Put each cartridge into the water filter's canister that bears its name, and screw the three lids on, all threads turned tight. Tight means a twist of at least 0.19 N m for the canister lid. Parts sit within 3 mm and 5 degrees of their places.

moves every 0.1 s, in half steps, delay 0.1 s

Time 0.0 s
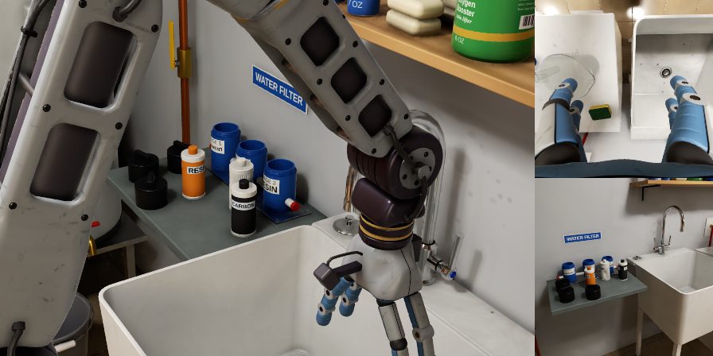C527 R537646435500600501445500584126t518426647i518574647m482574647r482426647e478519401

hold
B500502501
B500509505
B500518510
B500528516
B501537521
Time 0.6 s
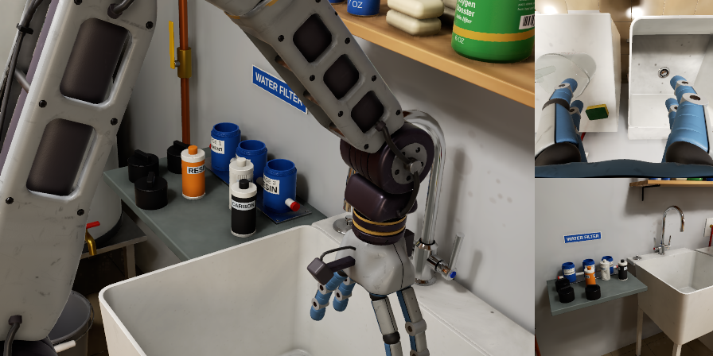C527 R535646439500600501444499583126t518426647i518574647m482574647r482426647e476519405

B502545526
B503552530
B504559533
B505564536
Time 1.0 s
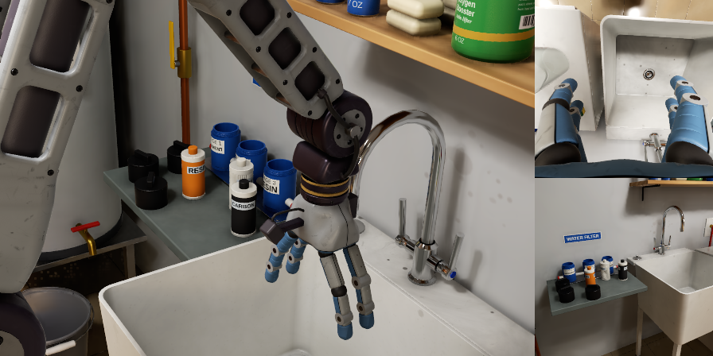C527 R522646459500600501440499580126t518426647i518574647m482574647r482426647e463519425

B507569539
B510571541
B513573542
B515574542
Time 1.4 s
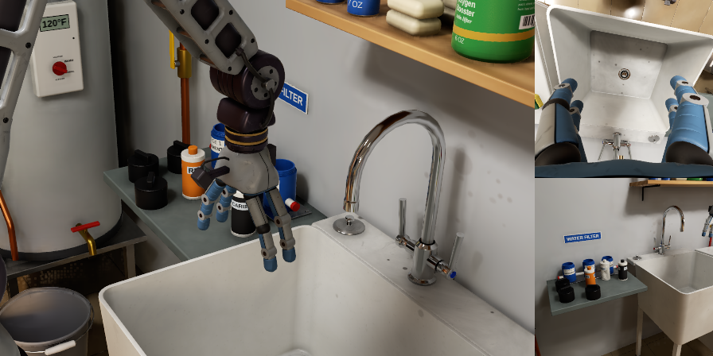C527 R494646500500600501431500572126t518426647i518574647m482574647r482426647e442519455

B517573542
B518571541
B519566540
B520561537
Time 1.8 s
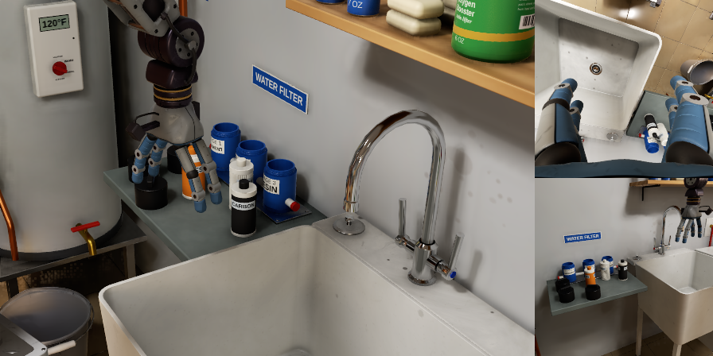C527 R464647539500600501423500563126t518426647i518574647m482574647r482426647e417519488

B520555534
B519550530
B518542526
B516534522
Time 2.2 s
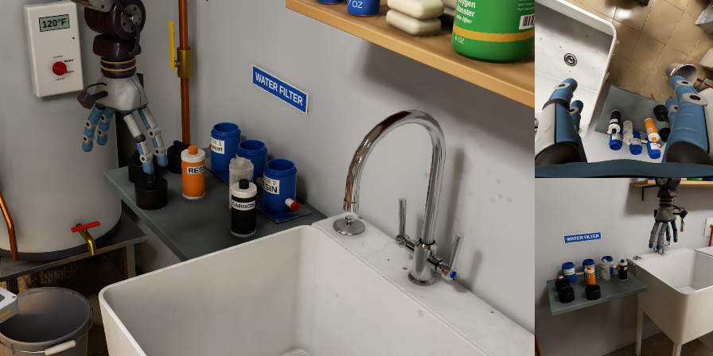C527 R438646569500600501417500555126t518426647i518574647m482574647r482426647e397519515

B512526517
B508518512
hold
hold
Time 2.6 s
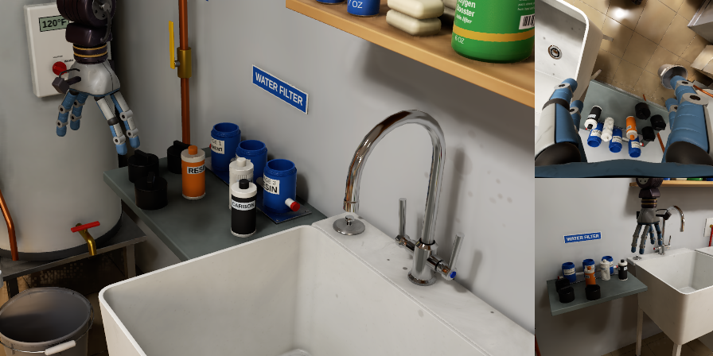C527 R425646585500600501414500551126t518426647i518574647m482574647r482426647e386519528

hold
hold
hold
hold
hold
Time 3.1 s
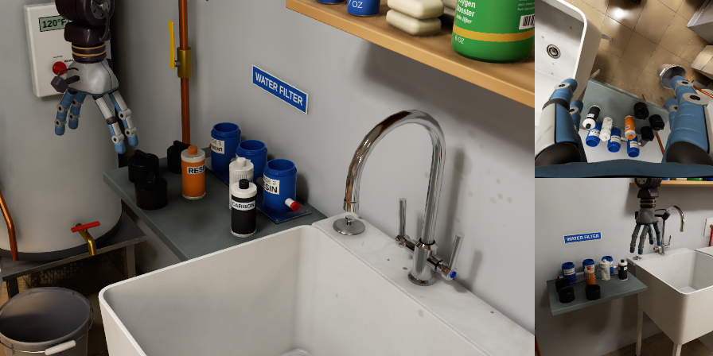C527 R424646585500600501414500551126t518426647i518574647m482574647r482426647e386519528

R500498500e496504495
Re494508491
Re492512490
R499498497e491514487
Re488518485
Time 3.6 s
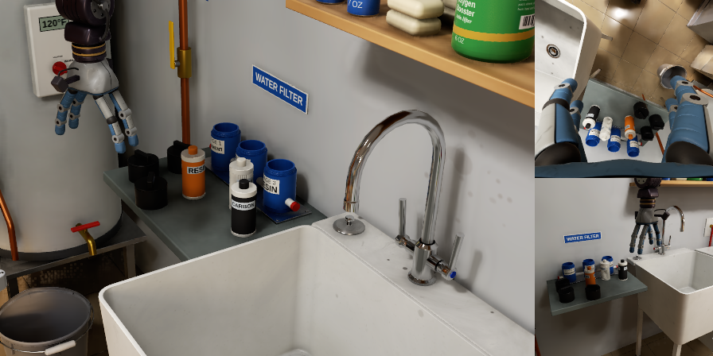C527 R424646585500600501414500551126t518426647i518574647m482574647r482426647e385520527

Re486522484
Re486526481
R500498500e484530480
Re484534480
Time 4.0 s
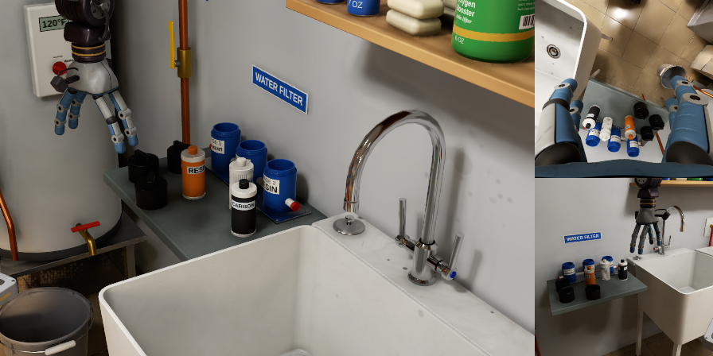C527 R424646585500600501414500551126t518426647i518574647m482574647r482426647e383525524

Re484536480
Re484536480
R500500500e486538481
Re486538481
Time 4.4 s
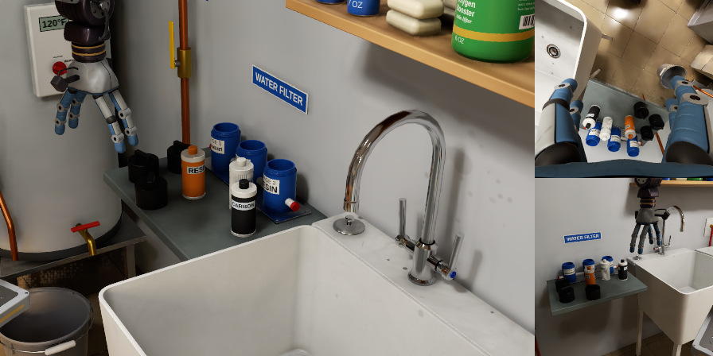C527 R424646585500600501414499551126t518426647i518574647m482574647r482426647e379532520

Re486540484
Re486540484
R502500501e490536486
Re492532490
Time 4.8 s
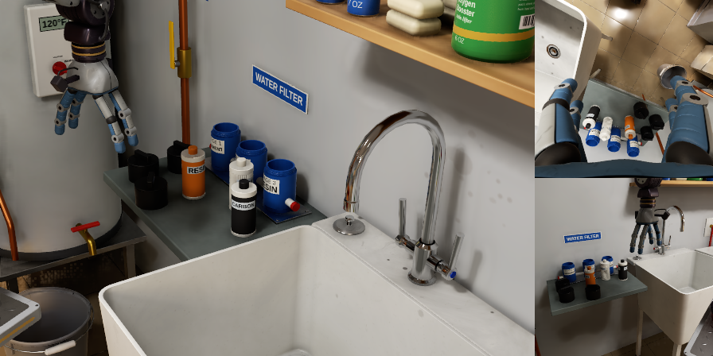C527 R424646585500600501414499551126t518426647i518574647m482574647r482426647e376540516

Re494526491
R500502500e494522494
Re498516496
R500502500
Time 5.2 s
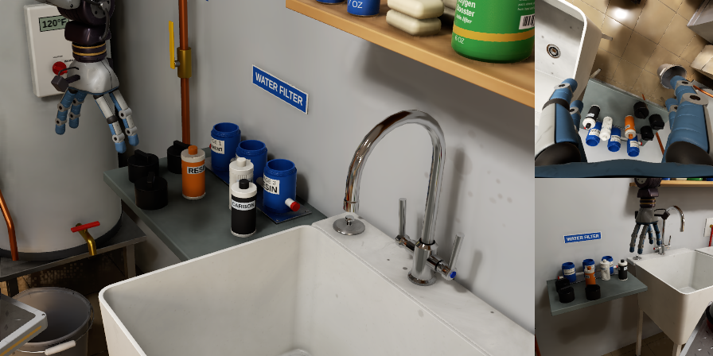C527 R424646585500600501414499551126t518426647i518574647m482574647r482426647e375545514

hold
hold
R518510509501512498500t500503500i500497500m500497500r500503500
R536518518501526498500t500507500i500493500m500493500r500507500
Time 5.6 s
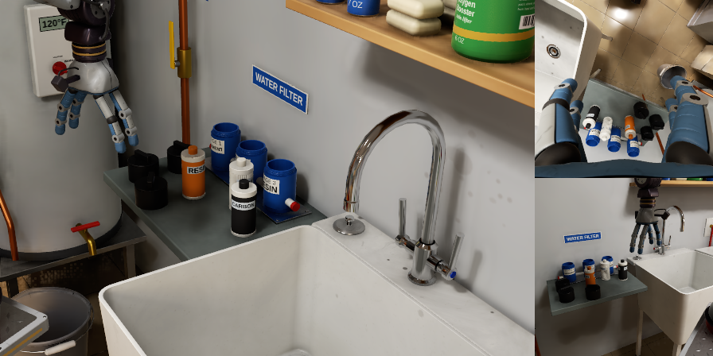C527 R424646585500600501414499551126t518426647i518574647m482574647r482426647e375546514

R559530531505550496500t500510500i500490500m500490500r500510500
R571536538508572495500t500510500i500490500m500490500r500510500
R575538539510588495500t500509500i500490500m500490500r500510500
R570534535512592496500t500507500i500490500m500490500r500510500
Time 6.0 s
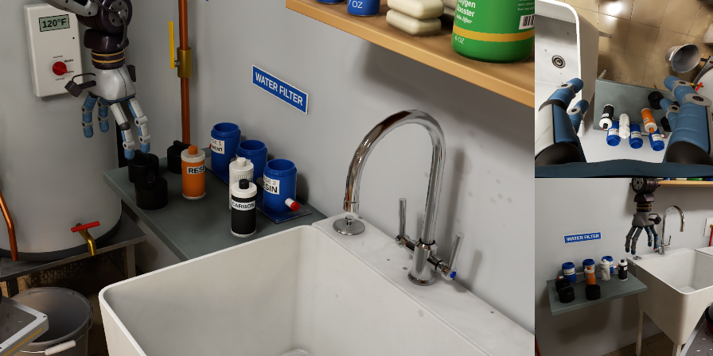C527 R433650589502600503429499570114t518435647i518565647m482565647r482435647e381547522

R562530530514594497500t500505500i500489500m500489500r500511500
R557528530516594498500t500505500i500489500m500489500r500511500
R554526527517594499500t500506500i500489500m500489500r500511500
R552526526517592499500t500507500i500496500m500496500r500504500
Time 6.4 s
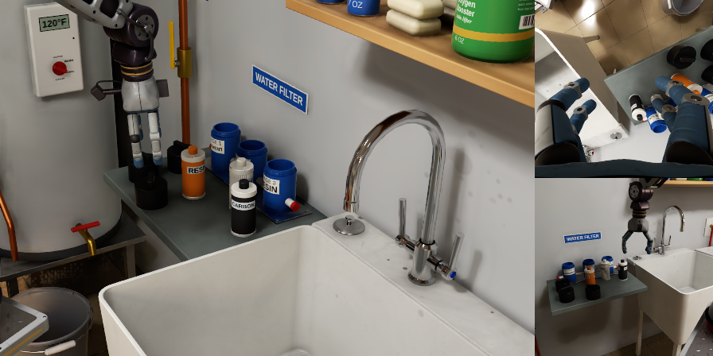C527 R447657596507599508485493599092t518444647i518552647m482552647r482448647e389549531

R552526526518592502500t500508500i500496500m500496500r500504500
R550526525519592503500t500509500i500496500m500496500r500504500
R550526525521592504500t500500499i500494500m500494500r500506500
R549524527523592505500t500509499i500480497m500480497r500520497
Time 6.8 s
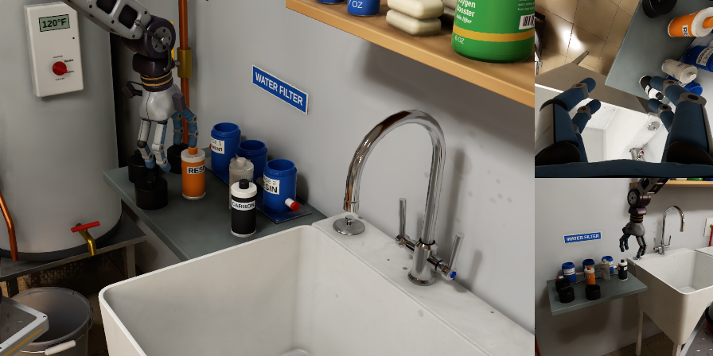C527 R459663603513598514555481582074t518454647i518544647m482544647r482456647e396551536

R550524525525592506500t500499500i500499500m500499500r500500499
R550526525525592506500t500502500i500504500m500504500r500496500
R552526526526592507500t500499500
R555528528527590510500t500501500
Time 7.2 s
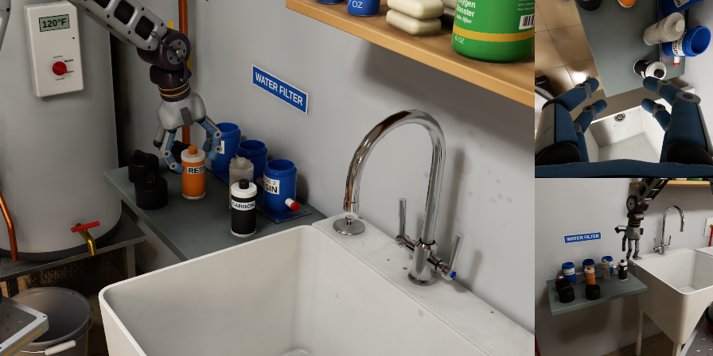C527 R469668608520596519593475529065t518457647i518537647m482537647r482462646e402554541

R559528531528590511500
R564532534530588512500
R572536536531586511500
R576538537530580512500
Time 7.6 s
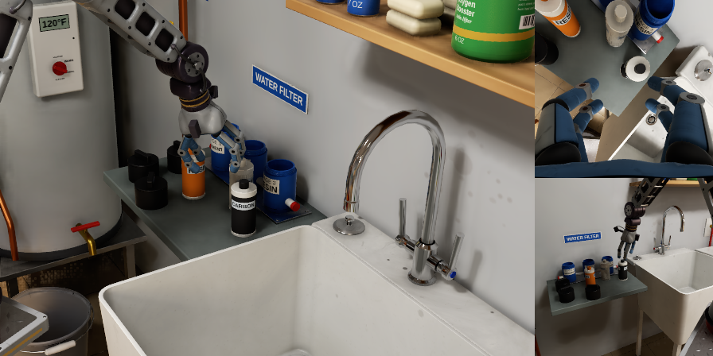C527 R482673614525594524592484464068t518458647i518541647m482541647r482459647e411559548

R566534535522560510500
R549524524516538505500
R526512515507518500500
R509504504503508499500
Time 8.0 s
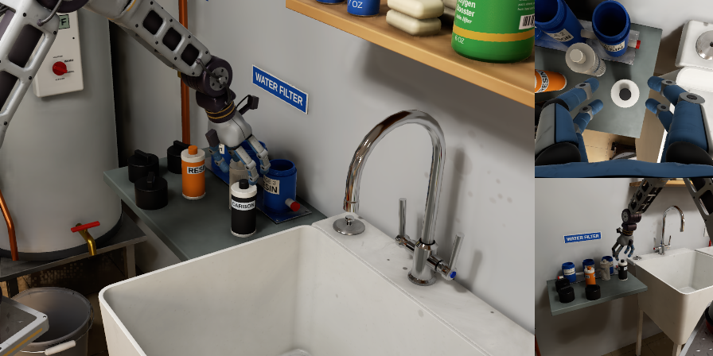C527 R494680621529592526570498429068t518458647i518541647m482541647r482459647e420566554

hold
hold
hold
R502520501
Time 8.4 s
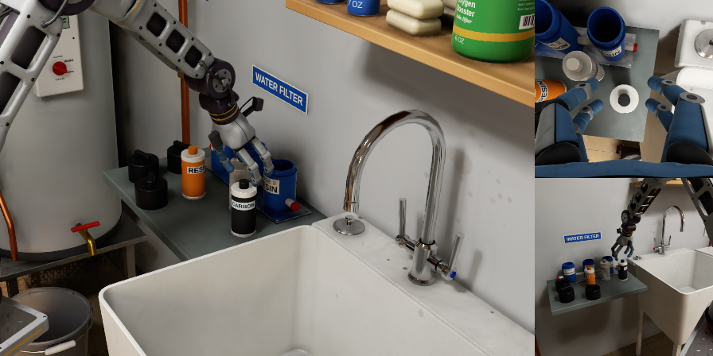C527 R496681622531591527566500425068t518458647i518541647m482541647r482459647e421567555

R503540502t500502500i500498500m500498500r500502500
R503550502502498501500t500503500i500496500m500496500r500504500
R502538501t500507499i500489499m500489499r500511499
R503522499t500501500i500499500m500499500r500501500
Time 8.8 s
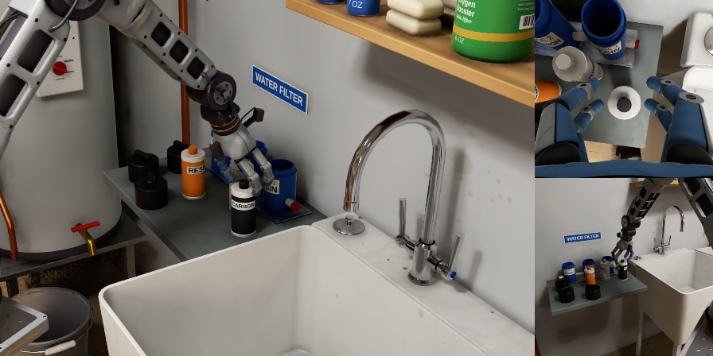C527 R497688622530591527567500425063t518460647i518539647m482539647r482461647e423570557

R500508500i500502500m500502500r500498500
Rr500495500
Rt500502500i500497500m500498500r500502500
Rt500505500i500495500m500495500r500505500
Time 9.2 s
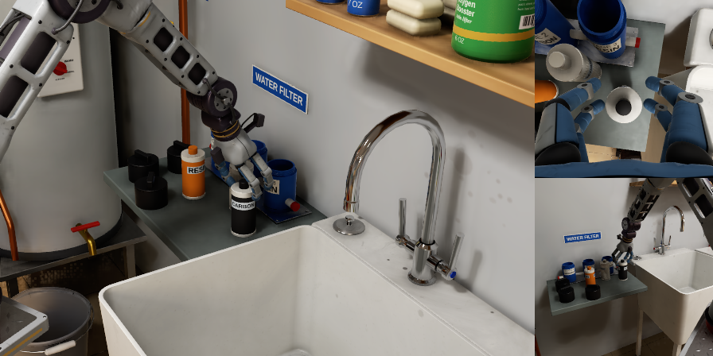C527 R497690622530591528567500425062t518461647i518538646m482538646r482461646e425571558

hold
Rt500505500i500495500m500495500r500505500
Rt500502500i500499500m500499500r500501500
Rt500506499i500491499m500490499r500510499
Rt500513497i500481495m500479495r500521495
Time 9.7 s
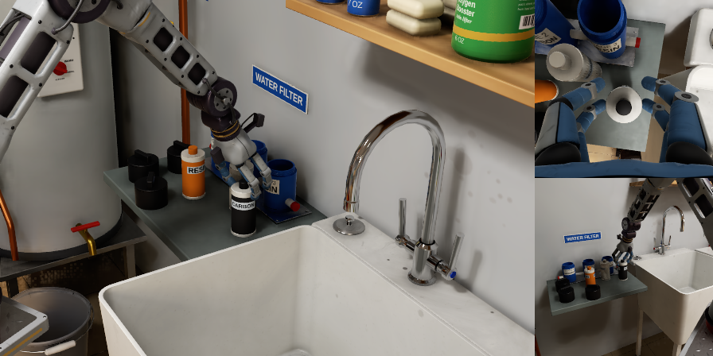C527 R497690622530591528567500426050t518467647i518533647m482534647r482465647e425571558

Rt500518495i500473491m500471491r500530491
Rt500511497i500484495m500476493r500525493
Rt500491503i500514504m500498500r500503500
Rr500504500
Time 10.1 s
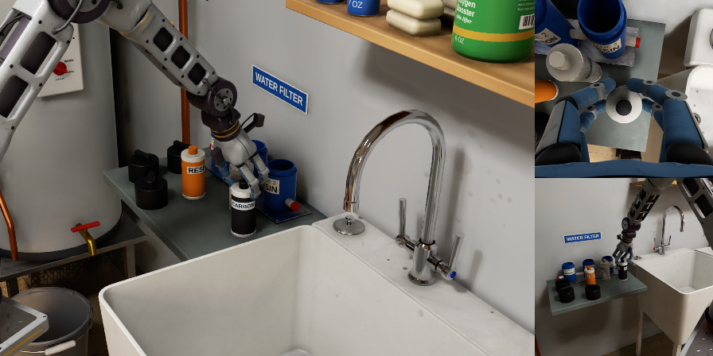C527 R497690622530591528567500426011t518483642i518510640m482532646r482467646e425571558

Rm500497500
Rm500495500r500506500
Rm500494500
R502490501r500507500
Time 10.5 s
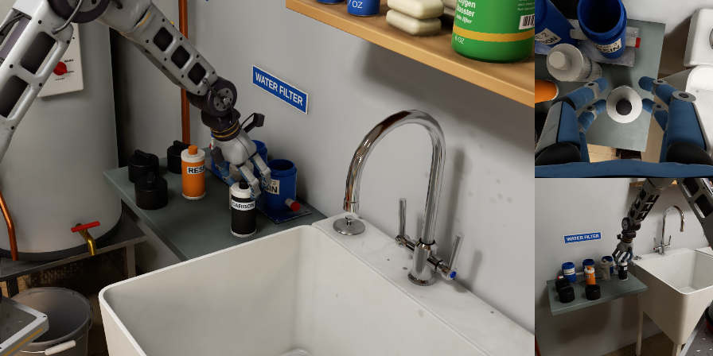C527 R497690622530591528567500426043t518470647i518529646m482534647r482466647e425571558

R502472501m500493499r500508499
R501442506501498498500
R500410514500496500500m500492499r500509499
R502394530500494500500m500491498r500509498
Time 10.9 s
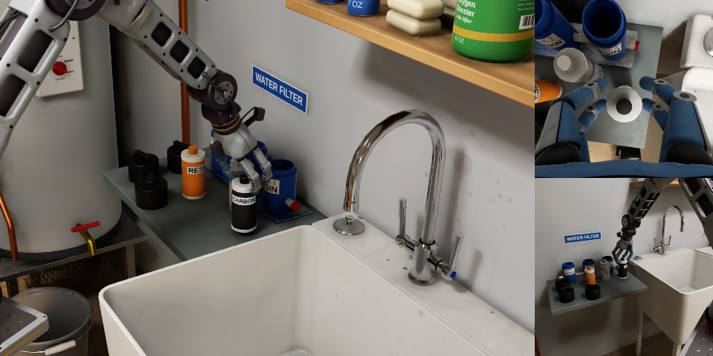C527 R497684622530591528567500426044t518470647i518530646m482534647r482466648e423569556

R504392545500492500500m500490498r500510498
R506402561500490500500
R505412577500490500500m500489498r500511498
R506432594500490500500r500511497
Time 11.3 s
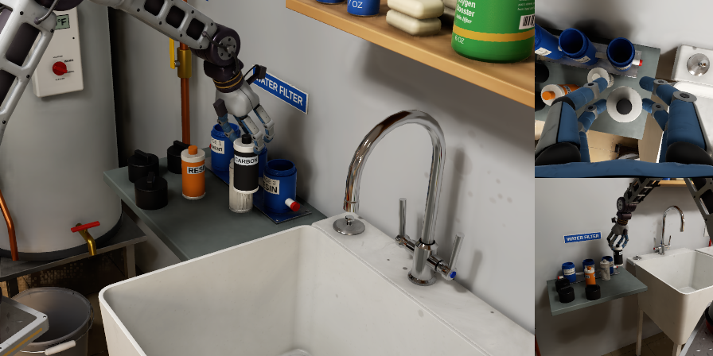C527 R497663631529591530571500430044t518470647i518530646m482534647r482467647e418565554

R506448606500490500500m500488497r500512497
R506468613500490500500
R506484616500490500500m500487497r500512497
R506504616500490500500r500513497
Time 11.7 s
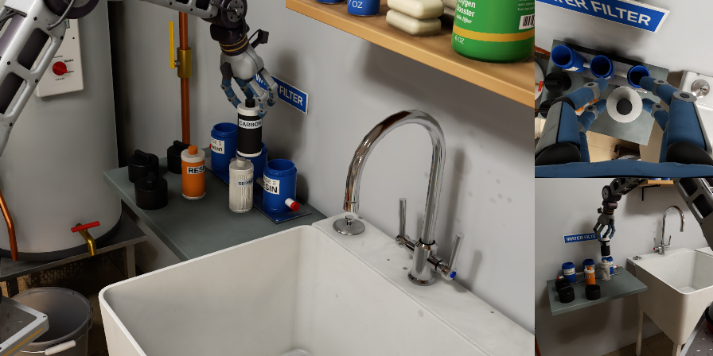C527 R498652651526591531576500435044t518470647i518530646m482534647r482467647e420572564

R506520613500492500500m500486497
R504530593r500514497
R505536563501496498500m500485497
R504528531r500515496
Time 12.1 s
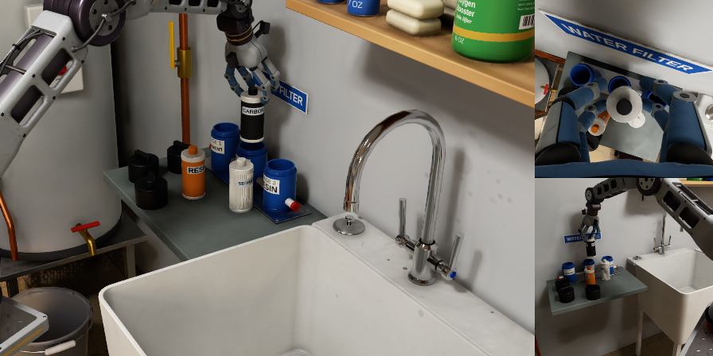C527 R499655673524592532579500439044t518470647i518530646m482533647r482467647e426589580

Rm500484496
R499502502m500483496r500516496
hold
Rm500482496
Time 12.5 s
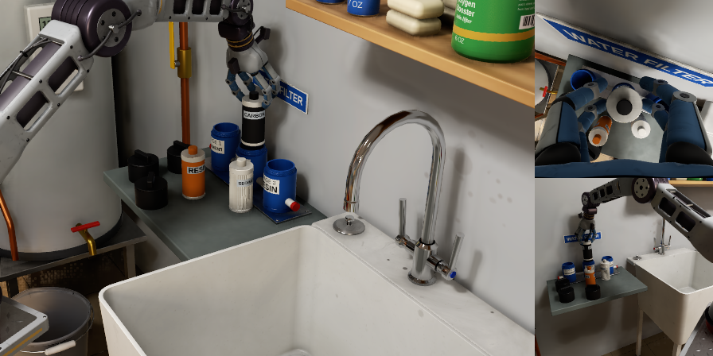C527 R500659677525591532580500440044t518470647i518530646m482533647r482467647e427593583

R500498500r500517496
hold
Rm500481495r500518496
hold
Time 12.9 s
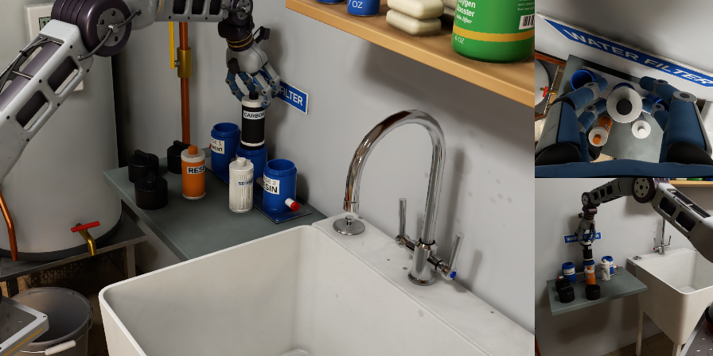C527 R500659677525591533580500440044t518470647i518530646m482533647r482467647e427593583

Rm500480495
R498502499m500480495r500519496
R496508500m500479495
R494516501r500520495
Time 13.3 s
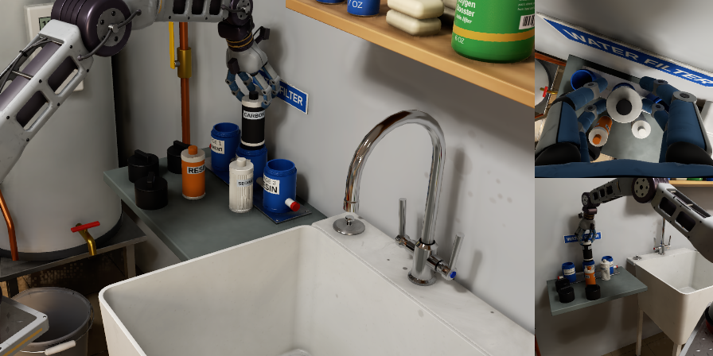C527 R500659677525591533580500440044t518470647i518530646m482533647r482467647e427593583

R497524501
R498532499m500478495r500521495
R499542497m500478494
R498554499r500522495
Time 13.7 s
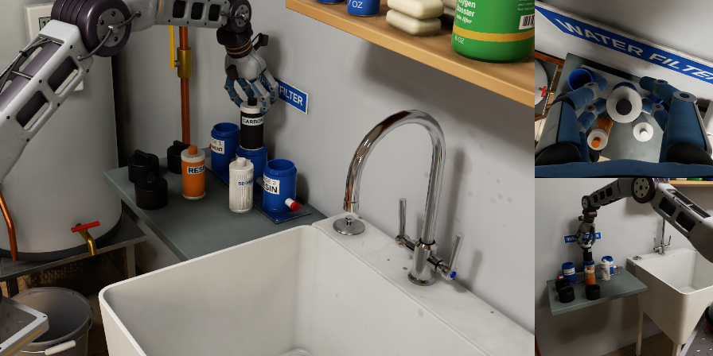C527 R499663677525591533580500440044t518470647i518530646m482533647r482467647e427593583

R500566500m500477494
R501574498r500523494
R501574498
R499558497m500476494r500524494
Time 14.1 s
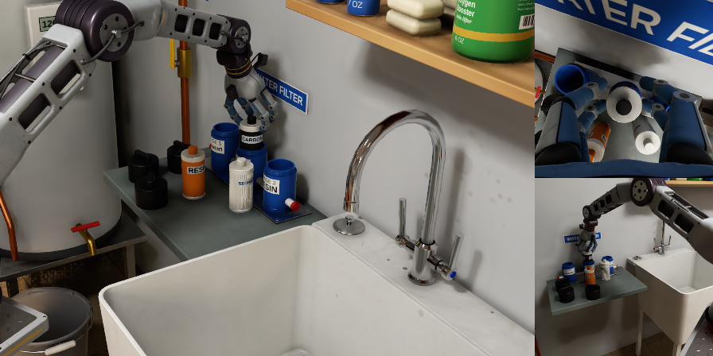C527 R499677677525591532580500440044t518470647i518530646m482533647r482467647e428596584

R498538499t500499500i500501500
R498518499t500496500i500505501m500480495r500520495
Rt500492500i500508501m500484496r500517496
Rt500490500i500510500m500489497r500512497
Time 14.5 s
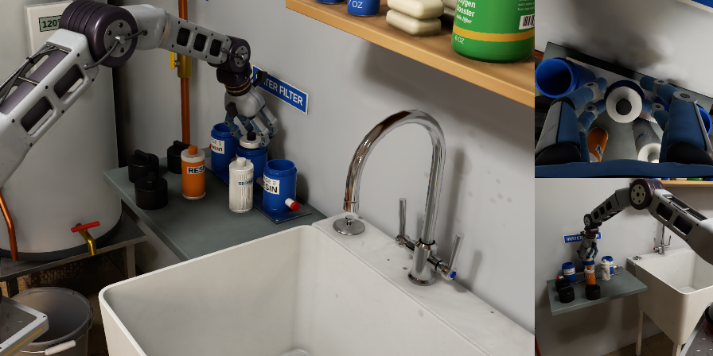C527 R499685677525591533580500440045t518469647i518530646m482532647r482467647e429599586

Rt500492500i500508500m500491497r500510497
Rm500492498r500509498
Rm500494499r500507498
Rm500496499r500506498
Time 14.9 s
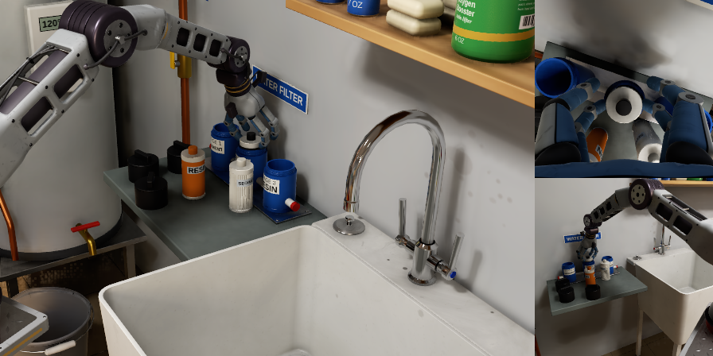C527 R499685677525591533580499440067t518459647i518541647m482533645r482466646e429599586

Rm500497500r500504499
Rm500499500r500503499
Rm500501501r500501500
Rm500501501r500499500
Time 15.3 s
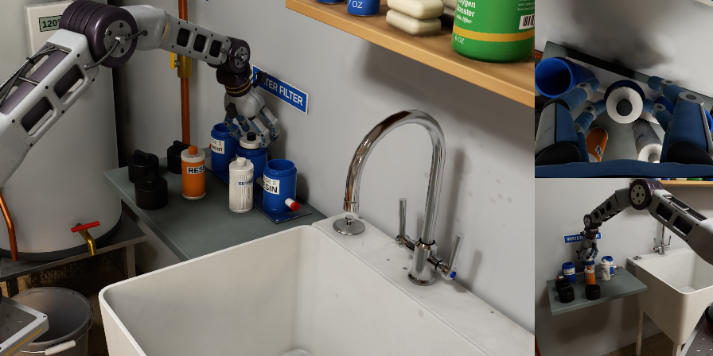C527 R499685677525591532580499440067t518458647i518541647m482535646r482466646e429599586

Rm500502501r500498501
Rm500503500r500497500
Rm500504500r500494501
Rm500505500r500494501
hold
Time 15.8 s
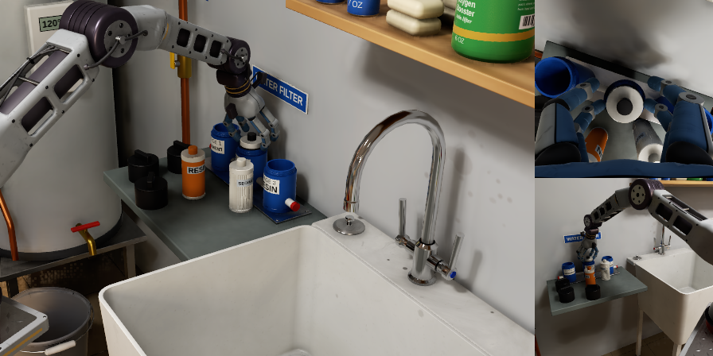C527 R499686677525591532580500440067t518458647i518541647m482538646r482463646e429599586

hold
hold
R491486496
R477474492500498500500
R451464483500494500500
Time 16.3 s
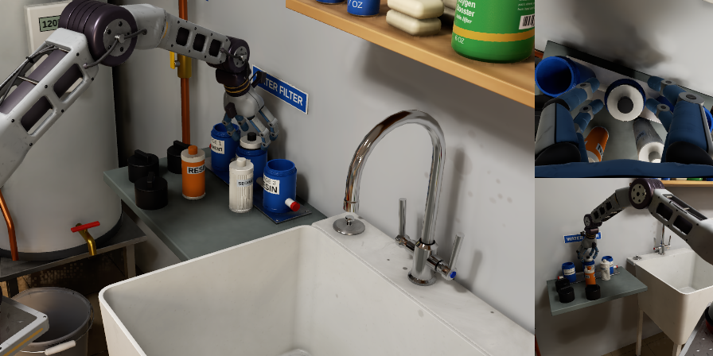C527 R498684677525591533580500440067t518458647i518541647m482541647r482459647e429598585

R428468475500492500500
R409470468502492501500
R403478466502490501500
R404488464499490502500
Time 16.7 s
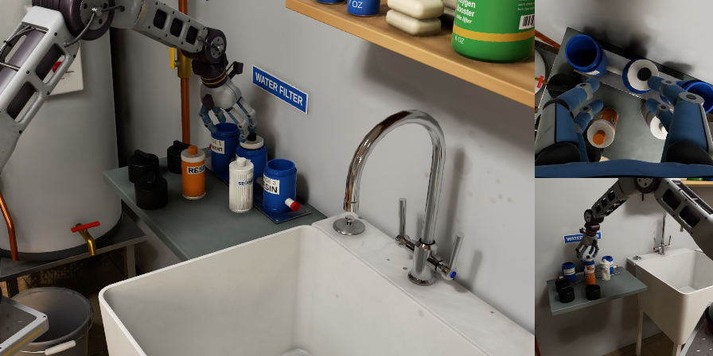C527 R483678671523591535583500444067t518458647i518541647m482541647r482459647e421585580

R409496468499492502500
R431508475499494502500
R454514482
R478512493
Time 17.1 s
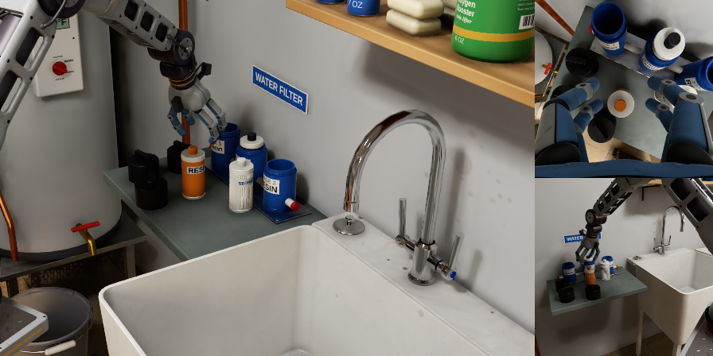C527 R466678665521591536586500449067t518458647i518541647m482541647r482459647e411574574

R492504497
hold
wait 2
R500512500
R500526500
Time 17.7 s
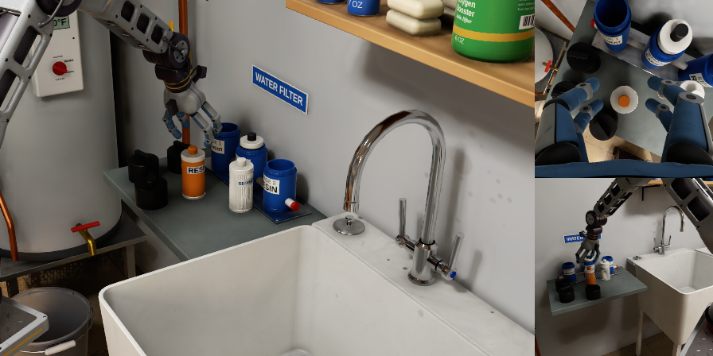C527 R465679665520591535586501449067t518458647i518541647m482541647r482459647e410573574

R500540500
R500544500t500502500i500498500m500498500r500502500
R500538500t500503499i500496499m500495499r500504499
R500526500t500507499i500489498m500489499r500511498
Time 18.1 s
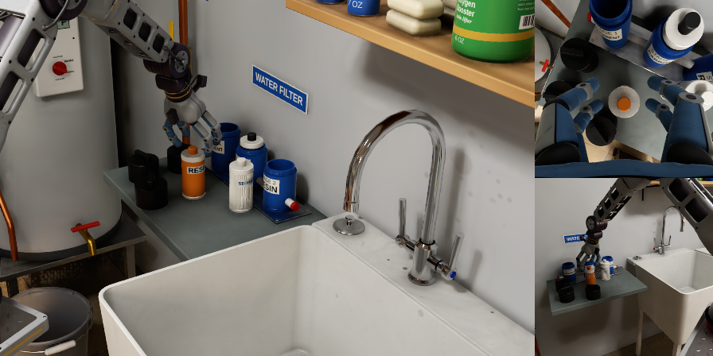C527 R465686665520591535586501449067t518459647i518541647m482541647r482459647e412576576

R500512500t500501500i500498500m500498500r500502500
Ri500502501m500503501r500497501
Ri500505501m500505501r500495501
R500500500t500504500i500495500m500496500r500501500
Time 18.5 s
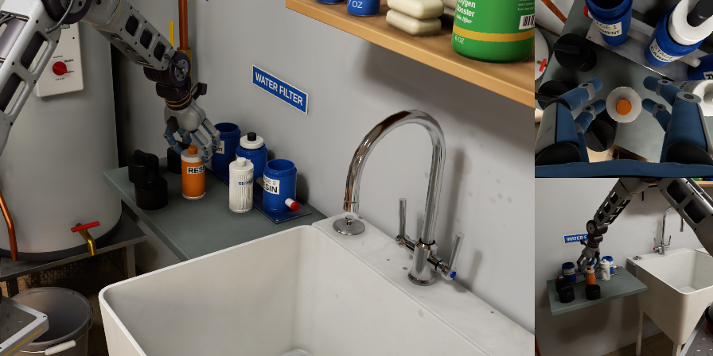C527 R465689665520591535586501449057t518463646i518535646m482536646r482464646e412577577

Rt500505500i500495500m500495500r500500499
Rt500505500i500495500
Rt500505500i500496500m500495500r500499500
Rt500506499i500491498m500491498r500510499
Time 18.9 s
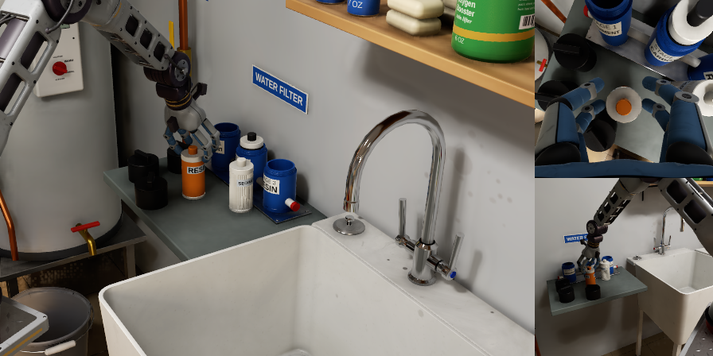C527 R465689665520591535586501449052t518466647i518534647m482535647r482462646e412577577

Rt500513496i500479494m500478494r500523495
Rt500519494i500471490m500470490r500533491
Rt500497502i500506502m500499501r500505501
Rt500490504r500505501
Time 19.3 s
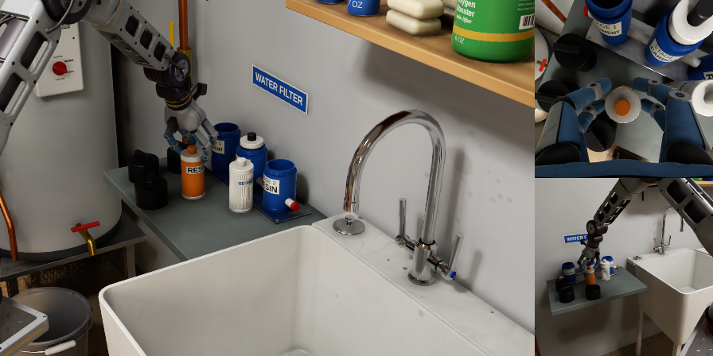C527 R465689665520591535586501449019t518479643i518515642m482531646r482465646e412578577

Rr500506501
Rm500496499r500507499
Rt500499500m500495499r500508499
R500502500m500494499r500508499
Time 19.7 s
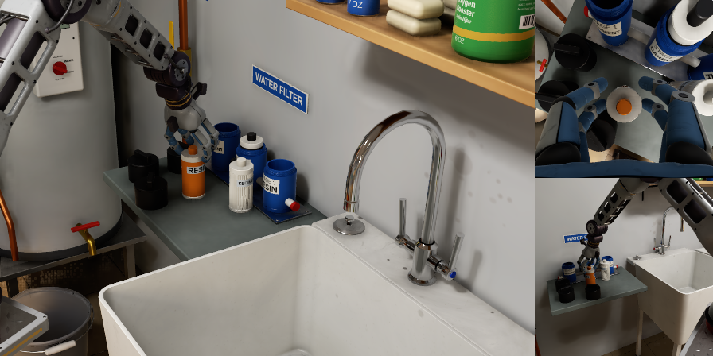C527 R465689665520591535586501449043t518470647i518529647m482534647r482466647e412577577

Rm500493499r500508499
Rr500509499
Rm500492499
Rm500491499
Rm500490499r500509499
Rm500489498r500510498
R500496500m500488498
R500480500m500487498
R504454500501502498500r500511498
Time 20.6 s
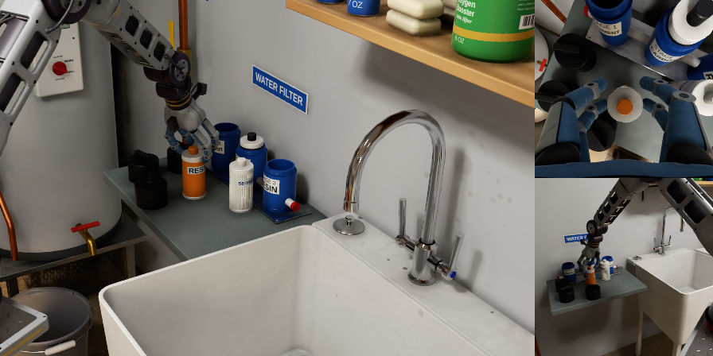C527 R465689665520591535586501449044t518470647i518530647m482535647r482468647e412577577

R511422498501506498500m500486498
R520404494500508500500m500486497r500512497
R534394491500510500500m500485497
R551400487500512500500m500485497r500513497
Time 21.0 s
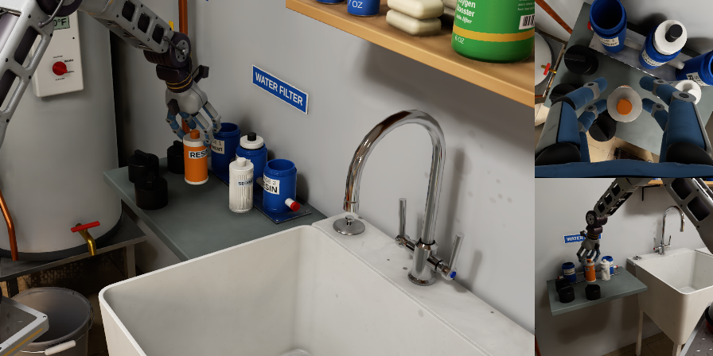C527 R467676664522591535584500446044t518470647i518530647m482534647r482467647e410573573

R568412482500514500500m500484497
R584428480499514502500r500514497
R596446476499514502500m500483496r500515496
R604464474500516500500
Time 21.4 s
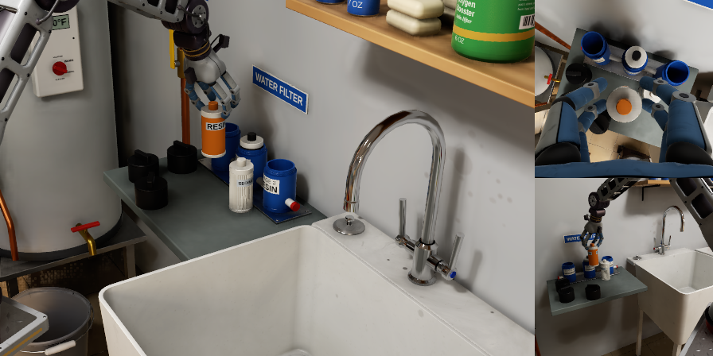C527 R479658661525591533579501439045t518470647i518530647m482533647r482467647e413570568

R608480472500514500500m500483496r500516496
R609496470500512500500m500482496
R607512471500510500500r500517496
R594520475501510498500m500481495
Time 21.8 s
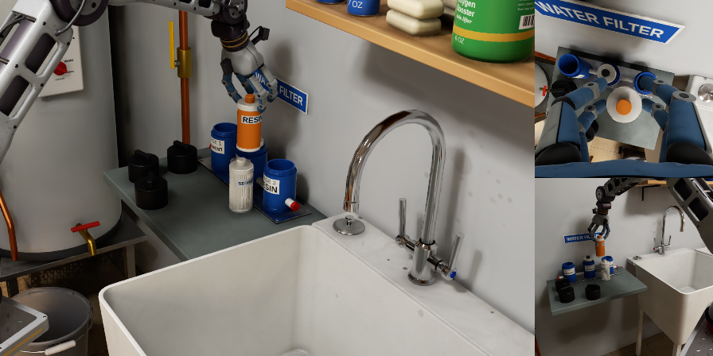C527 R498653656527591531574501432045t518470647i518530647m482533647r482467647e423576568

R568526482r500518496
R544522488498504499500
R519514496m500480495r500519495
hold
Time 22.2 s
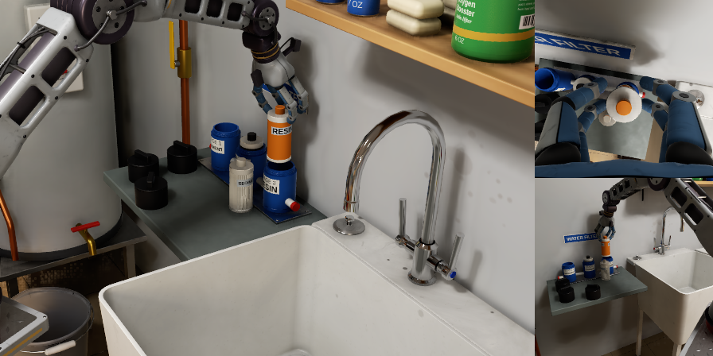C527 R515657651528591529570501428045t518470647i518530647m482533647r482467647e432583569

Rr500520495
Rm500479495
Rm500479494r500521495
Rm500478494
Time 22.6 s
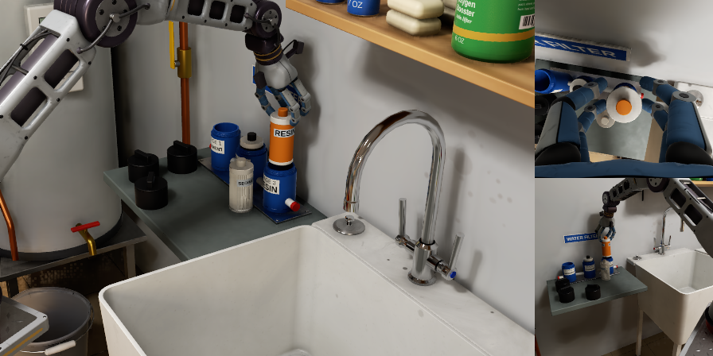C527 R517658651529591528569501428045t518470647i518530647m482533647r482467647e432584569

Rr500522495
Rr500522494
R499502497m500477494r500523494
R499508497
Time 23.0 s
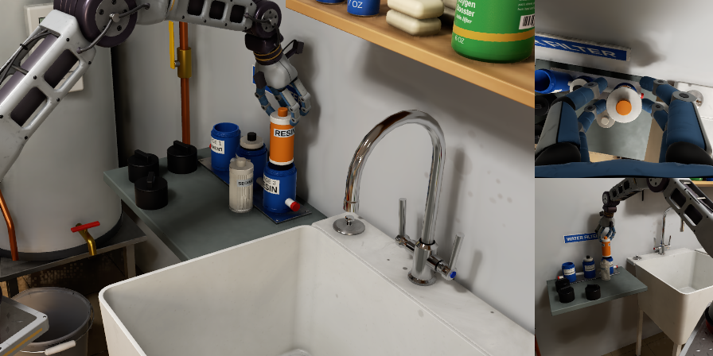C527 R517658651529591528569501428045t518470647i518530647m482533647r482467647e432584569

R499516497r500524494
R498522499m500476493r500524493
R498530499r500525493
R500540500
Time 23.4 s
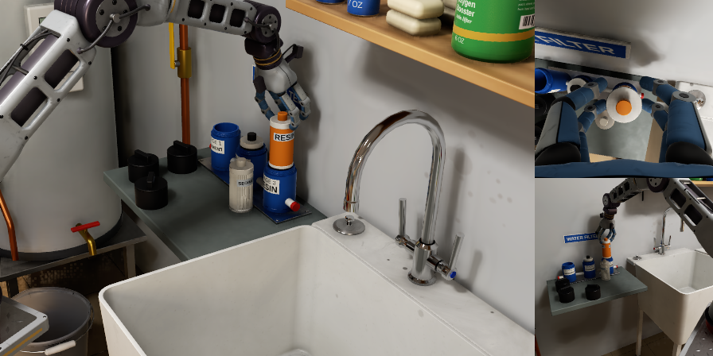C527 R517661651529591528569501428045t518470647i518530647m482533647r482467647e432584569

R500554500m500475493r500526493
R498566499
R498572499r500527493
R498574499m500474493
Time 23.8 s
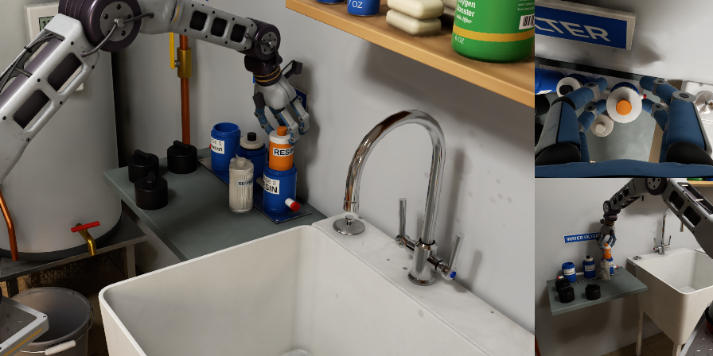C527 R517670651529591528569501428045t518470647i518530647m482533647r482467647e434587571

R498560499m500474492r500527492
R499542497r500528492
R498518499t500496500i500504500m500477493r500525493
Rt500493500i500507500m500480494r500521494
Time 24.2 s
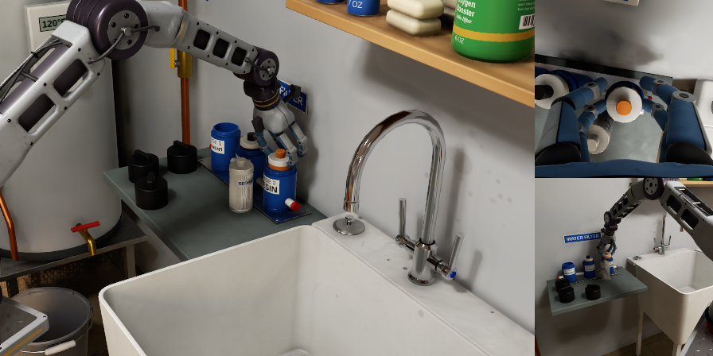C527 R517684651529591528569500428045t518470647i518530647m482533647r482467647e436591573

R500500500t500490500i500510500m500485495r500516495
Rt500492500i500509500m500487496r500514496
Rm500489497r500512497
Rm500490497r500510497
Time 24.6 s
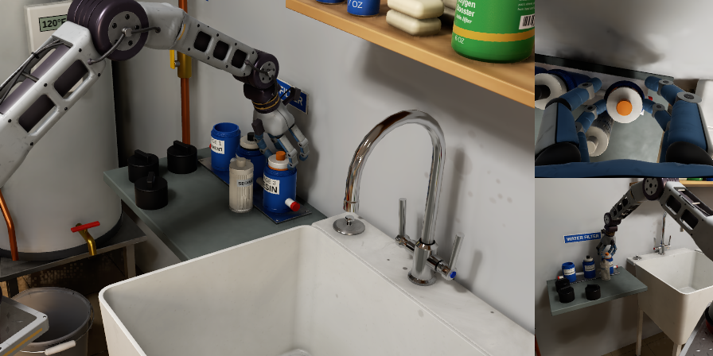C527 R517685651529591528569501428060t518461647i518538647m482534646r482467646e436591573

Rm500491498r500508498
Rm500493498r500507498
Rm500494499r500505499
Rm500496499r500504499
Rm500497500r500502500
Rm500498500r500501500
Rm500499500r500499500
Rm500501500r500498500
Rm500502501r500497500
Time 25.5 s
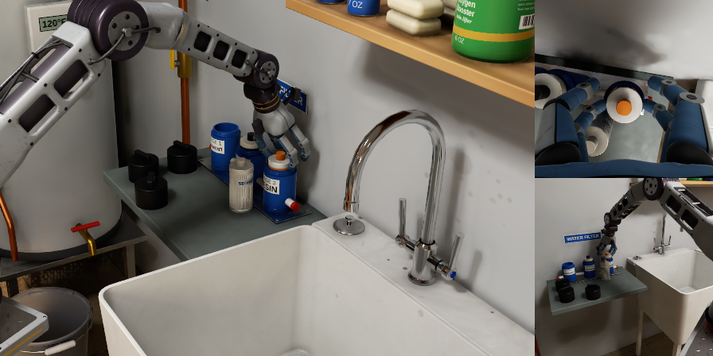C527 R517685651529591528569501428067t518459647i518542647m482535646r482465646e436591573

Rm500503501r500496500
Rm500504501r500495501
Rm500504500r500495501
Rm500504500
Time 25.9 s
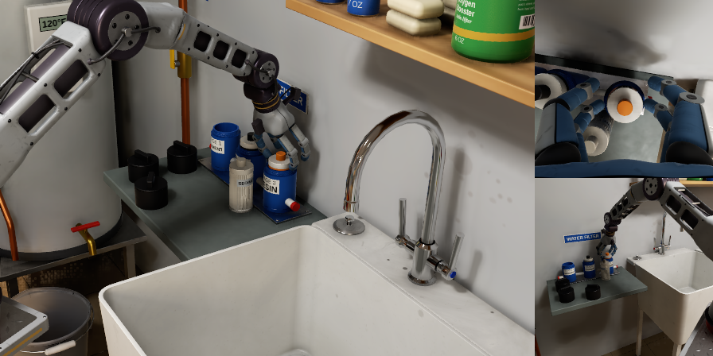C527 R517685651529591528569501428067t518458647i518542647m482538647r482460646e436591573

hold
hold
R493490500501502498500
R482478498501504498500
R459470497505510496500
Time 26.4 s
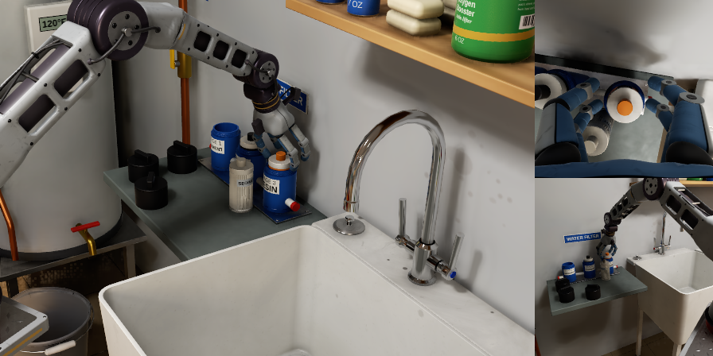C527 R516685650529591528569500427067t518459647i518542647m482541647r482458647e436591573

R437472495507516493500
R418480495508522491500
R416488494506522490500
R429496495505516492500
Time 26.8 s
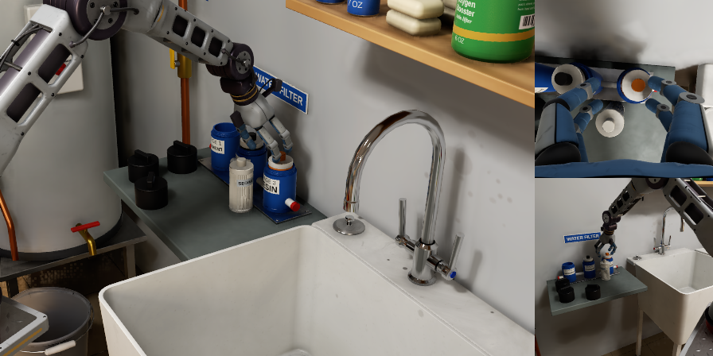C527 R507679650535589529563501422067t518458647i518542647m482541647r482458647e426580570

R450498496503510495500
R475502498
hold
hold
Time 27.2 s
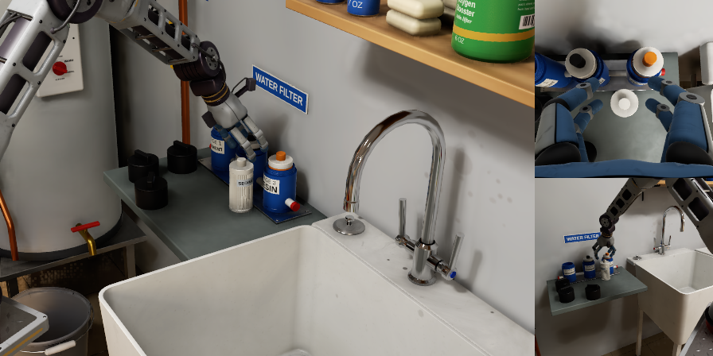C527 R495679649542586528554500416067t518458647i518542647m482541647r482458647e419574569

hold
R501512498
R501526498
R500540500
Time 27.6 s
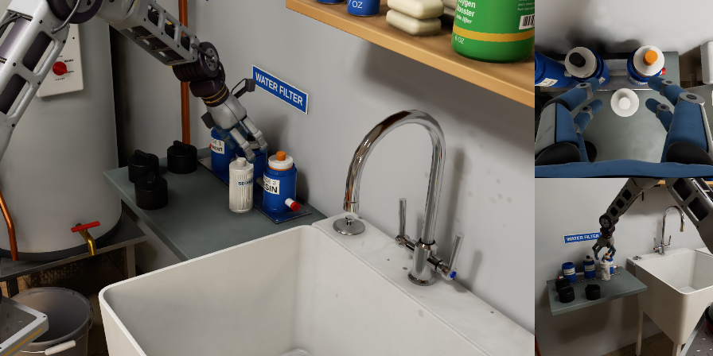C527 R495680649542586528554501416067t518458647i518542647m482541647r482458647e419575569

R500544500t500502500i500498500m500498500r500502500
R498538499t500503500i500496500m500496500r500504500
R499526497t500507499i500490499m500490499r500510499
R500512500t500501500i500499500m500499500r500501500
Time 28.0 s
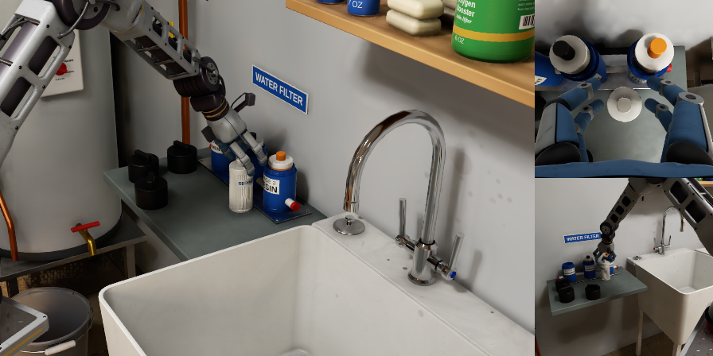C527 R495688648542586528554500416063t518461647i518539647m482539647r482461647e421578572

Rm500502500
Rt500497500r500496500
Rt500502500i500497500m500498500r500503500
Rt500505500i500495500m500495500r500505500
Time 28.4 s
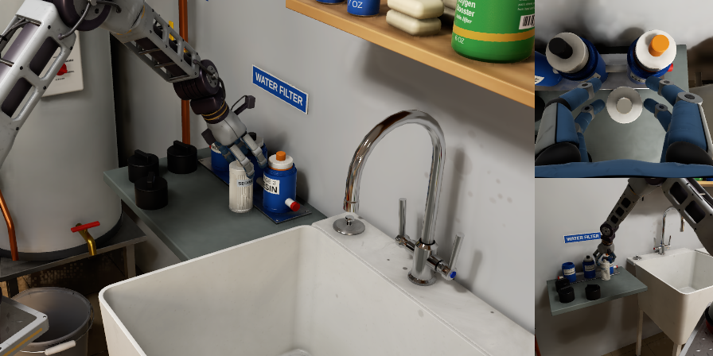C527 R495689649542586528554500416062t518461647i518539647m482539647r482461647e421579572

hold
Rt500505500i500495500m500495500r500505500
Rt500502499r500504499
Rt500509498i500486497m500486497r500514497
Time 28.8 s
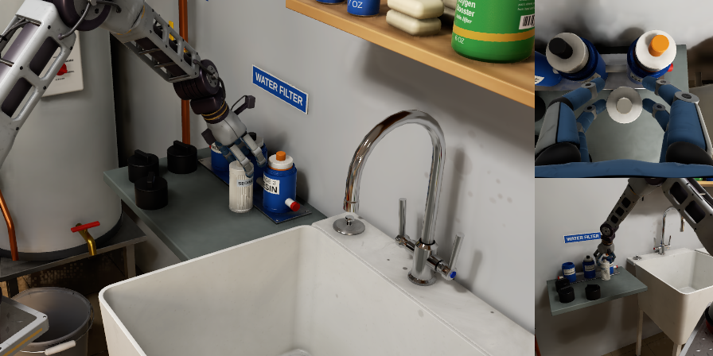C527 R495689649542586528554500416050t518467647i518533647m482535647r482466647e421579572

Rt500515496i500477493m500475493r500525493
Rt500516496i500478493m500473493r500526493
Rt500495501i500509502m500497500r500503500
Rt500489503i500517505
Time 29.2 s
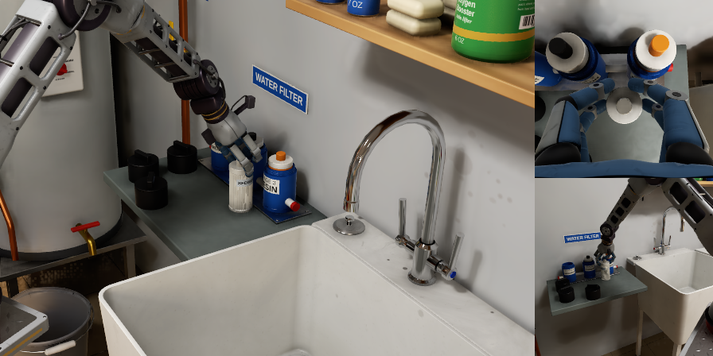C527 R495689649542586528554500416014t518482643i518512641m482533646r482467646e421579572

Rm500496500
Rm500495500r500505500
Rm500494500r500506500
Rm500493499
R500492500m500493499r500507499
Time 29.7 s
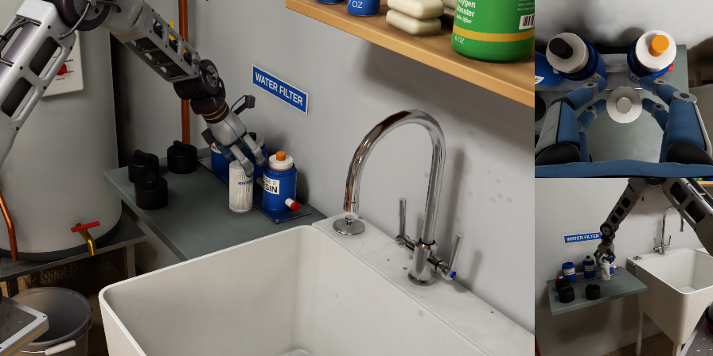C527 R495689649542586528554500416044t518470646i518530646m482534647r482466647e421579572

R500476500500498500500m500492499r500508499
R501448503500494500500
R500422507500492500500m500491499r500509498
R499404513500488500500r500510498
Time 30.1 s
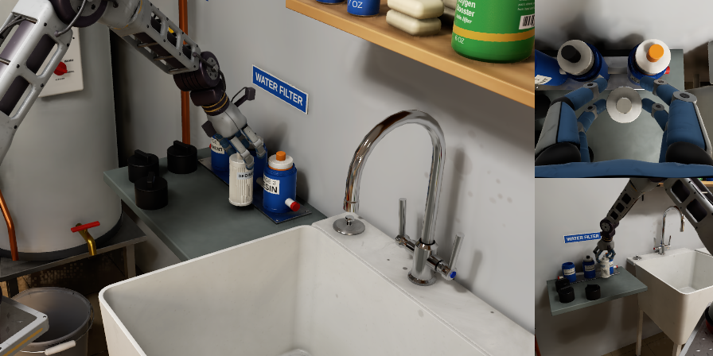C527 R495684649542586528556500417044t518470646i518530646m482534647r482466647e420577571

R496398521500484500500m500490498
R493400536500482500500m500489498r500510498
R491406551500480500500m500488498r500511498
R487422568500478500500
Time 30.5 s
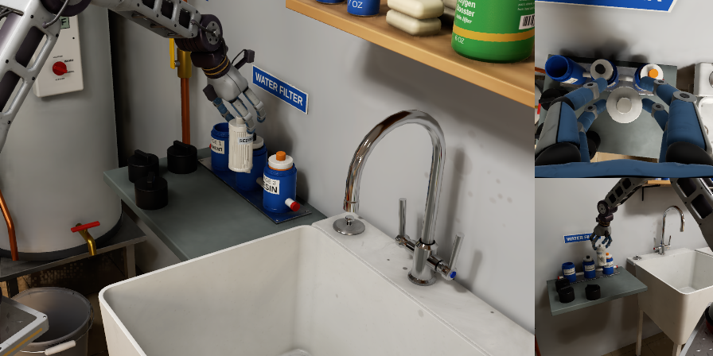C527 R493662655538586533565500424044t518470646i518530646m482534647r482467647e416571566

R483438582500476500500m500487497r500512497
R480460594500476500500r500513497
R478480600500478500500m500486497
R476498604500478500500r500514497
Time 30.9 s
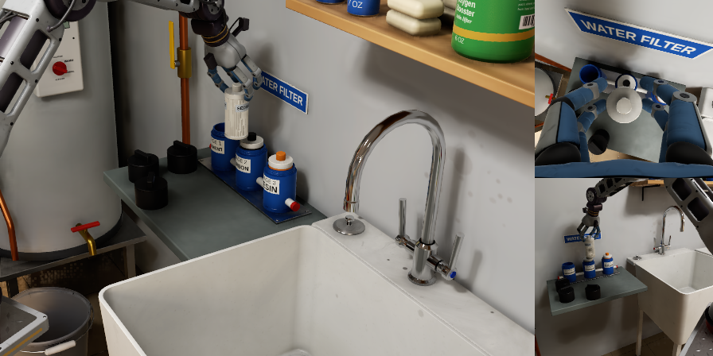C527 R490650671532586539577500436044t518470646i518530646m482533647r482467647e416574571

R478512605502480501500m500486497
R477522602502482501500m500485497r500515497
R479530596500486500500
R481532581501488498500r500516496
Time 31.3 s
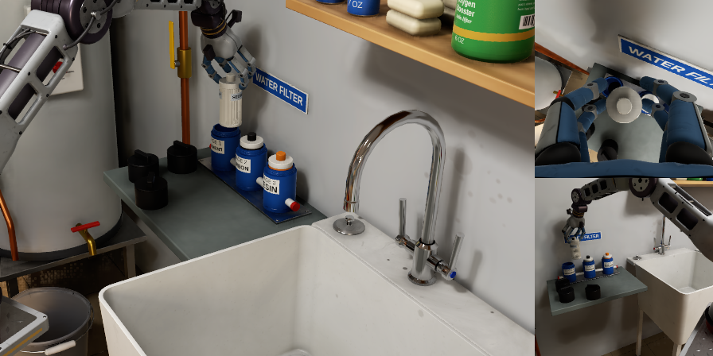C527 R485653692526587543585501447044t518470646i518530646m482533647r482467647e419588584

R488526559m500484496
R492516535503496499500m500483496r500517496
hold
R501500503r500517496
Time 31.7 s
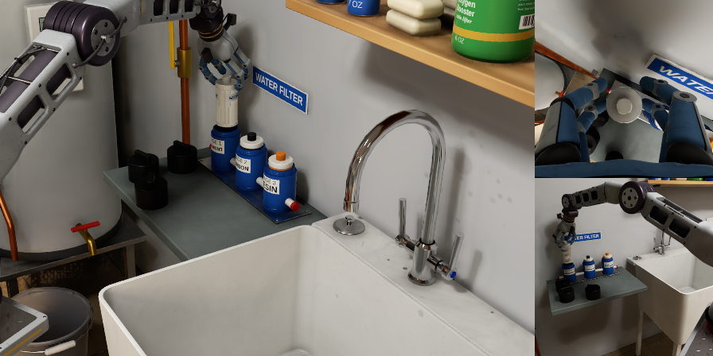C527 R482658703525586544587500451045t518470646i518530646m482533647r482467647e420601594

Rm500482496r500518496
hold
Rm500481495r500519496
hold
Rm500480495
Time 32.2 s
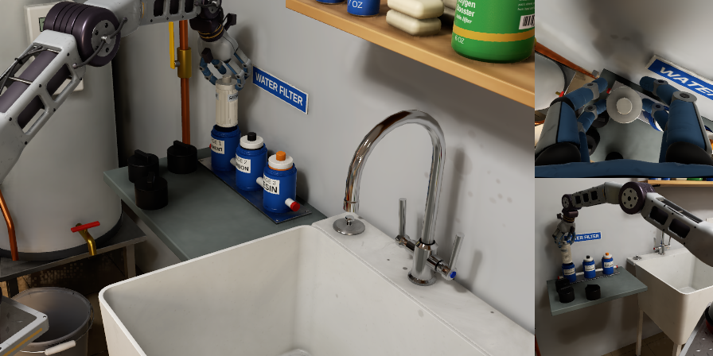C527 R482658703525586544587501451045t518470646i518530646m482533647r482467647e420602594

R501498498r500520495
Rm500480495r500521495
Rm500479495
Rr500522495
hold
R500502500m500478494
R498508499r500523494
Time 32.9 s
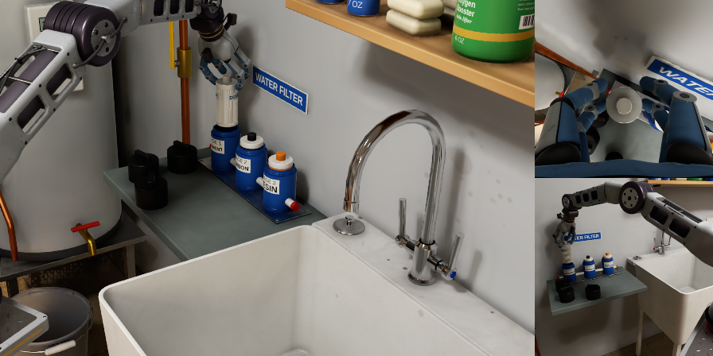C527 R482658703525586544587501451045t518470646i518530646m482533647r482467647e420601594

R497518501m500477494
R497522501r500524494
R498528499
R498536499m500476493
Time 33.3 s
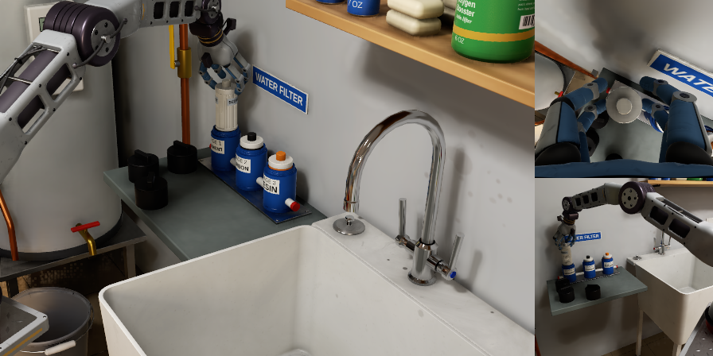C527 R482661703525586544587501451045t518470646i518530646m482533647r482467647e420602594

R500548500r500525493
R500562500
R500570500m500475493r500526493
R500574500
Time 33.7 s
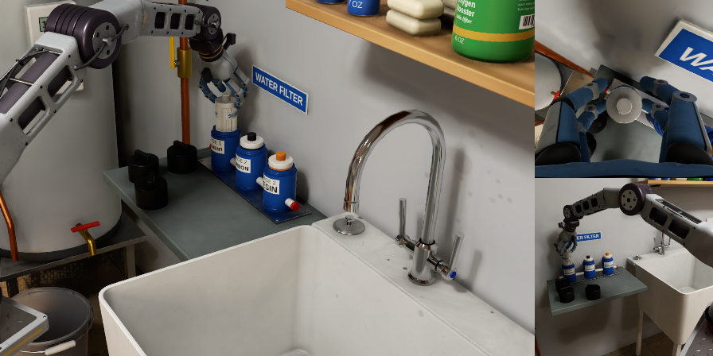C527 R482672703525586544587501451045t518470646i518530646m482533647r482467647e420603594

R498570499
R498550499m500474493r500527492
R498532499t500497500i500503500m500476493r500525493
R500512500t500494500i500506500m500480494r500521494
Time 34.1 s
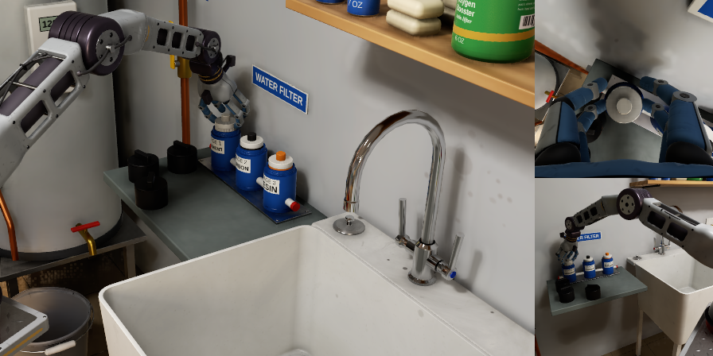C527 R482684703525586544587501451045t518470646i518530646m482533647r482467647e421607596

Rt500491500i500510500m500484495r500517495
Rt500491500i500510500m500488496r500513496
Rm500489497r500512496
Rm500491498r500510497
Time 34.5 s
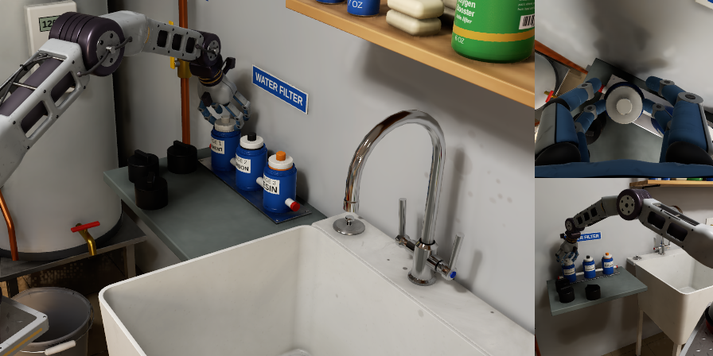C527 R482685703525586544587501451062t518461646i518539646m482533646r482467646e421607596

Ri500501500m500493499r500509498
Rm500494499r500507499
Rm500496499r500506499
Rm500497500r500504500
Rm500499500r500503500
Rm500500501r500501500
Rm500501500r500500501
Rm500503500r500499500
Rm500504500r500497500
Rm500505500r500497500
Rm500505500r500495500
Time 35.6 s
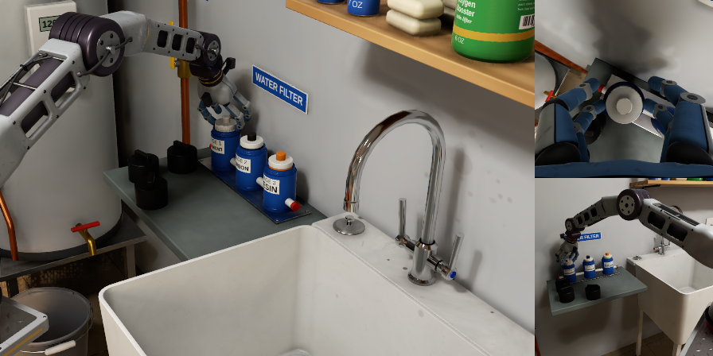C527 R482685703525586544587501451068t518458646i518542646m482536646r482465646e421607596

Rr500495500
hold
hold
R496482500500498500500t500499500i500501500m500502500r500498500
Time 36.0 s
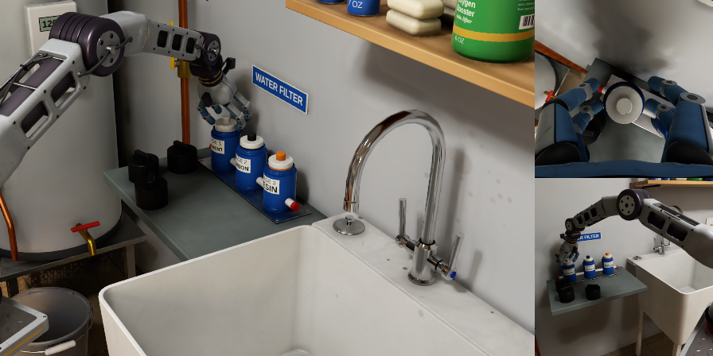C527 R482685703525586544587501451068t518458646i518542646m482541646r482460646e421607596

R485464497499498502500t500495500i500505500m500505500r500495500
R459456493497496501500t500493500i500507500m500507500r500493500
R435470489496494502500
R410492485494492501500i500503500
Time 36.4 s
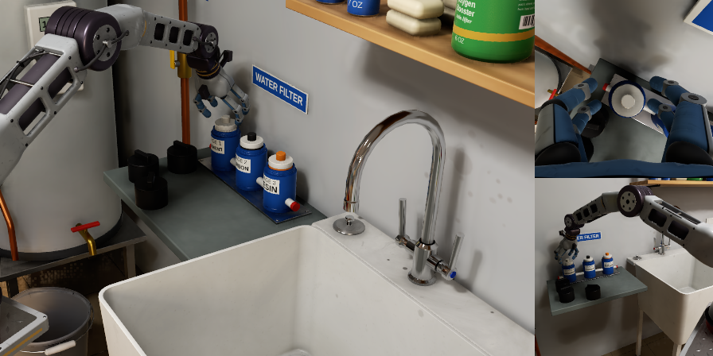C527 R479680702524587544588501452075t518454646i518546647m482545646r482455646e419603595

R400522481493490503500
R402552482493488503500
R420570484493490503500
R446572491495492504500
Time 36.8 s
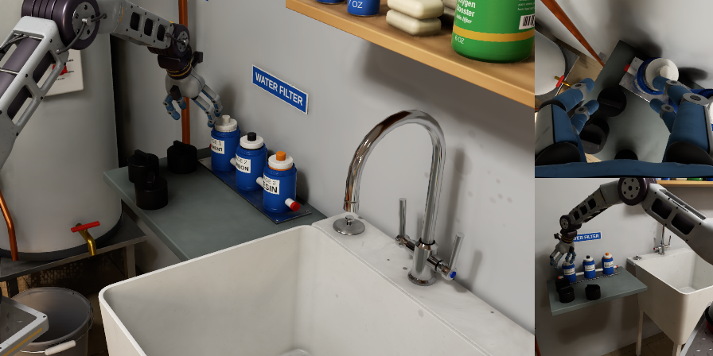C527 R460683699520588542591500458081t518451646i518548646m482548646r482452646e410593593

R473558494
R492534497499498502500
hold
hold
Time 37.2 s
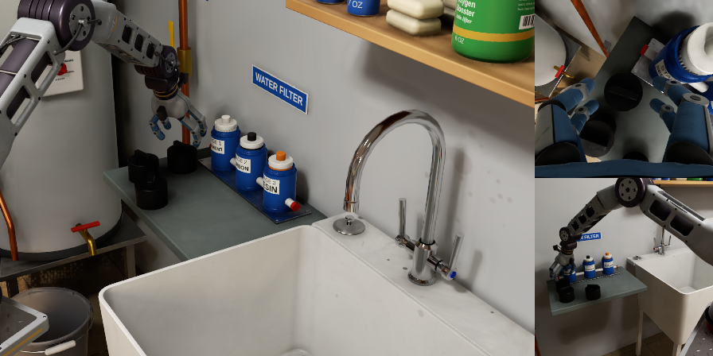C527 R452694698517590541592501461081t518451646i518548647m482548646r482452646e409595595

hold
R500518500
R500536500
R499560502
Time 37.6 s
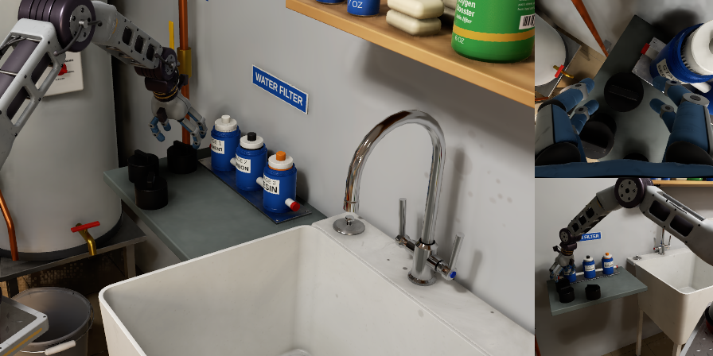C527 R452697698517590541592501461081t518451646i518548647m482548646r482452646e409596595

R499564502t500503500i500498500m500498500r500502500
R499558502t500505500i500495500m500494500r500506500
R500538500t500508500i500490500m500489500r500511500
R500518500t500501500i500498500m500498500r500502500
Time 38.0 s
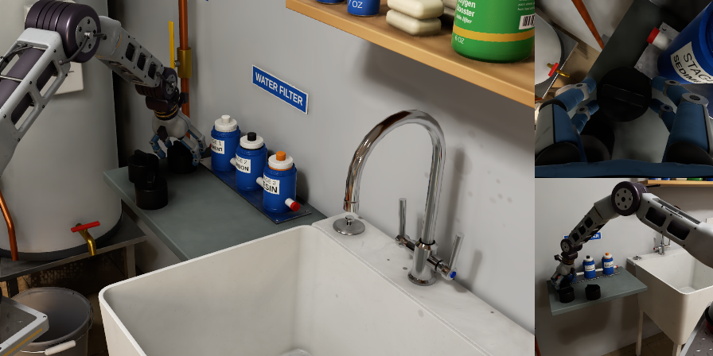C527 R452708698517590541592501461075t518455646i518545646m482545646r482455646e410602599

Rt500498500i500502500m500503500r500497500
Rt500496500i500504500r500495500
Rt500502500i500498500m500497500r500502500
Rt500505500i500495500m500494500r500506500
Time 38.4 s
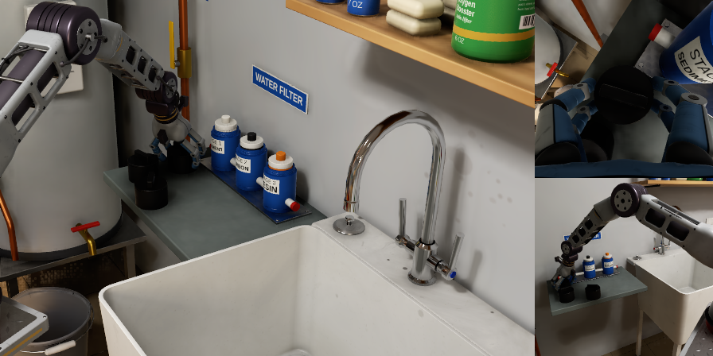C527 R452710698517590541592501461075t518454646i518545647m482545646r482455646e410603599

hold
Rt500501500i500499500m500499500r500501500
Rt500509500i500487499m500486499r500513499
Rt500518497i500474495m500473495r500526495
Rt500523495i500467492m500466492r500533492
Rt500520497i500471494m500471494r500529494
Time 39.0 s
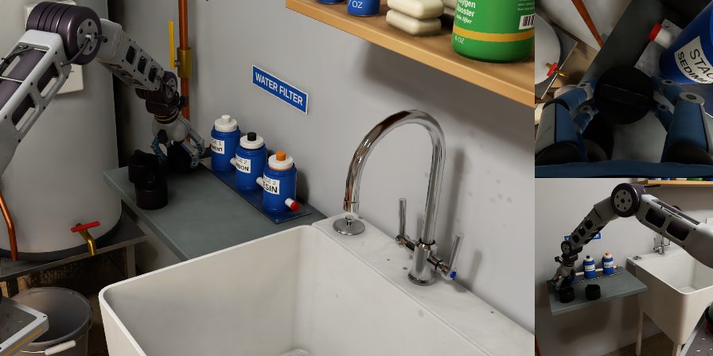C527 R452710698517590541592501461066t518459647i518541647m482540646r482460646e410603599

Rt500516498i500476496m500476496r500524496
Rt500512498i500480497m500480497r500519497
Rt500510499i500483498m500483498r500516498
Rt499509499i500485498m500485498r500514498
R500490500t499508499i500486498m500486498r500513498
R502472501500498500500i500487498m500487498
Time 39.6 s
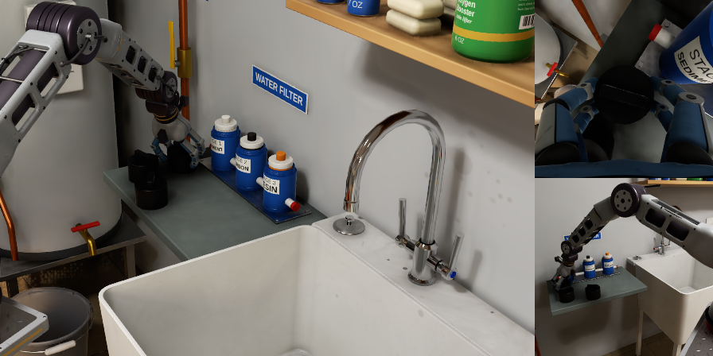C527 R452709698517590541592500461065t519460646i518541647m482540646r482460646e410603599

R504440500500494500500m500486498
R509412501500488500500t500509499i500486498m500485498r500514498
R518390502498484499500t500510499i500485498r500515498
R527388503498480499500
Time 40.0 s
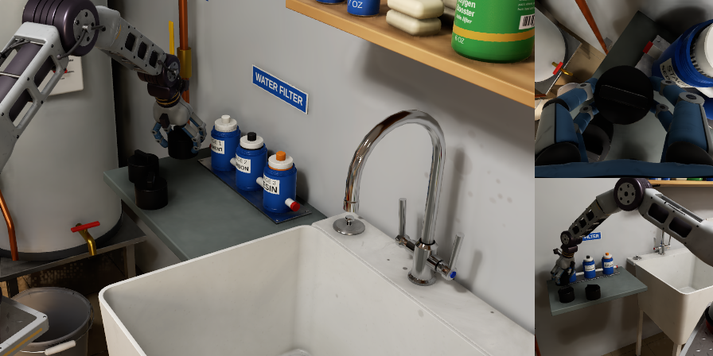C527 R453696698514590542594500466065t518459646i518540646m482540646r482460646e410598596

R543394504499478502500
R560402503499478502500
R578424505499480502500
R593450507499482502500
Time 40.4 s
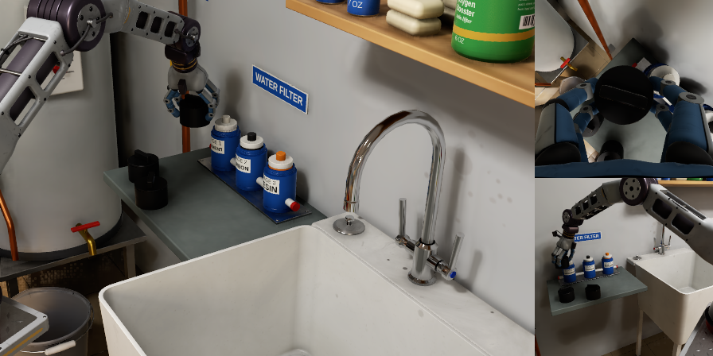C527 R462675699508590542598500481065t518459646i518540647m482540646r482460646e414594592

R593480507499486502500
R575500505500490500500
R546506503
R523506501
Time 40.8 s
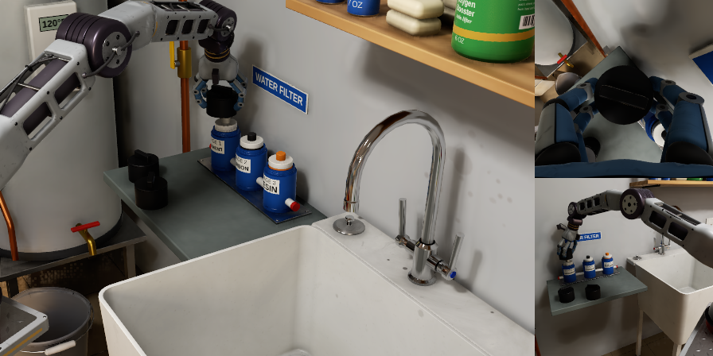C527 R479671700504590543600501490065t518459646i518540646m482540646r482460646e425607594

hold
hold
hold
R499514502
R497532501498500499500
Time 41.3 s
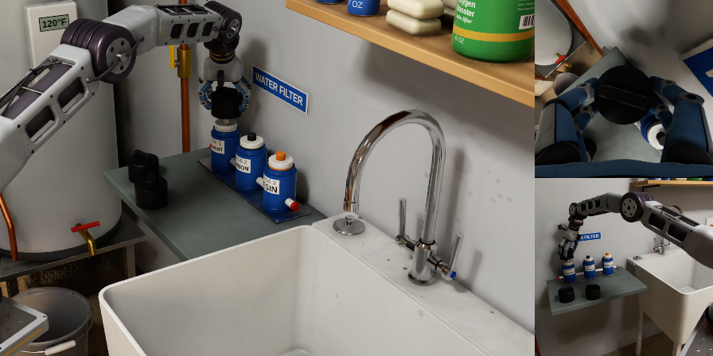C527 R480672700504590543600501490065t518459646i518540647m482540646r482460646e427610594

R497546501
R498546499
R500538500
R500526500500502500500
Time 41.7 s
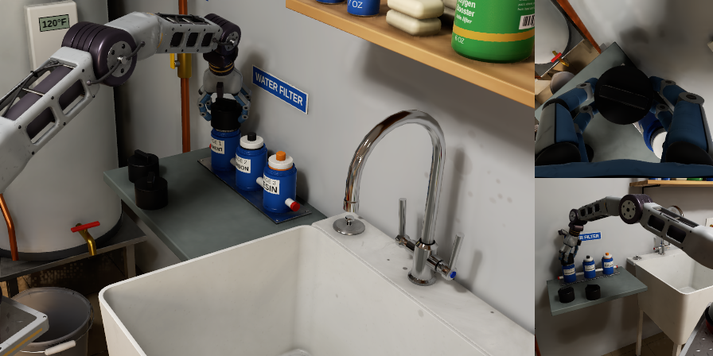C527 R480680700504591542600500490065t518459646i518540647m482540646r482460646e427611595

R500510500500518500500
R497502501500538500500
R494502501500556500500
R496502502500566500500
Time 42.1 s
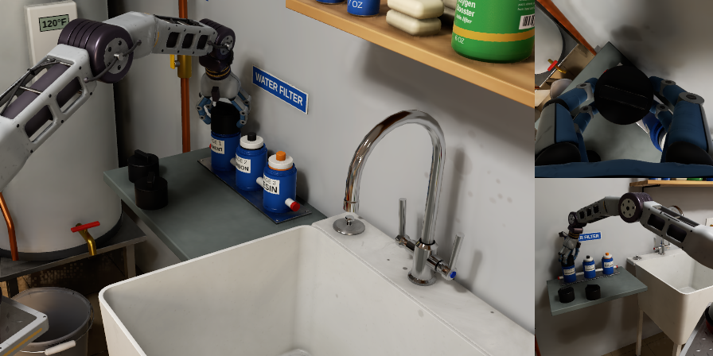C527 R480682700511591541596500474065t519459646i518540646m482540646r482460646e425610595

R495502504501570498500
R495502504501570498500
R497500505501562498500
R498500503500552500500t500507499i500489499m500489499r500511499
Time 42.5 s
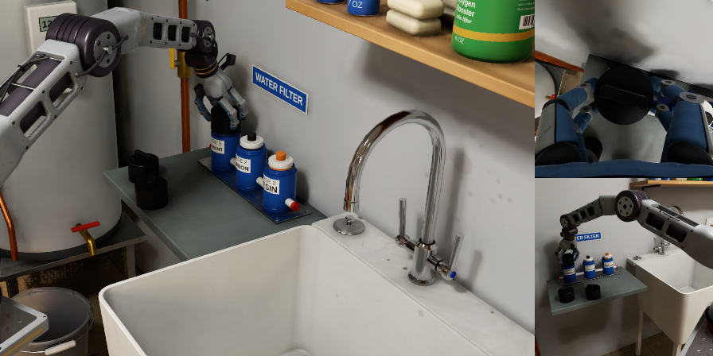C527 R480682700529590532574501432065t519459646i518540646m482540646r482460646e419608598

R501500503500532500500t500502500i500496500m500496500r500504500
Rt500499500i500501500m500501500r500499500
hold
Rt500499500i500501500r500499500
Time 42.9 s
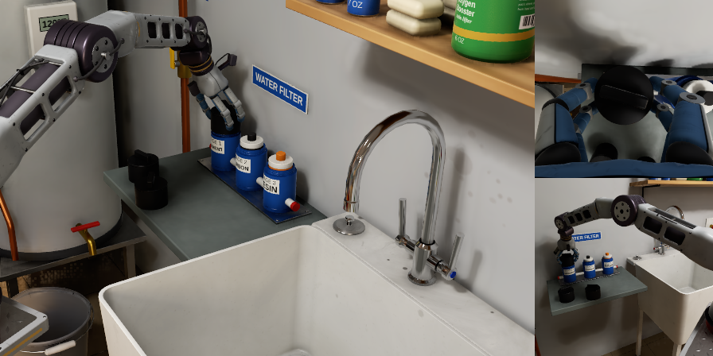C527 R480682700534591526559501420067t519458646i518542647m482541647r482459646e417612601

Rt500499500m500501500r500499500
Rt500497500i500503500m500503500r500497500
Rt500496500i500504500m500505500r500494500
Rm500505500r500496500
Rm500503500
Rm500501500
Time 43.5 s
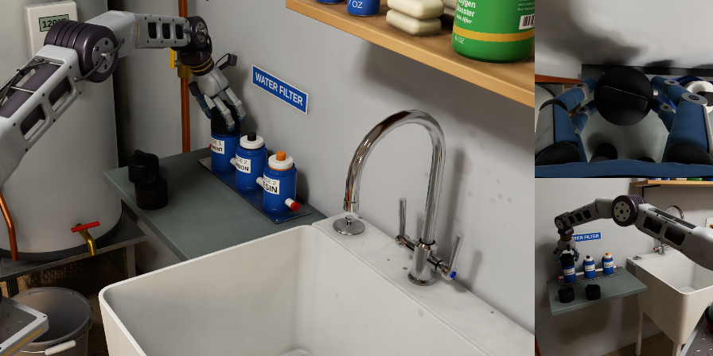C527 R480682700534591526560501420076t519454646i518546647m482546646r482454646e417612601

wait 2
R498466499504482498500t500498500i500502500m500502500r500498500
R500436500505460496500
R497428508506444494500i500502500
R494460525506436494500
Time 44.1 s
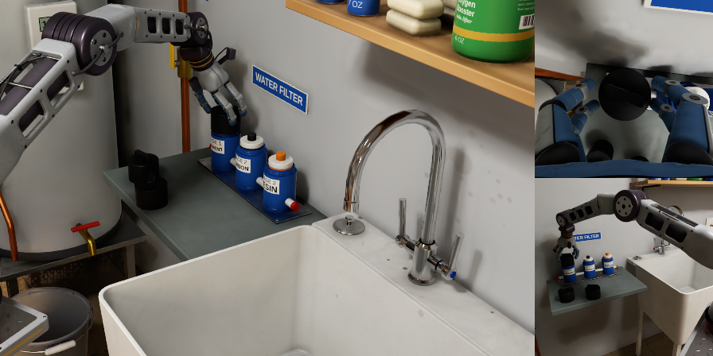C527 R480676700532589532569501428079t519452646i518547647m482548646r482453646e417606598

R486486541508438495500
R482504546507448497500
R484514521504468498500
R488506485
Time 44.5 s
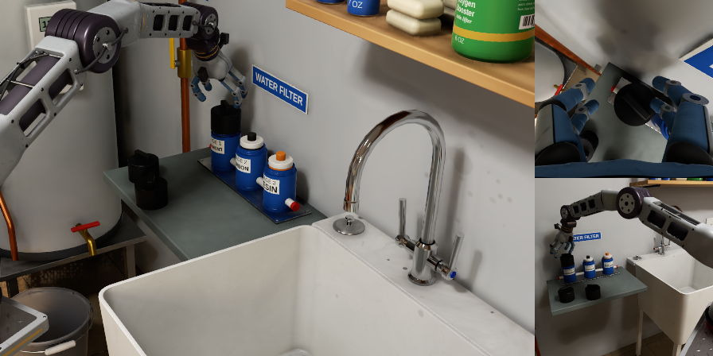C527 R477671706520587545591501458081t519452646i518548647m482549646r482452646e420607597

R483496463
R471500464
R460500477
R454502494m500498500
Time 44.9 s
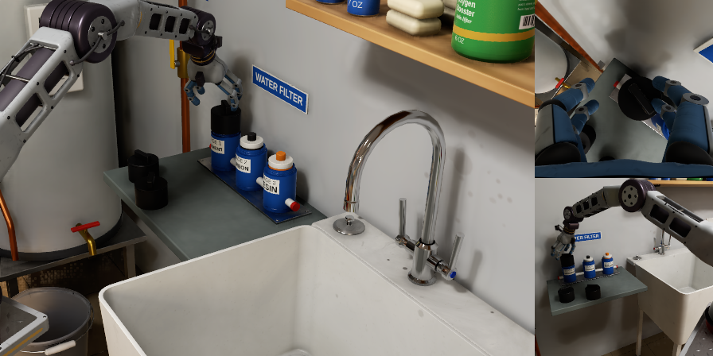C527 R474672704517586548594500467081t519452646i518548647m482550646r482452646e418598593

R458502513m500496500
R466500528
R480502539m500494500
R494500546m500492501
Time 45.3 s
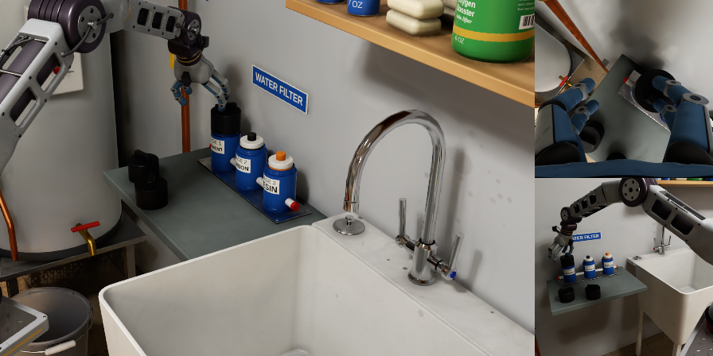C527 R466672704517586548594500466081t519452646i518548647m482553646r482452646e414596593

R517502544
R532502535m500495501
R543502518m500499500
R547502501m500502500
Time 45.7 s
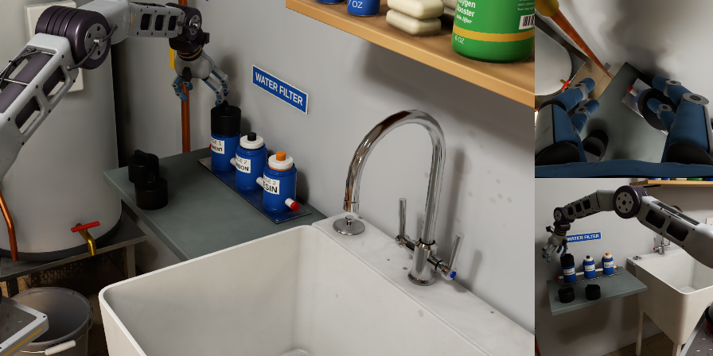C527 R467672713517587547594500466081t519452646i518548647m482543647r482452646e415606599

R544502483m500505500
R535504468m500509500
R518504457m500511500
R502504452m500511499
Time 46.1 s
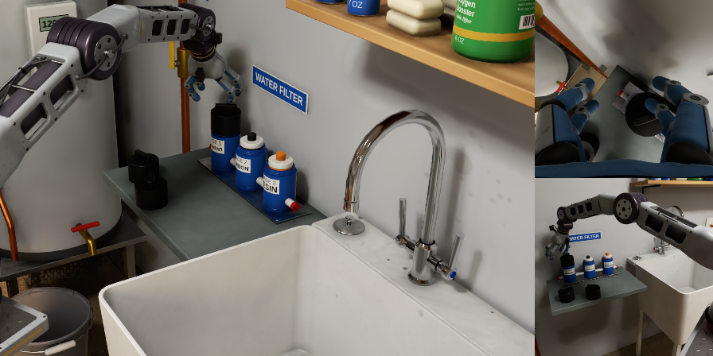C527 R474672711517586548594500467081t519451646i518548647m482541647r482452646e419609598

R482502458m500508499
R466500468
R456500486
R456500502m500498500
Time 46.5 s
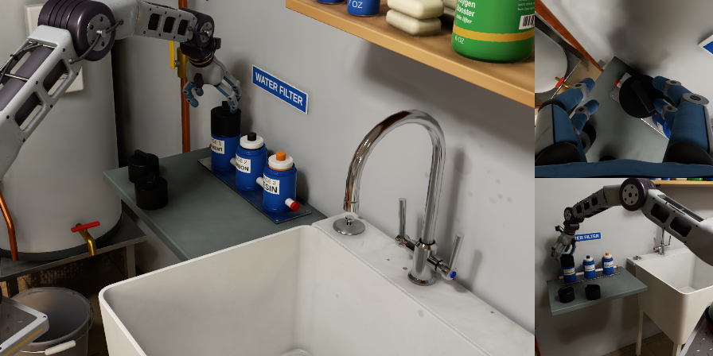C527 R473673703517586548594500467081t519452646i518548647m482553646r482452646e417598592

R463502521m500495500
R471500534m500493501
R488502545m500491501
R505500548m500490501
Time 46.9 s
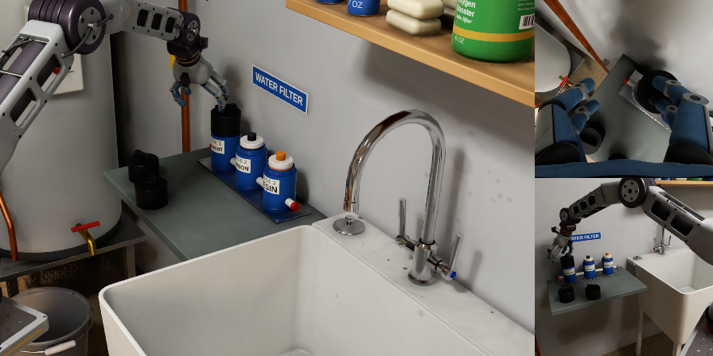C527 R465673705517586547594500466081t519452646i518548647m482556646r482452646e414597594

R526502541m500491501
R539500528
R547502509
R546502491m500503500
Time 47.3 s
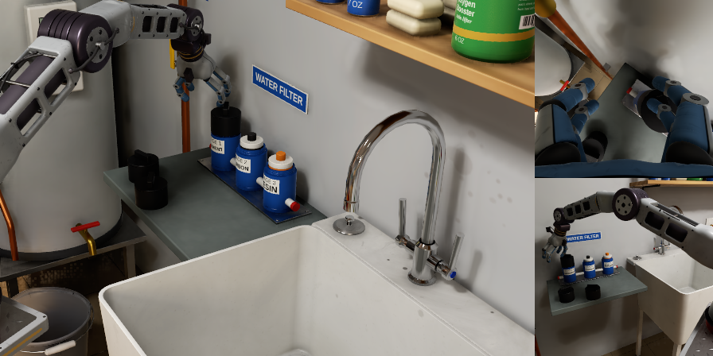C527 R468673713517587547594500466081t519452646i518548647m482543647r482452646e416608600

R539504473m500506500
R528504461m500509500
R509504453m500511500
R493504452m500510499
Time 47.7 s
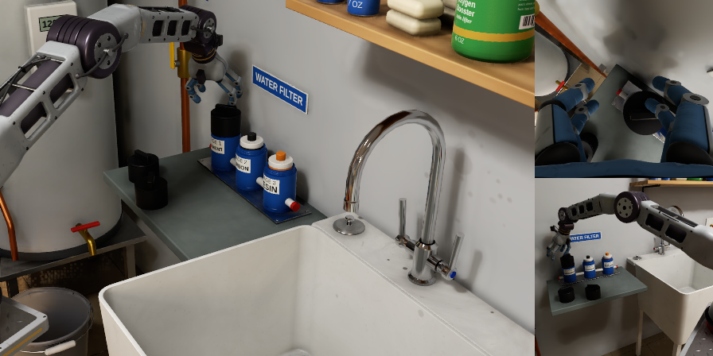C527 R475673710517586548594500467081t519451646i518548647m482542647r482452646e419608598

R473502464
R463500476
R454500497
R456500512m500497500
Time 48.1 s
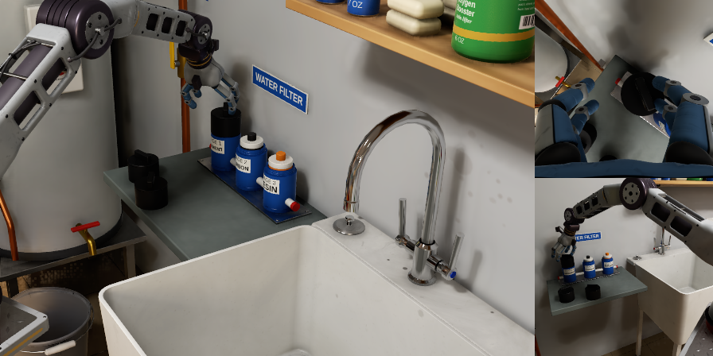C527 R472674703517586548594500467081t519451646i518548647m482554646r482452646e417597592

R467502529m500494501
R481500540m500492501
R499500547m500490501
R517500547m500490501
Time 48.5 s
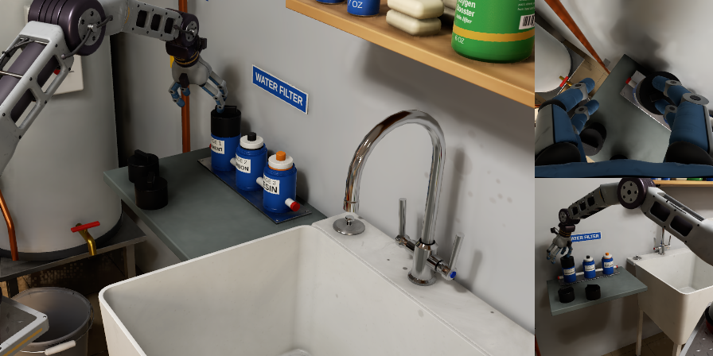C527 R464674706517587547594500466081t519452646i518548647m482555646r482452646e413598595

R533502533m500494501
R543502518
R545502500m500501500
R540502490m500505500
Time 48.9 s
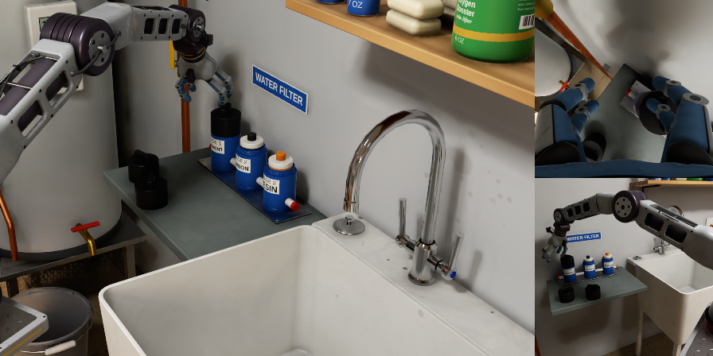C527 R469674713517587547594500466081t519452646i518548647m482542647r482452646e416610600

R524488492m500508500
R508474495m500510500
R512474477500494500500m500508500
R524488451500490500500m500503500
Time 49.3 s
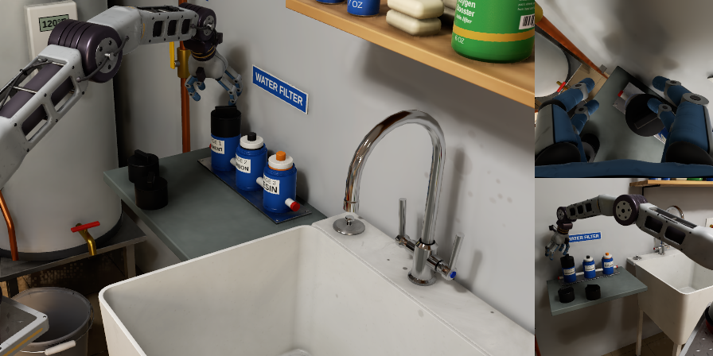C527 R474671712517586547594500466081t519451646i518548647m482546647r482452646e419611599

R534514436500486500500
R528538442500484500500
R519570462500484500500m500499499
R508586484499486502500
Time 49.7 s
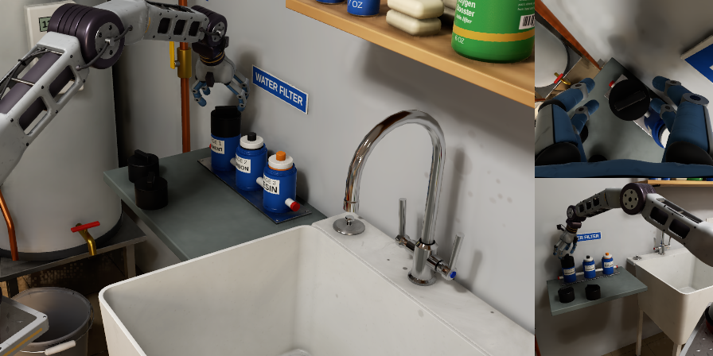C527 R479673702513586549597500475081t519452646i518548647m482549647r482452646e422602592

R501566498
R500528500
hold
R500502500500500500500
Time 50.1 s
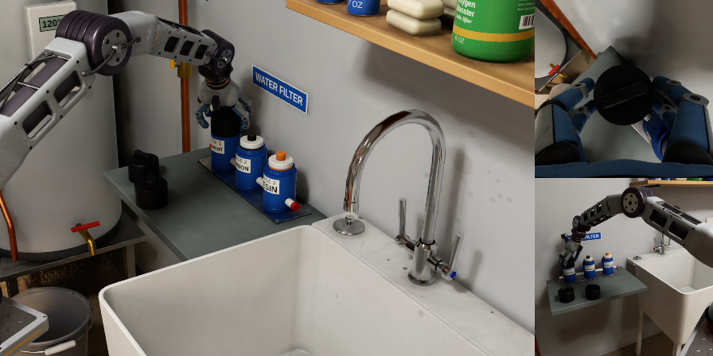C527 R480685700509586549598500481081t519452646i518548647m482548646r482452646e425605593

hold
Rt500503500i500497500m500497500r500503500
Rt500505500i500493500m500492500r500508500
R502500501t500501500i500499500m500498500r500502500
Rt500502500i500498500m500497500r500503500
Rt500503500i500496500m500495500r500504500
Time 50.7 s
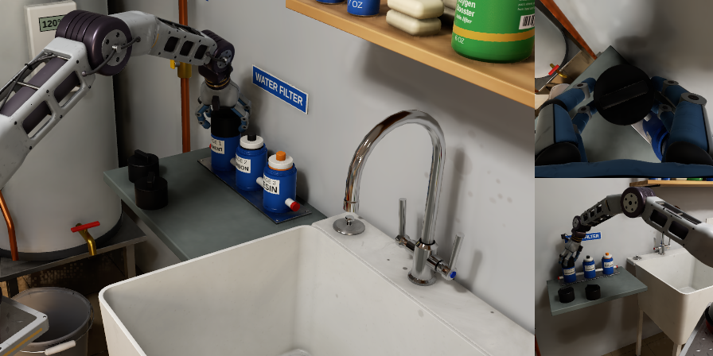C527 R480685700509586549598500481073t519455646i518544647m482544646r482457646e425606593

Rr500505500
Rt500505500i500495500r500501500
Rt500505500i500493500m500493500r500508500
Rt500515498i500479497m500478497r500522497
Rt500524496i500466492m500466492r500535492
R499500502500508500500t500523495i500467491m500466491r500535491
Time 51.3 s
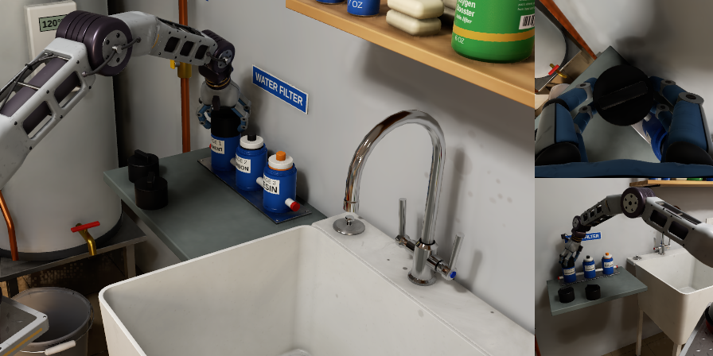C527 R480685700509586549598500481065t519459646i518540647m482540646r482459646e425606593

R497500501500526500500t500520496i500472493m500471493r500530493
R496500502501542498500t500516497i500476495m500475495r500525495
R494498501501554498500t499514498i500480496m500479496r500522496
R496498502501560498500t499512498i500482497m500481497r500519497
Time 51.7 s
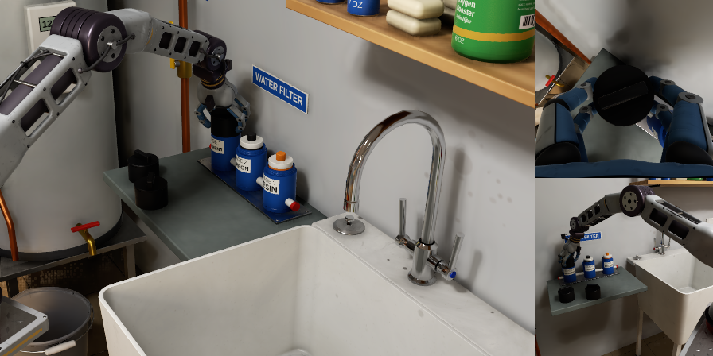C527 R480685700519587546593500462064t519459646i518540647m482539646r482459646e423604594

R495498504501564498500t499511499i500483498m500483498r500518498
R495498504501562498500i500484498r500517498
R495498504501554498500t500510499
R498498503501540498500t500511499i500483497
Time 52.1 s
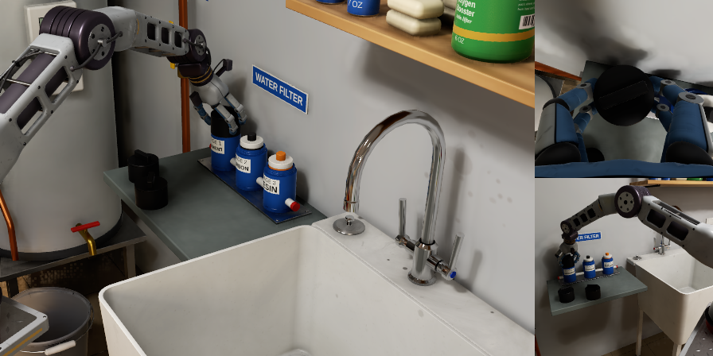C527 R480685700536587535569500428066t518459646i518541647m482541647r482459646e417605597

Ri500481497m500479497r500518498
hold
R500498500500504500500t500510499i500483497m500482497r500515498
hold
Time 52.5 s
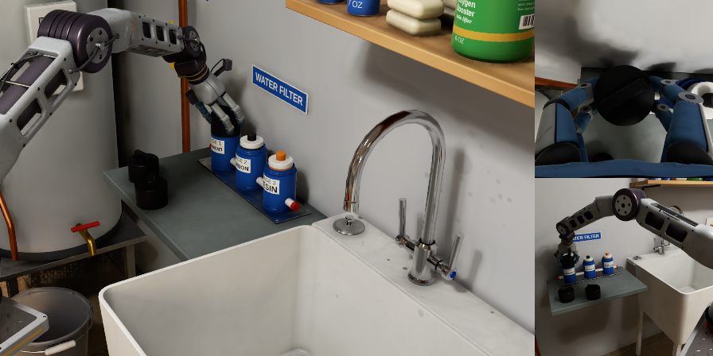C527 R480685700540586531561500420065t518460647i518540647m482541647r482460646e415607599

Rt500509499i500484498r500514499
Rt500507499i500488498m500487498r500511499
Rt500502500i500496500m500495500r500504500
Rt500499500i500501500m500501500r500499500
hold
R500500500t500499500i500501500
Rm500501500r500499500
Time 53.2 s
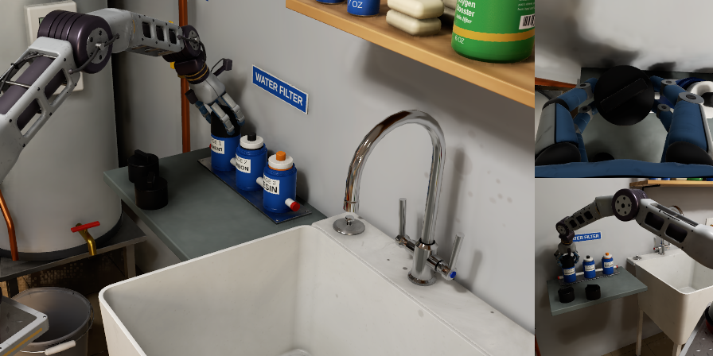C527 R480685700540587530560500420068t518458647i518542647m482543647r482459646e415607599

Rt500497500i500503500m500503500r500497500
Rt500495500i500506499m500506500r500494500
Ri500504499m500504500
Rm500501500
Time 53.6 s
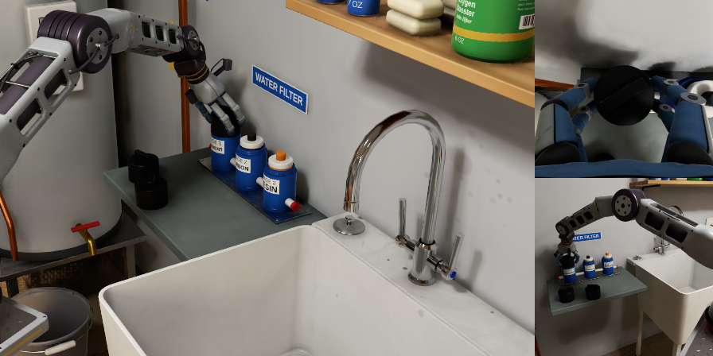C527 R480685700541586530559500419076t518454647i518546647m482547647r482455646e415607599

R500496500i500501500m500501500
R498480499500498500500t500498500i500502500r500498501
R492458497499494502500
R477444492498488503500t500499500i500501500
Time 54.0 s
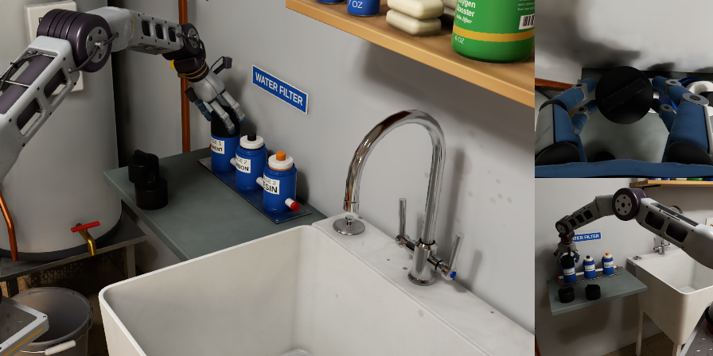C527 R479683700540586530560500420080t518452647i518548647m482548647r482452646e415607599

R458448485496484502500
R431466475495476504500
R412492467492470505500
R401518462490464508500
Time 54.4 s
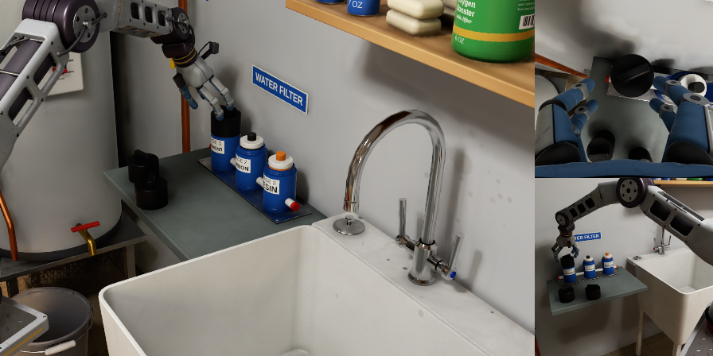C527 R469674697534588533570499429081t518452647i518548647m482548647r482451647e411596594

R398536463490460508500
R400548464490460508500
R404554464490462508500
R407560467491466506500
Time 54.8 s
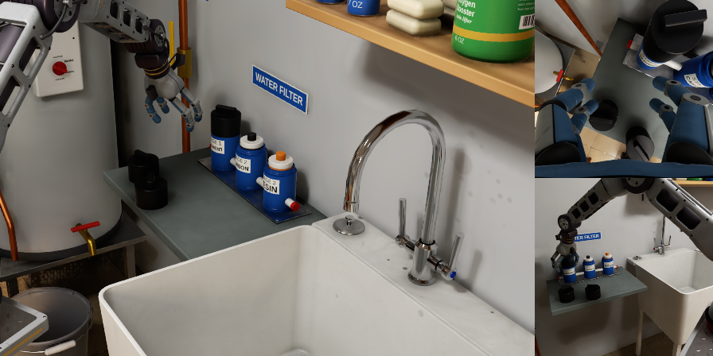C527 R451680690523591535585499447081t518452647i518548647m482548647r482451647e404585589

R412558467492470505500
R429550473495478504500
R450536482497488505500
R475520491
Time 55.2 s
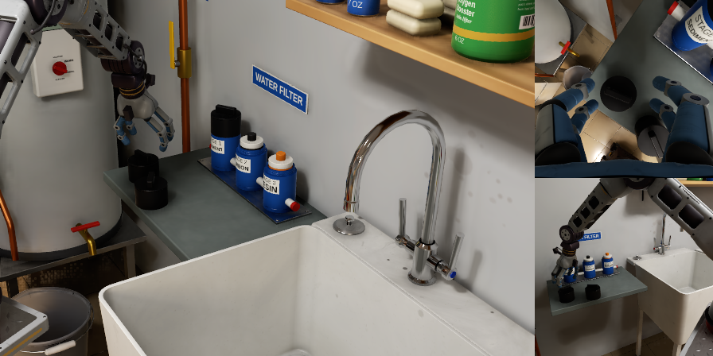C527 R432693683512593534595499467081t518452647i518548647m482548647r482451647e399582588

hold
hold
R500500500
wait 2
R500518500
R500536500
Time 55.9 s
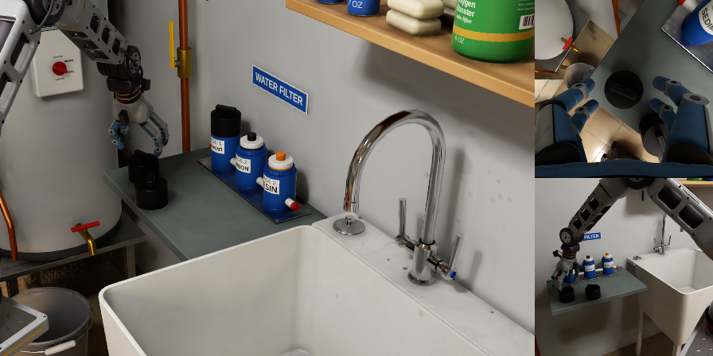C527 R430694683511594533595500468081t518452647i518548647m482548647r482451647e398582588

R500560500
R499566502t500502500i500498500m500499500r500501500
R499558502t500501500
R498538499t500506500i500492500m500492500r500507500
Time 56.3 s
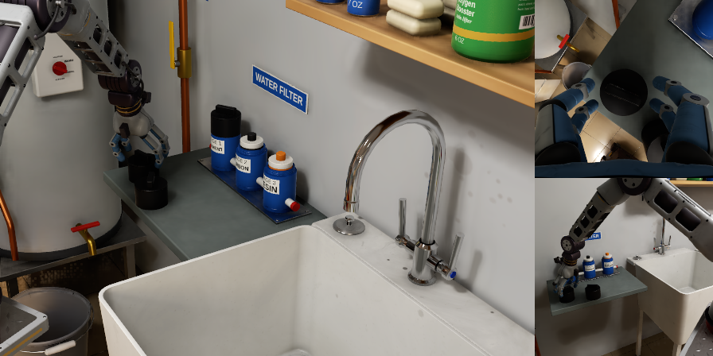C527 R430704683511594533595500468081t518452647i518548647m482548647r482451647e400587592

R498518499t500501500i500499500m500499500r500501500
Ri500498500m500498500r500502500
Ri500502500m500502500r500499500
Rt501500500i500498500m500498500r500501500
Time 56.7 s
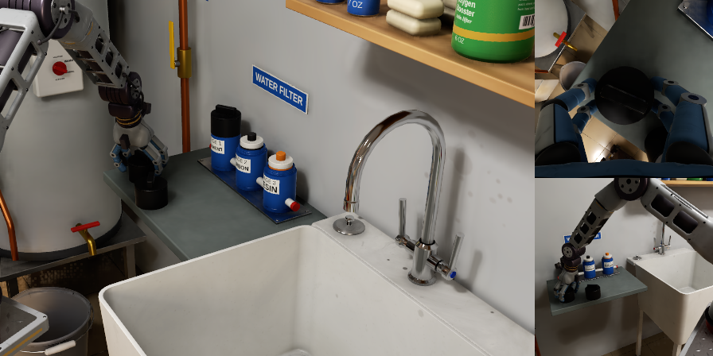C527 R429710683511594533595500468074t518454647i518544647m482545647r482454647e400590594

Rt500504500i500495500m500495500r500504500
Rt500505500
Rt500505500i500495500m500495500r500504500
R500500500498498499500t500500499i500499500r500505500
Rt500506499i500491499m500491499r500508499
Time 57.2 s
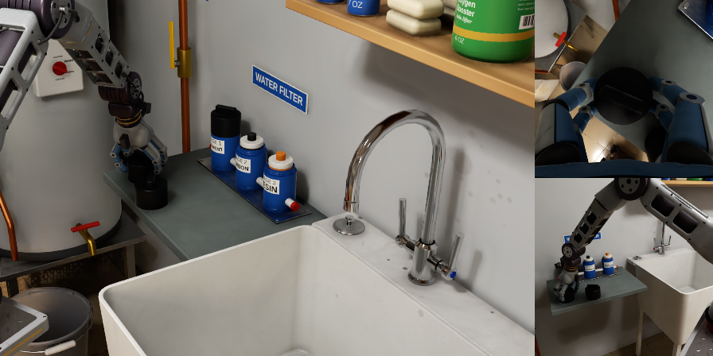C527 R429710683511594533595500468068t519457647i518541647m482541647r482457647e400590594

R500500500500500500500t500517498i500476496m500476496r500523496
Rt500526495i500463490m500464490r500536491
Rt500524496i500467492m500467491r500533492
Rt500519497i500473494m500473493r500527494
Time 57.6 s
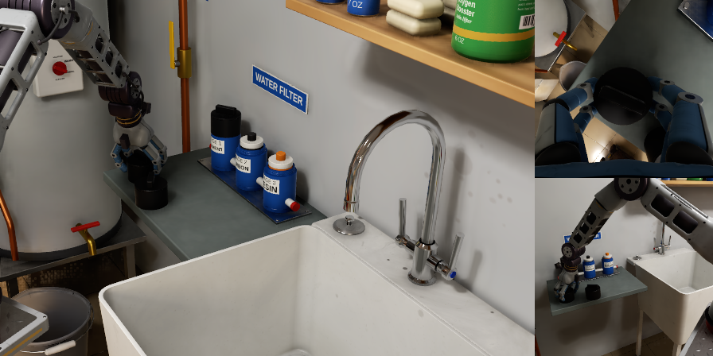C527 R429710683511594533595500468063t519459646i518539646m482539647r482459647e400590594

Rt500515498i500478496m500478496r500522496
Rt499512498i500482497m500482497r500518497
Rt499511499i500484498m500484498r500516498
Rt499510499i500486498m500486498r500514498
R503490499t500510499i500487498
R507474500i500486498
R520450499r500515498
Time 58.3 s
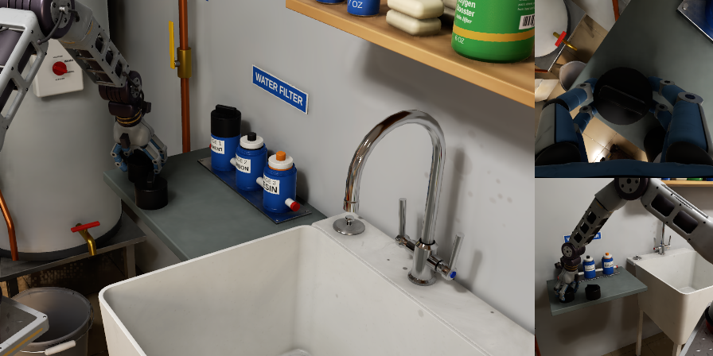C527 R430708683511594533595500468064t519459646i518539647m482539647r482459647e400590594

R538430496500498500500
R559420493
R575422491500496500500
R583432489
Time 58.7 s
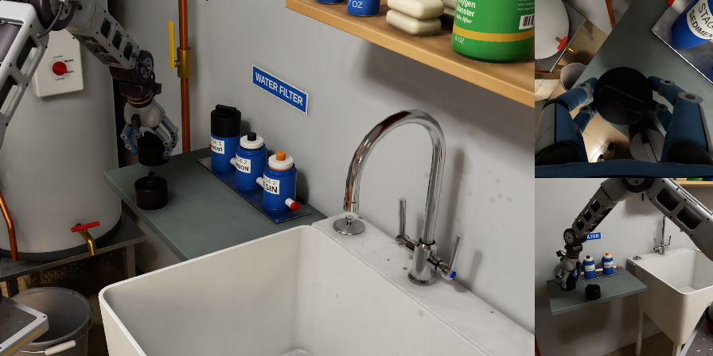C527 R438695682511594533595500469064t519459646i518539647m482539647r482459647e402584589

R589438491498496499500
R592444490498496499500
R596446488498496499500
R599450487500496500500
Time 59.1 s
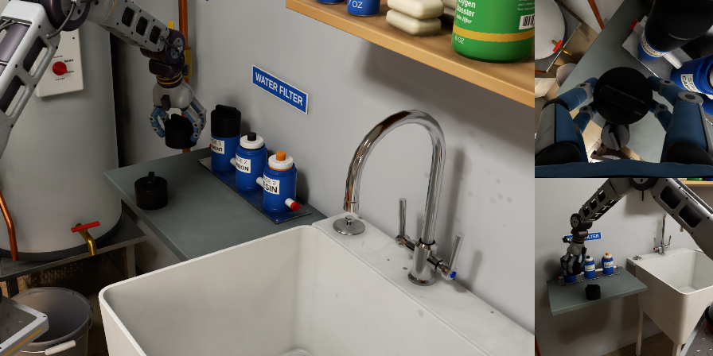C527 R456682680510594533596500472064t519459646i518539647m482539647r482459647e410583584

R600456488499496502500
R601462487
R603466488500498500500
R601472487
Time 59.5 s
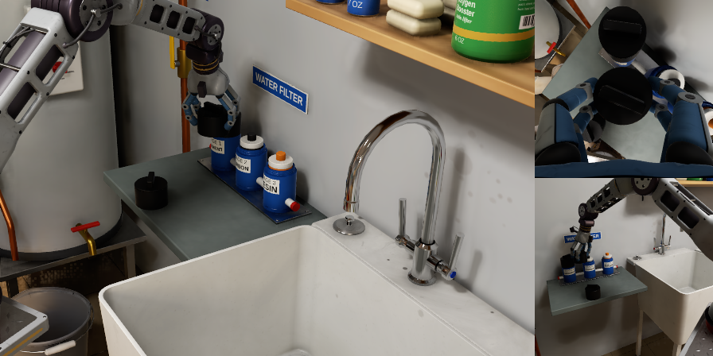C527 R476673677508594532597500475064t519459646i518539647m482539647r482459647e419586582

R600480488500498500500
R582492491500498500500
R558510495
R531514496
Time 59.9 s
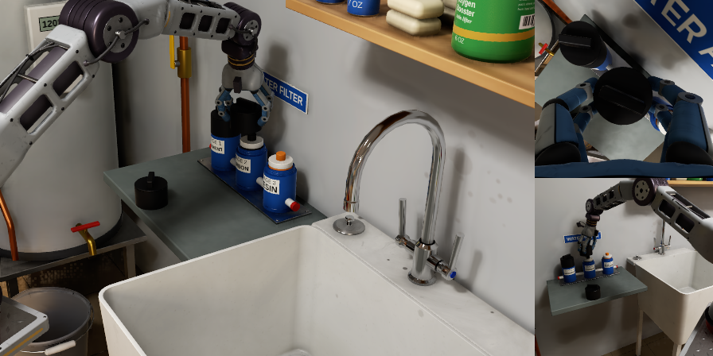C527 R495670675508594533597500476064t519459646i518539647m482539647r482459647e430595582

hold
hold
hold
hold
R498514499
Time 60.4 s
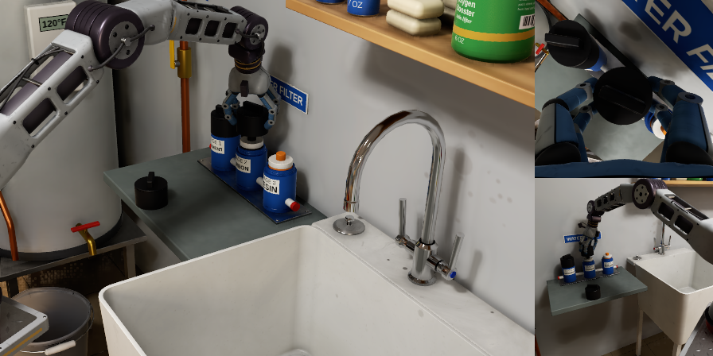C527 R497672674508594533597500476064t519459646i518539647m482539647r482459647e432598583

R498532499
R498546499
R498546499
R498536499
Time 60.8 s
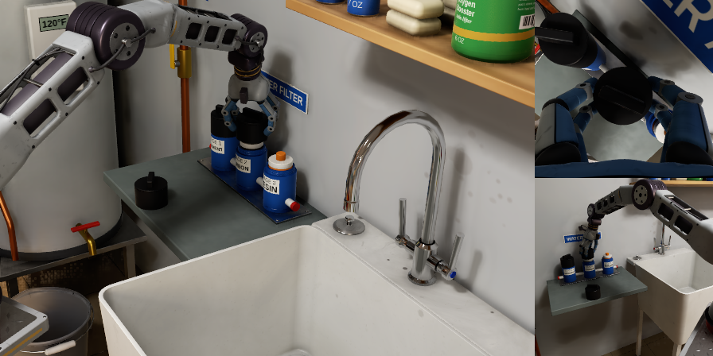C527 R497677674508594533597500476064t519459646i518539647m482539647r482459647e433599583

R498524499500502500500
R500510500501518498500t499511499i501485497m501485497r501515498
R497504501500538500500
R497502501500556500500
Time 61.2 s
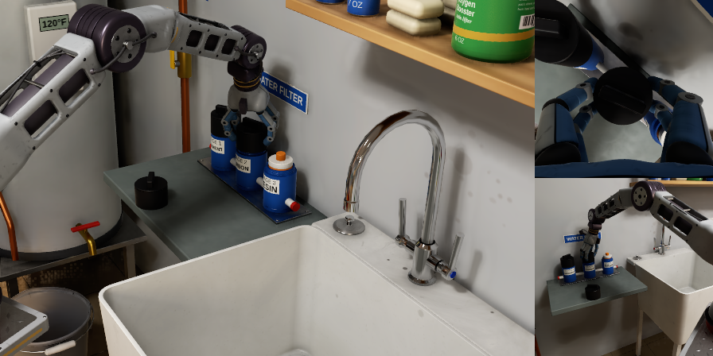C527 R497682674508594533597500475064t519459646i518539647m482539647r482459646e433600584

R496502502500566500500
R496502502501570498500
R496500502499568497500
R496500502498562499500
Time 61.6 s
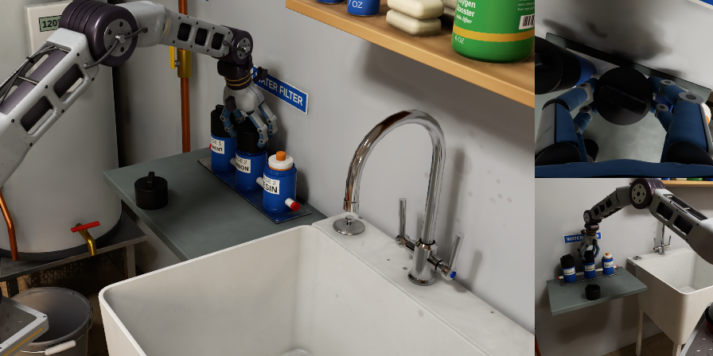C527 R497682674521594526576501435064t518459646i518539646m482539646r482459646e429598585

R496500502500552500500t500507499i501489499m501489499r501510499
R497500501501532498500t500502500i500496500m500496500r500503500
Rt500499500i500501500m500501500r500499500
hold
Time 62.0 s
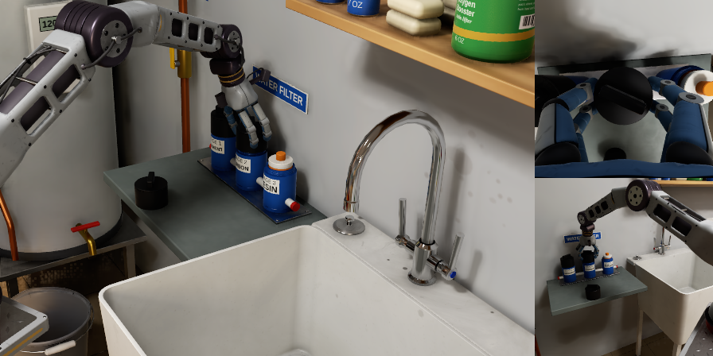C527 R497682674529594517549501413065t519459646i518540646m482540646r482459646e426600588

Rt500499500m500501500r500499500
Ri500501500
Rt500497500i500502500m500503500r500497500
Rt500496500i500506500m500506500r500496500
Ri500506500m500505500
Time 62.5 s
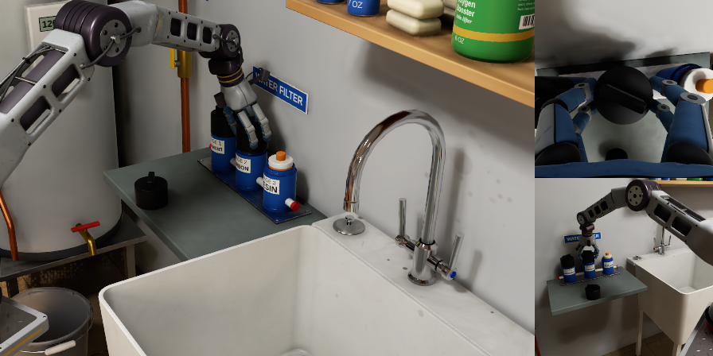C527 R497682674530594517548500412071t519456647i518543646m482542647r482456646e426600589

Rt500499500i500503500
hold
hold
R501480498503478499500t500498500i500502500m500502500r500498500
R501460498507452497500
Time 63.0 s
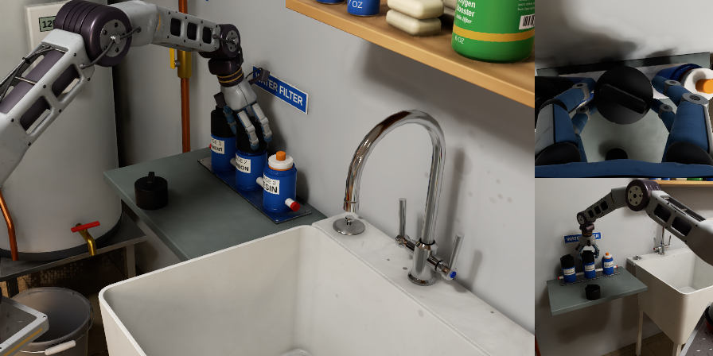C527 R497682674530594517548500412078t519453647i518547646m482546647r482454646e426600589

R498446499512432493500r500498500
R493454503512420493500
R486470507513416491500
R484490511514416493500
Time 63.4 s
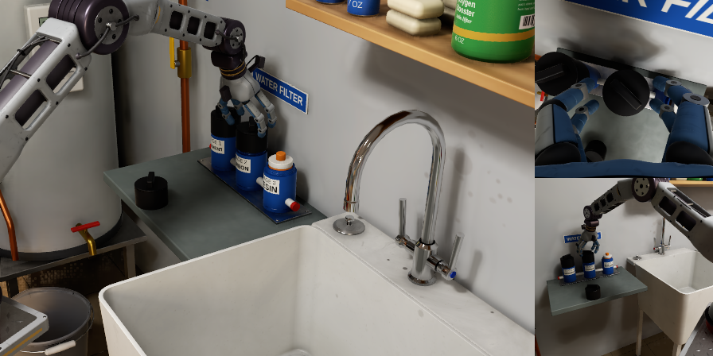C527 R496675674525592531575502434081t519452647i518548646m482548647r482452646e426591582

R484500511512424493500
R488500507510436495500
R483500494507458497500
R479502477
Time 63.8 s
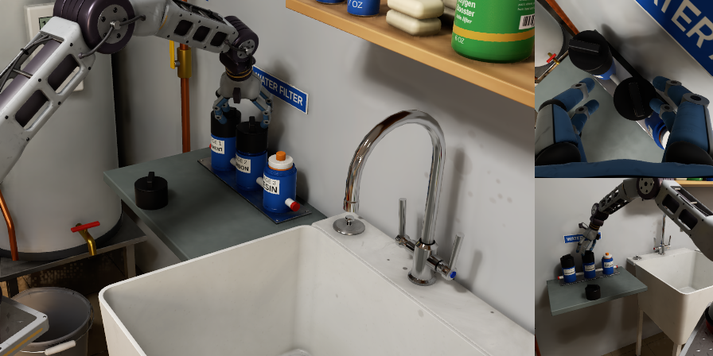C527 R492672677506587549599500488081t519452647i518549646m482548647r482452646e430590578

R468500472
R460502481
R453500499
R455500514
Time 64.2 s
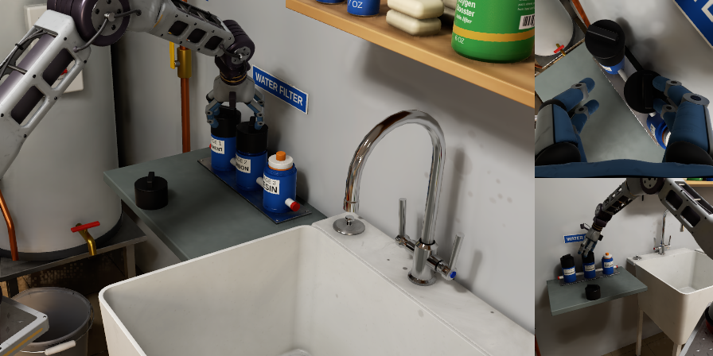C527 R486672673502586551600500496081t519452647i518549646m482552646r482452646e427585575

R468500532m500494500
R481502545
R502502549m500491501
R520502543
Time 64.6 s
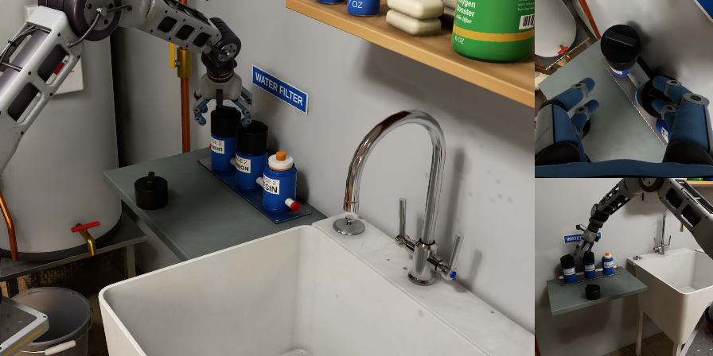C527 R480672678502586550600500495081t519452647i518549646m482549646r482452646e424585577

R538502529
R545502515m500502500
R548504493m500505500
R542504475m500508500
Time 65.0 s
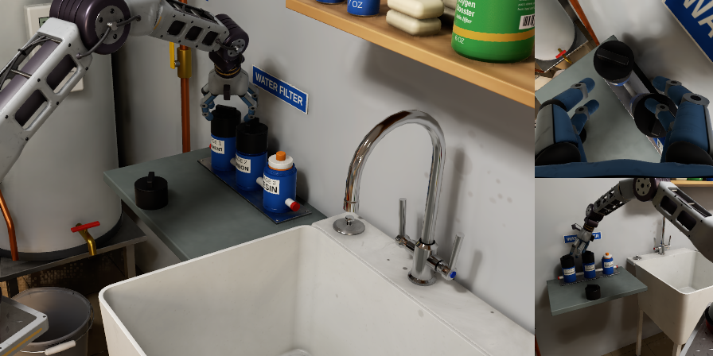C527 R485672684502586550600500495081t519451647i518549646m482540647r482452646e428592582

R529504459m500510500
R511504450m500510499
R487502454m500508499
R472500463
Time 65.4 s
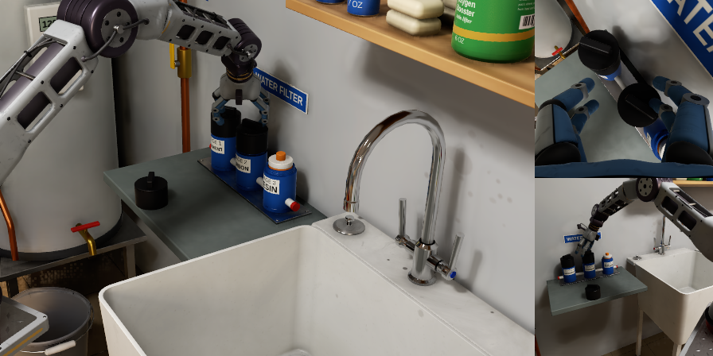C527 R491673679502586550600500496081t519451647i518549646m482547647r482452646e430591578

R458500480m500501500
R454500497m500497500
R458500518m500494500
R467500533m500492501
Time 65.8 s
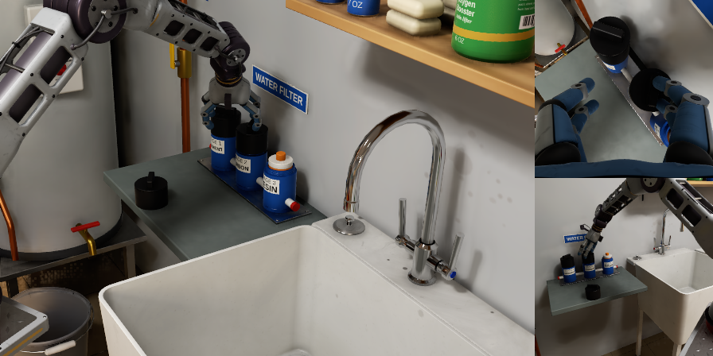C527 R485673673502586551600500496081t519452647i518549646m482557646r482452646e426584575

R484502547m500491501
R503502552m500490501
R522502543
R538500529m500498500
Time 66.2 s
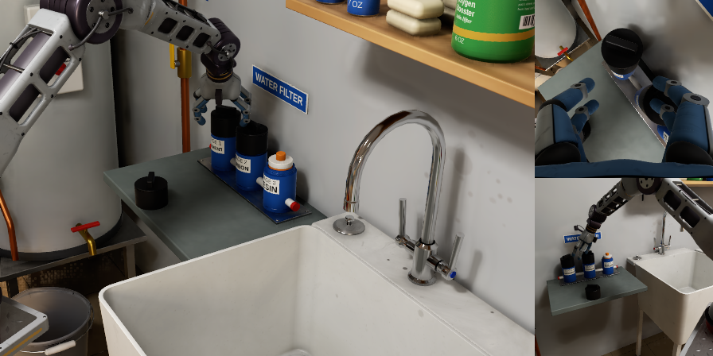C527 R480673679502587550600500495081t519452647i518549646m482549646r482452646e424587579

R547502511m500502500
R549504494m500505500
R539504473m500508500
R529504459m500509500
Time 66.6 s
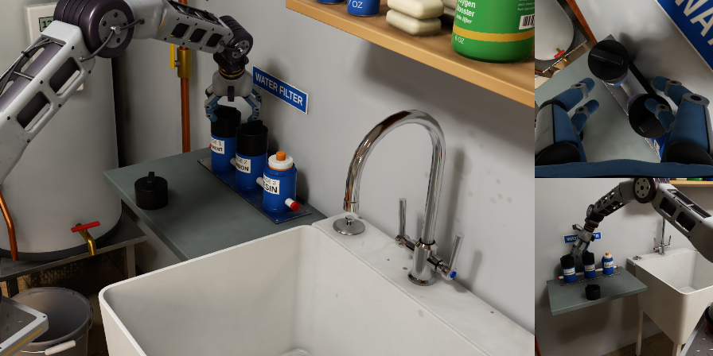C527 R487673684502586550600500496081t519451647i518549646m482540646r482452646e429594582

R508502450m500510500
R490502453m500507500
R471500464
R458500480
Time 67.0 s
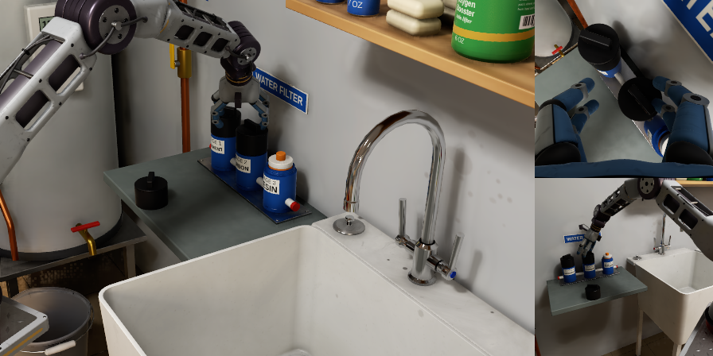C527 R490673676502586551600500496081t519451647i518549646m482550647r482452646e430589577

R452500500m500497500
R456500517m500494500
R470502535m500492500
R484500547m500491501
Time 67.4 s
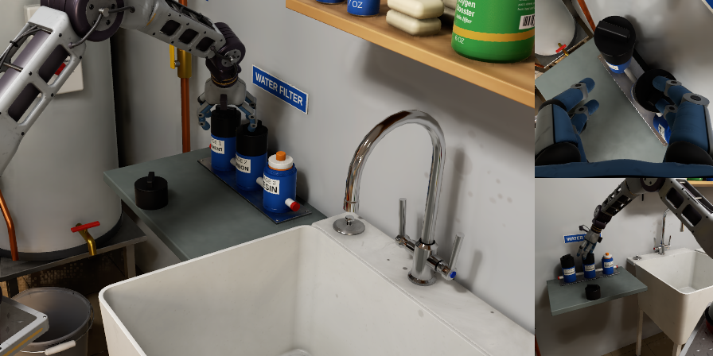C527 R482674674502586550600500495081t519452647i518549646m482556646r482452646e425584575

R506502549m500490501
R523500541m500494501
R539502528m500498500
R546502513m500502500
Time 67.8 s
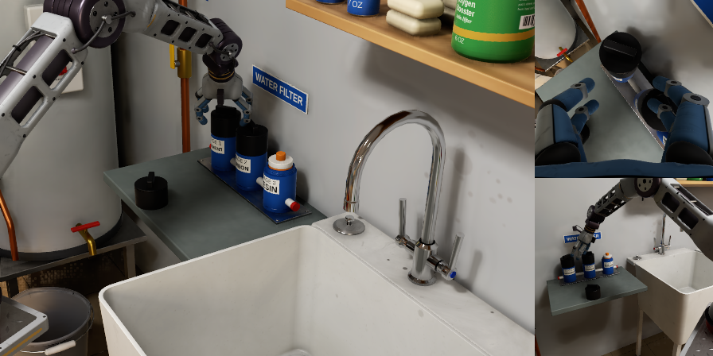C527 R481674682502587550600500495081t519451647i518549646m482543647r482452646e425589580

R546504491m500506500
R539502480m500509500
R522488484m500510500
R508474495m500509499
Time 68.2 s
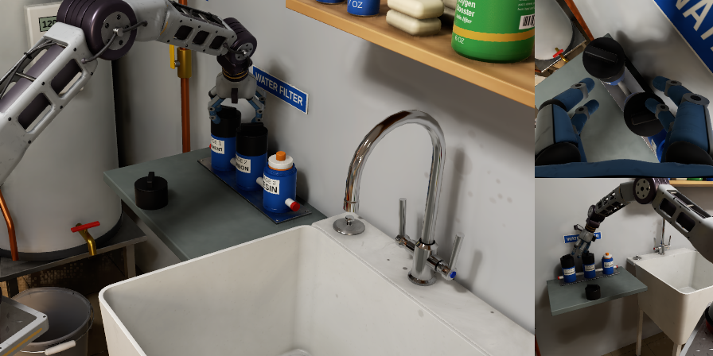C527 R489673683502586550600500496081t519451647i518549646m482542647r482452646e430594581

R509474489m500507499
R525490473m500501500
R538522460m500498500
R535552461
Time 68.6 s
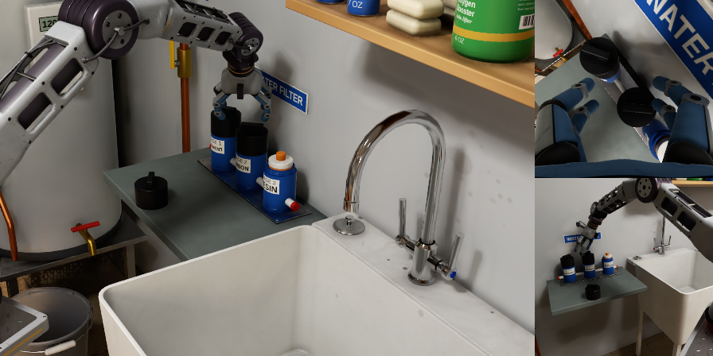C527 R492670679502586550600500496081t519451647i518549646m482551646r482452646e431593579

R522574474
R508576488
R499552497
R500522500
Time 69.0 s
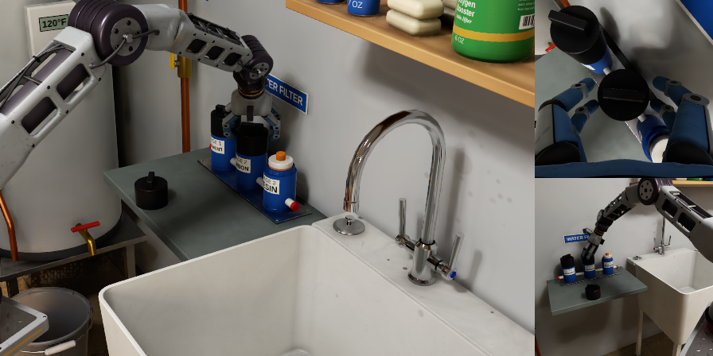C527 R497682674502586550600500496081t519451647i518549646m482549646r482452646e435596578

hold
hold
hold
Rt500503500i500497500m500496500r500503500
R501500503i500494500m500494500r500506500
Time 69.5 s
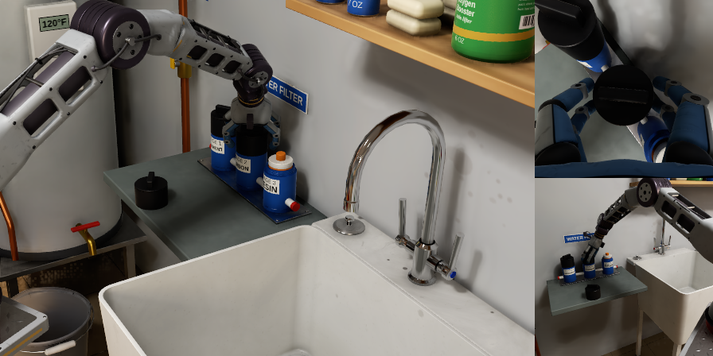C527 R497685674502586550600500496081t519452647i518549646m482549646r482452646e436597579

Rt500513500i500481499m500481499r500520499
Rt500501500i500498500m500498500r500502500
Rt500502500i500499500m500499500r500499500
Rt500506499i500490499m500489499r500511499
Rt500517498i500475496m500476496r500525496
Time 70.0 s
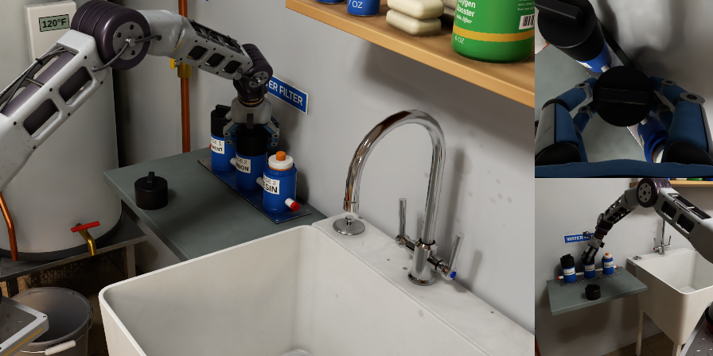C527 R497685674502586550600500496067t519458647i518540646m482541646r482457646e436597579

Rt500525495i500464491m500464491r500537491
Rt500523495i500467491m500466491r500535491
R500500500500502500500t500519496i500472493m500472494r500529494
R498498499500516500500t499515498i500477496m500477496r500524496
R498498499500532500500t499512498i500481496m500480497r500520497
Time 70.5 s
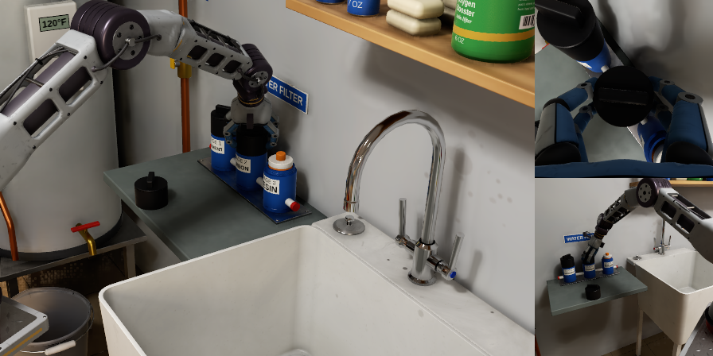C527 R497685674503587550600500495063t519460646i518539646m482539646r482459646e436597579

R496498500500548500500t499510499i500483498m500483498r500518498
R496498500501556498500t500509499i500484497m500484498r500516498
R494500501501560498500i500485498m500485498
R496498502500558500500t500509499
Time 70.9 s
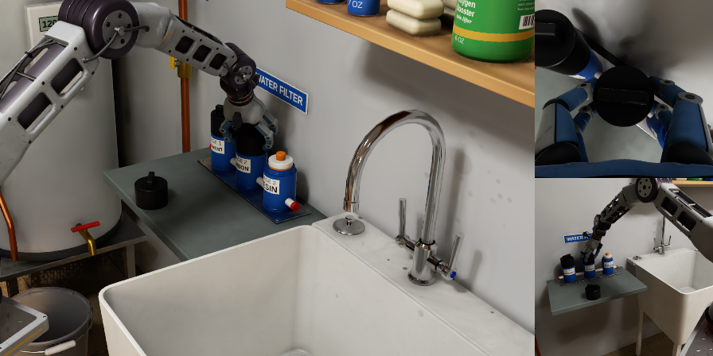C527 R497685674517587547594500467064t518460646i518539647m482540647r482459646e431593579

R496498502502554501500m500484498
R496498502503546499500
R497498501501530498500
Rt500510499i500483497m500481497r500517498
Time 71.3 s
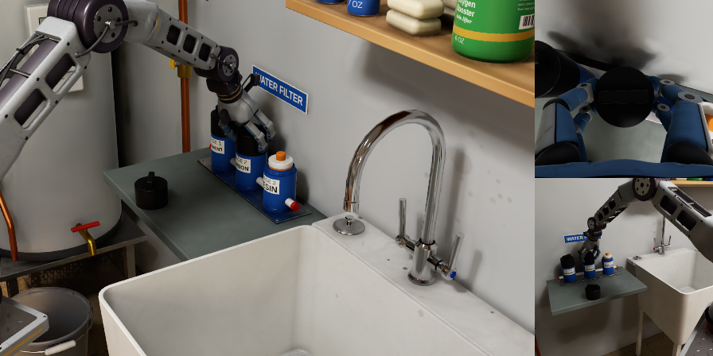C527 R497685674532586539577500437064t518460646i518539647m482541647r482459646e426591582

hold
Rt500507500i500485497m500483498r500515499
hold
Rt500503500i500493499m500492499r500507500
Rt500500499i500501500m500499500r500501500
Rm500501500r500499500
Rt500499500
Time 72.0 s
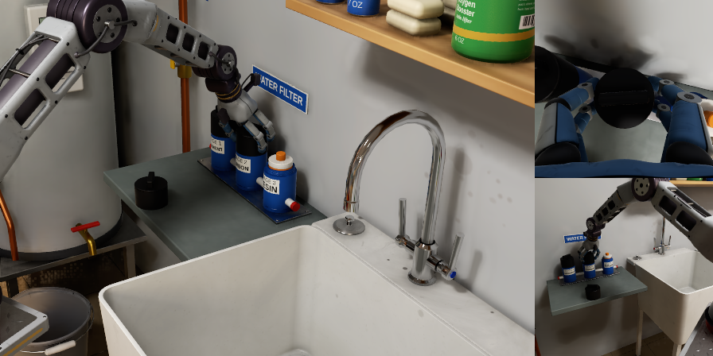C527 R497685675534586537574500433064t519460647i518540648m482543647r482458646e425591583

R498500499i500499500m500501500r500499500
Rt500499500i500500499r500499500
Rt500496500i500504500m500505500r500495500
Rt500493500i500507499m500505500r500495500
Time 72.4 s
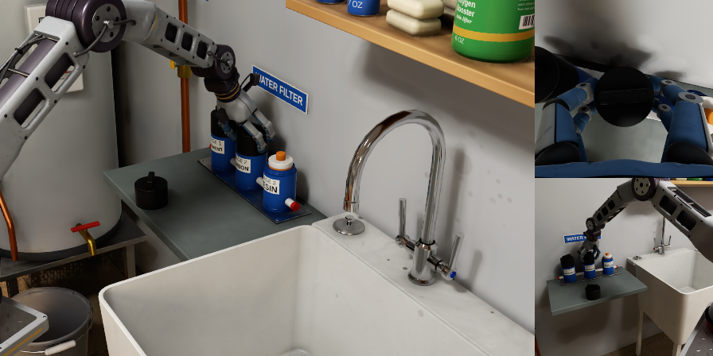C527 R497685674534586537573500432067t519458647i518542648m482544647r482457646e425591583

Rt500495500r500497500
Ri500503499m500501499
R498490499t500499500i500501500m500501500r500498501
R497472498499498502500t500499500m500500499r500498500
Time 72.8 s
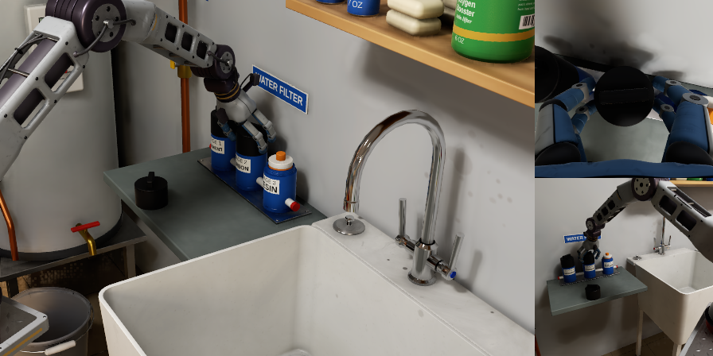C527 R497685674534586537573500432080t519453647i518548647m482549647r482453646e425591583

R485454493499496502500r500499500
R470444488499494502500
R445452479496492502500
R424472470493490503500m500500501
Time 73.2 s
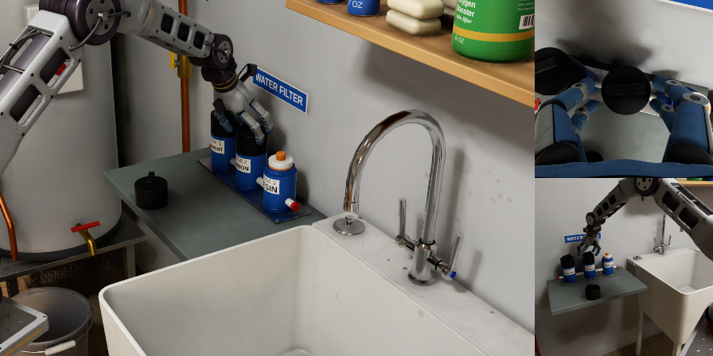C527 R495679673533587537574500433081t519452647i518548647m482548646r482451647e422586580

R409496463492486505500
R402514461491484506500
R400528460491482506500
R402536461491482506500
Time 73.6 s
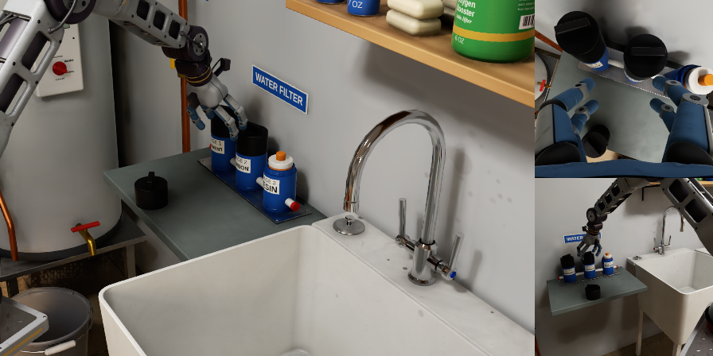C527 R479674667528589536579499439081t519452647i518548647m482549647r482452647e414576574

R404542460491482506500
R408546462491484506500
R408550462493486507500
R409552463494488506500
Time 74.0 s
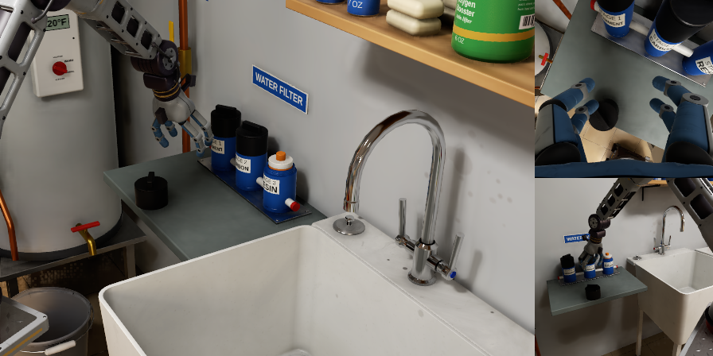C527 R457683658520592533587499451081t519452647i518548647m482549647r482452647e407570571

R421548468495490504500
R441538477496494502500
R464522486499496502500
R484510495
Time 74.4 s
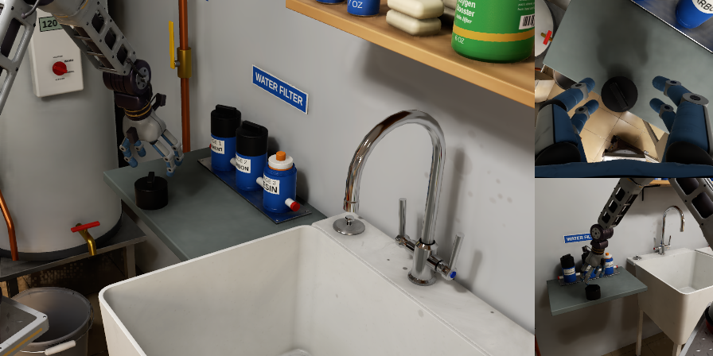C527 R442692652516594532590500456081t519452647i518548647m482549647r482452647e402569572

hold
hold
hold
R500518500
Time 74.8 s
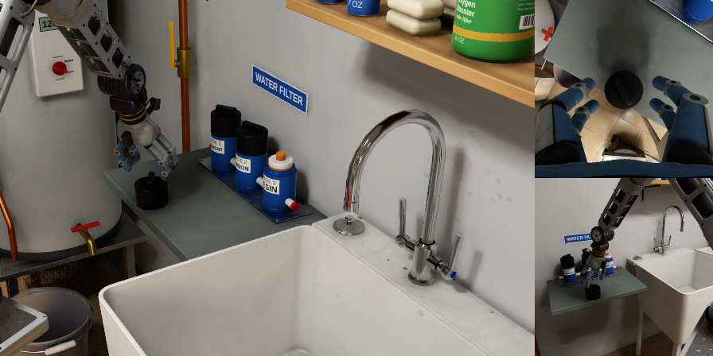C527 R439694651515594532591500457081t519452647i518548647m482549647r482452647e401569572

R500538500
R500560500
R498566499t500501500i500499500m500499500r500502500
R498558499t500502500i500497500m500498500r500503500
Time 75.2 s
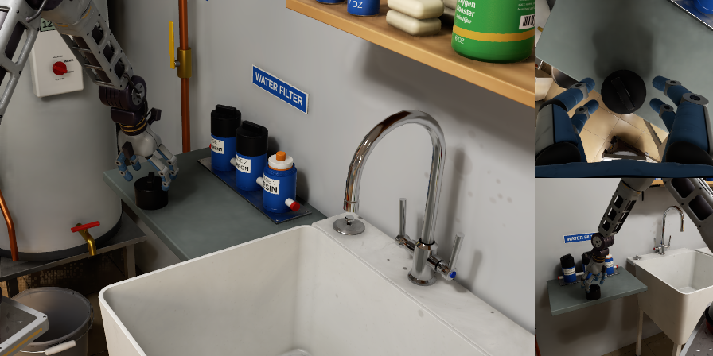C527 R439701651515594532590500457081t519452647i518548647m482549647r482452647e403572575

R500538500t500507500i500489500m500490500r500511500
R500518500t500502500i500499500m500498500r500501500
Rt500504500i500494500m500494500r500506500
Rt500498500i500504500m500503500r500496500
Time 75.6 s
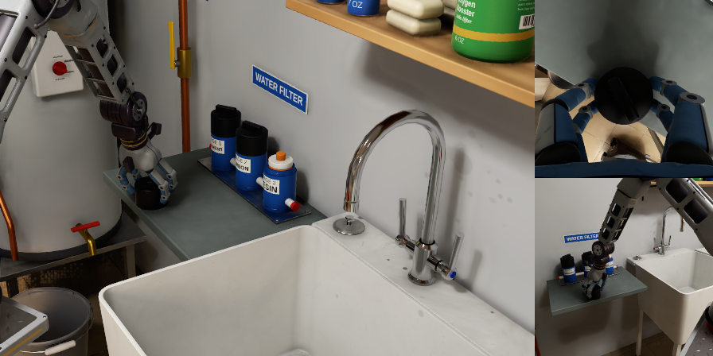C527 R439710651515594532590500457071t519456647i518543647m482543647r482457647e405576580

Rt500501500i500498500m500499500r500502500
Rt500504500i500496500m500496500r500504500
Rm500496500
Rt500501500i500499500m500499500r500501500
Rt500508499i500487498m500488498r500513498
Rt500517497i500475495m500476495r500525495
Rt500521496i500469493m500470493r500531493
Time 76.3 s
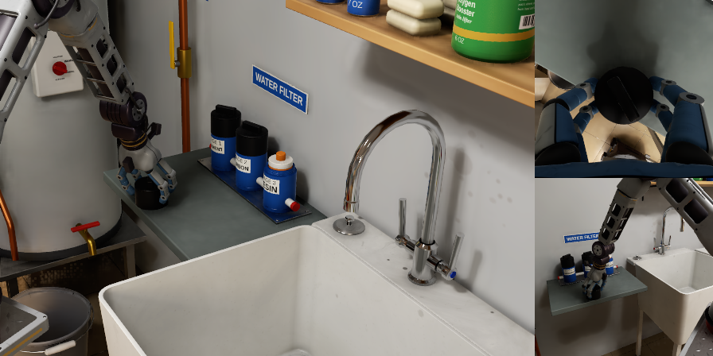C527 R439710651515594532590500457066t519459647i518541647m482541647r482459647e405576580

Rt500517497i500474495m500475495r500526495
Rt500513498i500479496m500480496r500521496
Rt499509499i500483498m500484498r500516498
Rt499507499i500486498m500488498r500513498
Rt500506500i500488499m500489499r500511499
R504490500t500505500i500490499m500491499r500510499
R512474500t500506500i500489499m500490499r500511499
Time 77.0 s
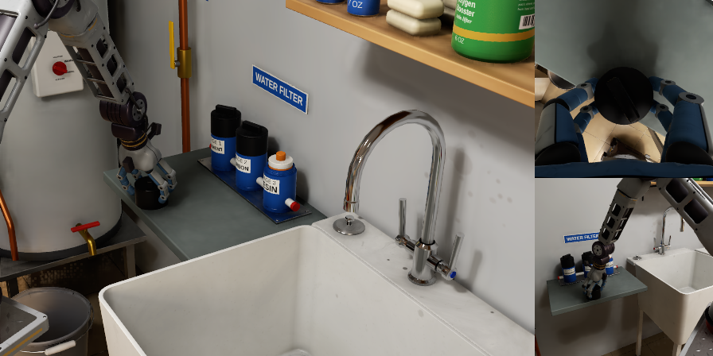C527 R439710651515594532590500457064t519460646i518540646m482540646r482460646e405576580

R530452498t500507499i500488499m500489499r500513499
R554436497499498502500t500509499i500487499m500488499r500514499
R578428498i500486498r500514498
R589432498
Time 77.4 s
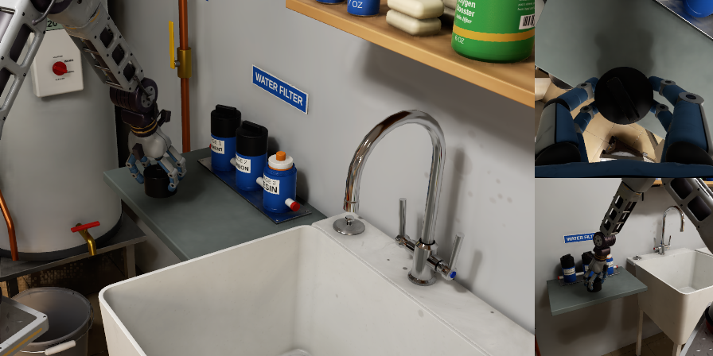C527 R445701651514594531591500458064t519460647i518540647m482540647r482460647e406573575

R595438497498498499500t499507499i500487498
R599444497
R601446498500498500500i500488498m500489498r500512498
R602448497500498500500i500488499m500489499
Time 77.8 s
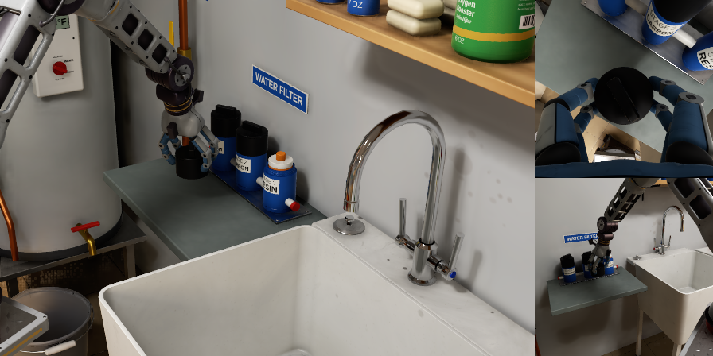C527 R466687650513594531591500459064t518460646i518540646m482540647r482460647e413572570

R603452495
R604454498500498500500
R605458496500498500500r500512499
R606460497500498500500
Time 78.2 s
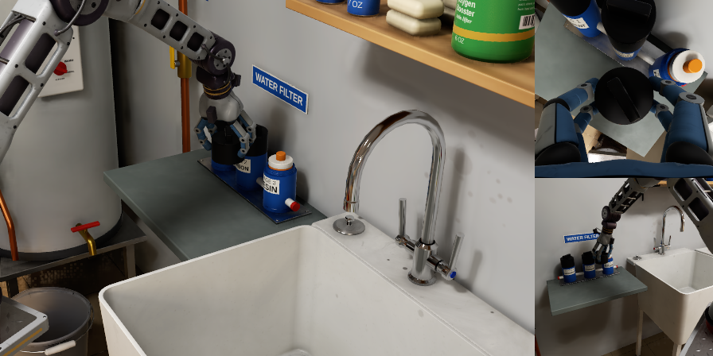C527 R487677649512594531592501461064t518460646i518540647m482540647r482460646e421575567

R608466495498498499500
R605474496
R588488497500498500500
R563504498
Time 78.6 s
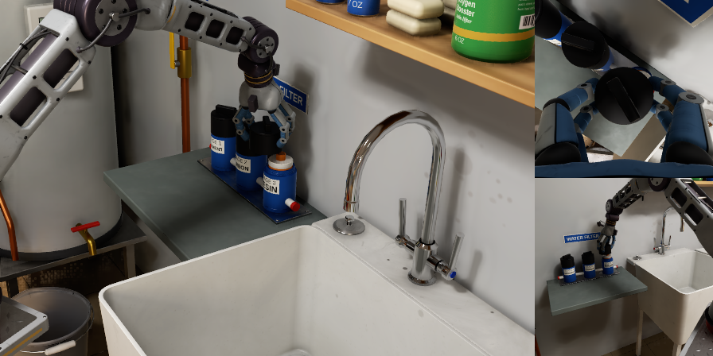C527 R508671648512594531593500462064t518460646i518540647m482540647r482460646e432583568

R536510499
hold
hold
hold
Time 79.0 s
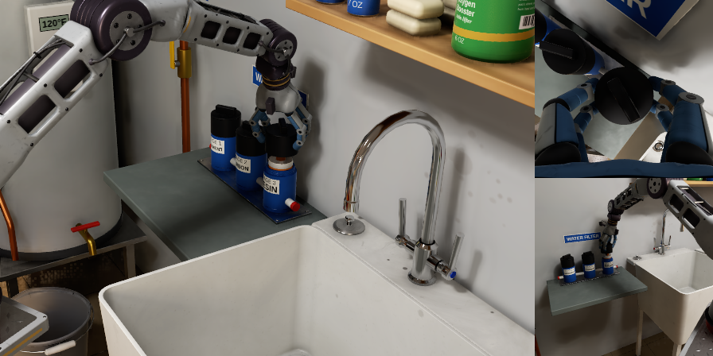C527 R514672648511594531593501463064t518460646i518540647m482540647r482460646e438590569

hold
R500500500
hold
R500508500
R498524499
R497538498498500499500
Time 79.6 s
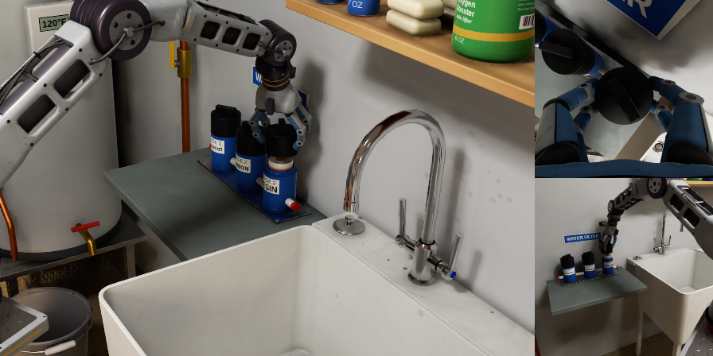C527 R514673648512594531593501463064t518460646i518540647m482540647r482460646e438590569

R497546498
R498540499
R500530500
R500516500500510500500
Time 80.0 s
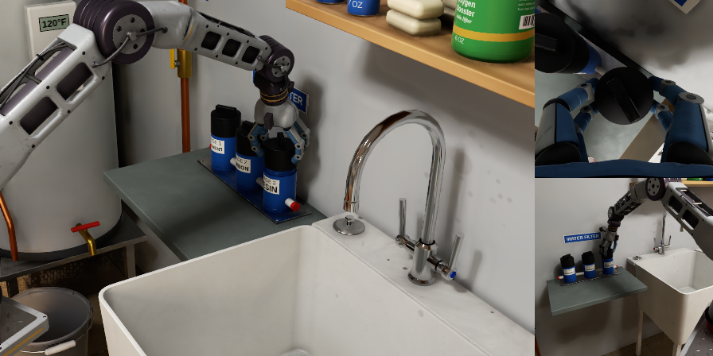C527 R514681648512595530593500463064t518460646i518540647m482540647r482460646e439591570

R499506502500528500500
R497504501500548500500
R496504502500562500500
R496502502500568500500
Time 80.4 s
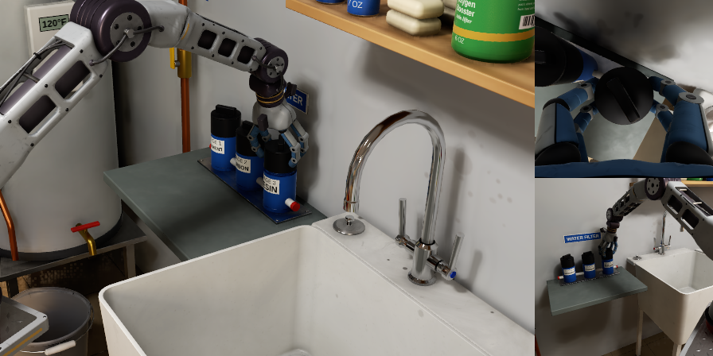C527 R514682648519594527582500443064t518460646i518540647m482540647r482460646e438591571

R498502503500570500500
R498502503500568500500
R498502503500560500500
R499502502500542500500t500503500i500494500m500494500r500506500
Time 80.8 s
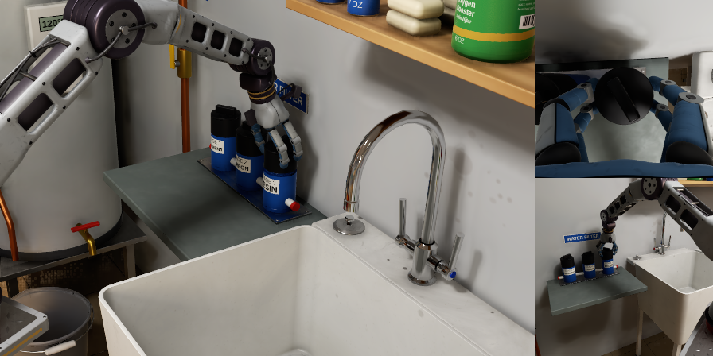C527 R514682648528595516547501412064t518460646i518540647m482540647r482460646e434591574

R499502502500522500500t500499500i500499500m500499500r500499500
Ri500501500m500501500
hold
Rt500499500i500501500m500501500r500499500
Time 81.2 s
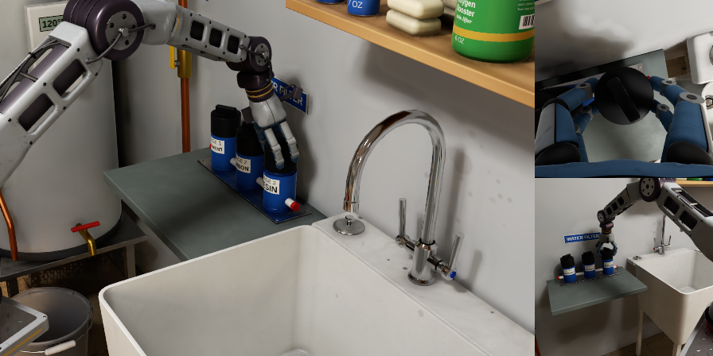C527 R514682648530595512534501406068t518459646i518542647m482542647r482459647e434592576

Ri500501500m500501500
Rt500495500i500505500m500505500r500495500
Ri500505500m500505500r500495500
Rm500503500
Ri500501500
hold
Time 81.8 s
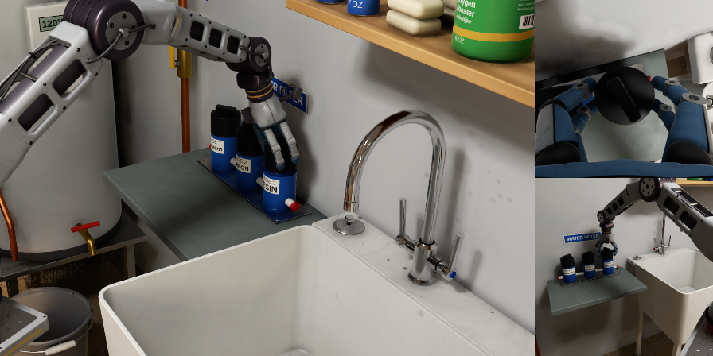C527 R513683648530595512534501406078t518454646i518547647m482546647r482454647e434592576

hold
R501484498501482498500t500498500i500501500m500502500r500497500
R499470497505462496500
R496456495509444494500r500498500
R491458496510434492500i500501500
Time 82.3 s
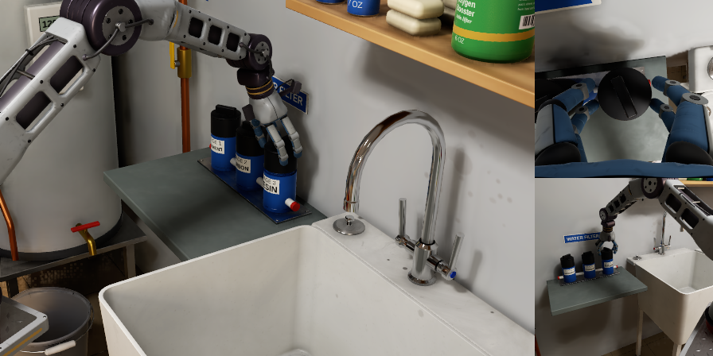C527 R513679648530594517545501411079t518452646i518548647m482547647r482452647e433589574

R484464495512426493500
R480478494512424493500
R482492495512424493500
R482498498511428490500
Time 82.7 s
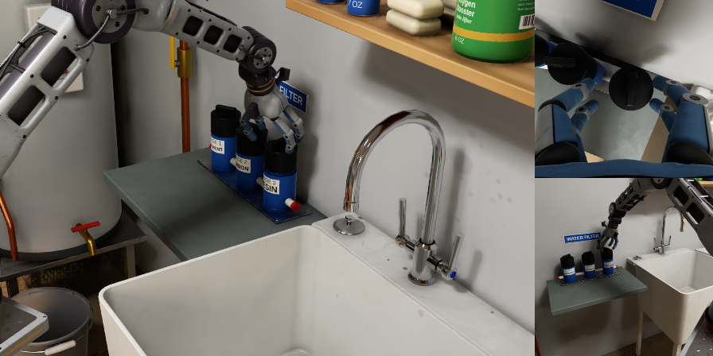C527 R510673648522591536582503443080t518452646i518548647m482548647r482452647e432582566

R488502497510436492500
R486500496508448495500
R477502495504468498500
R463500495
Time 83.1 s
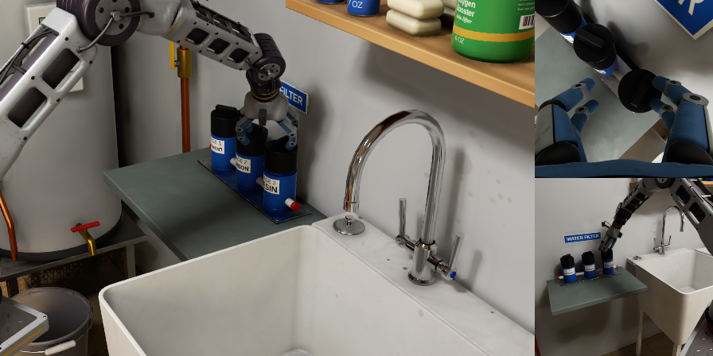C527 R506672647506587550599501487080t518452646i518548647m482548647r482452647e435581562

R455498504
R458500518
R467502536
R482502546
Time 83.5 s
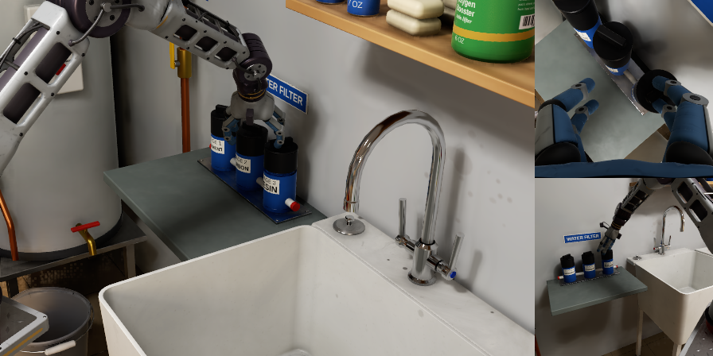C527 R498672649505586550599500489080t518452646i518548647m482553646r482452647e431578562

R505502551m500495500
R525502542m500497500
R542502527
R548502510
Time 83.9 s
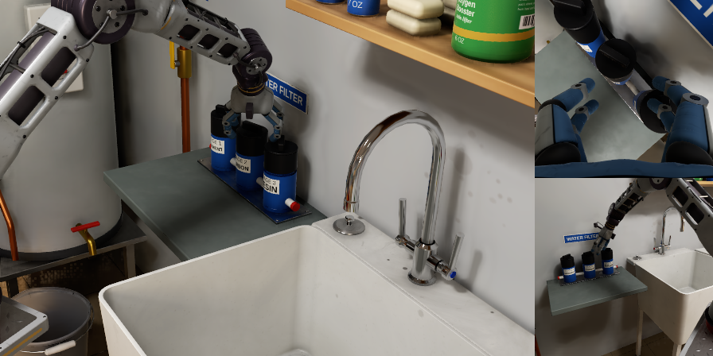C527 R499672657505587550599500489080t518452646i518548647m482544647r482452647e432582567

R547504485m500505500
R540504467m500508500
R521504452m500509500
R500504448m500508500
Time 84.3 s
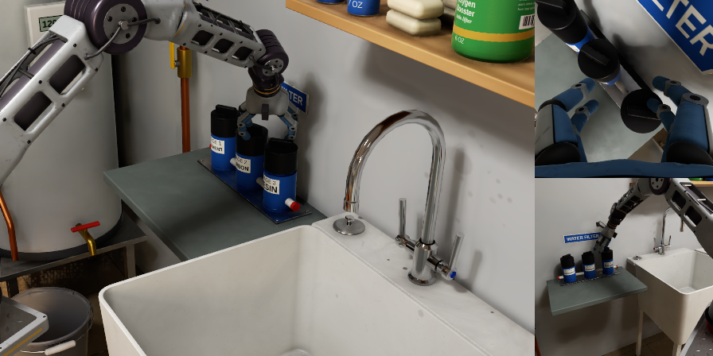C527 R507672656505587550599500489081t518452646i518548647m482544647r482452647e437586567

R476502456m500505500
R462500471
R453500491m500499500
R455500511m500496500
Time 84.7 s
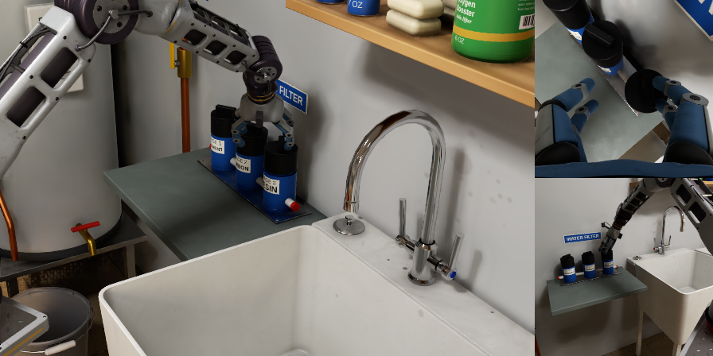C527 R503673647505586550599500489080t518452646i518548647m482555647r482452647e434580562

R463502531m500494500
R478502545m500492500
R501502550m500491500
R519502548m500492500
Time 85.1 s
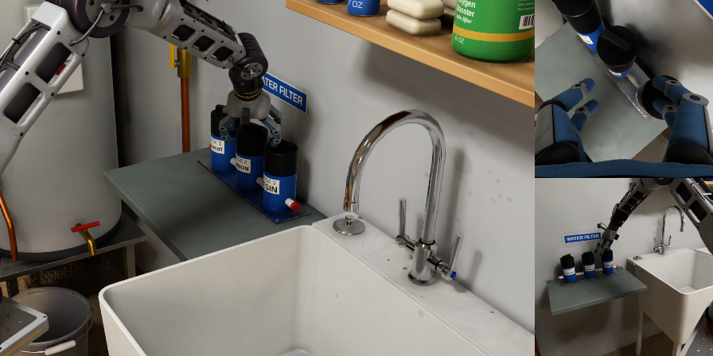C527 R497673653506587550599500489080t518452646i518548647m482550646r482452647e430579564

R540500530
R548502514m500501501
R550504492m500505501
R543504473m500509501
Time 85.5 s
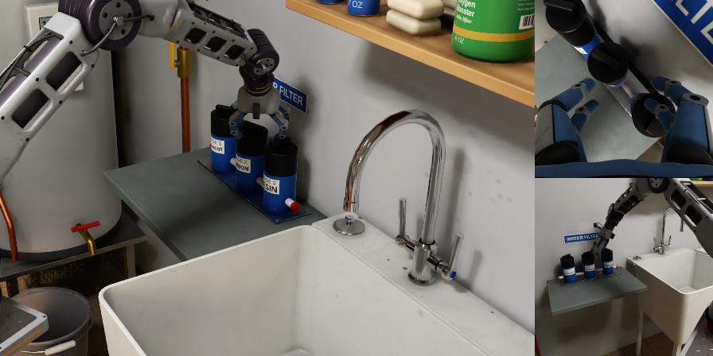C527 R504673658505587550599500489081t518452646i518548647m482539646r482452647e434585568

R526504455m500510500
R506504449m500510500
R483502453m500507499
R467500467
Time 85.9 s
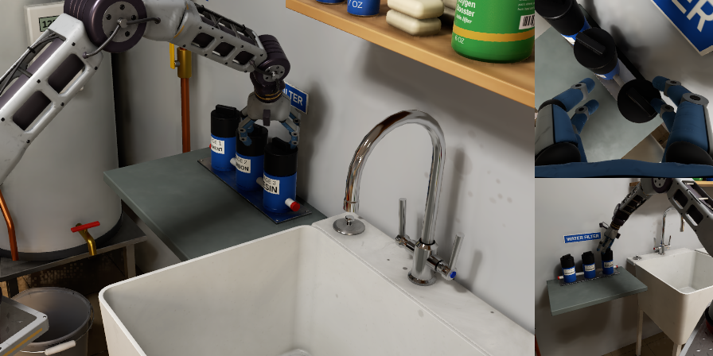C527 R508674650505586550599500489081t518452646i518548647m482551647r482452647e437585565

R454498487
R453500506m500497500
R459502526m500494501
R473500542m500491501
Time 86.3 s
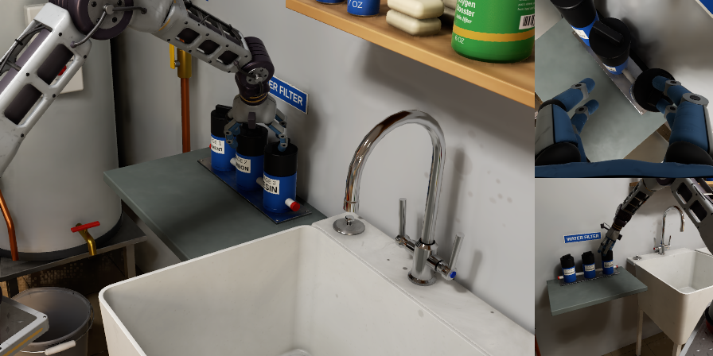C527 R499674648505586550599500489080t518452646i518548647m482557646r482452647e432579562

R494502551m500490501
R514502552m500490501
R537502535
R546502520
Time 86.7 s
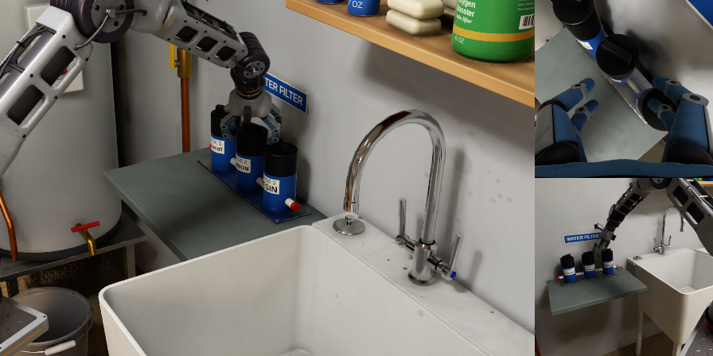C527 R499674657505587550599500489080t518452646i518548647m482543647r482452647e431581567

R550502496m500504500
R546504477m500508500
R532504461m500510500
R517502459m500510500
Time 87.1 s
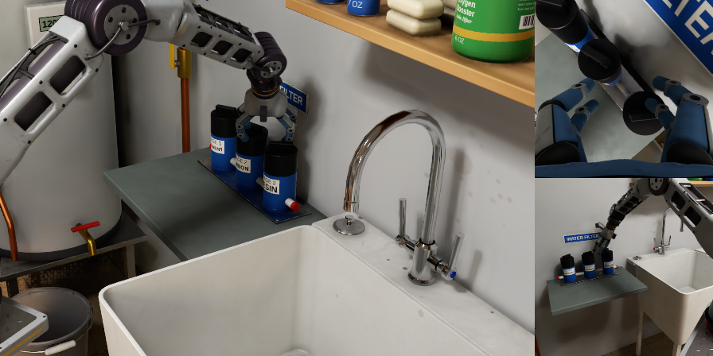C527 R507674656505587550599500489081t518452646i518548647m482542647r482452647e436587568

R506484475m500508499
R503470495
R507474500m500502500
R515488491m500498500
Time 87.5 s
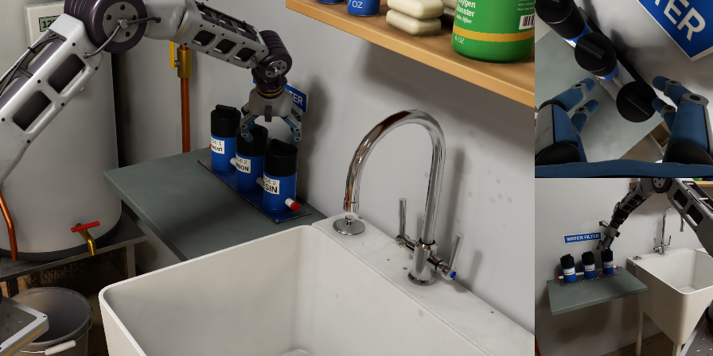C527 R509670652505586550599500489081t518452646i518548647m482552646r482452647e437585565

R524514482m500497500
R526538478m500497500
R521572482m500498500
R512588489
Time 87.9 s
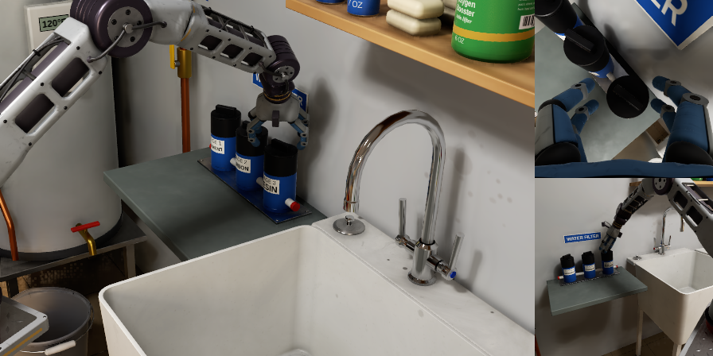C527 R513675648505587550599500489080t518452646i518548647m482550646r482452647e439586564

R503564495
R501526498
hold
hold
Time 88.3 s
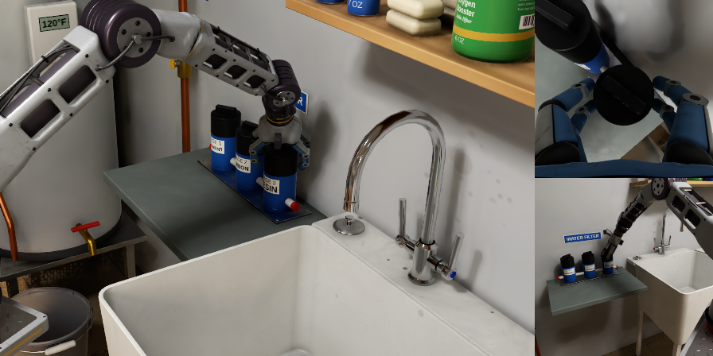C527 R514685648505586550599500489081t518452646i518548647m482549646r482452647e443591565

hold
Rt500503500i500497500m500496500r500503500
Rt500504500i500494500m500493500r500506500
R502500501t500513500i500480499m500480499r500520499
Rt500501500i500499500m500498500r500502500
Rt500499500i500501500m500501500r500499500
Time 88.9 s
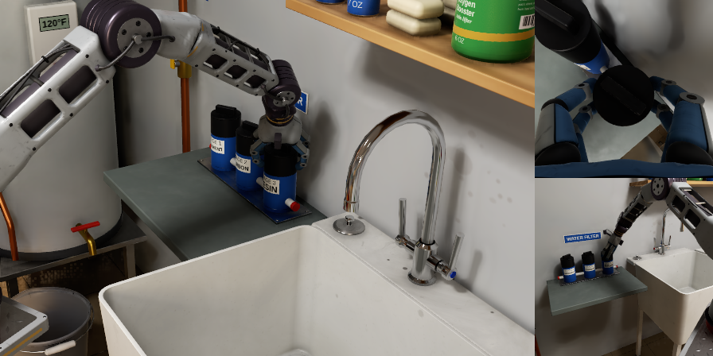C527 R514685648505587550599500489068t518457646i518541647m482542646r482458647e443591565

Rt500508499i500488498m500488499r500513498
Rt500518497i500474495m500474495r500527495
Rt500527494i500462489m500461489r500539489
Rt500523495i500466491m500465491r500536491
R500498500500502500500t500519497i500471494m500471494r500530494
R498498499502514501500t500515498i500476495m500476496r500524496
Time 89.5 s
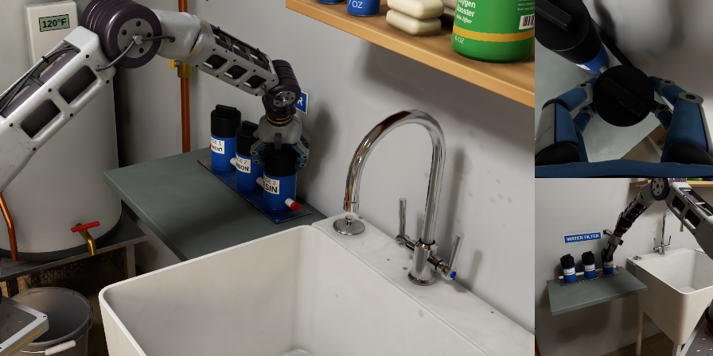C527 R514685648505587550599500489063t519460646i518539646m482539646r482460646e443591565

R497498501503528499500t500512499i500480497m500480497r500521497
R497498501501540498500t500511499i500483497m500482497r500518497
R496498502500548500500t500510499i500484498m500484498r500517498
R496498502500554500500t500509499i500485498r500516498
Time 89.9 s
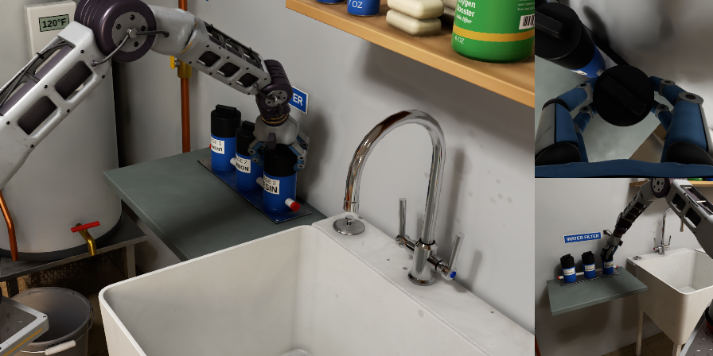C527 R514685648512586549597500477064t519459646i518539647m482540646r482460646e440588565

R496498502500556500500m500485498
R496498502503556499500
R496498502503552499500m500484498
R496498502500548500500
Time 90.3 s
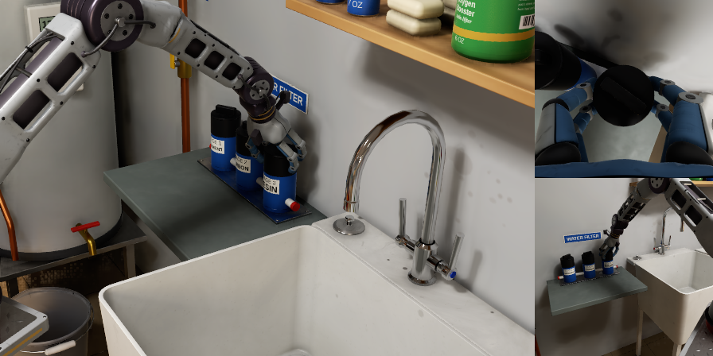C527 R514685648530587540580500439064t519459646i518540647m482540646r482460646e434585568

R498498503500540500500
R499498502500526500500
hold
Rr500514499
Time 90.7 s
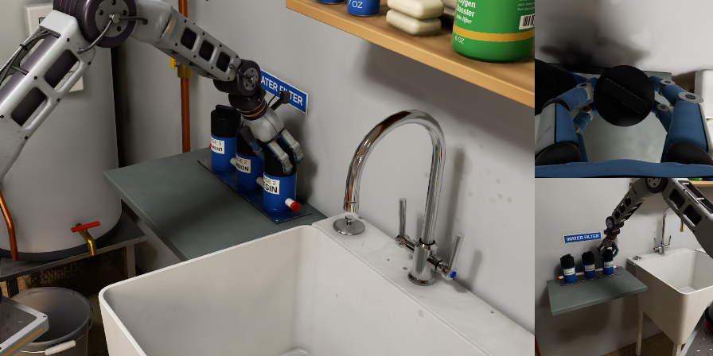C527 R514685648539587531562500422064t519460646i518540647m482541647r482460646e431585571

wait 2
Rt500504500i500493499m500492499r500507500
Rt500501500i500500501m500500501r500501500
Rt500499500i500501500m500501500r500499500
hold
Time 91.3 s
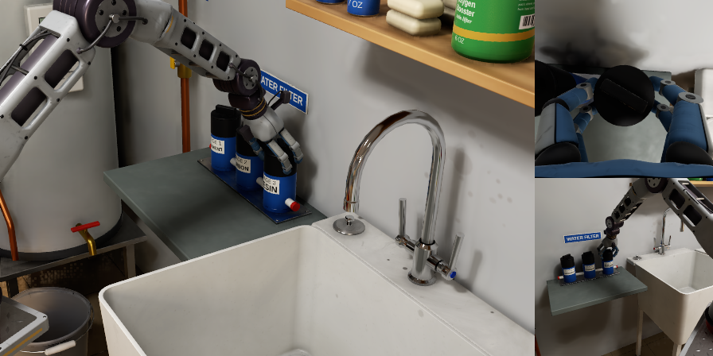C527 R514685648539587531562500421066t519459646i518541647m482542647r482460646e431585571

Rt500499500i500500499m500500499r500499500
Rt500498500i500501500r500499500
Rt500495500i500505500m500504500r500495500
Ri500505500r500494500
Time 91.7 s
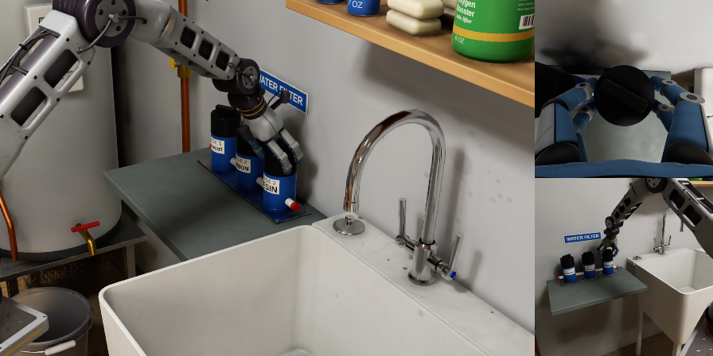C527 R514685648540587530560500420069t519458646i518543647m482543646r482458646e431585571

Rr500496500
Ri500501499m500501500
R498490499t500498500i500502499m500502500r500498500
R497470498i500502500r500498501
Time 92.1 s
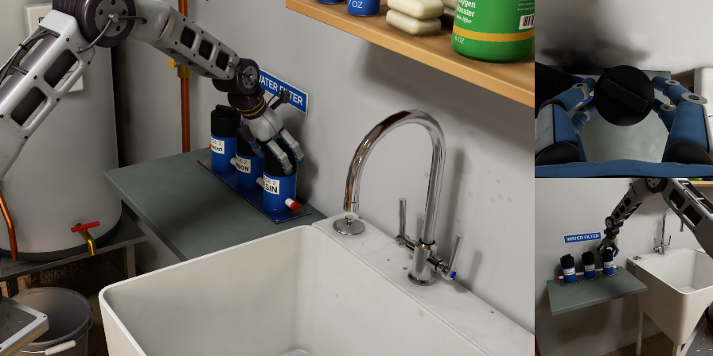C527 R514685648540587530560500420077t519454646i518547647m482546647r482453646e431585571

R487442487
R474422474
R459412460t500497500i500502500m500503500r500498500
R447418449t500494500i500505500m500506500r500495500
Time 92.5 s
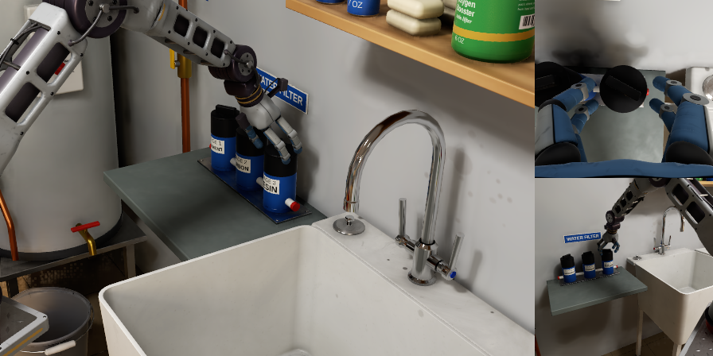C527 R512678646540587530560500420081t519452646i518549647m482548647r482451647e427578567

R445434448t500491500i500509500m500509500r500491500
R456454457m500508500
R472476473
R487490487
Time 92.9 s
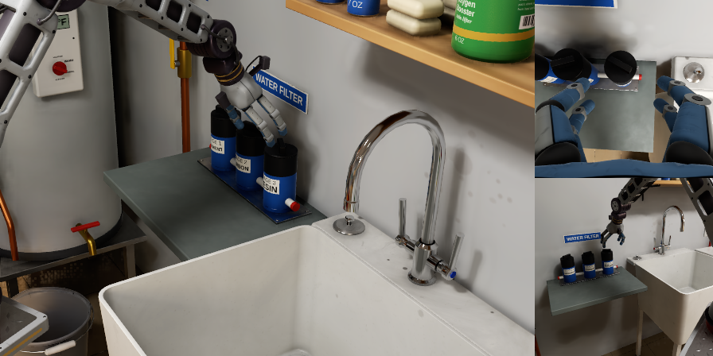C527 R502662636540586531560500420094t519445646i518555647m482555647r482445647e417566556

hold
hold
hold
hold
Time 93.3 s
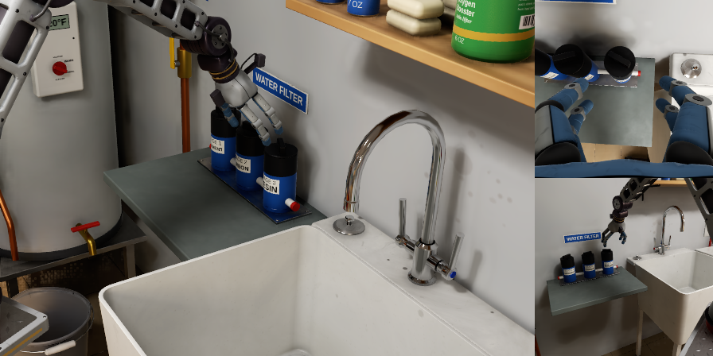C527 R499660634540587530560500420099t519443646i518558647m482558647r482442647e415564555

hold
hold
hold
hold
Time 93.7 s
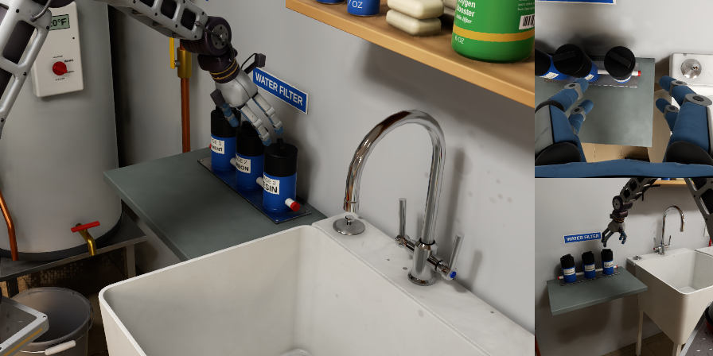C527 R499660634540587530560500420099t519443646i518558647m482558647r482442647e415564555

hold
hold
hold
hold
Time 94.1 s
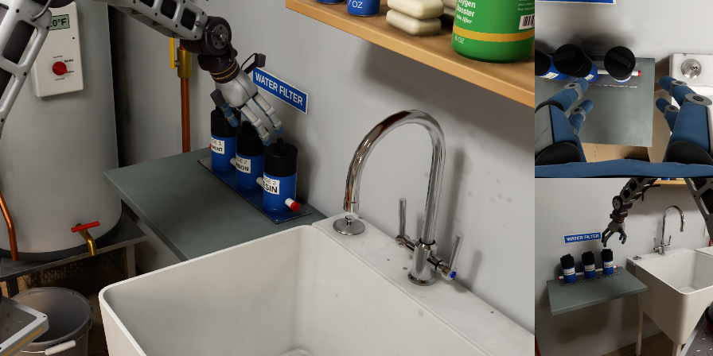C527 R499660634540587530560500420099t519443646i518558647m482558647r482442647e415564555

done
